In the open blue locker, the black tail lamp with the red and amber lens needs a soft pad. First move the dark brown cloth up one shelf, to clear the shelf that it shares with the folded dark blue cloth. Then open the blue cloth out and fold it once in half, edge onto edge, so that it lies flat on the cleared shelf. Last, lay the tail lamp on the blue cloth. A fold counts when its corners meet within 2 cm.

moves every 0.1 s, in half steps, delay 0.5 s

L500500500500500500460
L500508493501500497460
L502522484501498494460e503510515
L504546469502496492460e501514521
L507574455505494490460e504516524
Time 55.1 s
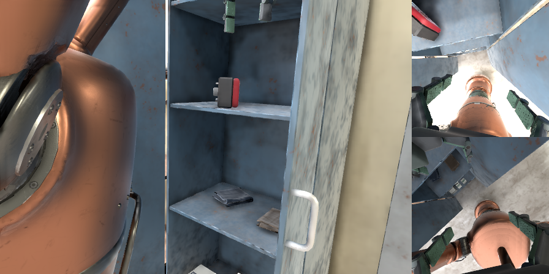C512 R491441374500600500541500409138e504418299 L527466408500600500541500409138e450427438

L503598446505494490460e507520526
L495612441505496490465
L488618444503496493500
L481622448502496496500
L475620450501496494500e508508505
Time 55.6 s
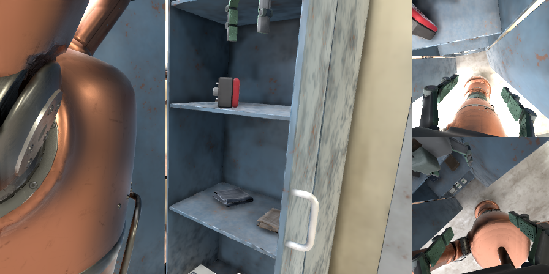C512 R491441375500600500541500409138e504418299 L528473404504600502542500409105e450429441

L470618450e507506503
L467614452497498492500e505506504
L465614453493496490500e507508507
L465612453490496485500e505510511
L463610450485494481500e502510511
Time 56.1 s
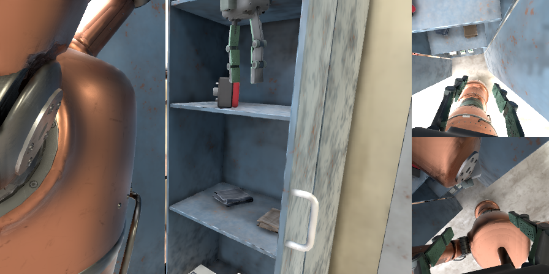C512 R491441374500600500541500409138e504418299 L526499392510599506546501411070e453433444

L464602445479494478500e500510512
L468594440475494476500
L473580436469496475500
L476568432466498477500
L476556430463502479500
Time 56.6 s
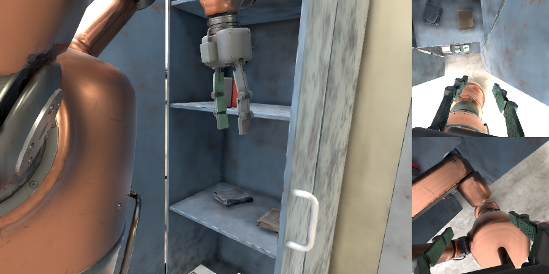C512 R491441374500600500541500409138e504418299 L519524382519598502548493412070e454434445

L479546428463506483500e517504494
L481536429462510486500e522508493
L484528432463514491500e527514497
R499498498 L488520434461514494500e528524510
L494512439460514497500
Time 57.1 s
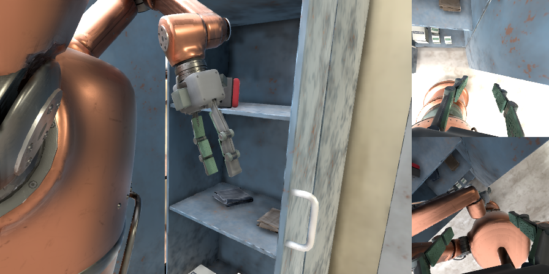C512 R491441374500600500541500409138e504418299 L513542368536592482547466419070e456435445

L502502444460512497500
L508492450460512497500
L512486452458512498500e525550531
L515484453458512501500
L515482453457512504500
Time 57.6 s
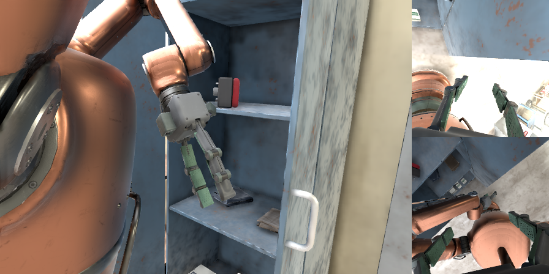C512 R491441374500600500541500409138e504418299 L510548353539579454537440429070e462439445

L512482452458512505500
L508482454459512507500
L503482457460514509500
L497484459462514511500
L493486459463516512500
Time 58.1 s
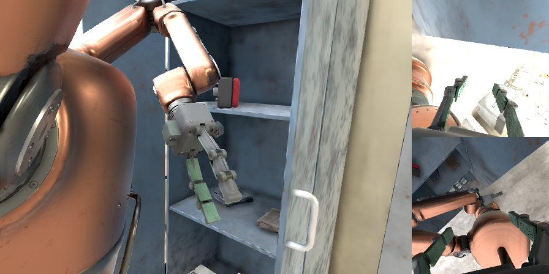C512 R491441374500600500541500409138e503418299 L512546342534561428531421447070e468448451

L490488462462516515500e548550493
L486488464462516515500e548552490
L482488464461516518500e547558496
L478486466464516518500e544564495
L475486469463516519500e544566495
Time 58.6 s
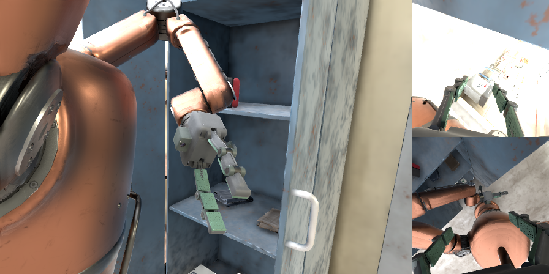C512 R491441374500600500541500409138e504418299 L513542333523541412532411467070e474453449

L474486471463516519500e543570493
L474486474464516521500e542572492
Re502498499 L475484476464516521500
L474484479465516523500
L474480481462516522500
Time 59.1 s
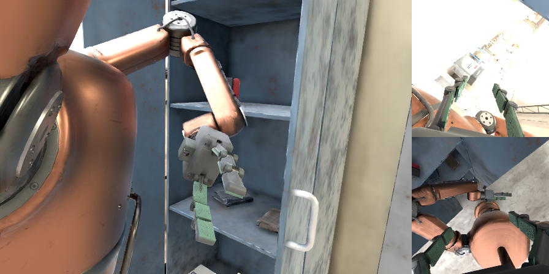C512 R491441374500600500541500409138e504418299 L509540325508517402541410488070e485465447

L473480484462516522500
L476480489462514522500
L480478494463514524500
L480476494465512523500
L482474497465512523500
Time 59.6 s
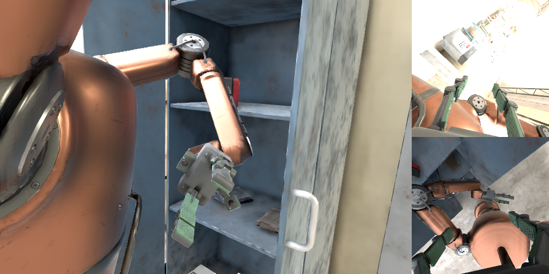C512 R491441374500600500541500409138e504418299 L503536319494486401557418508070e495483445

L485474503462512522500
L488474508462510522500
L490476511462510522500e509582480
L491474513462508522500e506578480
L495474515461508520500
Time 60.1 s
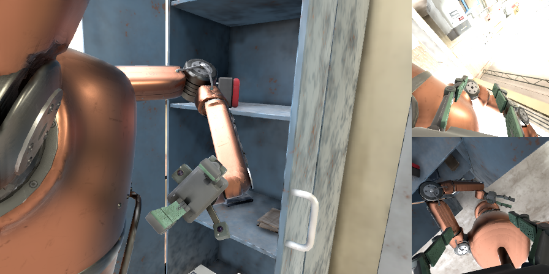C512 R491441374500600500541500409138e504418299 L498531318489458410571433522070e500501442

L499474520461508520500
L502476525461506520500
L504478528459506522500
L508478531459504522500
L511478536458504520500e490572478
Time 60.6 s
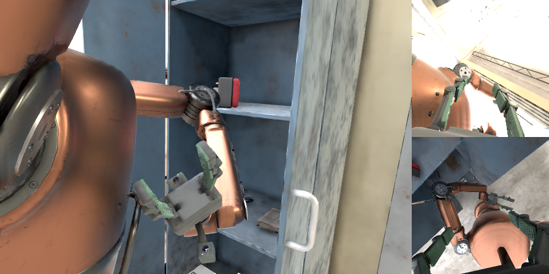C512 R491441374500600500541500409138e504418299 L496526320491435424582452532070e501515440

L513480539460502519500e489566479
L512486533468500516500e489550483
L507492519480500510500e492532491
L502496506
hold
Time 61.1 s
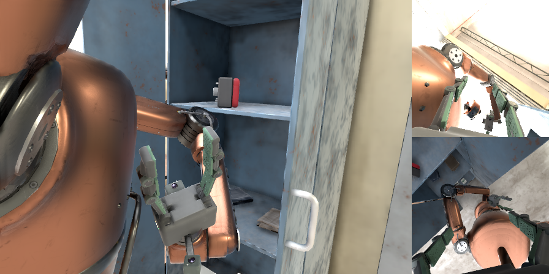C512 R491441374500600500541500409138e504418299 L497521325500415448589476538070e500532436

hold
hold
hold
L497498499
hold
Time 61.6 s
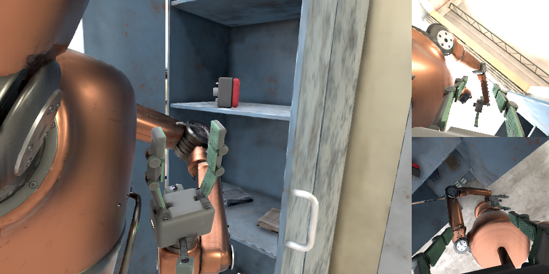C512 R491441374500600500541500409138e504418299 L499519330508407464591491541070e498542433

L499498498
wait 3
L499498503498500501500
L505494516487500506500
L513492535473500513500
L520490549463500517500
L523492554460498519500e469570489
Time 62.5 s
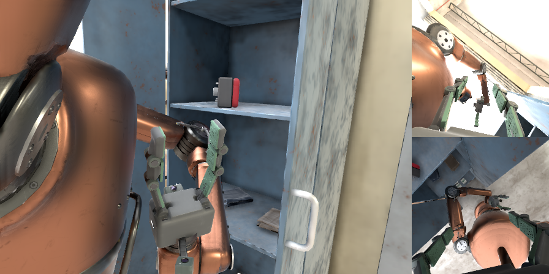C512 R491441374500600500541500409138e504418299 L499518330508407464591491541070e498542433

L524494559460496519500e455582493
L526500562458496520500e443594496
L526502566458496520500e431600497
L527506568460494519500e422602493
L528508573460494519500e414600489
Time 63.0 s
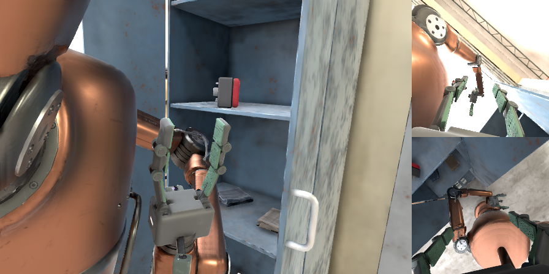C512 R491441374500600500541500409138e504418299 L501517336514403478591504541070e496548431

L527512575460494516500e419588485
L527516578459494517500e419582478
L529520581459492517500e425570477
L528524584458492520500e419570471
L527526587457494518500e424562471
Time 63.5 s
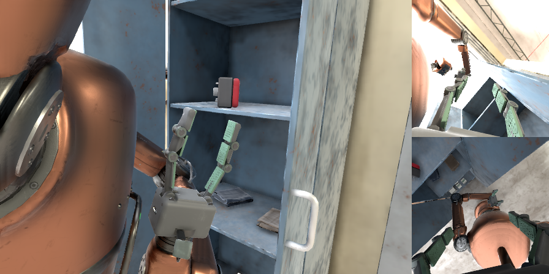C512 R491441374500600500541500409138e504418299 L508517352530405512587532538070e480571430

L526530588457494518500e420562464
L527532590457494518500e428550466
L524534589457496518500e441538471
L523536587458498515500e444534469
L523540587457498514500e442536461
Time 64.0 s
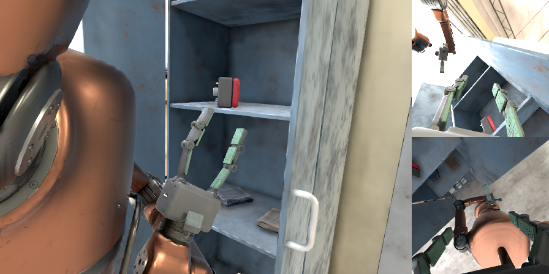C512 R491441374500600500541500409138e504418299 L514521368539417539580552530070e467584426

L524542585457498514500
L523544583455500512500
L520544580455502512500
L519546578456502509500
L519548574456502509500
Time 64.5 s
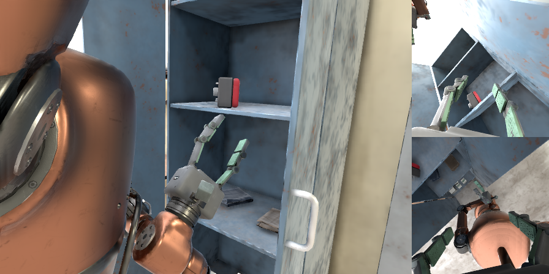C512 R491441374500600500541500409138e504418299 L520529390548442566571570511070e449597418

L520548568455504508500
L521548565457504507500
L520550561456504505500e487506487
L520550556456504502500
L521550551455506500500
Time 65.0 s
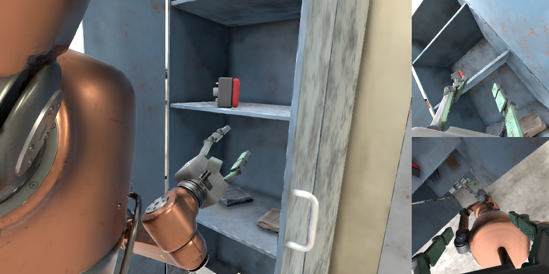C512 R491441374500600500541500409138e504418299 L525539407552470580565575486070e442601413

L521550548455506500500
L524550544455506500500
L524550541454504499500
L524552537454504499500
L524552534455502496500e505502478
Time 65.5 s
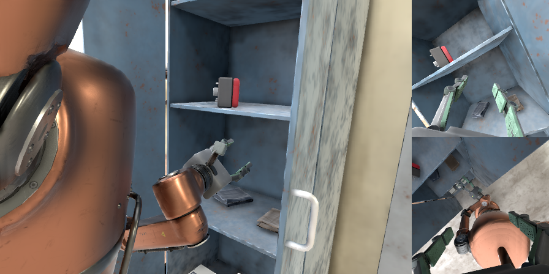C512 R491441374500600500541500409138e504418299 L529550421555500583562567459070e438602409

L526552529455502496500e508500478
L527554528455500496500e512498478
L528554525456500498500
L527558523455498500500
L526562521456496502500
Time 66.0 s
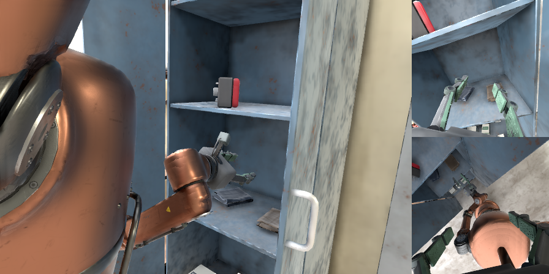C512 R491441374500600500541500409138e504418299 L534562430558527577561549437070e438603404

L524566518454494503500
L520572516456492505500
L519574514457490507500
L524574518460490509500
L527568520466492510500
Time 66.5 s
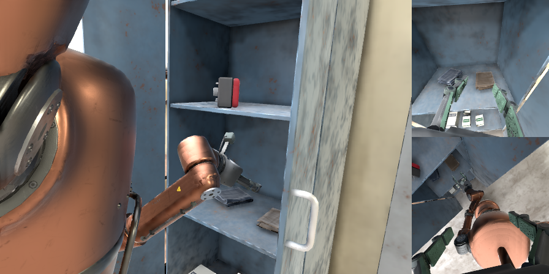C512 R491441374500600500541500409138e504418299 L541574436558551564562524425070e441602398

L520548516478494507500
hold
hold
L500498500
hold
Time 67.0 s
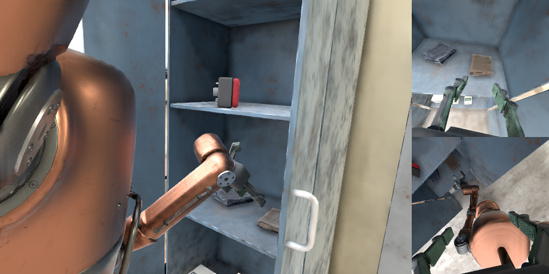C512 R491441374500600500541500409138e504418299 L546590440551572548566503425070e448600393

L505502504e502500511
L529514522498502501500e513496525
L557530544
L579540563
L589542571499502498500
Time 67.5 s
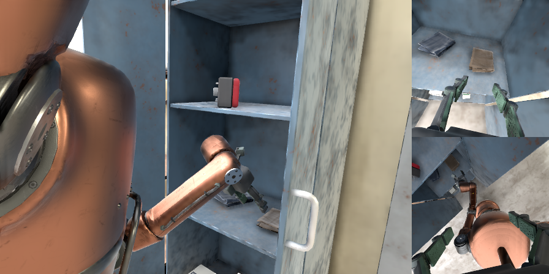C512 R491441374500600500541500409138e504418299 L547593441549574545567501426070e449600393

L590538573501504497500
L585536569
L569528555
L549520540501502497500
L527510520
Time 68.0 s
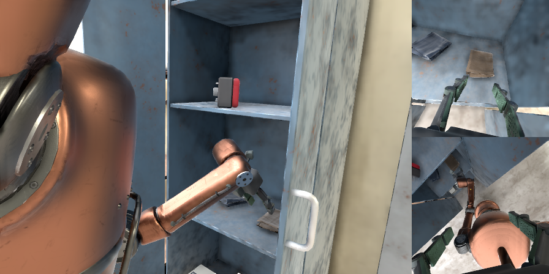C512 R491441374500600500541500409138e504418299 L557599449549575544567501426070e454598398

hold
hold
hold
L510514515499496503500
L522534531498490504500
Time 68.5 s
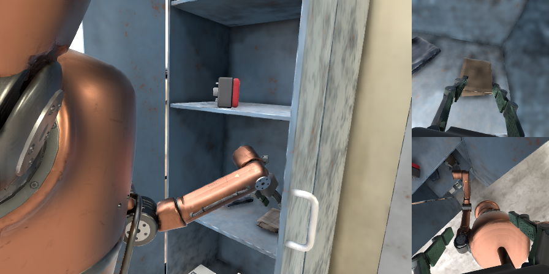C512 R491441374500600500541500409138e504418299 L573606462550575543565500424070e463592408

L538554552494482506500
L544566557493480507500
L537562550494482506500
L523556533495488503500
L509548513
L503540505499498498489
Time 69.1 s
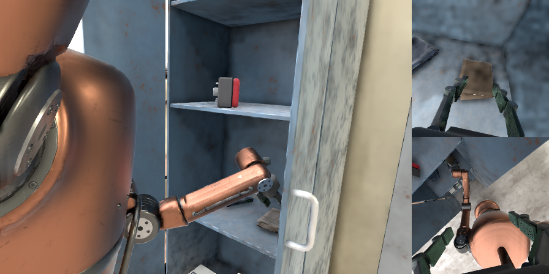C512 R491441374500600500541500409138e504418299 L576609465548576545568500427070e467589410

L499528498
L498516497500500500490
L497506495500502500490
L495506496500500500490
L494504494498500501490
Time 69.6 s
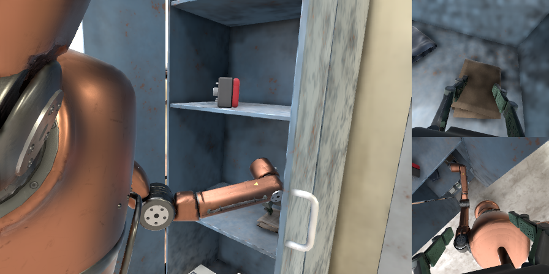C512 R491441374500600500541500409138e504418299 L582622473541579546575500434070e473584413

L494504494498500501490
L495504496499500503490
L495504496501500502490
L497504495500500500490
L497506495498500501490
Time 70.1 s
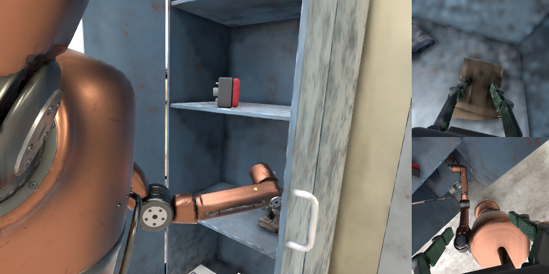C512 R491441374500600500541500409138e504418299 L581624473541578546575500434051e472585412

L498506497498500501490
L498504497498500501490
L498504497500500500490
L498504497500500500490
L496504498500500500490
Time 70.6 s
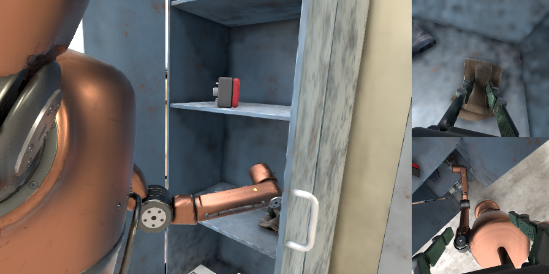C512 R491441374500600500541500409138e504418299 L581624472541578547575500434030e472586412

L498504497498500501491
L498504497498500501491
L499504498498500501492
hold
hold
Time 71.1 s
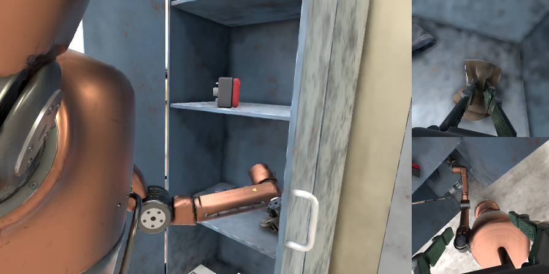C512 R491441374500600500541500409138e504418299 L580624472541578547575500434018e472586412

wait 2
L493494497500500500500
L488480496501496497500
L478456492502492496500
L472430490503486493500e487512487
L462406486506484491500e486512483
L456394483508482490500e487512480
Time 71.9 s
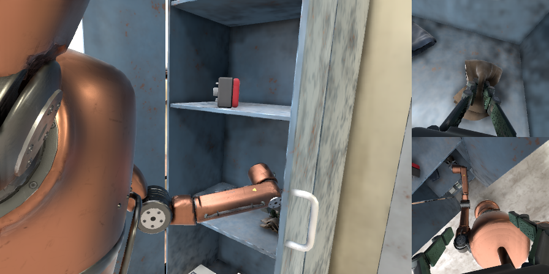C512 R491441374500600500541500409138e504418299 L580624472541579546575500434016e472586412

L450390478512484492500
L444390469517486496500
L441396460524492501500
L438398452530496507500
L436402449534498509500
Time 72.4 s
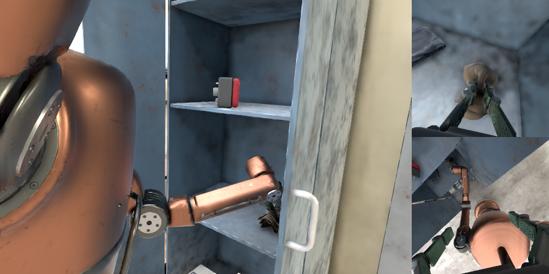C512 R491441374500600500541500409138e504418299 L575611470541575551580498440015e468589408

L434402445536500512500
L434404445538500511500
L434404445538502511500e483510499
L435402444537502509500e487508499
L438400445534502509500e492504477
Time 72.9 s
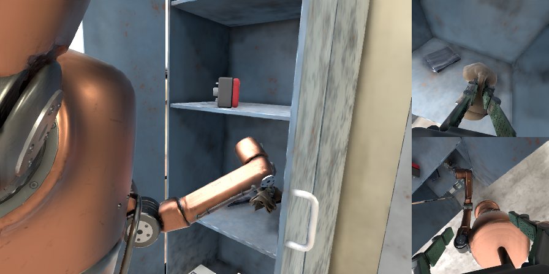C512 R491441374500600500541500409138e504418299 L562588462539566565583505445015e464592402

L446398442531502504500e502500458
L453394442525502498500e508496438
L463390443520502490500e518490443
L470386443512504482500e528484456
L475384442510504479500e536478472
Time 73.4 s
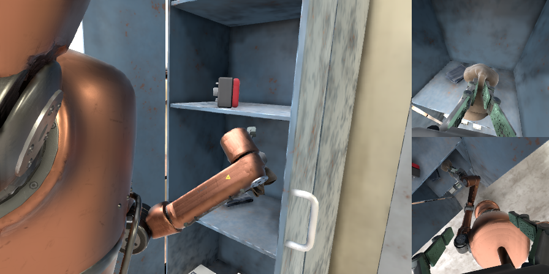C512 R491441374500600500541500409138e504418299 L548567450536549579581525447015e460595400

L475384442508504478500e542472480
L476384444508504478500e546468480
L476384444506504477500e549464480
L479386449506504477500e554460480
L487388458505504478500e559452481
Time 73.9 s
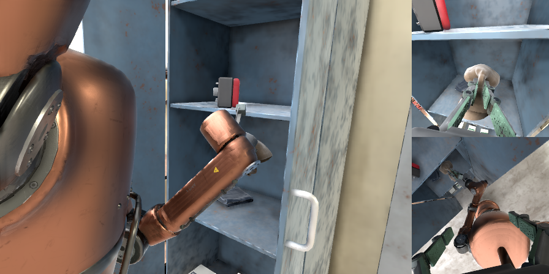C512 R491441374500600500541500409138e504418299 L540547439540535585581529449015e463593390

L502390477503506482500e567442486
L517392496502506484500e573434491
L535394518499508487500e574426500
L549402535495506489500e572422508
L560416549495506492500e564424518
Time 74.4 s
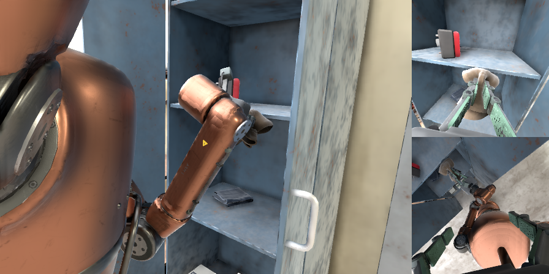C512 R491441374500600500541500409138e504418299 L534519426549523584583516447015e476584385

L567434559493506493500e552436526
L573460569491504494500e539452532
L576480577488504496500e530462535
L573500577487502499500
L564514570487502501500
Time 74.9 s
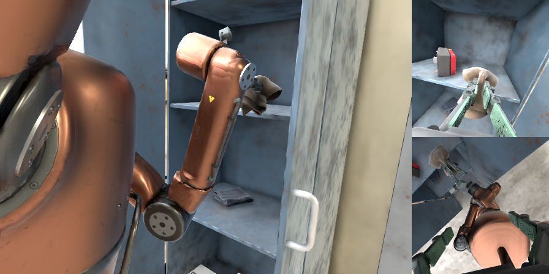C512 R491441374500600500541500409138e504418299 L540496427554519582582508444015e492567384

L553526561485502503500
L545534552484502505500
L538540547484502505500
L534542545483500506500
L533542543483502506500
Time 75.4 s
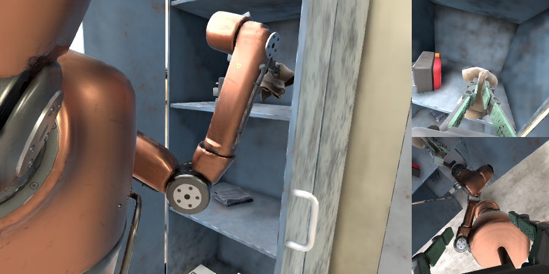C512 R491441374500600500541500409138e504418299 L556489443556524579581502442014e499557391

L533540540483502506500
L533540540484502508500
L533540540484500508500
L533538543484500508500
L532538542483502506500
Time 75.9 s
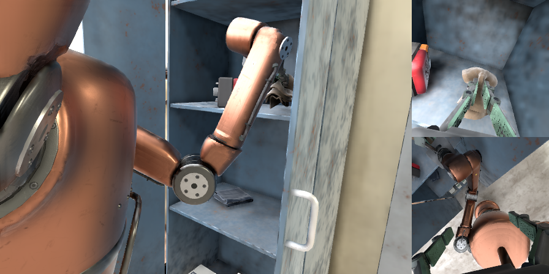C512 R491441374500600500541500409138e504418299 L565496453555535576581499441014e501555394

L529534538484502505500
L526532533486502504500
L521524525491500504500
L514516517492500503500
L508512509
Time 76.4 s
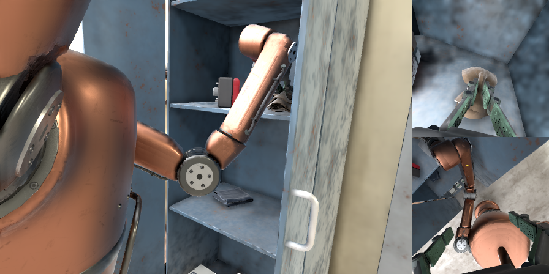C512 R491441374500600500541500409138e504418299 L573506463552549570581497441014e503551398

L503510505
hold
hold
L501506502498500501522
L501502502498500501540
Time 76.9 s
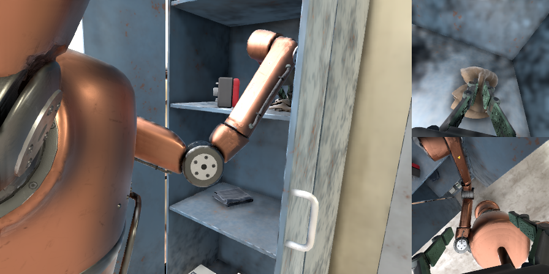C512 R491441374500600500541500409138e504418299 L578511469551556565581495441014e504547401

L501498502498500501540
L497494499500500500540
L496492498500500500540
L496490498500500500535
L499490498
L498490497
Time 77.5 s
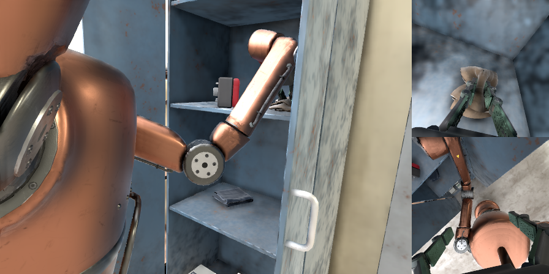C512 R491441374500600500541500409138e504418299 L578511469551556565581495441027e505547401

L493488493502502499500
L484486486505502497500
L468482473512502497500
L452480459518500495500
L434474442527502494500
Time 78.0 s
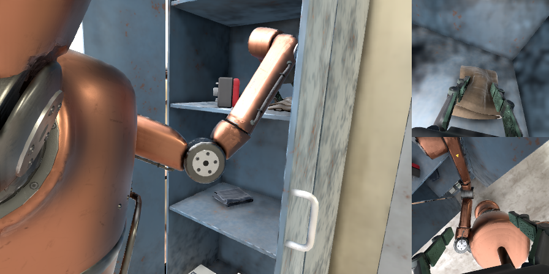C512 R491441374500600500541500409138e504418299 L578509469551557565581495441069e505545401

L420470431531502492500
L412468423535502492500e460570471
L410468423532502491500e458566475
L410476423529502493500e459560477
L412488426522500493497
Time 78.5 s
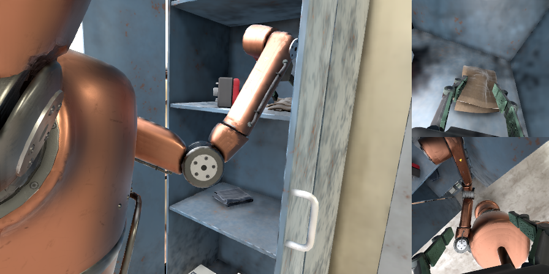C512 R491441374500600500541500409138e504418299 L572506464553550568580498440072e503552398

L414510429511500495500
L419534438501498494500
L424558449492498498500
L430576462487498499500
L443588485483498504500e444554472
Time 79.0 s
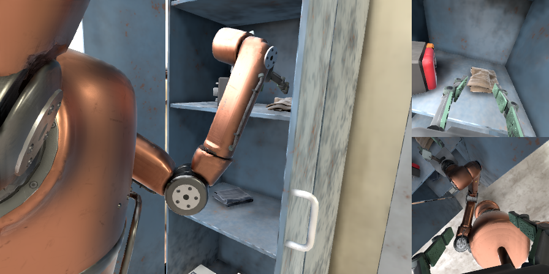C512 R491441374500600500541500409138e504418299 L553499447557529577579507439072e494566392

L456596509483498506500e444552486
L472600537484498513500e452544503
L485602557484498515500e456540509
L491602570483496518500e460534516
L494602573484496520500e465528520
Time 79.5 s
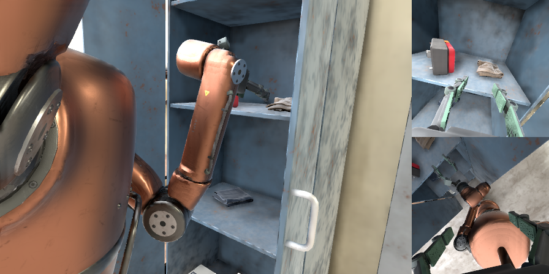C512 R491441374500600500541500409138e504418299 L538507436558527577579505439069e485575384

L494604573484498520500e466526522
L494604573484498520500
L494604575486500519500
L494600575485500517500
L493598578486504516500
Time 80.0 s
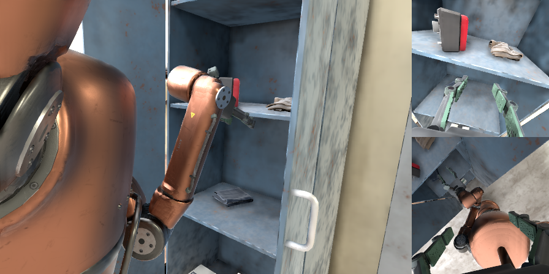C512 R491441374500600500541500409138e504418299 L532531445553543573580504440069e472586385

L494594583485510514500
L494592587487516513500
L494588590486518511500
L494586590485520510500
L494584590487520509500
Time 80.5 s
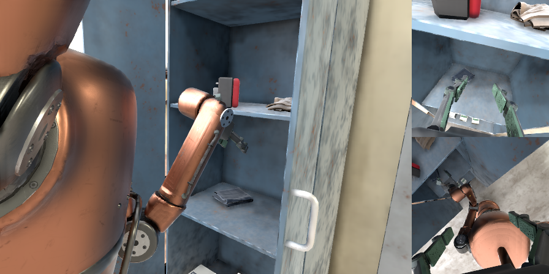C512 R491441374500600500541500409138e504418299 L531552460546557568579508440069e467591389

L494584590487522509500
L495584589487522509500
L495584591487522509500
L496584590487522509500
L495584591487522509500
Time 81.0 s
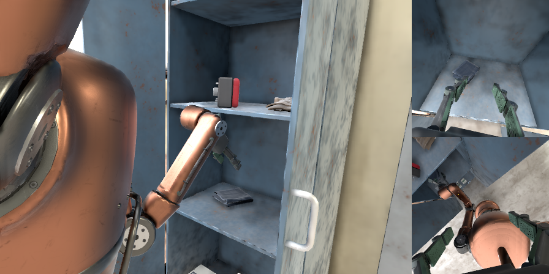C512 R491441374500600500541500409138e504418299 L529572479546568557572509431069e461594399

L495584589487522509500
L495576584488520508500
L496568574490518507500
L497550554493514507500
R499500498 L498534537
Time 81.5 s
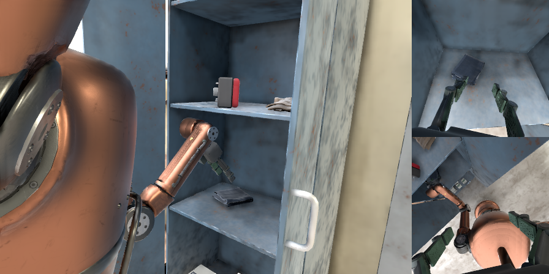C512 R491441374500600500541500409138e504418299 L528593501549578539557505418069e455594418

L499516517498504501500
L500506507500502500500
hold
hold
hold
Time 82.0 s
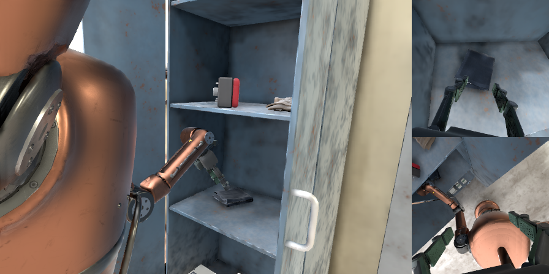C512 R491441374500600500541500409138e504418299 L527609517549584525546500411069e452590432

hold
hold
L502498499
hold
hold
L520514513499500503500
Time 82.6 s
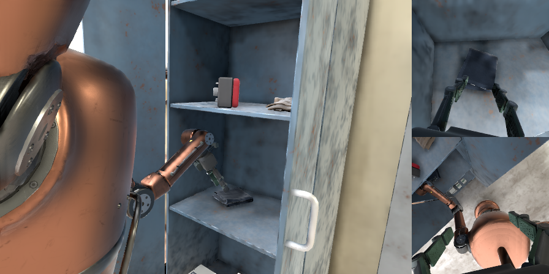C512 R491441374500600500541500409138e504418299 L527610519549584524544500410069e452590433

L542528528498502504500
L564546544497502507500
L572554549497502507500
L559554540
L538550526499500503500
L516542506501498502500
L505536490500496500500
L497524462502488499500
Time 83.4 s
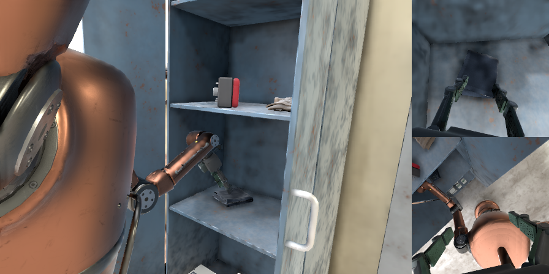C512 R491441374500600500541500409138e504418299 L535616524547586522543500410069e458583439

L492518436500482500500
L490516414498476501500
L488516408497476502500
L489516405497474502500
L487514406497474502500
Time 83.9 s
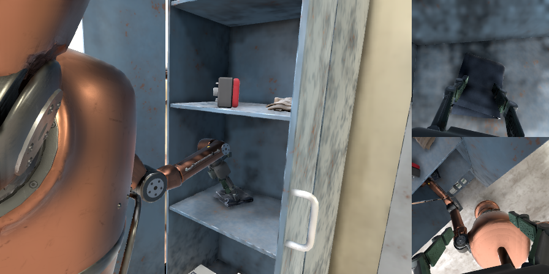C512 R491441374500600500541500409138e504418299 L541625527545586522544500410069e461581440

L487514406496474500500e500530405
L488514408496474500500
L488514408496474500500
L489512409497476502500
L490494421497478502500
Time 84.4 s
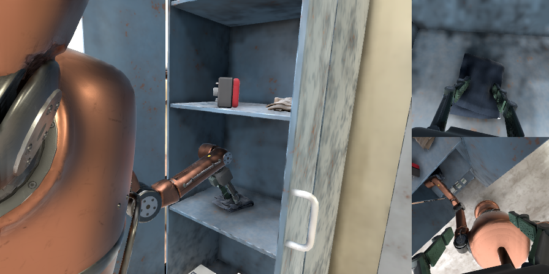C512 R491441374500600500541500409138e504418299 L540625510541586531559501419068e459591422

L490472437497484502500
L494448461
L496434483497494499500
L500446496
L500470500
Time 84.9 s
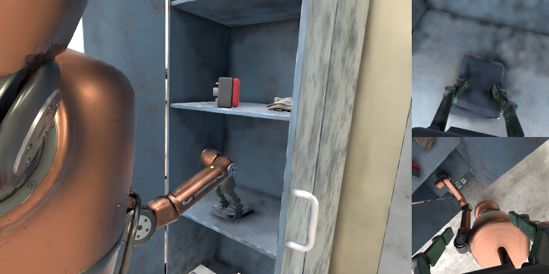C512 R491441374500600500541500409138e504418299 L538625491535586538573501432069e459595403

hold
hold
hold
L516500480499500503479
L533500459498500504500
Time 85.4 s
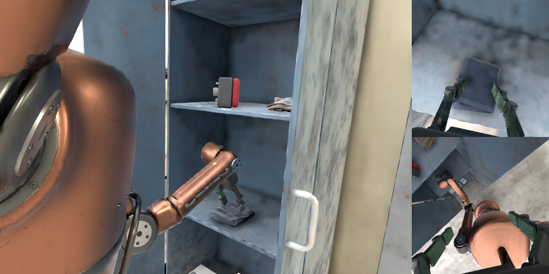C512 R491441374500600500541500409138e504418299 L537615485532586539577500436069e462593400

L557500433496500505500
L568502421493500504500
L576502411492500505500
L574504412492500505500
L563522424
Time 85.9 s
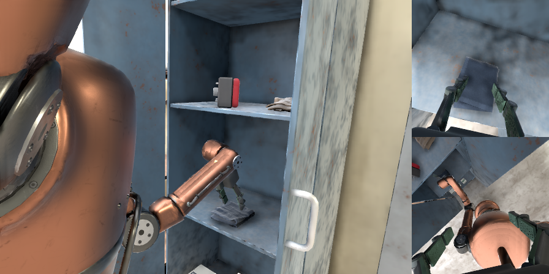C512 R491441374500600500541500409138e504418299 L539614482531587538577500436062e464593399

L547544444495502503500
L525558469
L511558488
L501548497500500500500
L499536498
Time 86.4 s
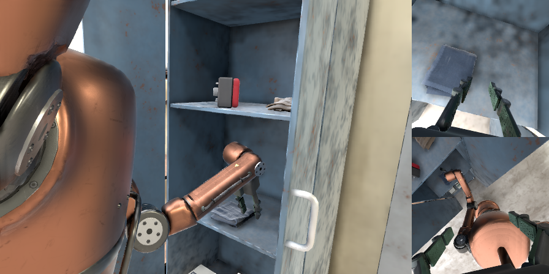C512 R491441374500600500541500409138e504418299 L555615464527590534577500437048e472587392

L500526500
L500520500
L500522500
hold
hold
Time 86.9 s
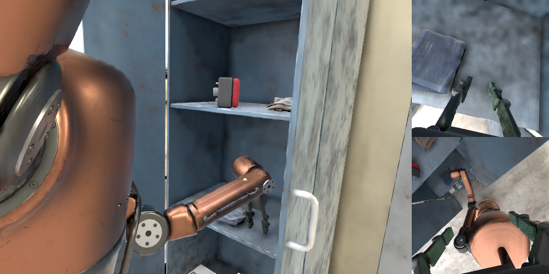C512 R491441374500600500541500409138e504418299 L558627460527591533577500436048e471588390

hold
L497506499
L493488500
L487458501e494506513
L476428504501500497500e490508518
L454422510504500495500
L433442517507500493500
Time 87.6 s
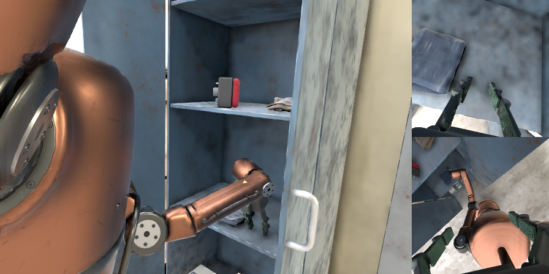C512 R491441374500600500541500409138e504418299 L558627460527590533577501436049e470588390

L411466524512500492500
L404480528513500491500
L415486524510500493500
L438490518507500493500
L466494510
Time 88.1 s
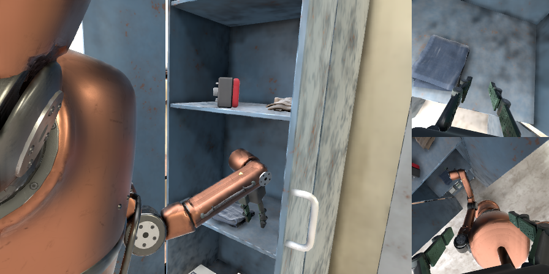C512 R491441374500600500541500409138e504418299 L553616461528590534577500436048e467591391

hold
hold
hold
hold
hold
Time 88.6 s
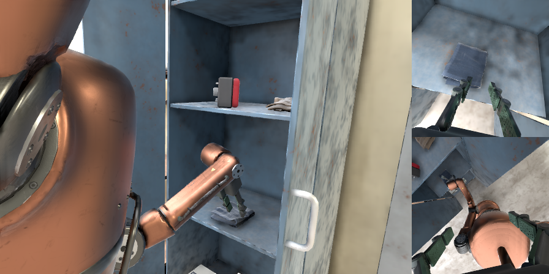C512 R491441374500600500541500409138e504418299 L535612466534585540577500436048e455597388

L498500501
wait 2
L513518509
L526534514
L526546514
L517544508500500500493
L506534501
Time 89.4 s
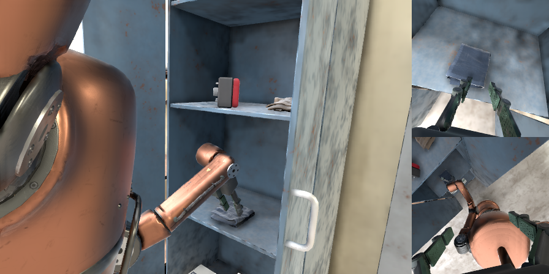C512 R491441374500600500541500409138e504418299 L534612467534585541577500436048e455597388

L499524498500500500483
L499512498
L498506497500500500475
L498500497
L498500497500500500490
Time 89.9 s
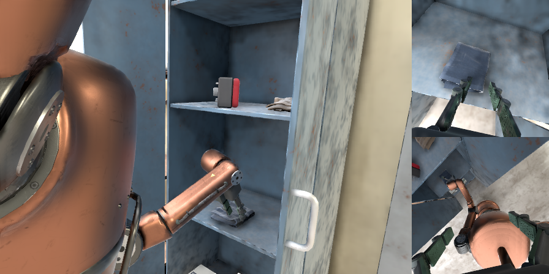C512 R491441374500600500541500409138e504418299 L538619469534585541577500436044e454598389

L498498497500500500491
L499498498500500500493
L502494503504500502493
L508490509509500506500
L514484515512500511500
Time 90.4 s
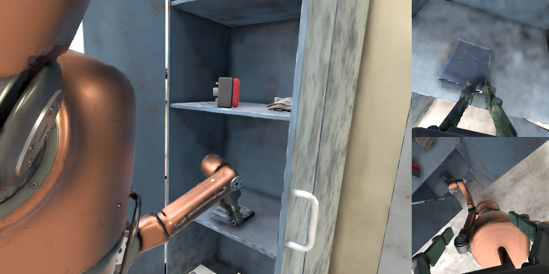C512 R491441374500600500541500409138e504418299 L538622469534585541577500436013e453598389

L516480518513500513500
L514482515510500508500
hold
hold
hold
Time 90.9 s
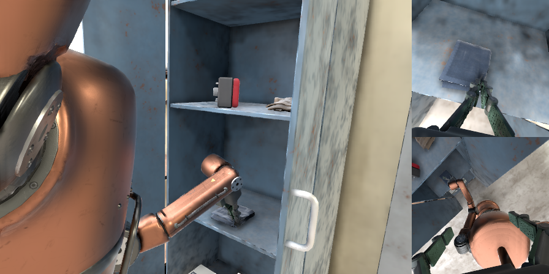C512 R491441374500600500541500409138e504418299 L538621469532584543577504436006e455597390

hold
L507488507506500506500
L515474516512500511500
L528452529520502520500
L534442538525502524500
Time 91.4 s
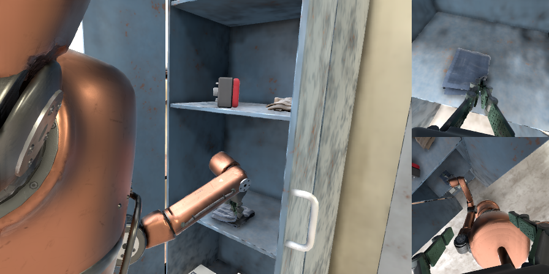C512 R491441374500600500541500409138e504418299 L541618471528583548577510437005e457597392

L539438542527506528500
L538446540527510528500
L531460537523518528500
L528474532520524527500
L524484530516528528500
L524488530516530528500
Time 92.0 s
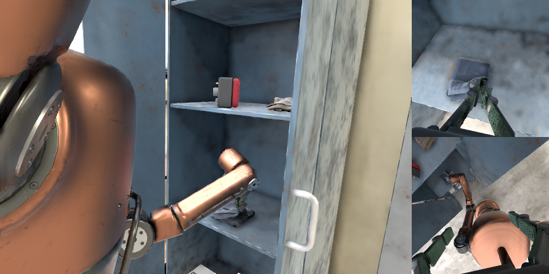C512 R491441374500600500541500409138e504418299 L546610476519580557574527438005e465592399

L526486529516532528500
L523488528514532529500
L525488527513532527500
L522488526513530527500
L521492525511530528500
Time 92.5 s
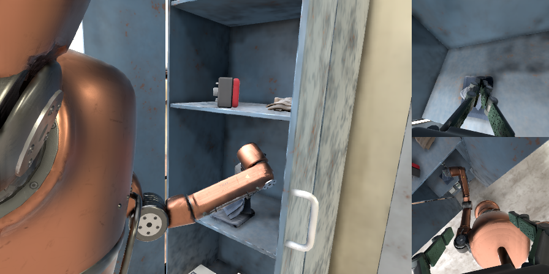C512 R491441374500600500541500409138e504418299 L552603484512573567556551435005e470588409

L517498520510532530500
L515504519508532531500
L513506516508532531500
L513506516509532532500
L514506515509532532500
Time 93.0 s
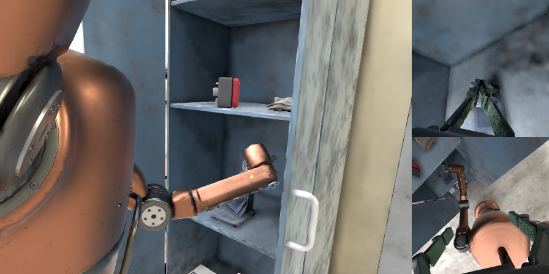C512 R491441374500600500541500409138e504418299 L558601490513568572527568431005e472585416

L513506516509532532500
L513506516508532531500
L513506516506532532500
L513506516506532532500
L513506516507532533500
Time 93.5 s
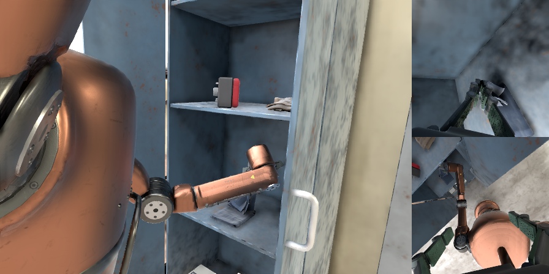C512 R491441374500600500541500409138e504418299 L561602494514567573493574434005e472583422

L513506516509532532500
L513506516508532531500
L513506516508532531500
L513506516508532531500
L513508516509532532500
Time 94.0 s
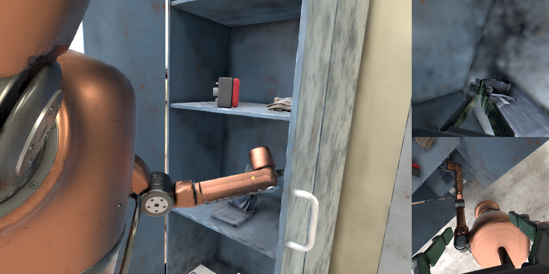C512 R491441374500600500541500409138e504418299 L564603498515566573460572443005e472580428

L514510517509530532500
L514516517509530532500
L515518516508530531500
L515522519508530531500
L515522519508530531500
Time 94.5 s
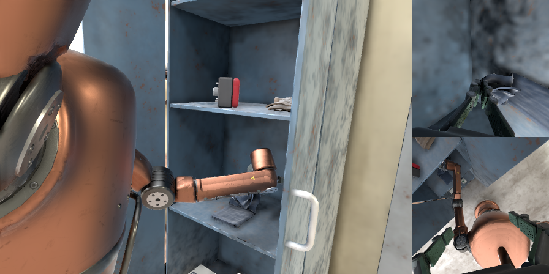C512 R491441374500600500541500409138e504418299 L567605501517565574432562461005e472578432

L515522519510530530500
L514522517511530531500
L515522519511530531500
L516522518509530532500
L516522518508530531500
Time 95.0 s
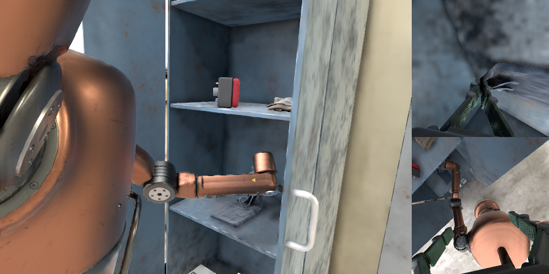C512 R491441374500600500541500409138e504418299 L569608505517565574413546480005e473575435

L516522518510530530500
L516526521508528528500
L521530525508524523500
L523534528505518518500
L522534524504512514500
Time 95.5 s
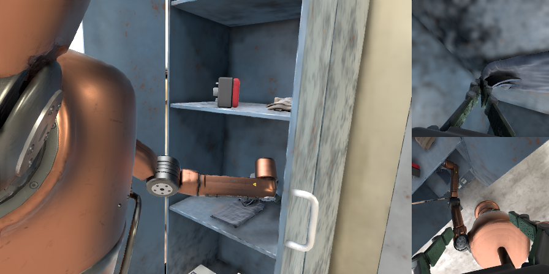C512 R491441374500600500541500409138e504418299 L573614510518563575403522506005e476570438

L519526521501508509500
L510514512500506504500
hold
L500502500
L500500500500500500500
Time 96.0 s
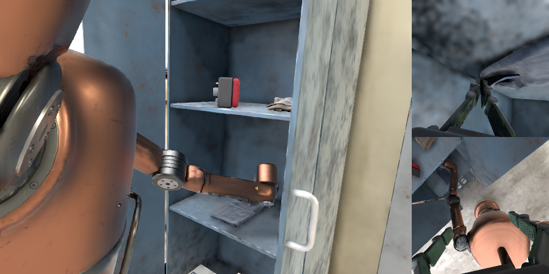C512 R491441374500600500541500409138e504418299 L578621515520563575403502524005e484564436

hold
hold
hold
L499496498500500500529
L501494497
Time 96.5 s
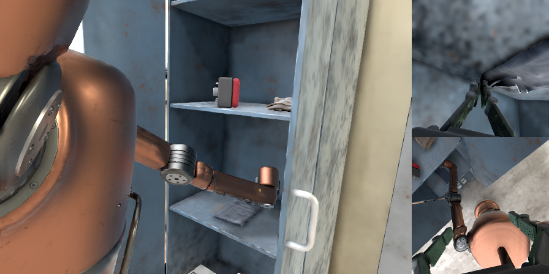C512 R491441374500600500541500409138e504418299 L579624517520563575404499527005e487561434

L499492498
L497488495
L494476480
L490464466498498497500
L488460463496490491500
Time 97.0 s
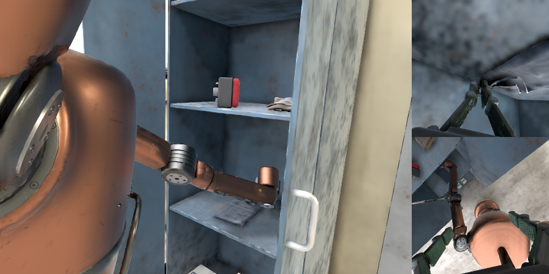C512 R491441374500600500541500409138e504418299 L580623517520563575404499527012e487561434

L483466470492482484500
L486478478489476476500
L487486487486472471500
L487490491485470469500
L488490493485470469500
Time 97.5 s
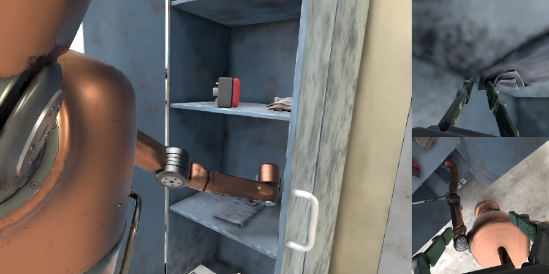C512 R491441374500600500541500409138e504418299 L579619513520563575404500526034e483564436

L487492494485470469500
L488492493485470469500
L488492493485468469500
L488490493485468469500
L488490493487468468500
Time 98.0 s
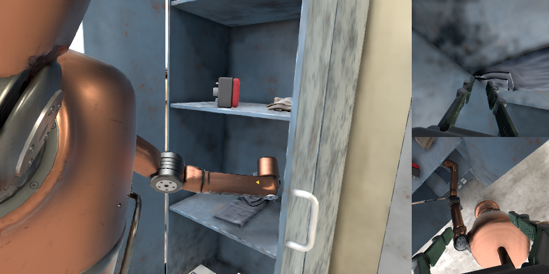C512 R491441374500600500541500409138e504418299 L576614509519566572402521507034e478568438

L487492494487470468500
L487492494485470469500
L488492493485470469500
L488490493485470469500
L488492493485470469500
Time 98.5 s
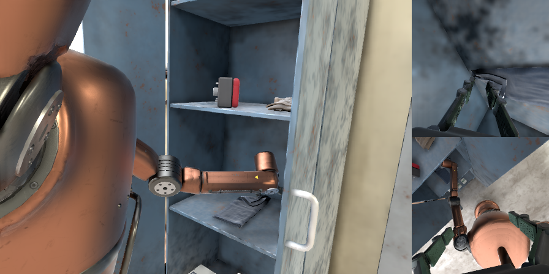C512 R491441374500600500541500409138e504418299 L573613508519570569413544479034e476571436

L488490496485470469500
L490490495485470469500
L488490493486470471500
L488492493486468471466
L488494493486468471500
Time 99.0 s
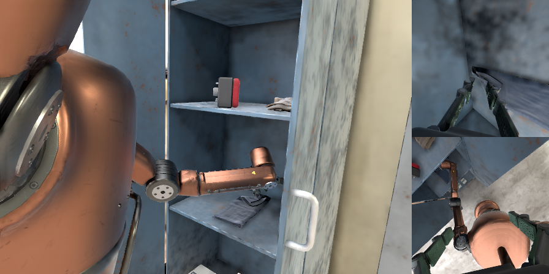C512 R491441374500600500541500409138e504418299 L570611506521573565433559455034e474575435

L488496493486468471500
L490500492486468471500
L490502492485466474500
L488504493485464474500
L487506491484464475500
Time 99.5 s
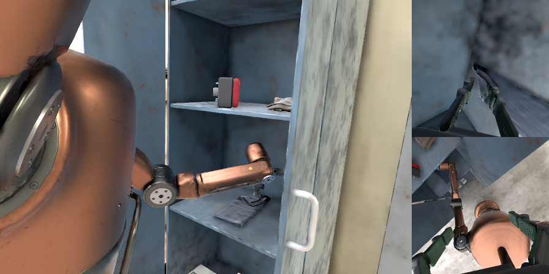C512 R491441374500600500541500409138e504418299 L568609505523575562461565435029e473578432

L487506491485466474500
L488506493485466476500
L490506492487466475500
L491504494487464475500
L490504492485464474500
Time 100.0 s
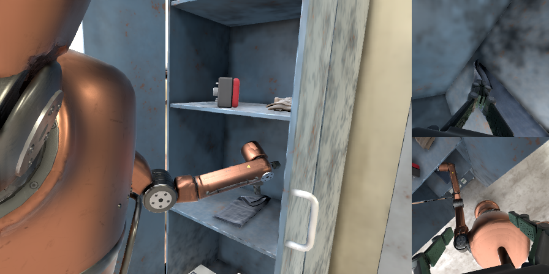C512 R491441374500600500541500409138e504418299 L566610504524577560490563423000e473579428

L492504491484466475500
L490504492484466475500
L490504492484466475500
L490504492485464474500
L488506493487464475500
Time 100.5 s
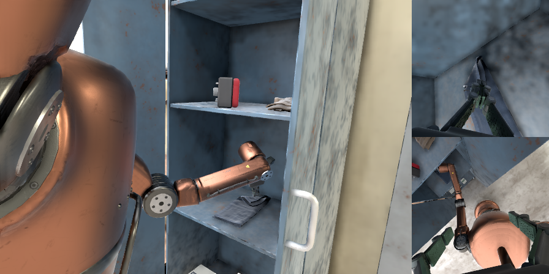C512 R491441374500600500541500409138e504418299 L563611502524579557526551418000e473581423

L490506492487466475500
L488504493487466475500
L490504492484466475500
L490506492485468476500
L492504495489476483500
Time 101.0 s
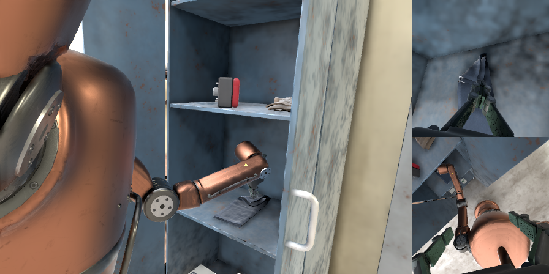C512 R491441374500600500541500409138e504418299 L561613500525581554555534424000e474582418

hold
hold
hold
L496500498495488492500
L492502495492478484500
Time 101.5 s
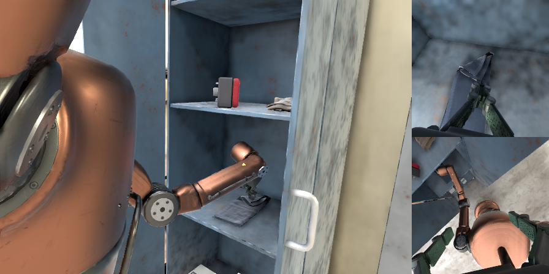C512 R491441374500600500541500409138e504418299 L559614499527582551576515436000e474583414

L491504494490474480500
L494504494490480485500
L498500497495488492500
hold
hold
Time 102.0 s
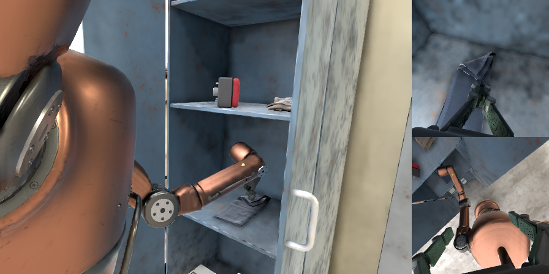C512 R491441374500600500541500409138e504418299 L558614499527582551582508443000e474584412

hold
L501512502
L503524505
L505538508
L507542510
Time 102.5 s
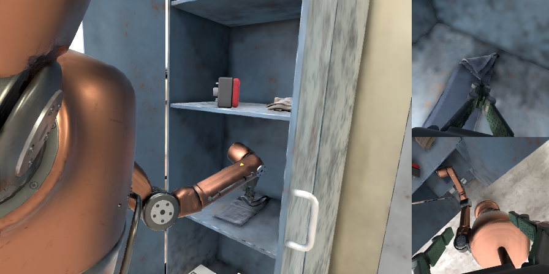C512 R491441374500600500541500409138e504418299 L557615498528582550587500451000e475584410

L508540516
L506534525503500498500
L503520538505500497500
L499510550507500496500
L499500560506500494500
L498498563506500494500
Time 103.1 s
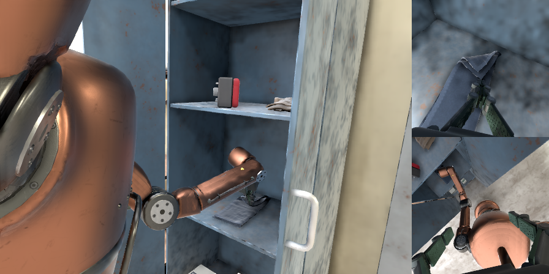C512 R491441374500600500541500409138e504418299 L558621499528582550587501451000e474584412

L498498563507500496500
L497498562507500496500
L499498560508502495500
L499498560508502495500
L498500563508500495500
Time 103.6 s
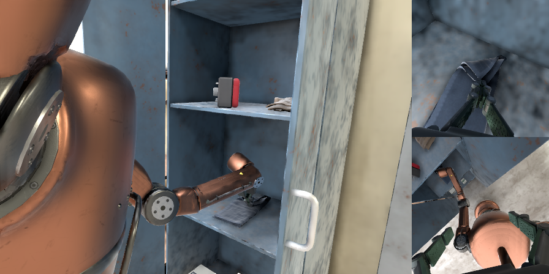C512 R491441374500600500541500409138e504418299 L559625509530580553587500451000e473583418

L498500563507500496500
L497500562507500496500
L497498562508500497500
L499498560507500496500
L497494559507500496500
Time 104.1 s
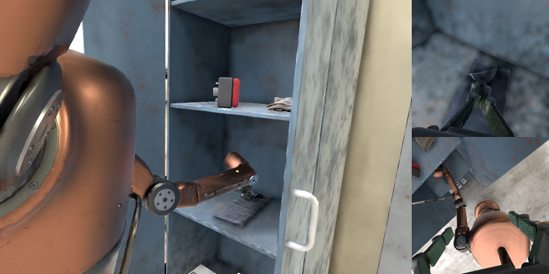C512 R491441374500600500541500409138e504418299 L559625523533575557587500450000e473580426

L498476544507500496500
L497454525503500498538
L493438497500502500500
L483438470493504504500
L468450435487508509500
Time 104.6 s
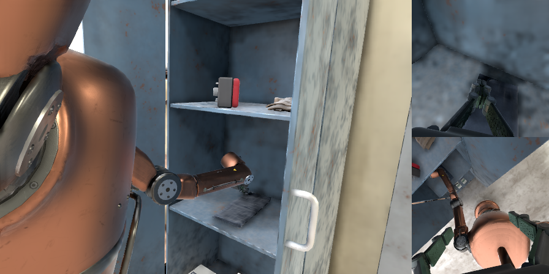C512 R491441374500600500541500409138e504418299 L558625537534572561587500451000e474575435

L457460411482510512500
L453472402480512513500
L458478413482510512500
L471488445
L487496473493504504500
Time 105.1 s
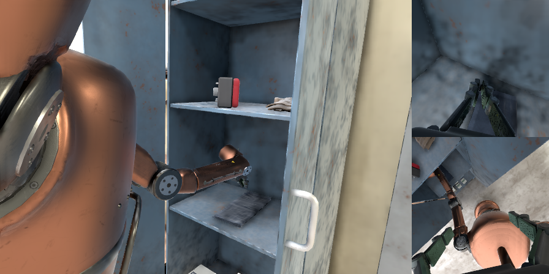C512 R491441374500600500541500409138e504418299 L557616539535571561587500450012e473575435

hold
hold
hold
L488500482496500505500
L474504464493502507500
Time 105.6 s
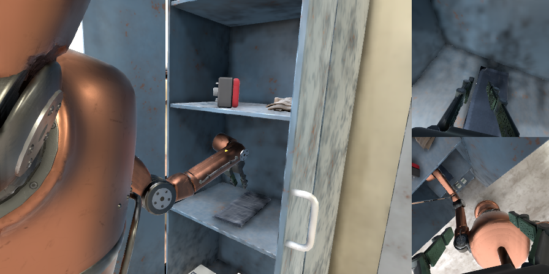C512 R491441374500600500541500409138e504418299 L548609522534580549583500444038e470582426

L455508434486504511500
L442512414481506515500
L433514400476506518500
L427516395474508519500
L427514395473508520500
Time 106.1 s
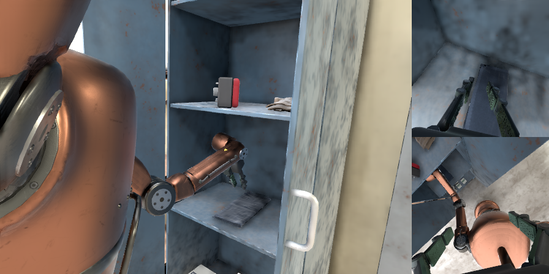C512 R491441374500600500541500409138e504418299 L548609521533581548582500443038e470582426

L429514398474508519500
L442510414478506517500
L455510434483504514500
L475504461
hold
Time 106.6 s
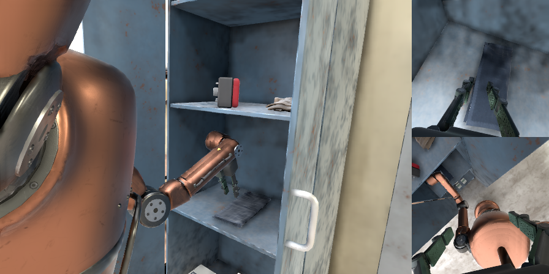C512 R491441374500600500541500409138e504418299 L534612500525591533579500439038e466589416

L497500495
hold
hold
L501522502
L499542503
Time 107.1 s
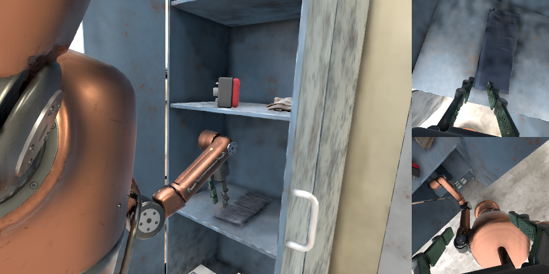C512 R491441374500600500541500409138e504418299 L524614486518596521577500436038e464591410

L498556501
L500550500500500500495
L503534498
L504522495500500500485
L507510493
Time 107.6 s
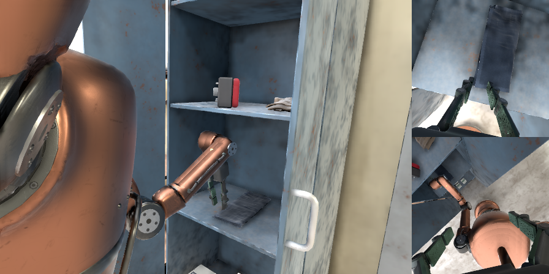C512 R491441374500600500541500409138e504418299 L524616485517597520577500436038e464591410

L509504492500500500481
L511500491
L511498491500500500491
L509500492500500500495
L507500493
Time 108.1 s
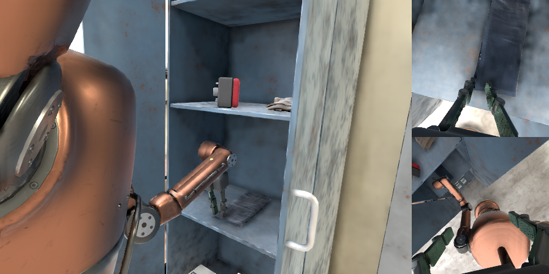C512 R491441374500600500541500409138e504418299 L524625485517597520577500436023e461593408

L506494494
L506488494
L507478496
L507474496
L505478497500500500490
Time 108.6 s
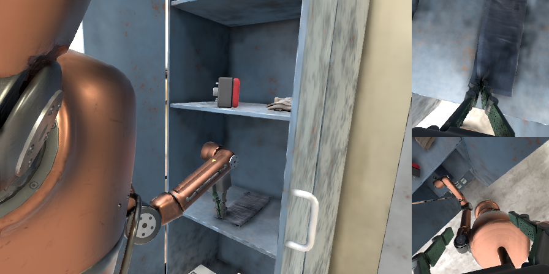C512 R491441374500600500541500409138e504418299 L526625483516597520577500436005e462593407

hold
hold
hold
hold
hold
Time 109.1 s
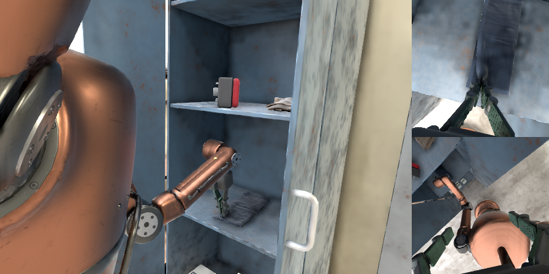C512 R491441374500600500541500409138e504418299 L528621482517597520577500436005e464592407

L504478495508502495500
L511458491514502489500
L519434481521504484500
L529424474522506483500
L539424465521508484500
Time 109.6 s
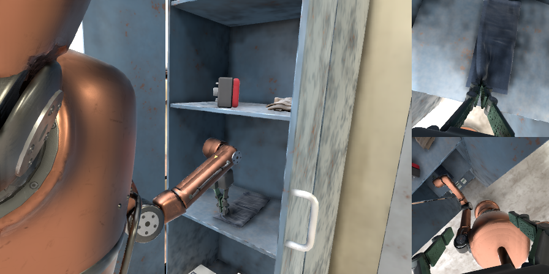C512 R491441374500600500541500409138e504418299 L528621482517597520577500436004e464592407

L551432458517510486500
L564446452513510491500
L571462447510512493500
L576488444506512498500
L577512443501514502500
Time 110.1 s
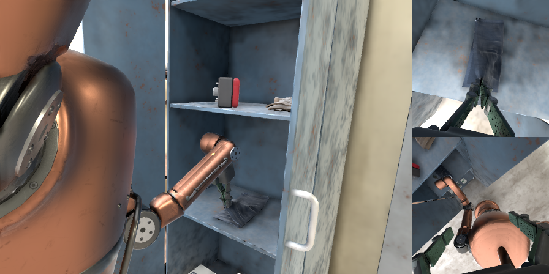C512 R491441374500600500541500409138e504418299 L532608478527591532575501434004e463593401

L574536445496514505500
L567554452493512507500
L557564459489510509500
L547568465488508510500
L536570474486506511500
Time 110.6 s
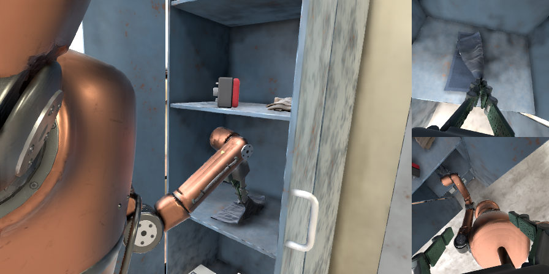C512 R491441374500600500541500409138e504418299 L548602467533587536569503428004e468590396

L529568482486506511500
L520562487486504511500
L517550489488504508500
L508530495492502505500
hold
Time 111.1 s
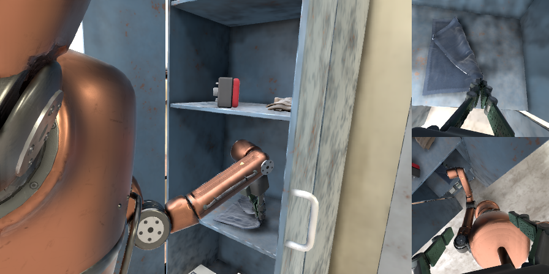C512 R491441374500600500541500409138e504418299 L560615458528592527564502423004e473587396

hold
L499500498
hold
hold
hold
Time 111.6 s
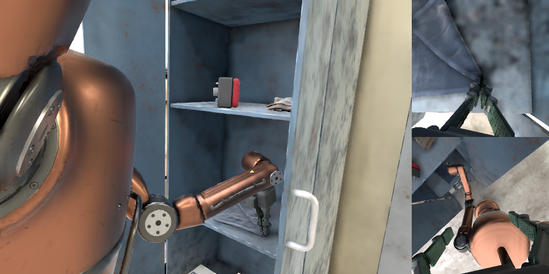C512 R491441374500600500541500409138e504418299 L563625456523596519563500422004e476584399

L503496498500502500540
L507494493500502500540
L509492492500500500539
L507490493
L505484497
L503472501502500499513
L500454514
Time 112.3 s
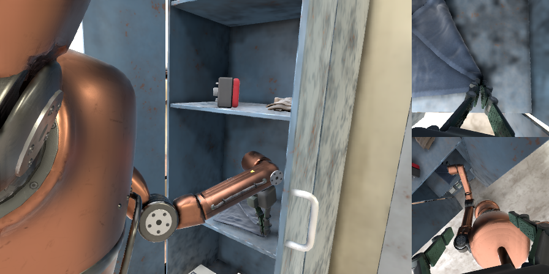C512 R491441374500600500541500409138e504418299 L564625455523596518562500422011e476584399

L496440534502498496500
L488444570504492495500
L483462599506488494500
L480476620507486493500
L480482627509486492500
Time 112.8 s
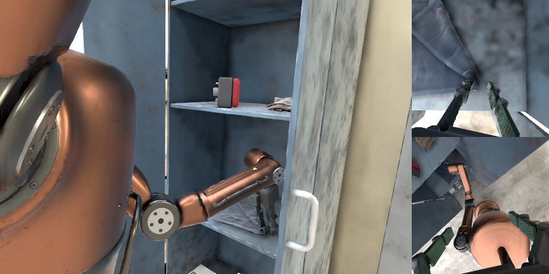C512 R491441374500600500541500409138e504418299 L565621455523595519562500422039e478583398

L479482626509486492500
L477482627509486492500
L477480627509486492500
L478482624509486492500
L481484607509488492500
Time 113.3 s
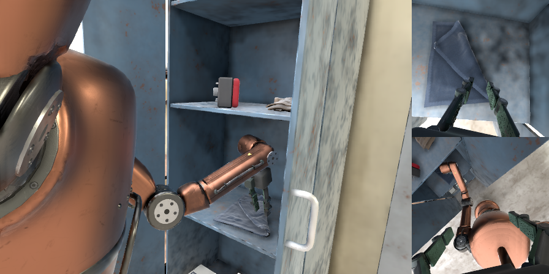C512 R491441374500600500541500409138e504418299 L562612475526593525568500427039e479581409

L486486585507490493500
L492492550
hold
hold
L499498498
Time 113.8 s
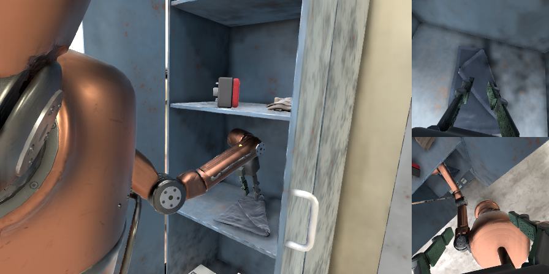C512 R491441374500600500541500409138e504418299 L557608503528590533576500435039e478577423

hold
L498502501
L491522513
L484544527500500500504
L474566541502500499500
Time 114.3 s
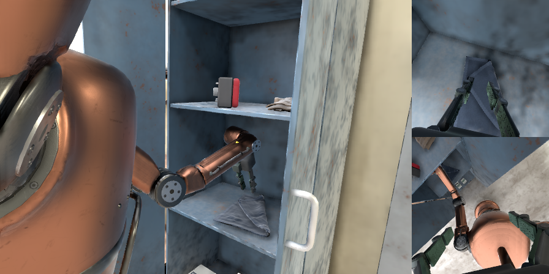C512 R491441374500600500541500409138e504418299 L556607509529589535577500436039e478576427

L472574544
L477568534
L487552520501500497493
L499532506
L503518498500500500483
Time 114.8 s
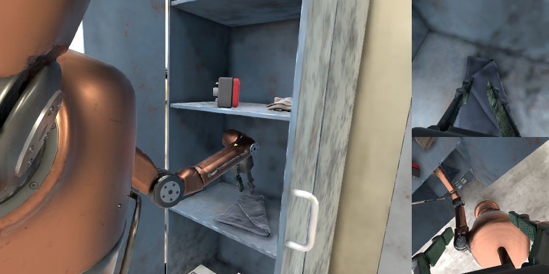C512 R491441374500600500541500409138e504418299 L554614513529589536577500436042e475577428

L506508491500500500500
L508502490500500500490
L511500491500500500490
L512500490500500500490
L512500490500500500492
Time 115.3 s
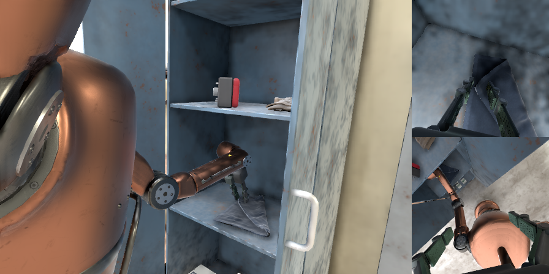C512 R491441374500600500541500409138e504418299 L551625517530588536577500436030e472579430

L511498491500500500494
L507494493
L507488496
L507480496
L509476496
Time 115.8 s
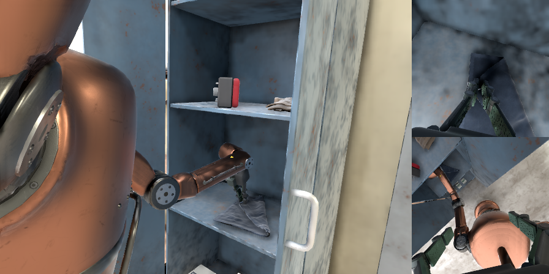C512 R491441374500600500541500409138e504418299 L553625515530589536577500436011e473579429

L507480496
hold
hold
hold
L504482500508502495500
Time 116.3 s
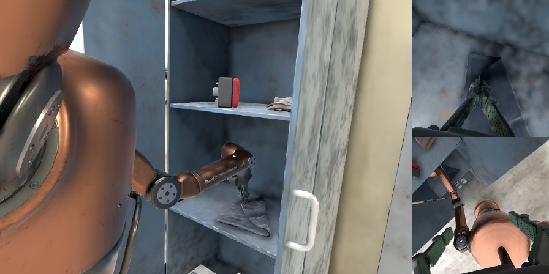C512 R491441374500600500541500409138e504418299 L555622514530588536577500436004e474578429

L509462499514502489500
L518442495521504481500
L527428494525506479500
L541428490526508478500
L553428490525510479500
L565440487523512480500
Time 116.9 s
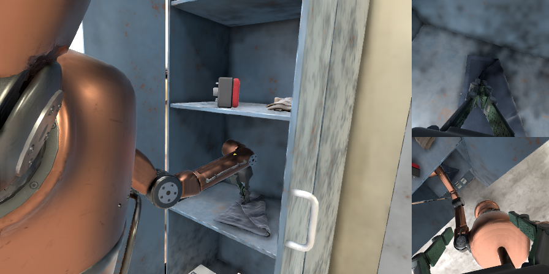C512 R491441374500600500541500409138e504418299 L556620514531587538577500436004e474579427

L576452485521516481500
L583474482519518485500
L587494484516518487500
L587516484512516490500
L583532485509516492500
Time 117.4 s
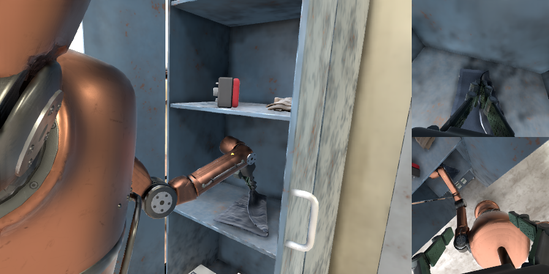C512 R491441374500600500541500409138e504418299 L564605512546574550573501432004e472583422

L576548485505514497500
L568556487502514499500
L556564490498512501500
L545566492495510503500
L534568497490506507500
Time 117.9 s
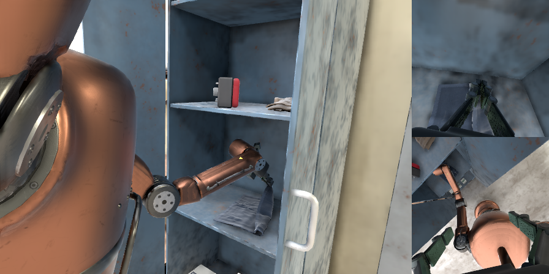C512 R491441374500600500541500409138e504418299 L582602509559562552565503424004e476579423

L529566498488506508500
L522560498488504508500
L515548497492504505500
L509528499
hold
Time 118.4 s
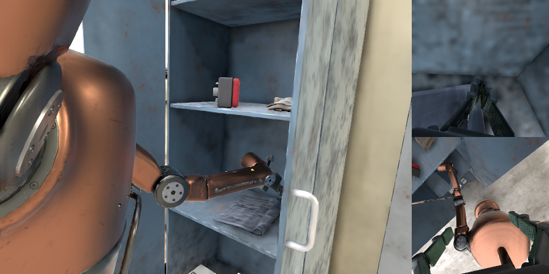C512 R491441374500600500541500409138e504418299 L596615506563562547558503418003e483571426

L500504500498500501500
hold
hold
L503498498500500500540
L508496495500500500540
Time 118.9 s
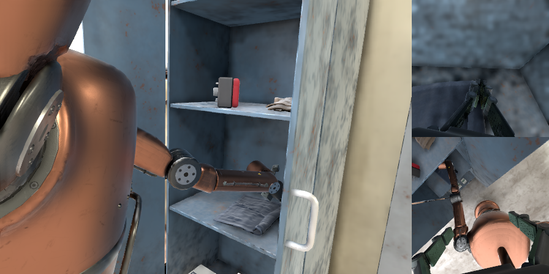C512 R491441374500600500541500409138e504418299 L600626506561568541555500417003e490560430

L510494493500500500540
L508490495
L505488497
L503482498
L500464496498500501500
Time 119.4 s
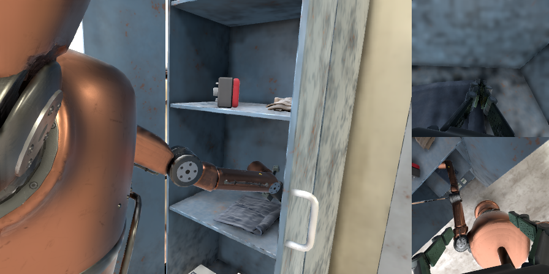C512 R491441374500600500541500409138e504418299 L600626506561568541555500417007e490559430

L490444488498500504500
L466440470495498508500
L443448449493496512500
L421464432489492516500
L412470426488492518500e466564436
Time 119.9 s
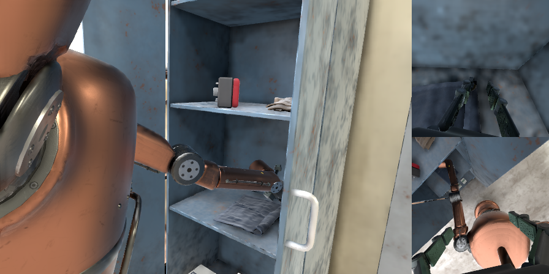C512 R491441374500600500541500409138e504418299 L602624505561568541555500417045e491559429

L409474421486492519500
L410476423486492519500
L422480434488492518500
L439486449491494515500
L463492469
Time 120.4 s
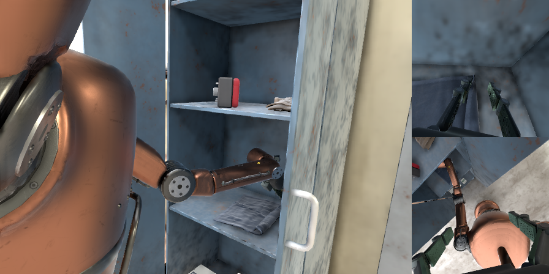C512 R491441374500600500541500409138e504418299 L592613496555574538558500418045e482574420

hold
hold
hold
hold
L516516518502502496512
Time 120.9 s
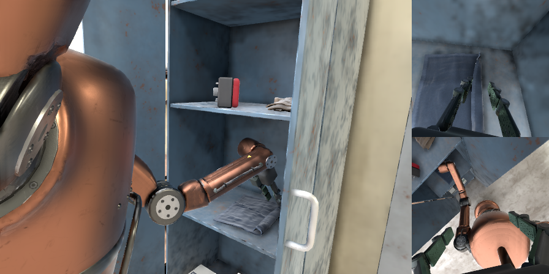C512 R491441374500600500541500409138e504418299 L575608482544583534562500421045e478581410

L532534539505504492500
L547554562509508487500
L554560572510510486500
L546560561510508486500
L533552540508506490500
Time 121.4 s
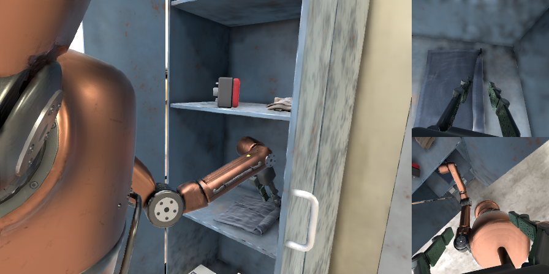C512 R491441374500600500541500409138e504418299 L574608481543584534562500421045e478581410

L519542519
L514532503502502496500
L521520489
L530510476
L538502471
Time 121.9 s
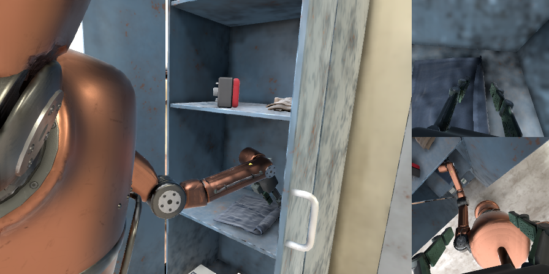C512 R491441374500600500541500409138e504418299 L584620493551578536558500418057e479578419

L540498470
L540498470
L539500468
L539498468
L538496471
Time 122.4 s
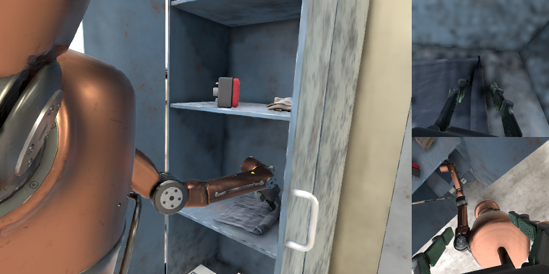C512 R491441374500600500541500409138e504418299 L589626492553577536557500418057e481576419

L534478476
L523462480
L505444482498500501500
L481442481498500504500
L442452473495498508500
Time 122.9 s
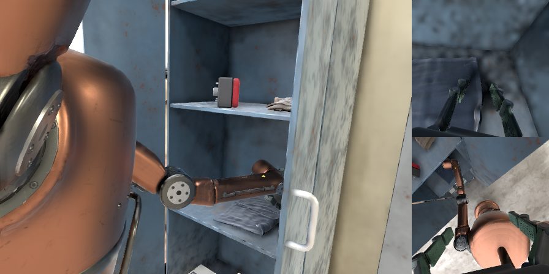C512 R491441374500600500541500409138e504418299 L598626486553577537557500418057e487570417

L408470464492496510500
L387482458490496514500
L381484460490496514500
L390486462490496514500
L405490466491496513500
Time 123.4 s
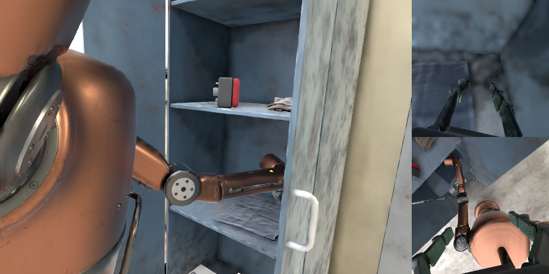C512 R491441374500600500541500409138e504418299 L600616481552577536557500418057e488571414

L438494478
hold
hold
L500500500499500503500
hold
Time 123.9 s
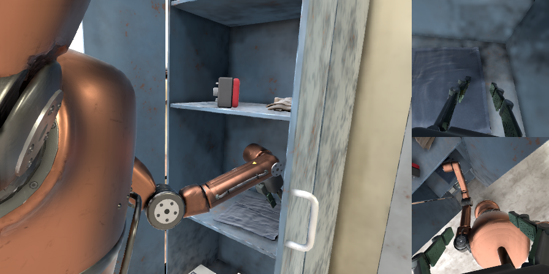C512 R491441374500600500541500409138e504418299 L576612473545584532559499419057e477583404

hold
L497514473494500506494
L495528444490500514486
L493542412484500520500
L491548401484500522486
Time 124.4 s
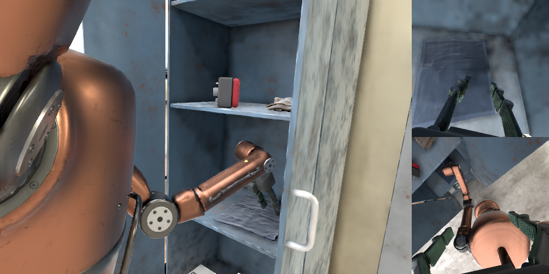C512 R491441374500600500541500409138e504418299 L571611471542586531560500420057e476584403

L493550407484500522500
L495548425488500518500
L497540454491500513500
L495532482496500505487
L494520502
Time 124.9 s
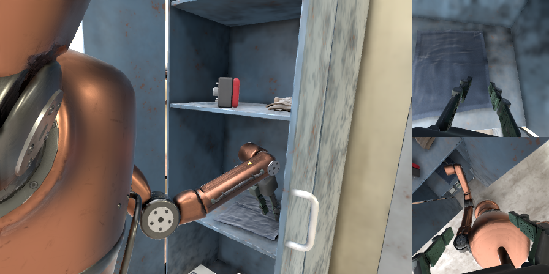C512 R491441374500600500541500409138e504418299 L570616461534590525560500420040e477583398

L492508510500500500479
L491502513
L490500511500500500491
L490500511500500500493
L492498510500500500495
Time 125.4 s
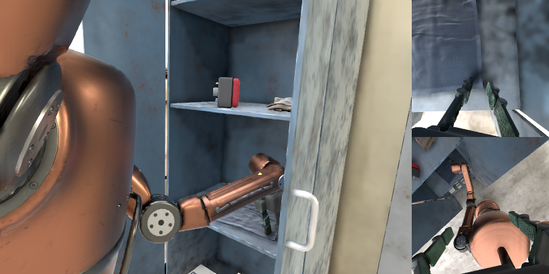C512 R491441374500600500541500409138e504418299 L569626449525595519560500420031e478583394

L494496509
L495490508
L495482508
L495474508500500500490
L496478505
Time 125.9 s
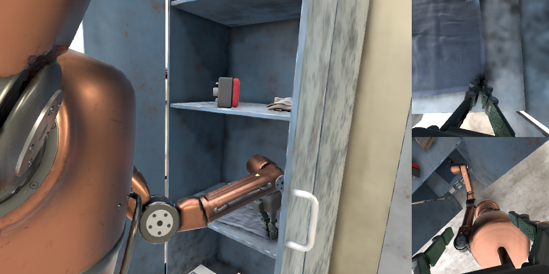C512 R491441374500600500541500409138e504418299 L567626451525595519560500420005e477583395

hold
hold
L500498500
hold
hold
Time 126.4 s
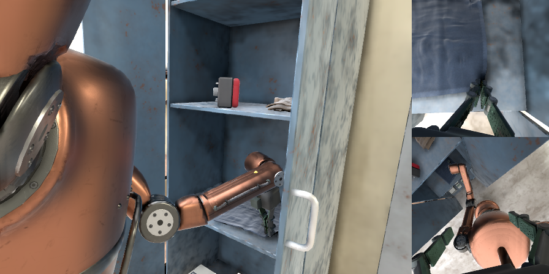C512 R491441374500600500541500409138e504418299 L566623453525595519560500420004e478583396

hold
L492478503506500494500
L484456505513498487500
L472434511518496484500
L461428518520494483500
L450430530517492486500
L442438535512490490500
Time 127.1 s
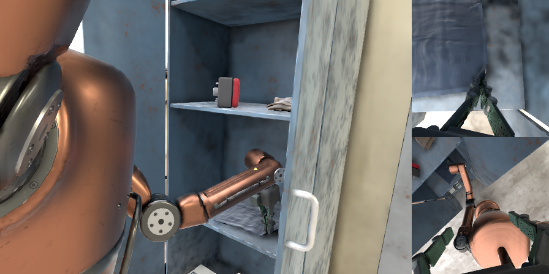C512 R491441374500600500541500409138e504418299 L566622453525595519560500420003e478583396

L433450543507488493500
L426464548504486495500
L421484551499486498500
L421502551496486500500
L424522552491486504500
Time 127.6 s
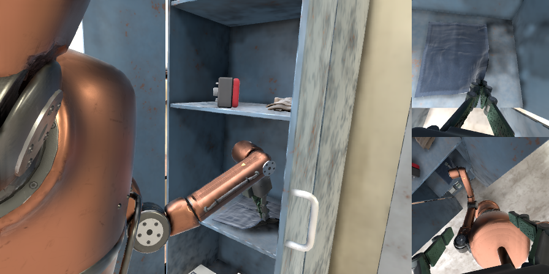C512 R491441374500600500541500409138e504418299 L559608457534588532563503422003e470589391

L427538549488486508500
L432552546488488510500
L439560542486490511500
L449562535483492514500
L460560530481492515500
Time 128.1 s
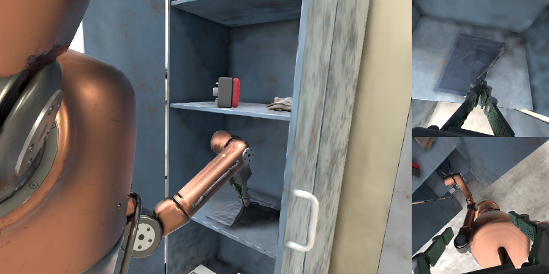C512 R491441374500600500541500409138e504418299 L542603467534587535570502429003e465592393

L469554522481494515500
L479544516484494513500
L487526509
hold
hold
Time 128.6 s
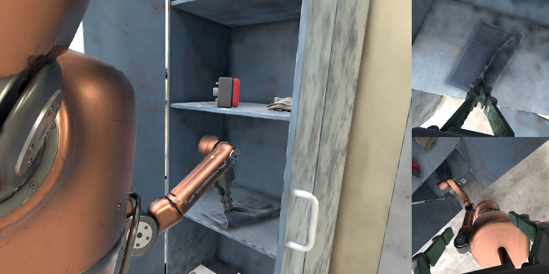C512 R491441374500600500541500409138e504418299 L530614476525592529575500434003e462594398

L500500500500500500500
L500500500
L498498501
L497484502503502498500
L493468504508502495500
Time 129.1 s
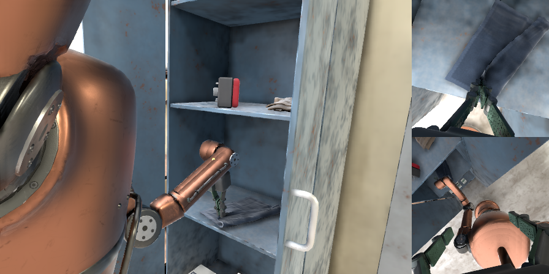C512 R491441374500600500541500409138e504418299 L525622480517597520577500436003e463593403

L493450507512504490500
L489442509514506489500
L484446515514510489500
L475460521512510492500
L465484530507512496500
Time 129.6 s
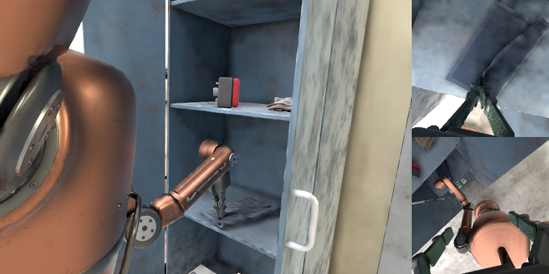C512 R491441374500600500541500409138e504418299 L525620480518596522576500436003e463593403

L456506535502512499500
L460526533497512502500
L467538526494510506500
L474544519491508508500
L478546514491506508500
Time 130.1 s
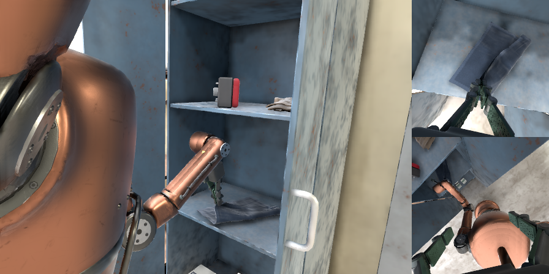C512 R491441374500600500541500409138e504418299 L521611484526592529572501431003e459595403

L482542512491506508500
L485534510493506507500
L492520505
hold
hold
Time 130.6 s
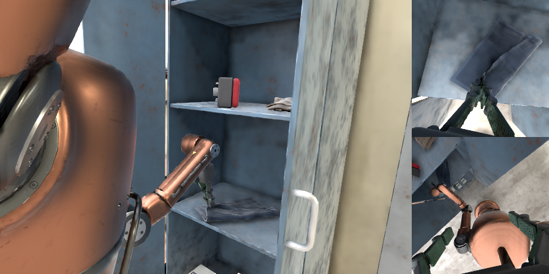C512 R491441374500600500541500409138e504418299 L513618489525594523567500426003e454597409

hold
L497496502500500500540
L493494504500500500540
L493490504500500500540
L495488503500500500537
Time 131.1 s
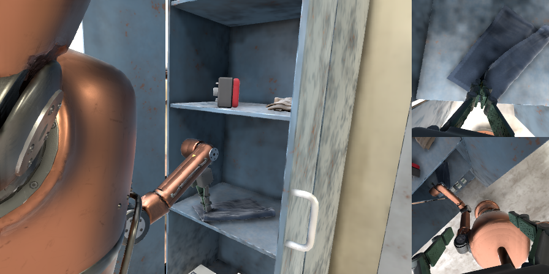C512 R491441374500600500541500409138e504418299 L512623491522596519565500424003e453597411

L497480502
L501468502e518490505
L519452500502502499500
L544442498504504495500
L576450496505506492500
L603466493508510490500
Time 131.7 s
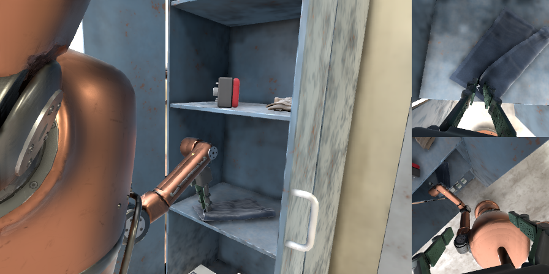C512 R491441374500600500541500409138e504418299 L510621491522596519565500424028e453596412

L621480491509510487500
L627484490510512486500
L629484490510512486500
L625484491510512486500
L607488493509510487500
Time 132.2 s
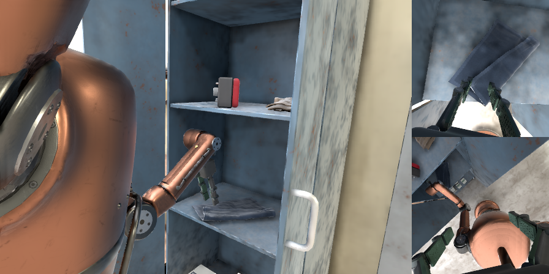C512 R491441374500600500541500409138e504418299 L519612491526595520563500422046e461592414

L584490494507508488500
L550492496
L523496499
hold
hold
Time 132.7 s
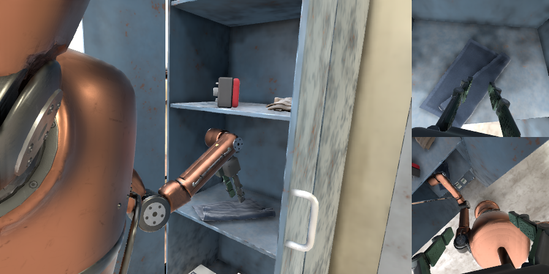C512 R491441374500600500541500409138e504418299 L544609490534591524557500418046e469587414

hold
L510504505502508499497
L524510511502518496500
L541518519501530494500
L551524524502538492500
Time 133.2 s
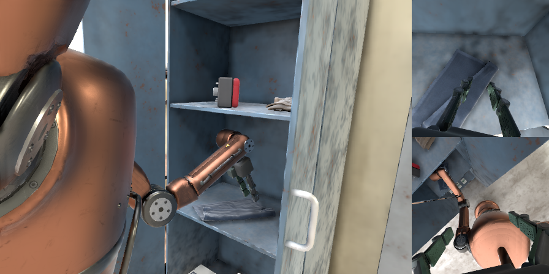C512 R491441374500600500541500409138e504418299 L555607489540588525554500416046e472585415

L556526528503542491500
L556526528503542491500
L551520524503538491500
L541516519503530493500
L524510511501518494500
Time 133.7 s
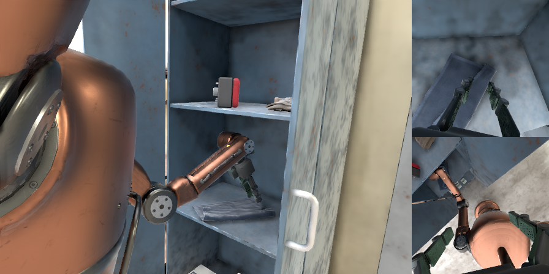C512 R491441374500600500541500409138e504418299 L561610492545587520541500409043e472583420

hold
hold
hold
L512518504500502500500
L523538506500504500500
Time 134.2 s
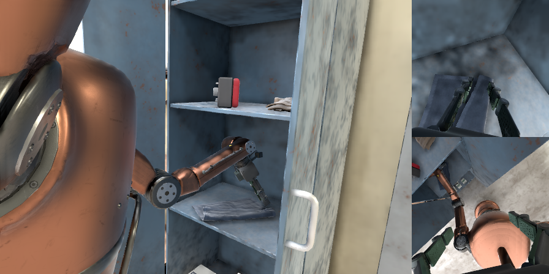C512 R491441374500600500541500409138e504418299 L571615497553584509516500401043e474577430

L526550507
L518546503500502500494
L509532499
L503520493502500499484
L501510490
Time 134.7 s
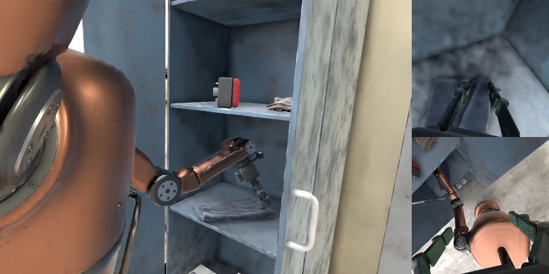C512 R491441374500600500541500409138e504418299 L572616497554584508514500401043e474577431

L501506487500500500483
L503500486500500500500
L502498484500500500477
L502498484
L500498486
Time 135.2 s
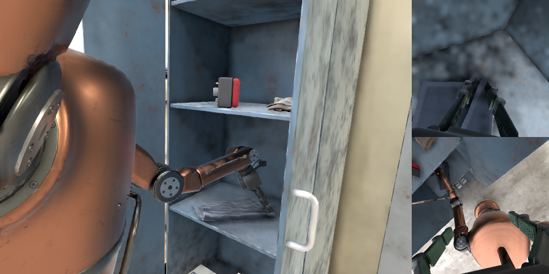C512 R491441374500600500541500409138e504418299 L575625497554584507513500401027e475574432

L502496489
L502492492
L503484491
L503478491
L502480492
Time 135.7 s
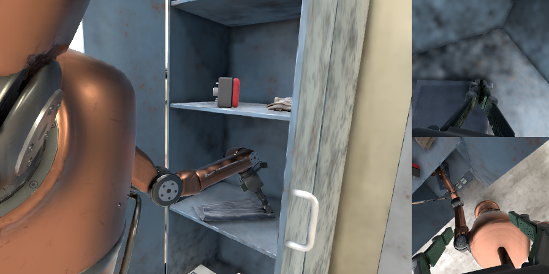C512 R491441374500600500541500409138e504418299 L576625494554584507513500401004e475576430

hold
hold
hold
L498478504500498500500
L494456509500496500500
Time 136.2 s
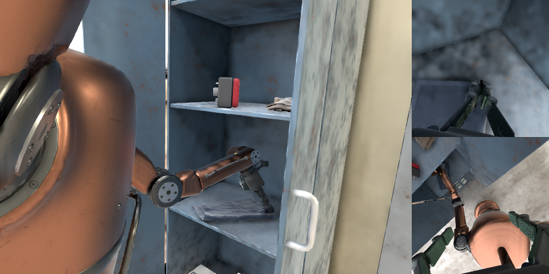C512 R491441374500600500541500409138e504418299 L577622492554584507513500401003e475577429

L488432518500492500500e508492502
L479424526500492500500e508490505
L470428538502490499500
L463440550502490499500
L459468562501488497500
L458494572499488498500
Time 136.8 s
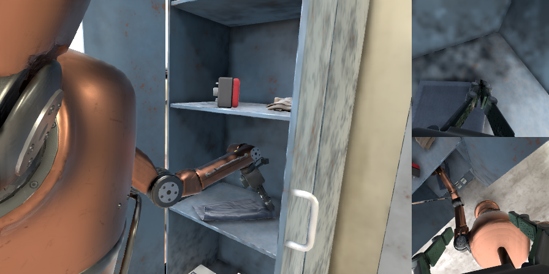C512 R491441374500600500541500409138e504418299 L576619493554584507514500401003e475577429

L458520575499486498500
L461534573501486497500
L466548565502486499500
L470558557502488499500
L477560546502490499500
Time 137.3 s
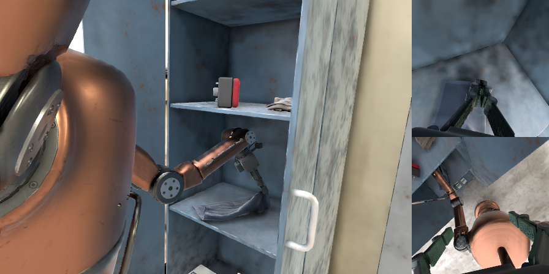C512 R491441374500600500541500409138e504418299 L569605503554583512522500402003e475575433

L484560534501490497500
L491548523
L494538516502494499500
L497522509
hold
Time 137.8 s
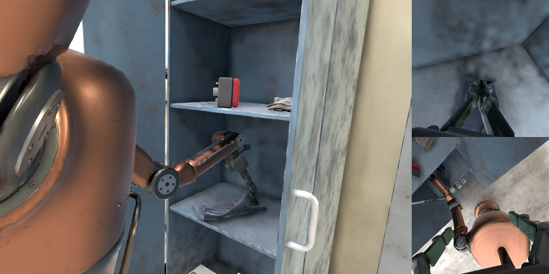C512 R491441374500600500541500409138e504418299 L561614518554583517530500405003e470575439

L500502500500498500500
hold
hold
hold
L498494504500500500540
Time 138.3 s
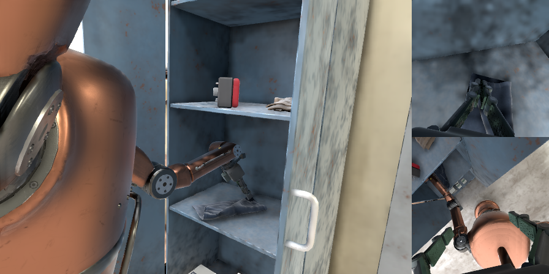C512 R491441374500600500541500409138e504418299 L559623522554582520534500406003e469576440

L497492507500500500540
L497490507500500500540
L499488503
L501476502
L497462499
L480448491499496503500
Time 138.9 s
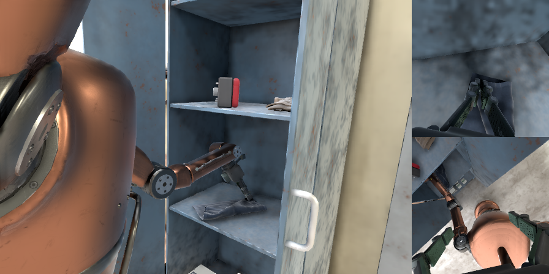C512 R491441374500600500541500409138e504418299 L559623523554582520535500406010e469575440

L457446478497494507500
L428454463495490510500e481536467
L405470452493488514500e474544460
L390482444492488517500e469548456
L385486443492486517500
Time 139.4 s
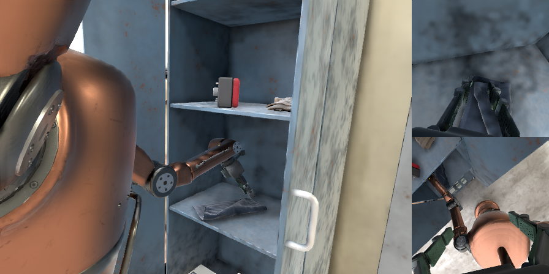C512 R491441374500600500541500409138e504418299 L558617523553582520535500406046e469575440

L387486442490486518500
L389486443490486518500
L404486450491488515500
L425490461494492513500
L453496478
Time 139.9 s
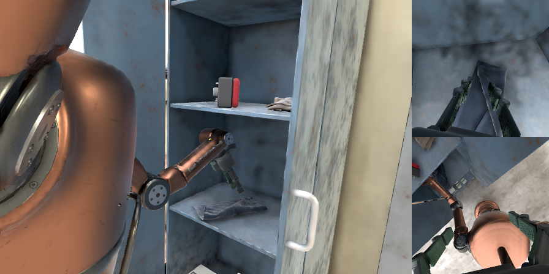C512 R491441374500600500541500409138e504418299 L539610513544588521543500410046e463584432

L479498490496498505500
hold
L499500498
hold
L497502499501502502500
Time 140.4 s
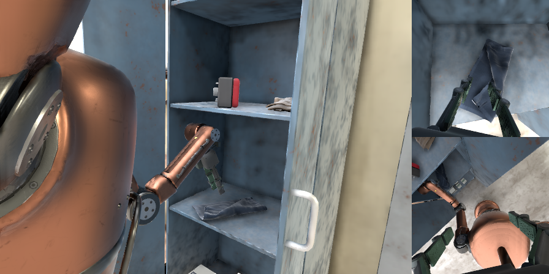C512 R491441374500600500541500409138e504418299 L520607503533592520550501414046e457591426

L495512496499510503500
L489524490499520503497
L483538485499530506500
L479548482499538506500
L480552480497542507500
L480554480497540507500
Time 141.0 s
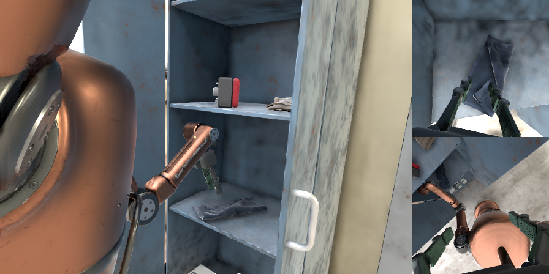C512 R491441374500600500541500409138e504418299 L519607503532593519550500413046e457591426

L485550484496532505500
L488544489498522504495
L494532494
L497524492500504500486
L501512490
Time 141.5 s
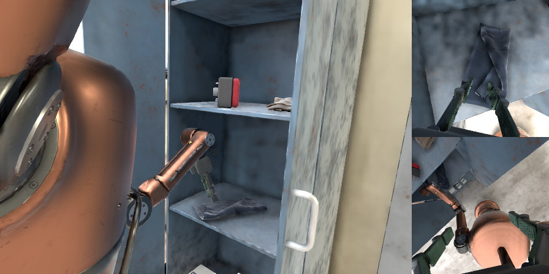C512 R491441374500600500541500409138e504418299 L516615500532594511530501405043e451593427

L501506487500500500480
L503500486e505504485
L502500484500500500490e506504484
L504500483500500500492
L502498484500500500493
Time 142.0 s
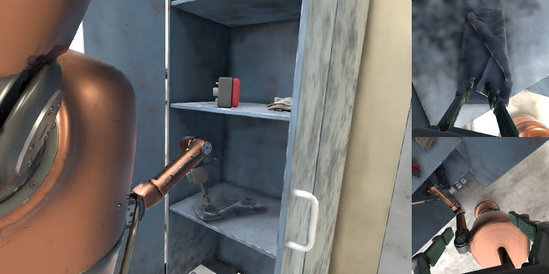C512 R491441374500600500541500409138e504418299 L514625497531595504515500401031e446595427

L501494487500500500495
L502488492
L502480492
L502476492
L502480492
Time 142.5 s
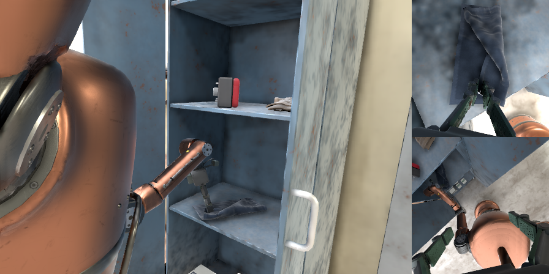C512 R491441374500600500541500409138e504418299 L514625494531595504515500401007e447596424

L502488496
hold
hold
hold
L495482496505496497500
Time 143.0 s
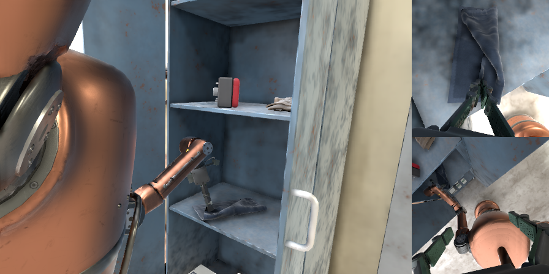C512 R491441374500600500541500409138e504418299 L515623492531595504515500401004e447596424

L489466490513490494500
L483446485520486490500
L476438482521482489500
L464444492521476489500
L452460503519472493500
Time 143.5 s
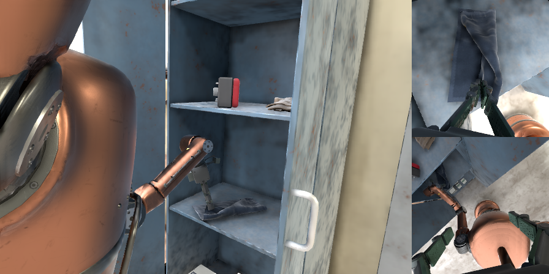C512 R491441374500600500541500409138e504418299 L515621492531595505515500401004e448596423

L448492522513470499500
L453518535507470503500
L467538541500474507500
L479546537497478509500
L490548533495484510500
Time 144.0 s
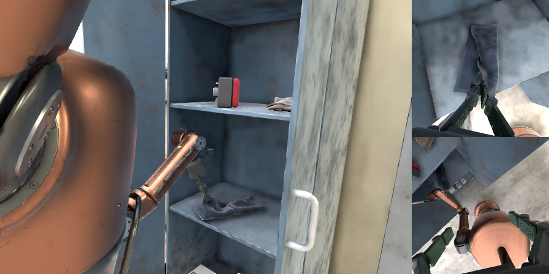C512 R491441374500600500541500409138e504418299 L509609489536590524530513406004e443600414

L496546527495488510500
L498542523495490508500
L499534517495492508500
L499520510
L500508504
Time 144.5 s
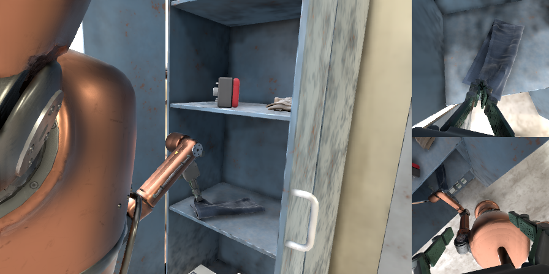C512 R491441374500600500541500409138e504418299 L502616497527591531546516413004e441601414

hold
hold
L498494504
L497488507
L495482510
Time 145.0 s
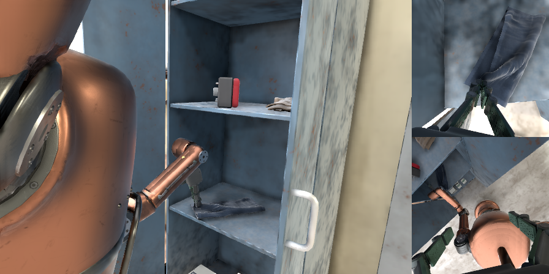C512 R491441374500600500541500409138e504418299 L501623501520593529550516415004e442600417

L493484512
L493496512
L495510510
L497518509
L495516508
L498510504
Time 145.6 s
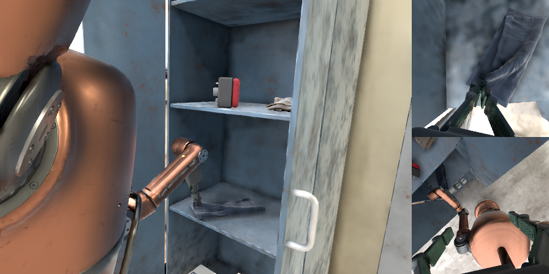C512 R491441374500600500541500409138e504418299 L501621502520593529550516415004e442599418

L498504501
hold
hold
L498496504500500500540
L498494508500500500540
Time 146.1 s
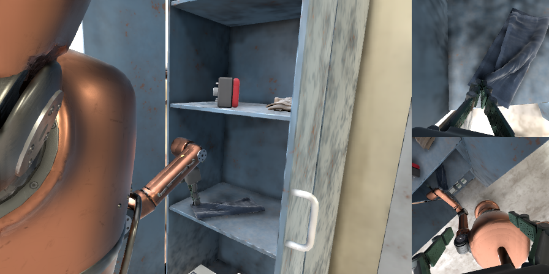C512 R491441374500600500541500409138e504418299 L500623504520593529550516415004e441599419

L497490509500498500539
L497488507
L498480504
L502466503
L518446505500504496500
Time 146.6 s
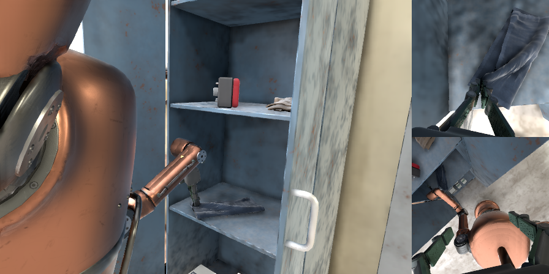C512 R491441374500600500541500409138e504418299 L500623505520593529550516415010e441599419

L539430508498508489500e541478526
L571430514498512482500e553470530
L592440517496516479500
L595454518496516479500
L576464515497512481500
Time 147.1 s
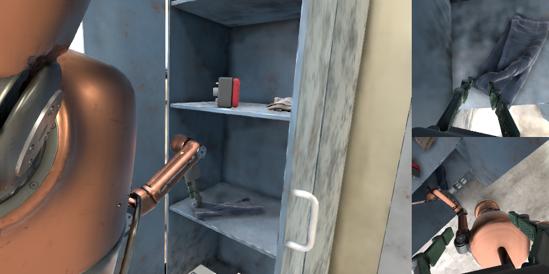C512 R491441374500600500541500409138e504418299 L499619506520593529550516415045e442598421

L548480507499508487500
L521490503
hold
hold
hold
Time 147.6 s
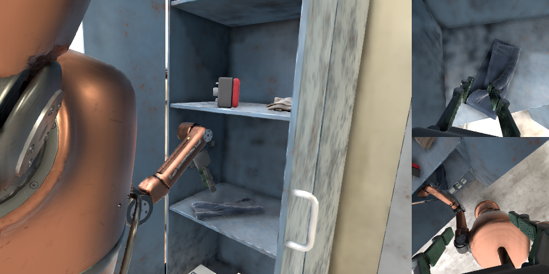C512 R491441374500600500541500409138e504418299 L517605509536590524543506410045e454591429

L509508499498500501497
L522520500496500500500
L538536499494502502500
L546548501491502501500
L545546500
L536534501496502500500
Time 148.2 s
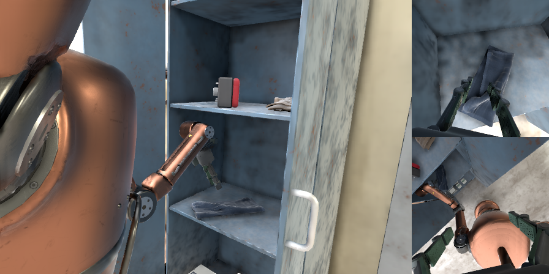C512 R491441374500600500541500409138e504418299 L520604510539589523541505409045e455590429

L521520499
L507508500
hold
hold
L499524498
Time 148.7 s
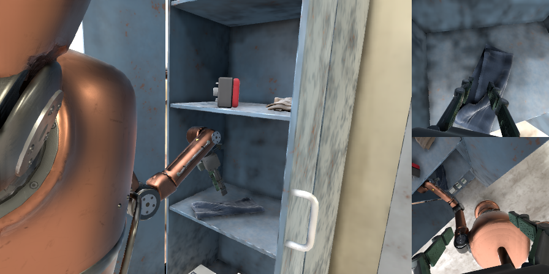C512 R491441374500600500541500409138e504418299 L528613510539590518540501408042e458588430

L499548498
L498560497
L499550498500500500491
L501528494
L502514492500500500481
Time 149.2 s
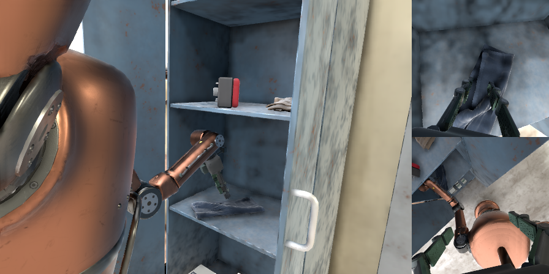C512 R491441374500600500541500409138e504418299 L530615510539591517540501408042e459588431

L503504486
L505500485500500500490
L506500484500500500490
L508500483500500500491
L506500487500500500495
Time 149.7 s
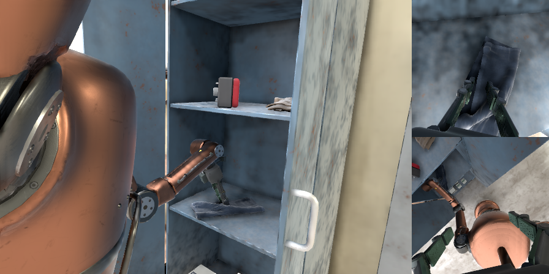C512 R491441374500600500541500409138e504418299 L530625509539591517540500408025e456590428

L505496490
L505486492
L506478491
L505480492
L502488496
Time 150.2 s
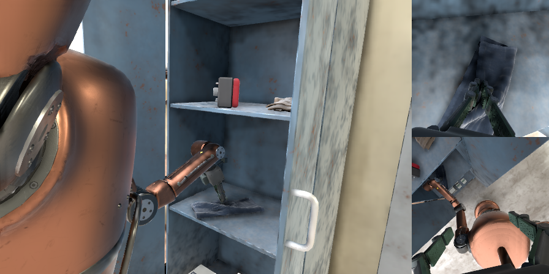C512 R491441374500600500541500409138e504418299 L531625506539591517540500408005e456591426

hold
hold
hold
L498486504500502500500
L495472508503504501500
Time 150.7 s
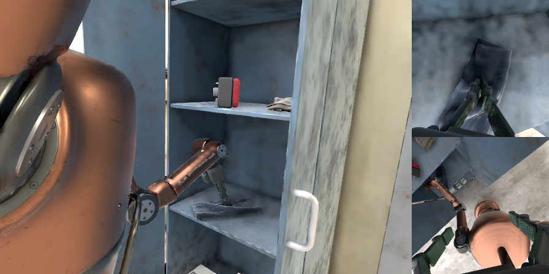C512 R491441374500600500541500409138e504418299 L532622504539591517540501408005e457591426

L494458516506506501500e506490513
L492458522507508500500
L491478527508510502500
L489504531508512502500
L491528527508510502500
L492536522
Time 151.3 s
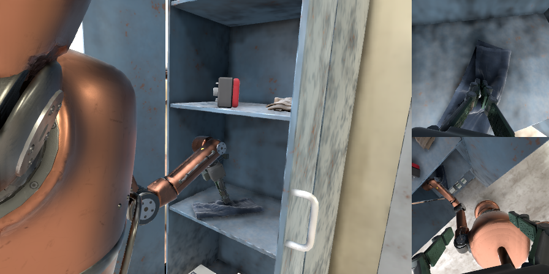C512 R491441374500600500541500409138e504418299 L532618506539591518538502407005e458590427

L496536512504504500500
L497532509
hold
hold
L500500500
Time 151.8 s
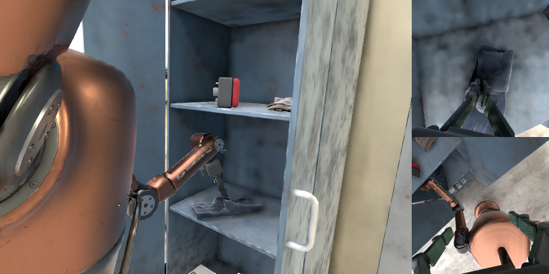C512 R491441374500600500541500409138e504418299 L530619512539590520531508405005e455589431

hold
hold
L498496504500500500540
L497492507
L497490509
L498490508
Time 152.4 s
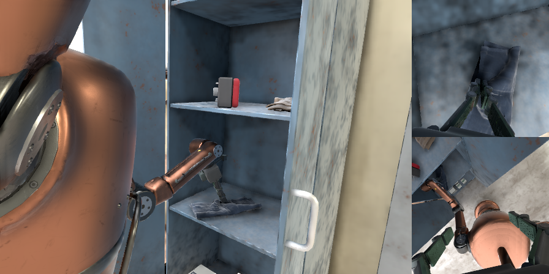C512 R491441374500600500541500409138e504418299 L529623513539590521530508405005e454590431

L499482506
L502470503
L515448505501498497500
L534434509498496494500
L566436517496492486500
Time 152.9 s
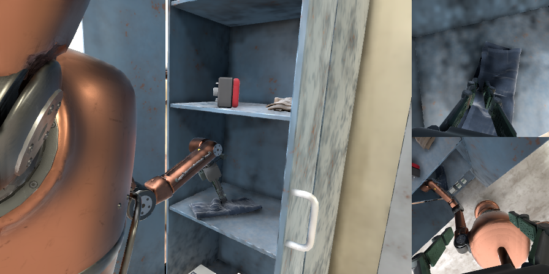C512 R491441374500600500541500409138e504418299 L529622514539590520530508405027e454589432

L589448524494490480500
L592464524494490480500
L577474519496492483500
L548484512498494489500
L522492505
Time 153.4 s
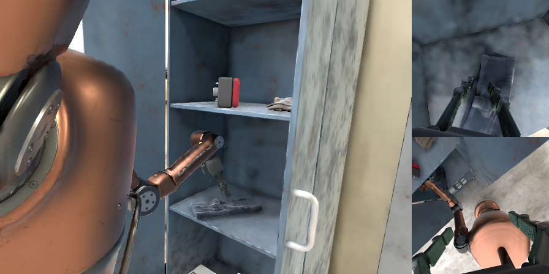C512 R491441374500600500541500409138e504418299 L534612516542588521533507406045e459585435

hold
hold
hold
L507526507500498500500
L514556515500496500497e506498498
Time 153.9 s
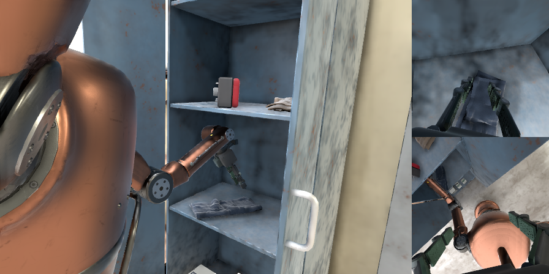C512 R491441374500600500541500409138e504418299 L549607520550584520538500408045e467578438

L521582522500494500500
L522588524
L515572516502496499500
L507550507502498499489
L502526496
L503512491500500500482
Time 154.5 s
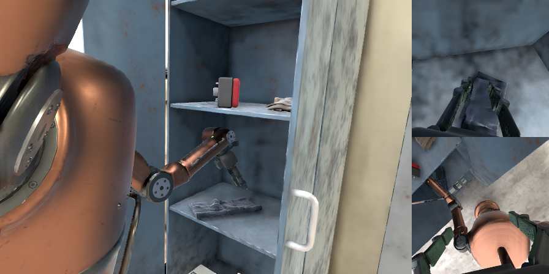C512 R491441374500600500541500409138e504418299 L550612522550584521540500408042e467578438

L506502487
L507500486500500500490
L508498483500500500490
L506500484500500500492
L506496487500500500495
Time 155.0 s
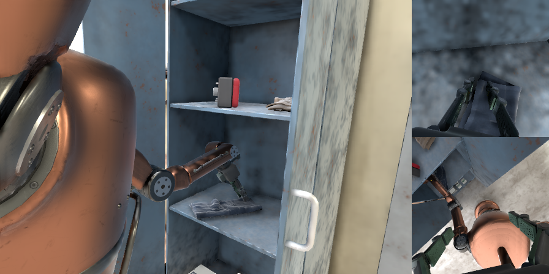C512 R491441374500600500541500409138e504418299 L553625524550584522541500409028e467578438

L505496492
L505488492
L506482491
L505482492
L504488495500500500490
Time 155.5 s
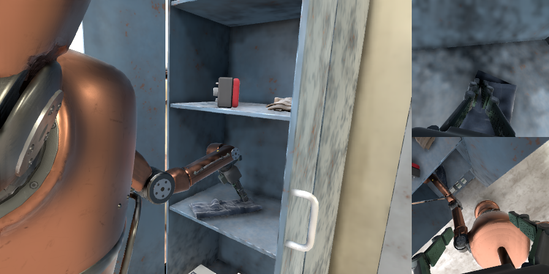C512 R491441374500600500541500409138e504418299 L555625521550584522541500409007e468579436

hold
hold
hold
L503490501503502501500
L508482502504506500500
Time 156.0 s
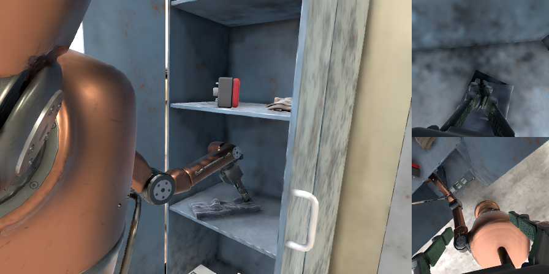C512 R491441374500600500541500409138e504418299 L556622519550584522541500409004e469579435

L516472502509512499500
L520472501509516499500
L522486508510516501500
L519502514510516501500
L513520516509512499500
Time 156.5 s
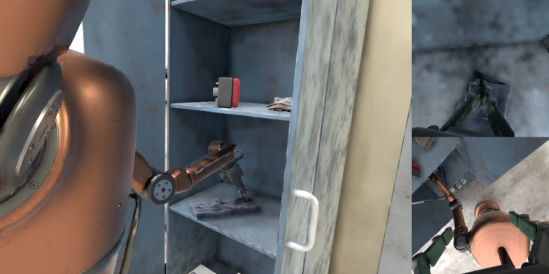C512 R491441374500600500541500409138e504418299 L556622519550584522541500409004e469578435

L508528512506510498500
L501526509504506500500
L499522506
hold
hold
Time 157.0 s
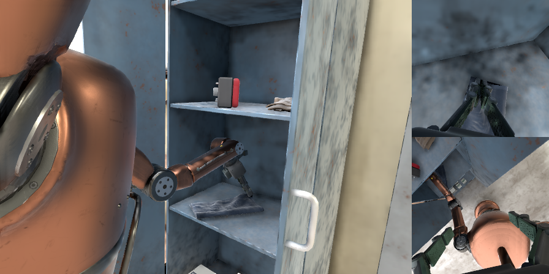C512 R491441374500600500541500409138e504418299 L560619521552583522530506405004e470576439

L499500498
hold
hold
L498496504500502500540
L497494507500502500540
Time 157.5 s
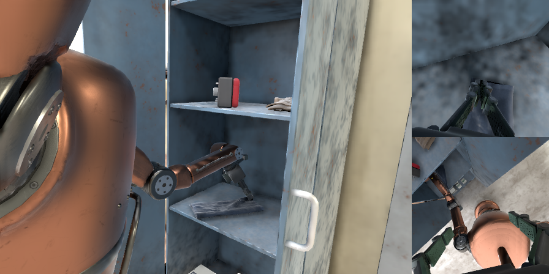C512 R491441374500600500541500409138e504418299 L561624522553582522527508404004e469576439

L498490508500502500538
L499488503
L501476502
L497462499500498500500
L483438496496496500500
L466426491491494501500
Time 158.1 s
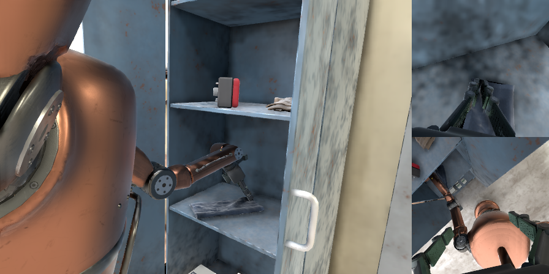C512 R491441374500600500541500409138e504418299 L560623523553582522527508404016e469575440

L452430488487492501500e498504497
L451448486485492503500
L465472489
hold
L494498499497500499500
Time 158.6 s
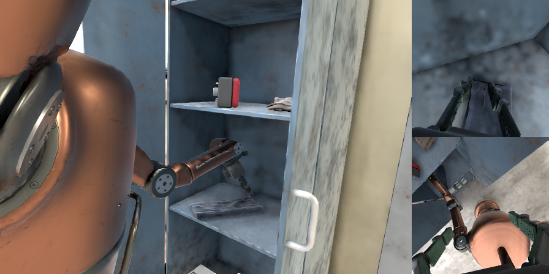C512 R491441374500600500541500409138e504418299 L559616523553582522528507404045e468575441

hold
hold
L486498493500496500540
L469496485499492503540
L442496473499486503540
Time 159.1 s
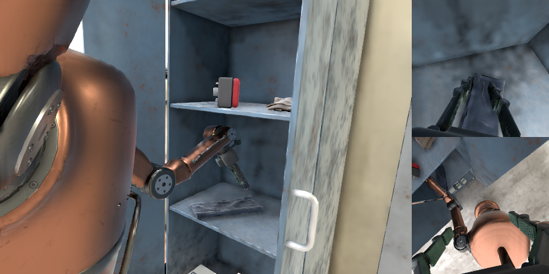C512 R491441374500600500541500409138e504418299 L551607521551584518532501405045e468576440

L424492463499482503540
L408492457498478504540
L403490453498476504500
L400490452498476504500
L400492452498476504500e468542440
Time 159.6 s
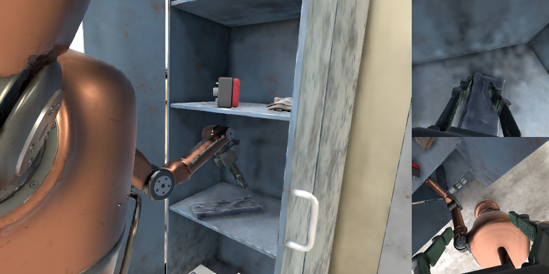C512 R491441374500600500541500409138e504418299 L549607520551584518533500406052e467578439

L400490452498476504500
L407490455498476504500
L422492464498480504500
L443496475497486502500
L469498485
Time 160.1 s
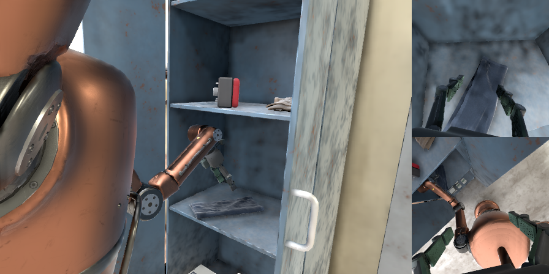C512 R491441374500600500541500409138e504418299 L528605510545585526549500413100e457591425

hold
hold
hold
hold
L498488494503498501538
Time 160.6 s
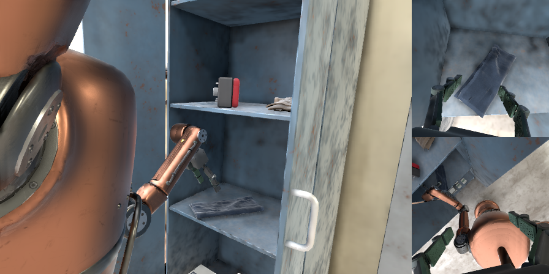C512 R491441374500600500541500409138e504418299 L511603502540586532562500422100e452596416

L497474485507494500500
L498450471516488499500
L497430459522482498500
L497412447527478497500
L497402440529474498500
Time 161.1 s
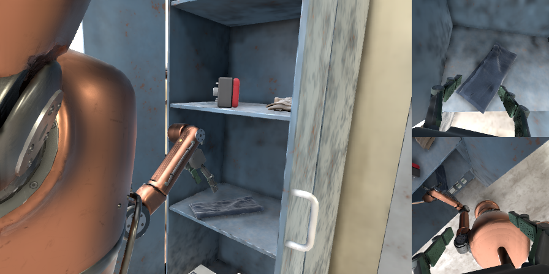C512 R491441374500600500541500409138e504418299 L510603501539586531562500422101e452596416

L497398436532474498500
L497394436534474497500
L495394437533474496500
L494392439530476495500
L494390442525478491500
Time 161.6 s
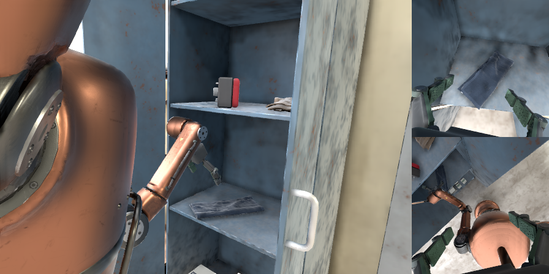C512 R491441374500600500541500409138e504418299 L509588492535579550572511432138e454597406

L493388445523482488500
L492386448520486483500
L491384449517488482500e556466473
L490382452516490480500e568458461
L490382452516490480500
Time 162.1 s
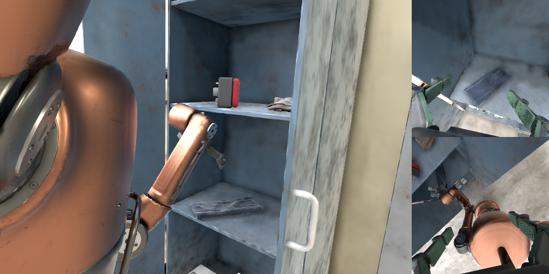C512 R491441374500600500541500409138e504418299 L508565479526564573584522450138e458596397

L490382452516490480500
L493384457514490481500
L503388467511490484500
L515392483507490486500
L532396505501490490500e588406500
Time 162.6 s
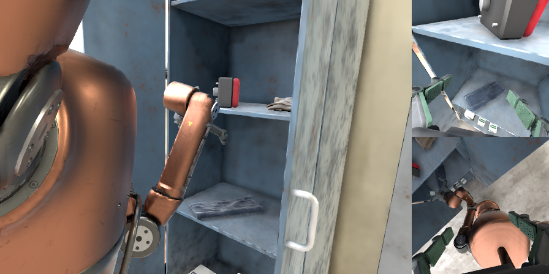C512 R491441374500600500541500409138e504418299 L507542468527551582590517460138e467591393

L547402525496490493500e591394505
L559406540491492497500e589384512
L561412551487492499500e580380510
L558424565481494500500e572374516
L552438573478498502500e563370509
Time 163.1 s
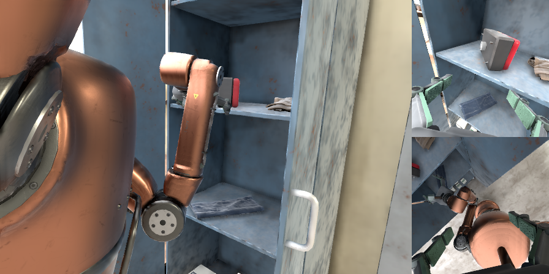C512 R491441374500600500541500409138e504418299 L508515461526540588595507469138e487574392

L545456581473500503500e552376521
L537470583472502504500e541380519
L528482570476502504500e528404518
L518490550484504501500e516432511
L509496525e508468505
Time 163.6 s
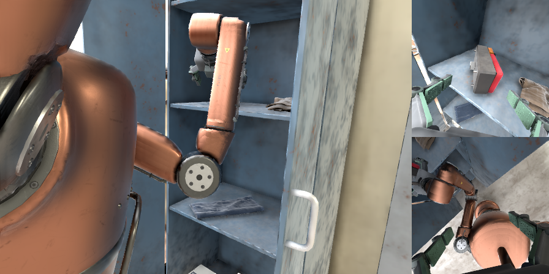C512 R491441374500600500541500409138e504418299 L521497473521551584597503474138e505547394

L505500511497502499500
L499500503
hold
hold
hold
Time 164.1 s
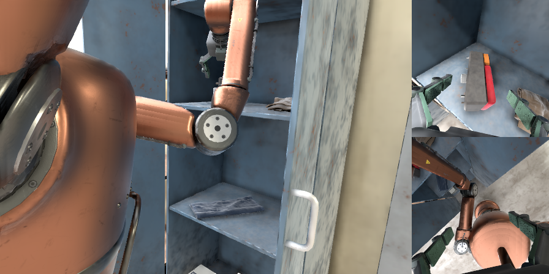C512 R491441374500600500541500409138e504418299 L526492486520564574596501473138e511528397

L500508507497498499492
L499516517494494502500e502492496
L499530532489488502500e503484498
L499538539485486503500e504480507
L499544543482484502500e504478514
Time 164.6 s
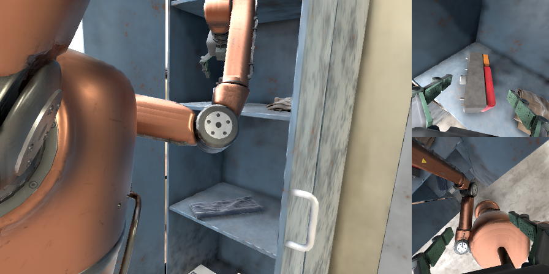C512 R491441374500600500541500409138e504418299 L527492487521565574596501472138e511526397

L499546546482484502500e504476517
L499544546482484502500e502478522
L498542542483484504460e500484529
L497532533487488501460
L497520521491492501460
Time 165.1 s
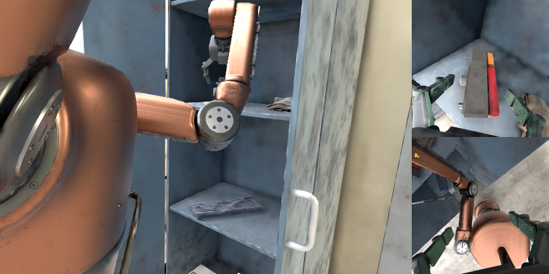C512 R491441374500600500541500409138e504418299 L527499493514571569598500480130e512524399

L498508508497498499460
L498502501500500500460
L500500500500500500460
L500500500500500500460
L500500500500500500460
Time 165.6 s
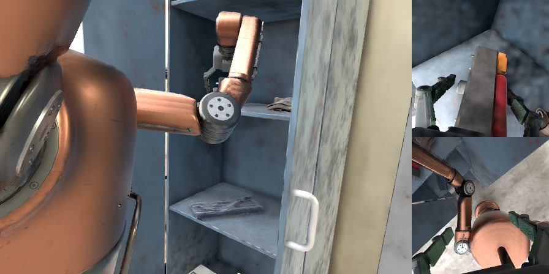C512 R491441374500600500541500409138e504418299 L526507502506579561600500490118e512520404

L500500500500500500490
L500500500500500500490
L500500500500500500490
hold
hold
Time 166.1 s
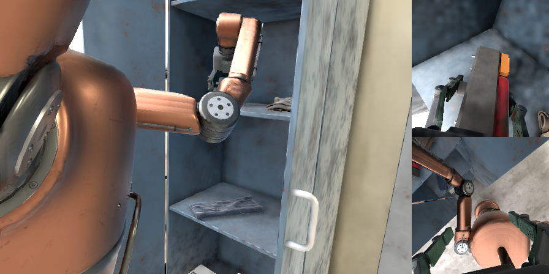C512 R491441374500600500541500409138e504418299 L526507502505579561600500491094e512520404

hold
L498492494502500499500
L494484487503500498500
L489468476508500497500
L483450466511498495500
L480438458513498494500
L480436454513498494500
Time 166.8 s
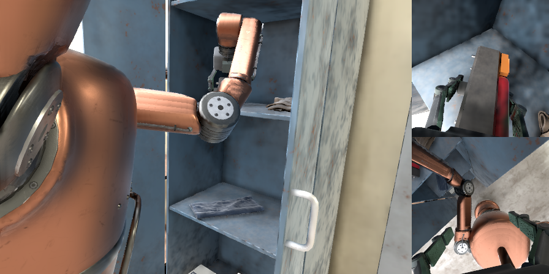C512 R491441374500600500541500409138e504418299 L526507502505579561600500491093e512520404

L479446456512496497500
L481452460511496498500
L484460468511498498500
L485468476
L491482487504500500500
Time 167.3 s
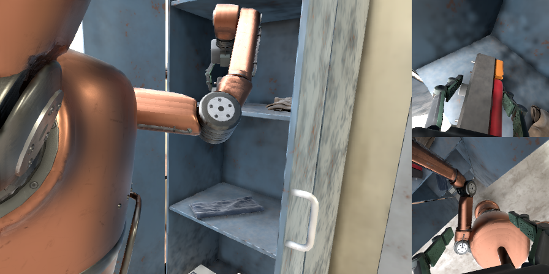C512 R491441374500600500541500409138e504418299 L523498495508574567600498491095e512519399

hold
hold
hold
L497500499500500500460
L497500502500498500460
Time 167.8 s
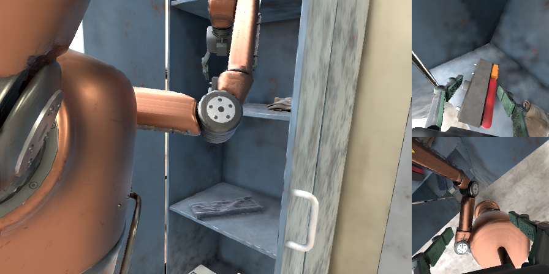C512 R491441374500600500541500409138e504418299 L520490489508569572600497492095e513519395

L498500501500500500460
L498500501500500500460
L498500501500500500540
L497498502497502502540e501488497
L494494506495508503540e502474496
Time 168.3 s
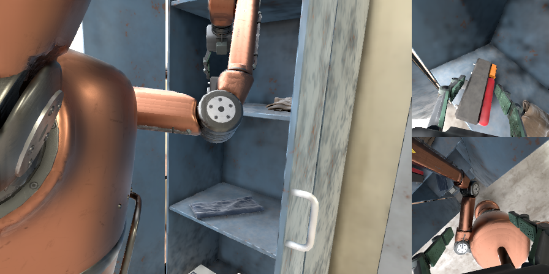C512 R491441374500600500541500409138e504418299 L520490488508568573600497492081e513518395

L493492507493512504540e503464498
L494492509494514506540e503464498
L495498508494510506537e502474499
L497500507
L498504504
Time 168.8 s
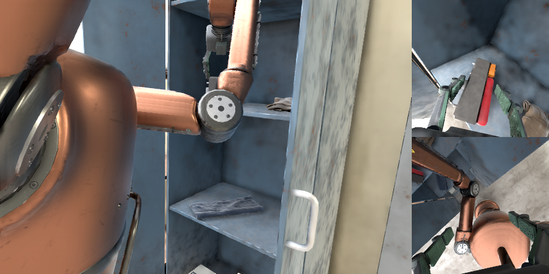C512 R491441374500600500541500409138e504418299 L520490489508570571600498491092e513517395

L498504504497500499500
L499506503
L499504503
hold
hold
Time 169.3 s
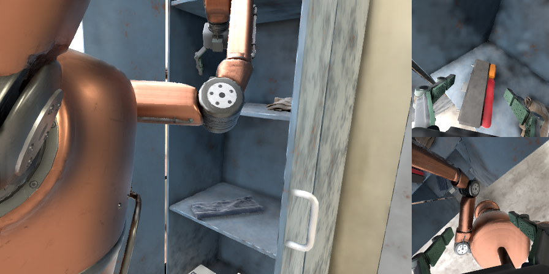C512 R491441374500600500541500409138e504418299 L519489490510572568599500485132e513512395

hold
L499510503498500501494
L500520507
L500538512496500500500
L501548516496500500500
L501556516494500502500
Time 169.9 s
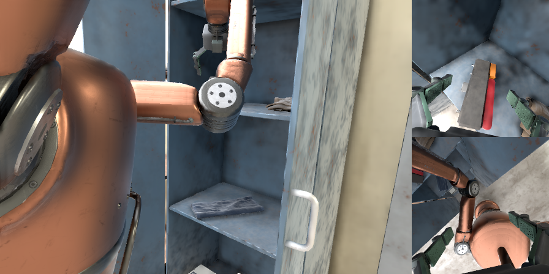C512 R491441374500600500541500409138e504418299 L519490491510573567599500485138e513512395

L502556518494500502500
L503556515494500502500
L503552515494500502460
L500536512496502500460
L500522507497502499460
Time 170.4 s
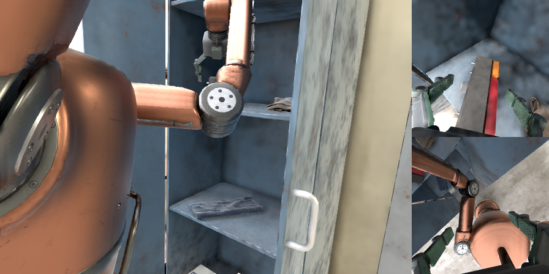C512 R491441374500600500541500409138e504418299 L519498493510575565599500485132e513516396

L499508503499500498460
L500502500500500500460
L499498498500500500460
L499498498500500500460
L499500498500500500490
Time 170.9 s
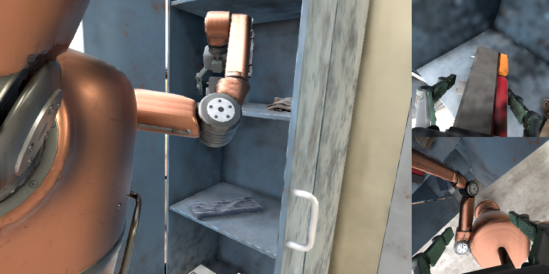C512 R491441374500600500541500409138e504418299 L519508497510578562599500484117e512521397

L500500500500500500490
L500500500499500498490
L500500500
hold
hold
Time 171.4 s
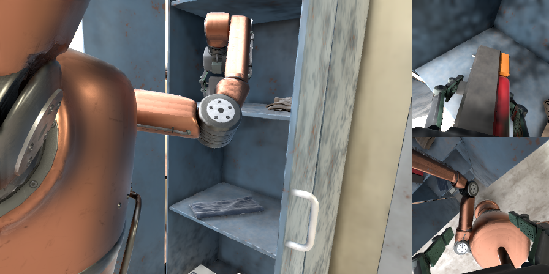C512 R491441374500600500541500409138e504418299 L519508497509578562599500485095e512521397

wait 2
L500496500
L501490502501502497500
L501480502
L501468502503500498500
L500460500504500500500
L500458500506500498500
L500464500
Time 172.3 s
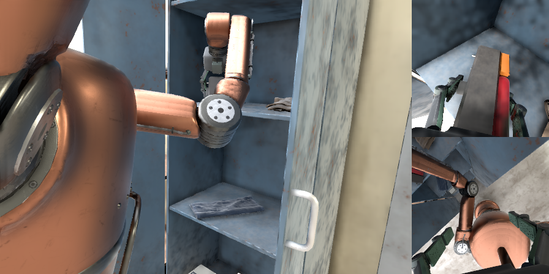C512 R491441374500600500541500409138e504418299 L519508497509578562599501485094e512521397

L500472500
hold
hold
hold
L499494498
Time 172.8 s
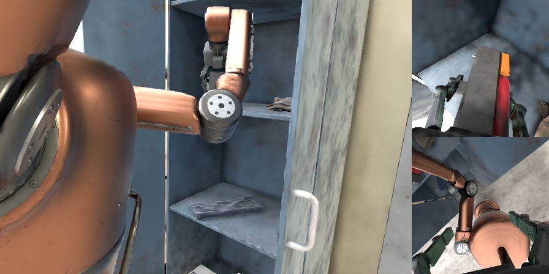C512 R491441374500600500541500409138e504418299 L520502497510576564599500484093e513518398

hold
hold
hold
L498494497
L497492495
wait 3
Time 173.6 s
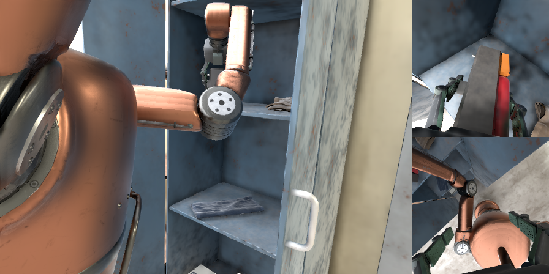C512 R491441374500600500541500409138e504418299 L520500498510576565599500484093e513517399

hold
L496490493502498499500
L491482487504498500500
L483470478507498500500
L476462470510498501500
L471456466511496502500e502498473
L469456467513496501500
L475462473511496502500
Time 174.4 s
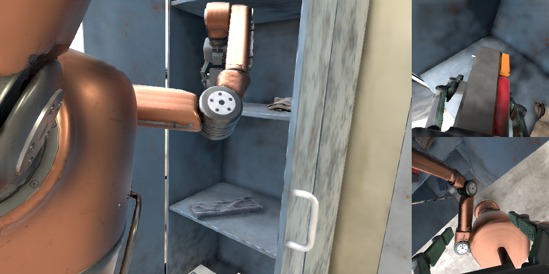C512 R491441375500600500541500409138e504418299 L520500497510575565599500485093e513517398

L481472479
L490484488503498501500
hold
hold
hold
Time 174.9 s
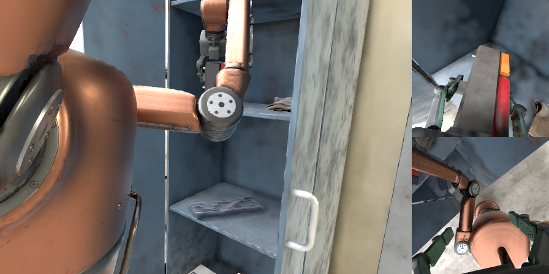C512 R491441374500600500541500409138e504418299 L515492491508570571599502486093e513517393

L491496489500498500500
L480500480503496501500
L459508462506490501500
L444514446509486503500
L429520434511482502500
L421522425512480504500
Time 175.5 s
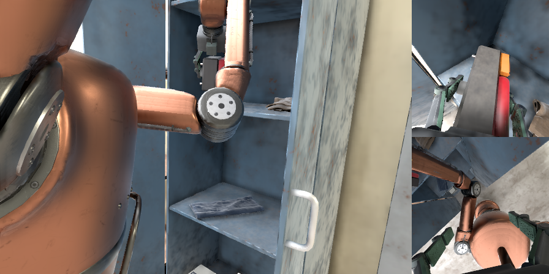C512 R491441374500600500541500409138e504418299 L513490489507568573599503488093e513517393

L415524424512478504500e477576457
L414524422512476504500e474582471
L414526422512476504500e471586492
L417526423510478505500e470586498
L420530428509480506500e468582502
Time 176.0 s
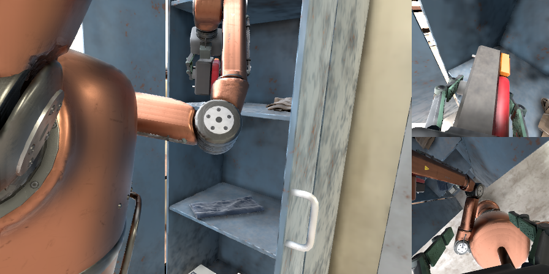C512 R491441374500600500541500409138e504418299 L503493480500563578600505496093e510528384

L427538435507484507500e464582507
L443554451504494509500e458588508
L459572467500506512500e448594515
L479590485494518516500e441596500
L491602497490524518500e429594486
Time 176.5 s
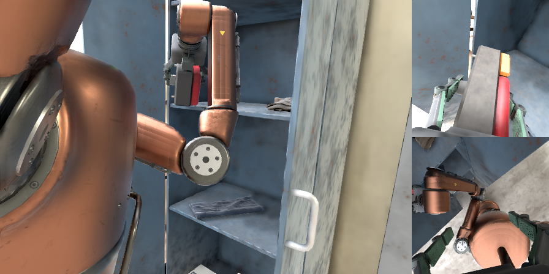C512 R491441374500600500541500409138e504418299 L486499465486555582599507512093e505543380

L499610503489528519500e420596494
L502610503489530519500e413596499
L503610505488532518500e408594519
L509606511486532516500e408584524
L520598520484532513500e420568520
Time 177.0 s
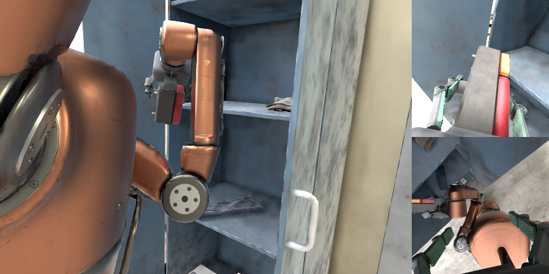C512 R491441374500600500541500409138e504418299 L475512455481551584598515513093e494563381

L533592529485534510500e431552518
L548584541483536506500e450536515
L556580547482536502500e464526514
L563576550481536500500e474516512
L564574551483536499500e480514513
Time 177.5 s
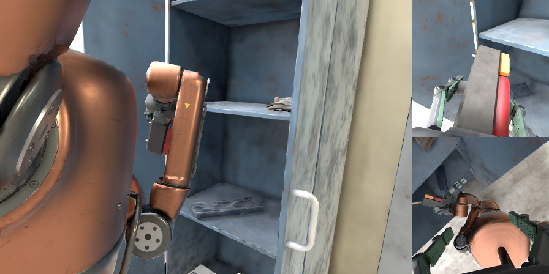C512 R491441374500600500541500409138e504418299 L476539457495556583595530486093e470588383

L564574551484536501500
L564572551483536499500
L564572551483536499500
L564572551483536499500
L562572553484534501500
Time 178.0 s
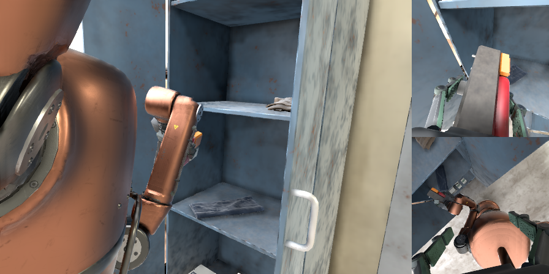C512 R491441374500600500541500409138e504418299 L485557465511565575587530461093e461593385

L564572554484534501500
L564572554483534499500
L565570556483536496500
L566566555484536494500
L570560557486536490500
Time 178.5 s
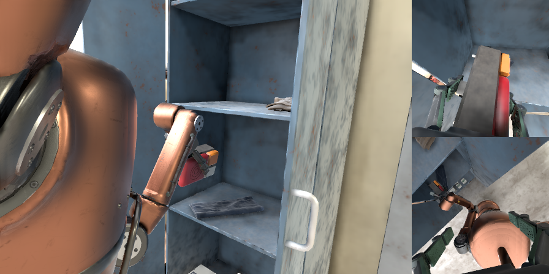C512 R491441374500600500541500409138e504418299 L501577478531575558570523433093e458596392

L571558559488536489500
L571554559489534486500
L565552556490530485500
L557546549491524487500
L544538538495518492500
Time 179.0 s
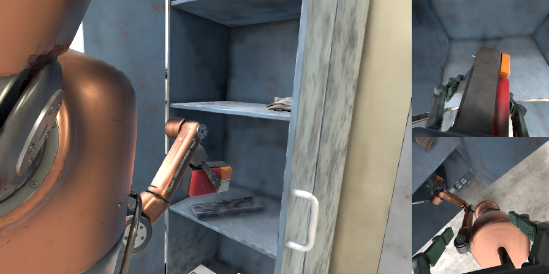C512 R491441374500600500541500409138e504418299 L515594490545581537549512414093e457596405

L531530530498510494500
L521526522
L515522516501500497500
L513520513
L510518512
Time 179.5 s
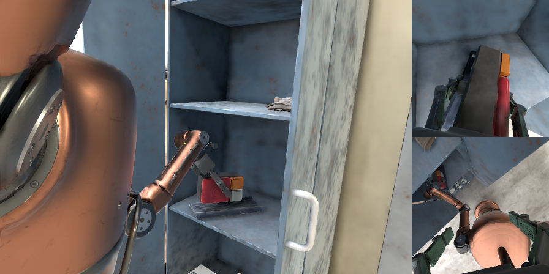C512 R491441375500600500541500409138e504418299 L530608502559579518528501404093e456593418

L507514510
L504508507
hold
hold
hold
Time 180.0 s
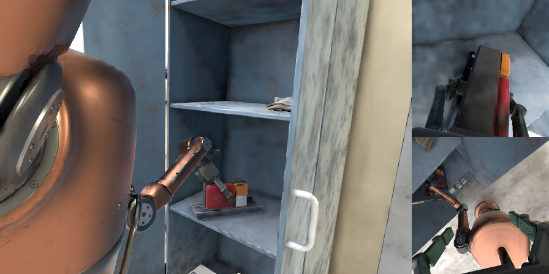C512 R491441375500600500541500409138e504418299 L534616506561578516525500403093e456593421

hold
hold
L499496498
L499498498
hold
Le480506513
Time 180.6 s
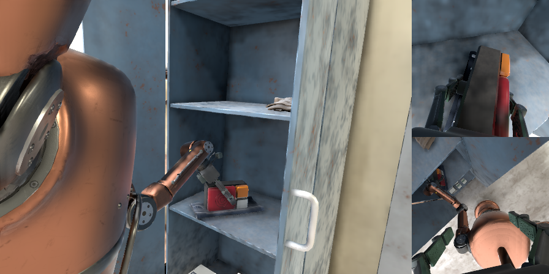C512 R491441374500600500541500409138e504418299 L535618507561578516525500403093e456593421

L500498500e453512530
L498498501e432514546
Le423510554
Le423504557
L499502498500502500540e431498552
L499500498500502500540e456496535
L498500497498502501540e479498516
L499498498499500498536e494500506
hold
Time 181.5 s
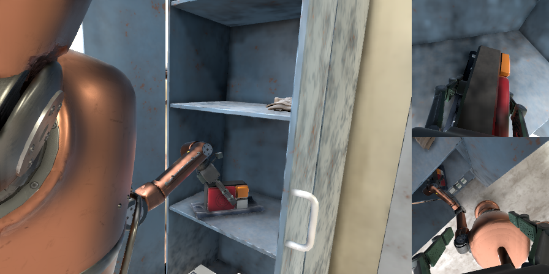C512 R491441374500600500541500409138e504418299 L535618508561578516526500403093e447595427

L498496501
L496490498
L491476497
L484458494501500497500
L476440492501498494500
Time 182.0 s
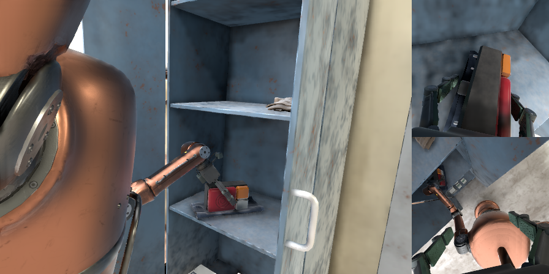C512 R491441374500600500541500409138e504418299 L535618507561578516525500403123e438594434

L469428489502498492500
L465422487502496492500
L460424478502492492500
L449432461502482492500e482522457
L437446439503474493500e477534427
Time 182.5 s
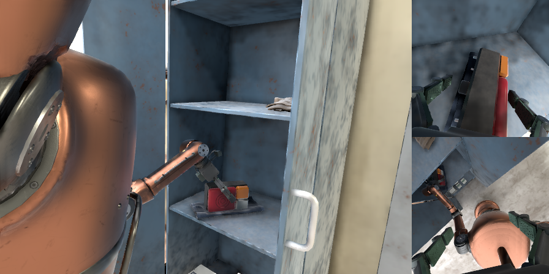C512 R491441374500600500541500409138e504418299 L533613507562577516525500403138e436595434

L429456422505466492500e474540400
L424464411503462493500e472538387
L427470402503464493500e475534380
L433474396501466494500e477526376
L435476392502468496500e478518374
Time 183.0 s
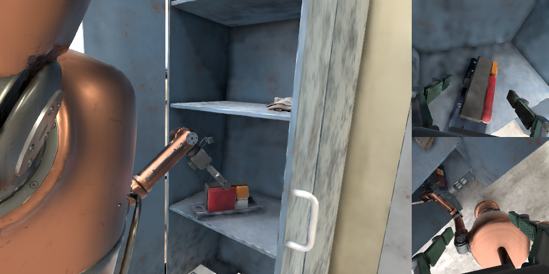C512 R491441374500600500541500409138e504418299 L524598502565572522533500405138e432598428

L441478398501472497500e481510379
L450482415501476497500e484504398
L467488441500484500500
L482496469500492500500
hold
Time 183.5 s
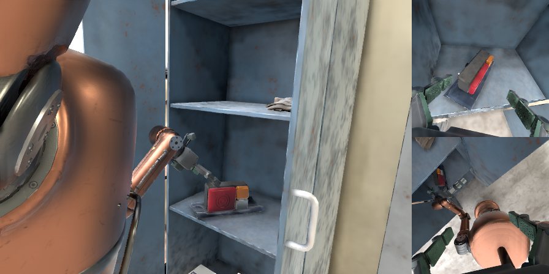C512 R491441374500600500541500409138e504418299 L509590481560568541556500417138e426605402

hold
hold
hold
hold
hold
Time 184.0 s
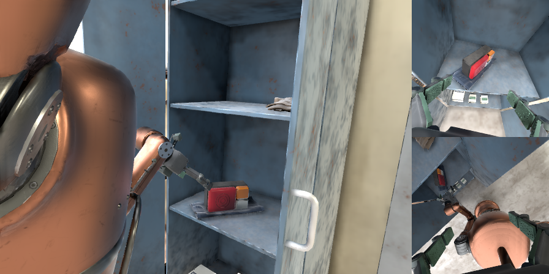C512 R491441374500600500541500409138e504418299 L500587467555567550567500426138e423606387

L503500501
L503502501
hold
hold
hold
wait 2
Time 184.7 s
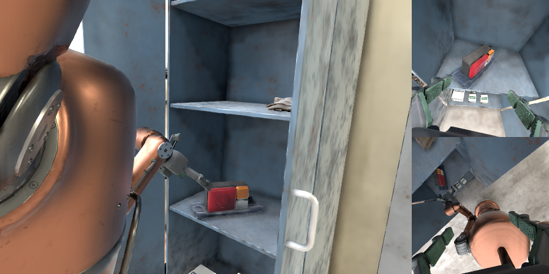C512 R491441374500600500541500409138e504418299 L500587467555567550567500426138e423606388

hold
hold
hold
hold
hold
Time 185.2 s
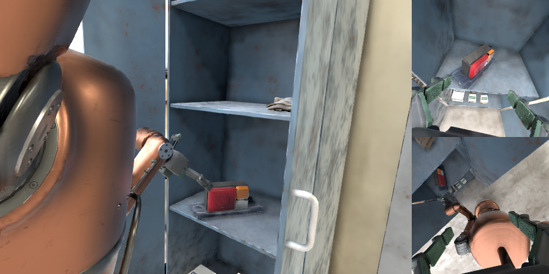C512 R491441374500600500541500409138e504418299 L500588467555567550567500426138e423606388

hold
hold
hold
hold
hold
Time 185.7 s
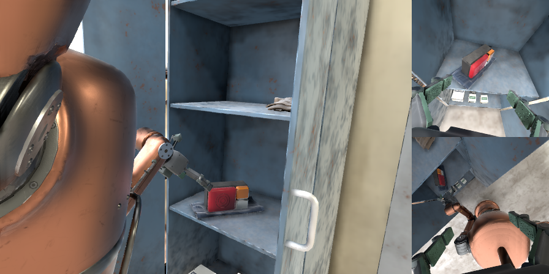C512 R491441374500600500541500409138e504418299 L500588467555567550567500426138e423606388

done
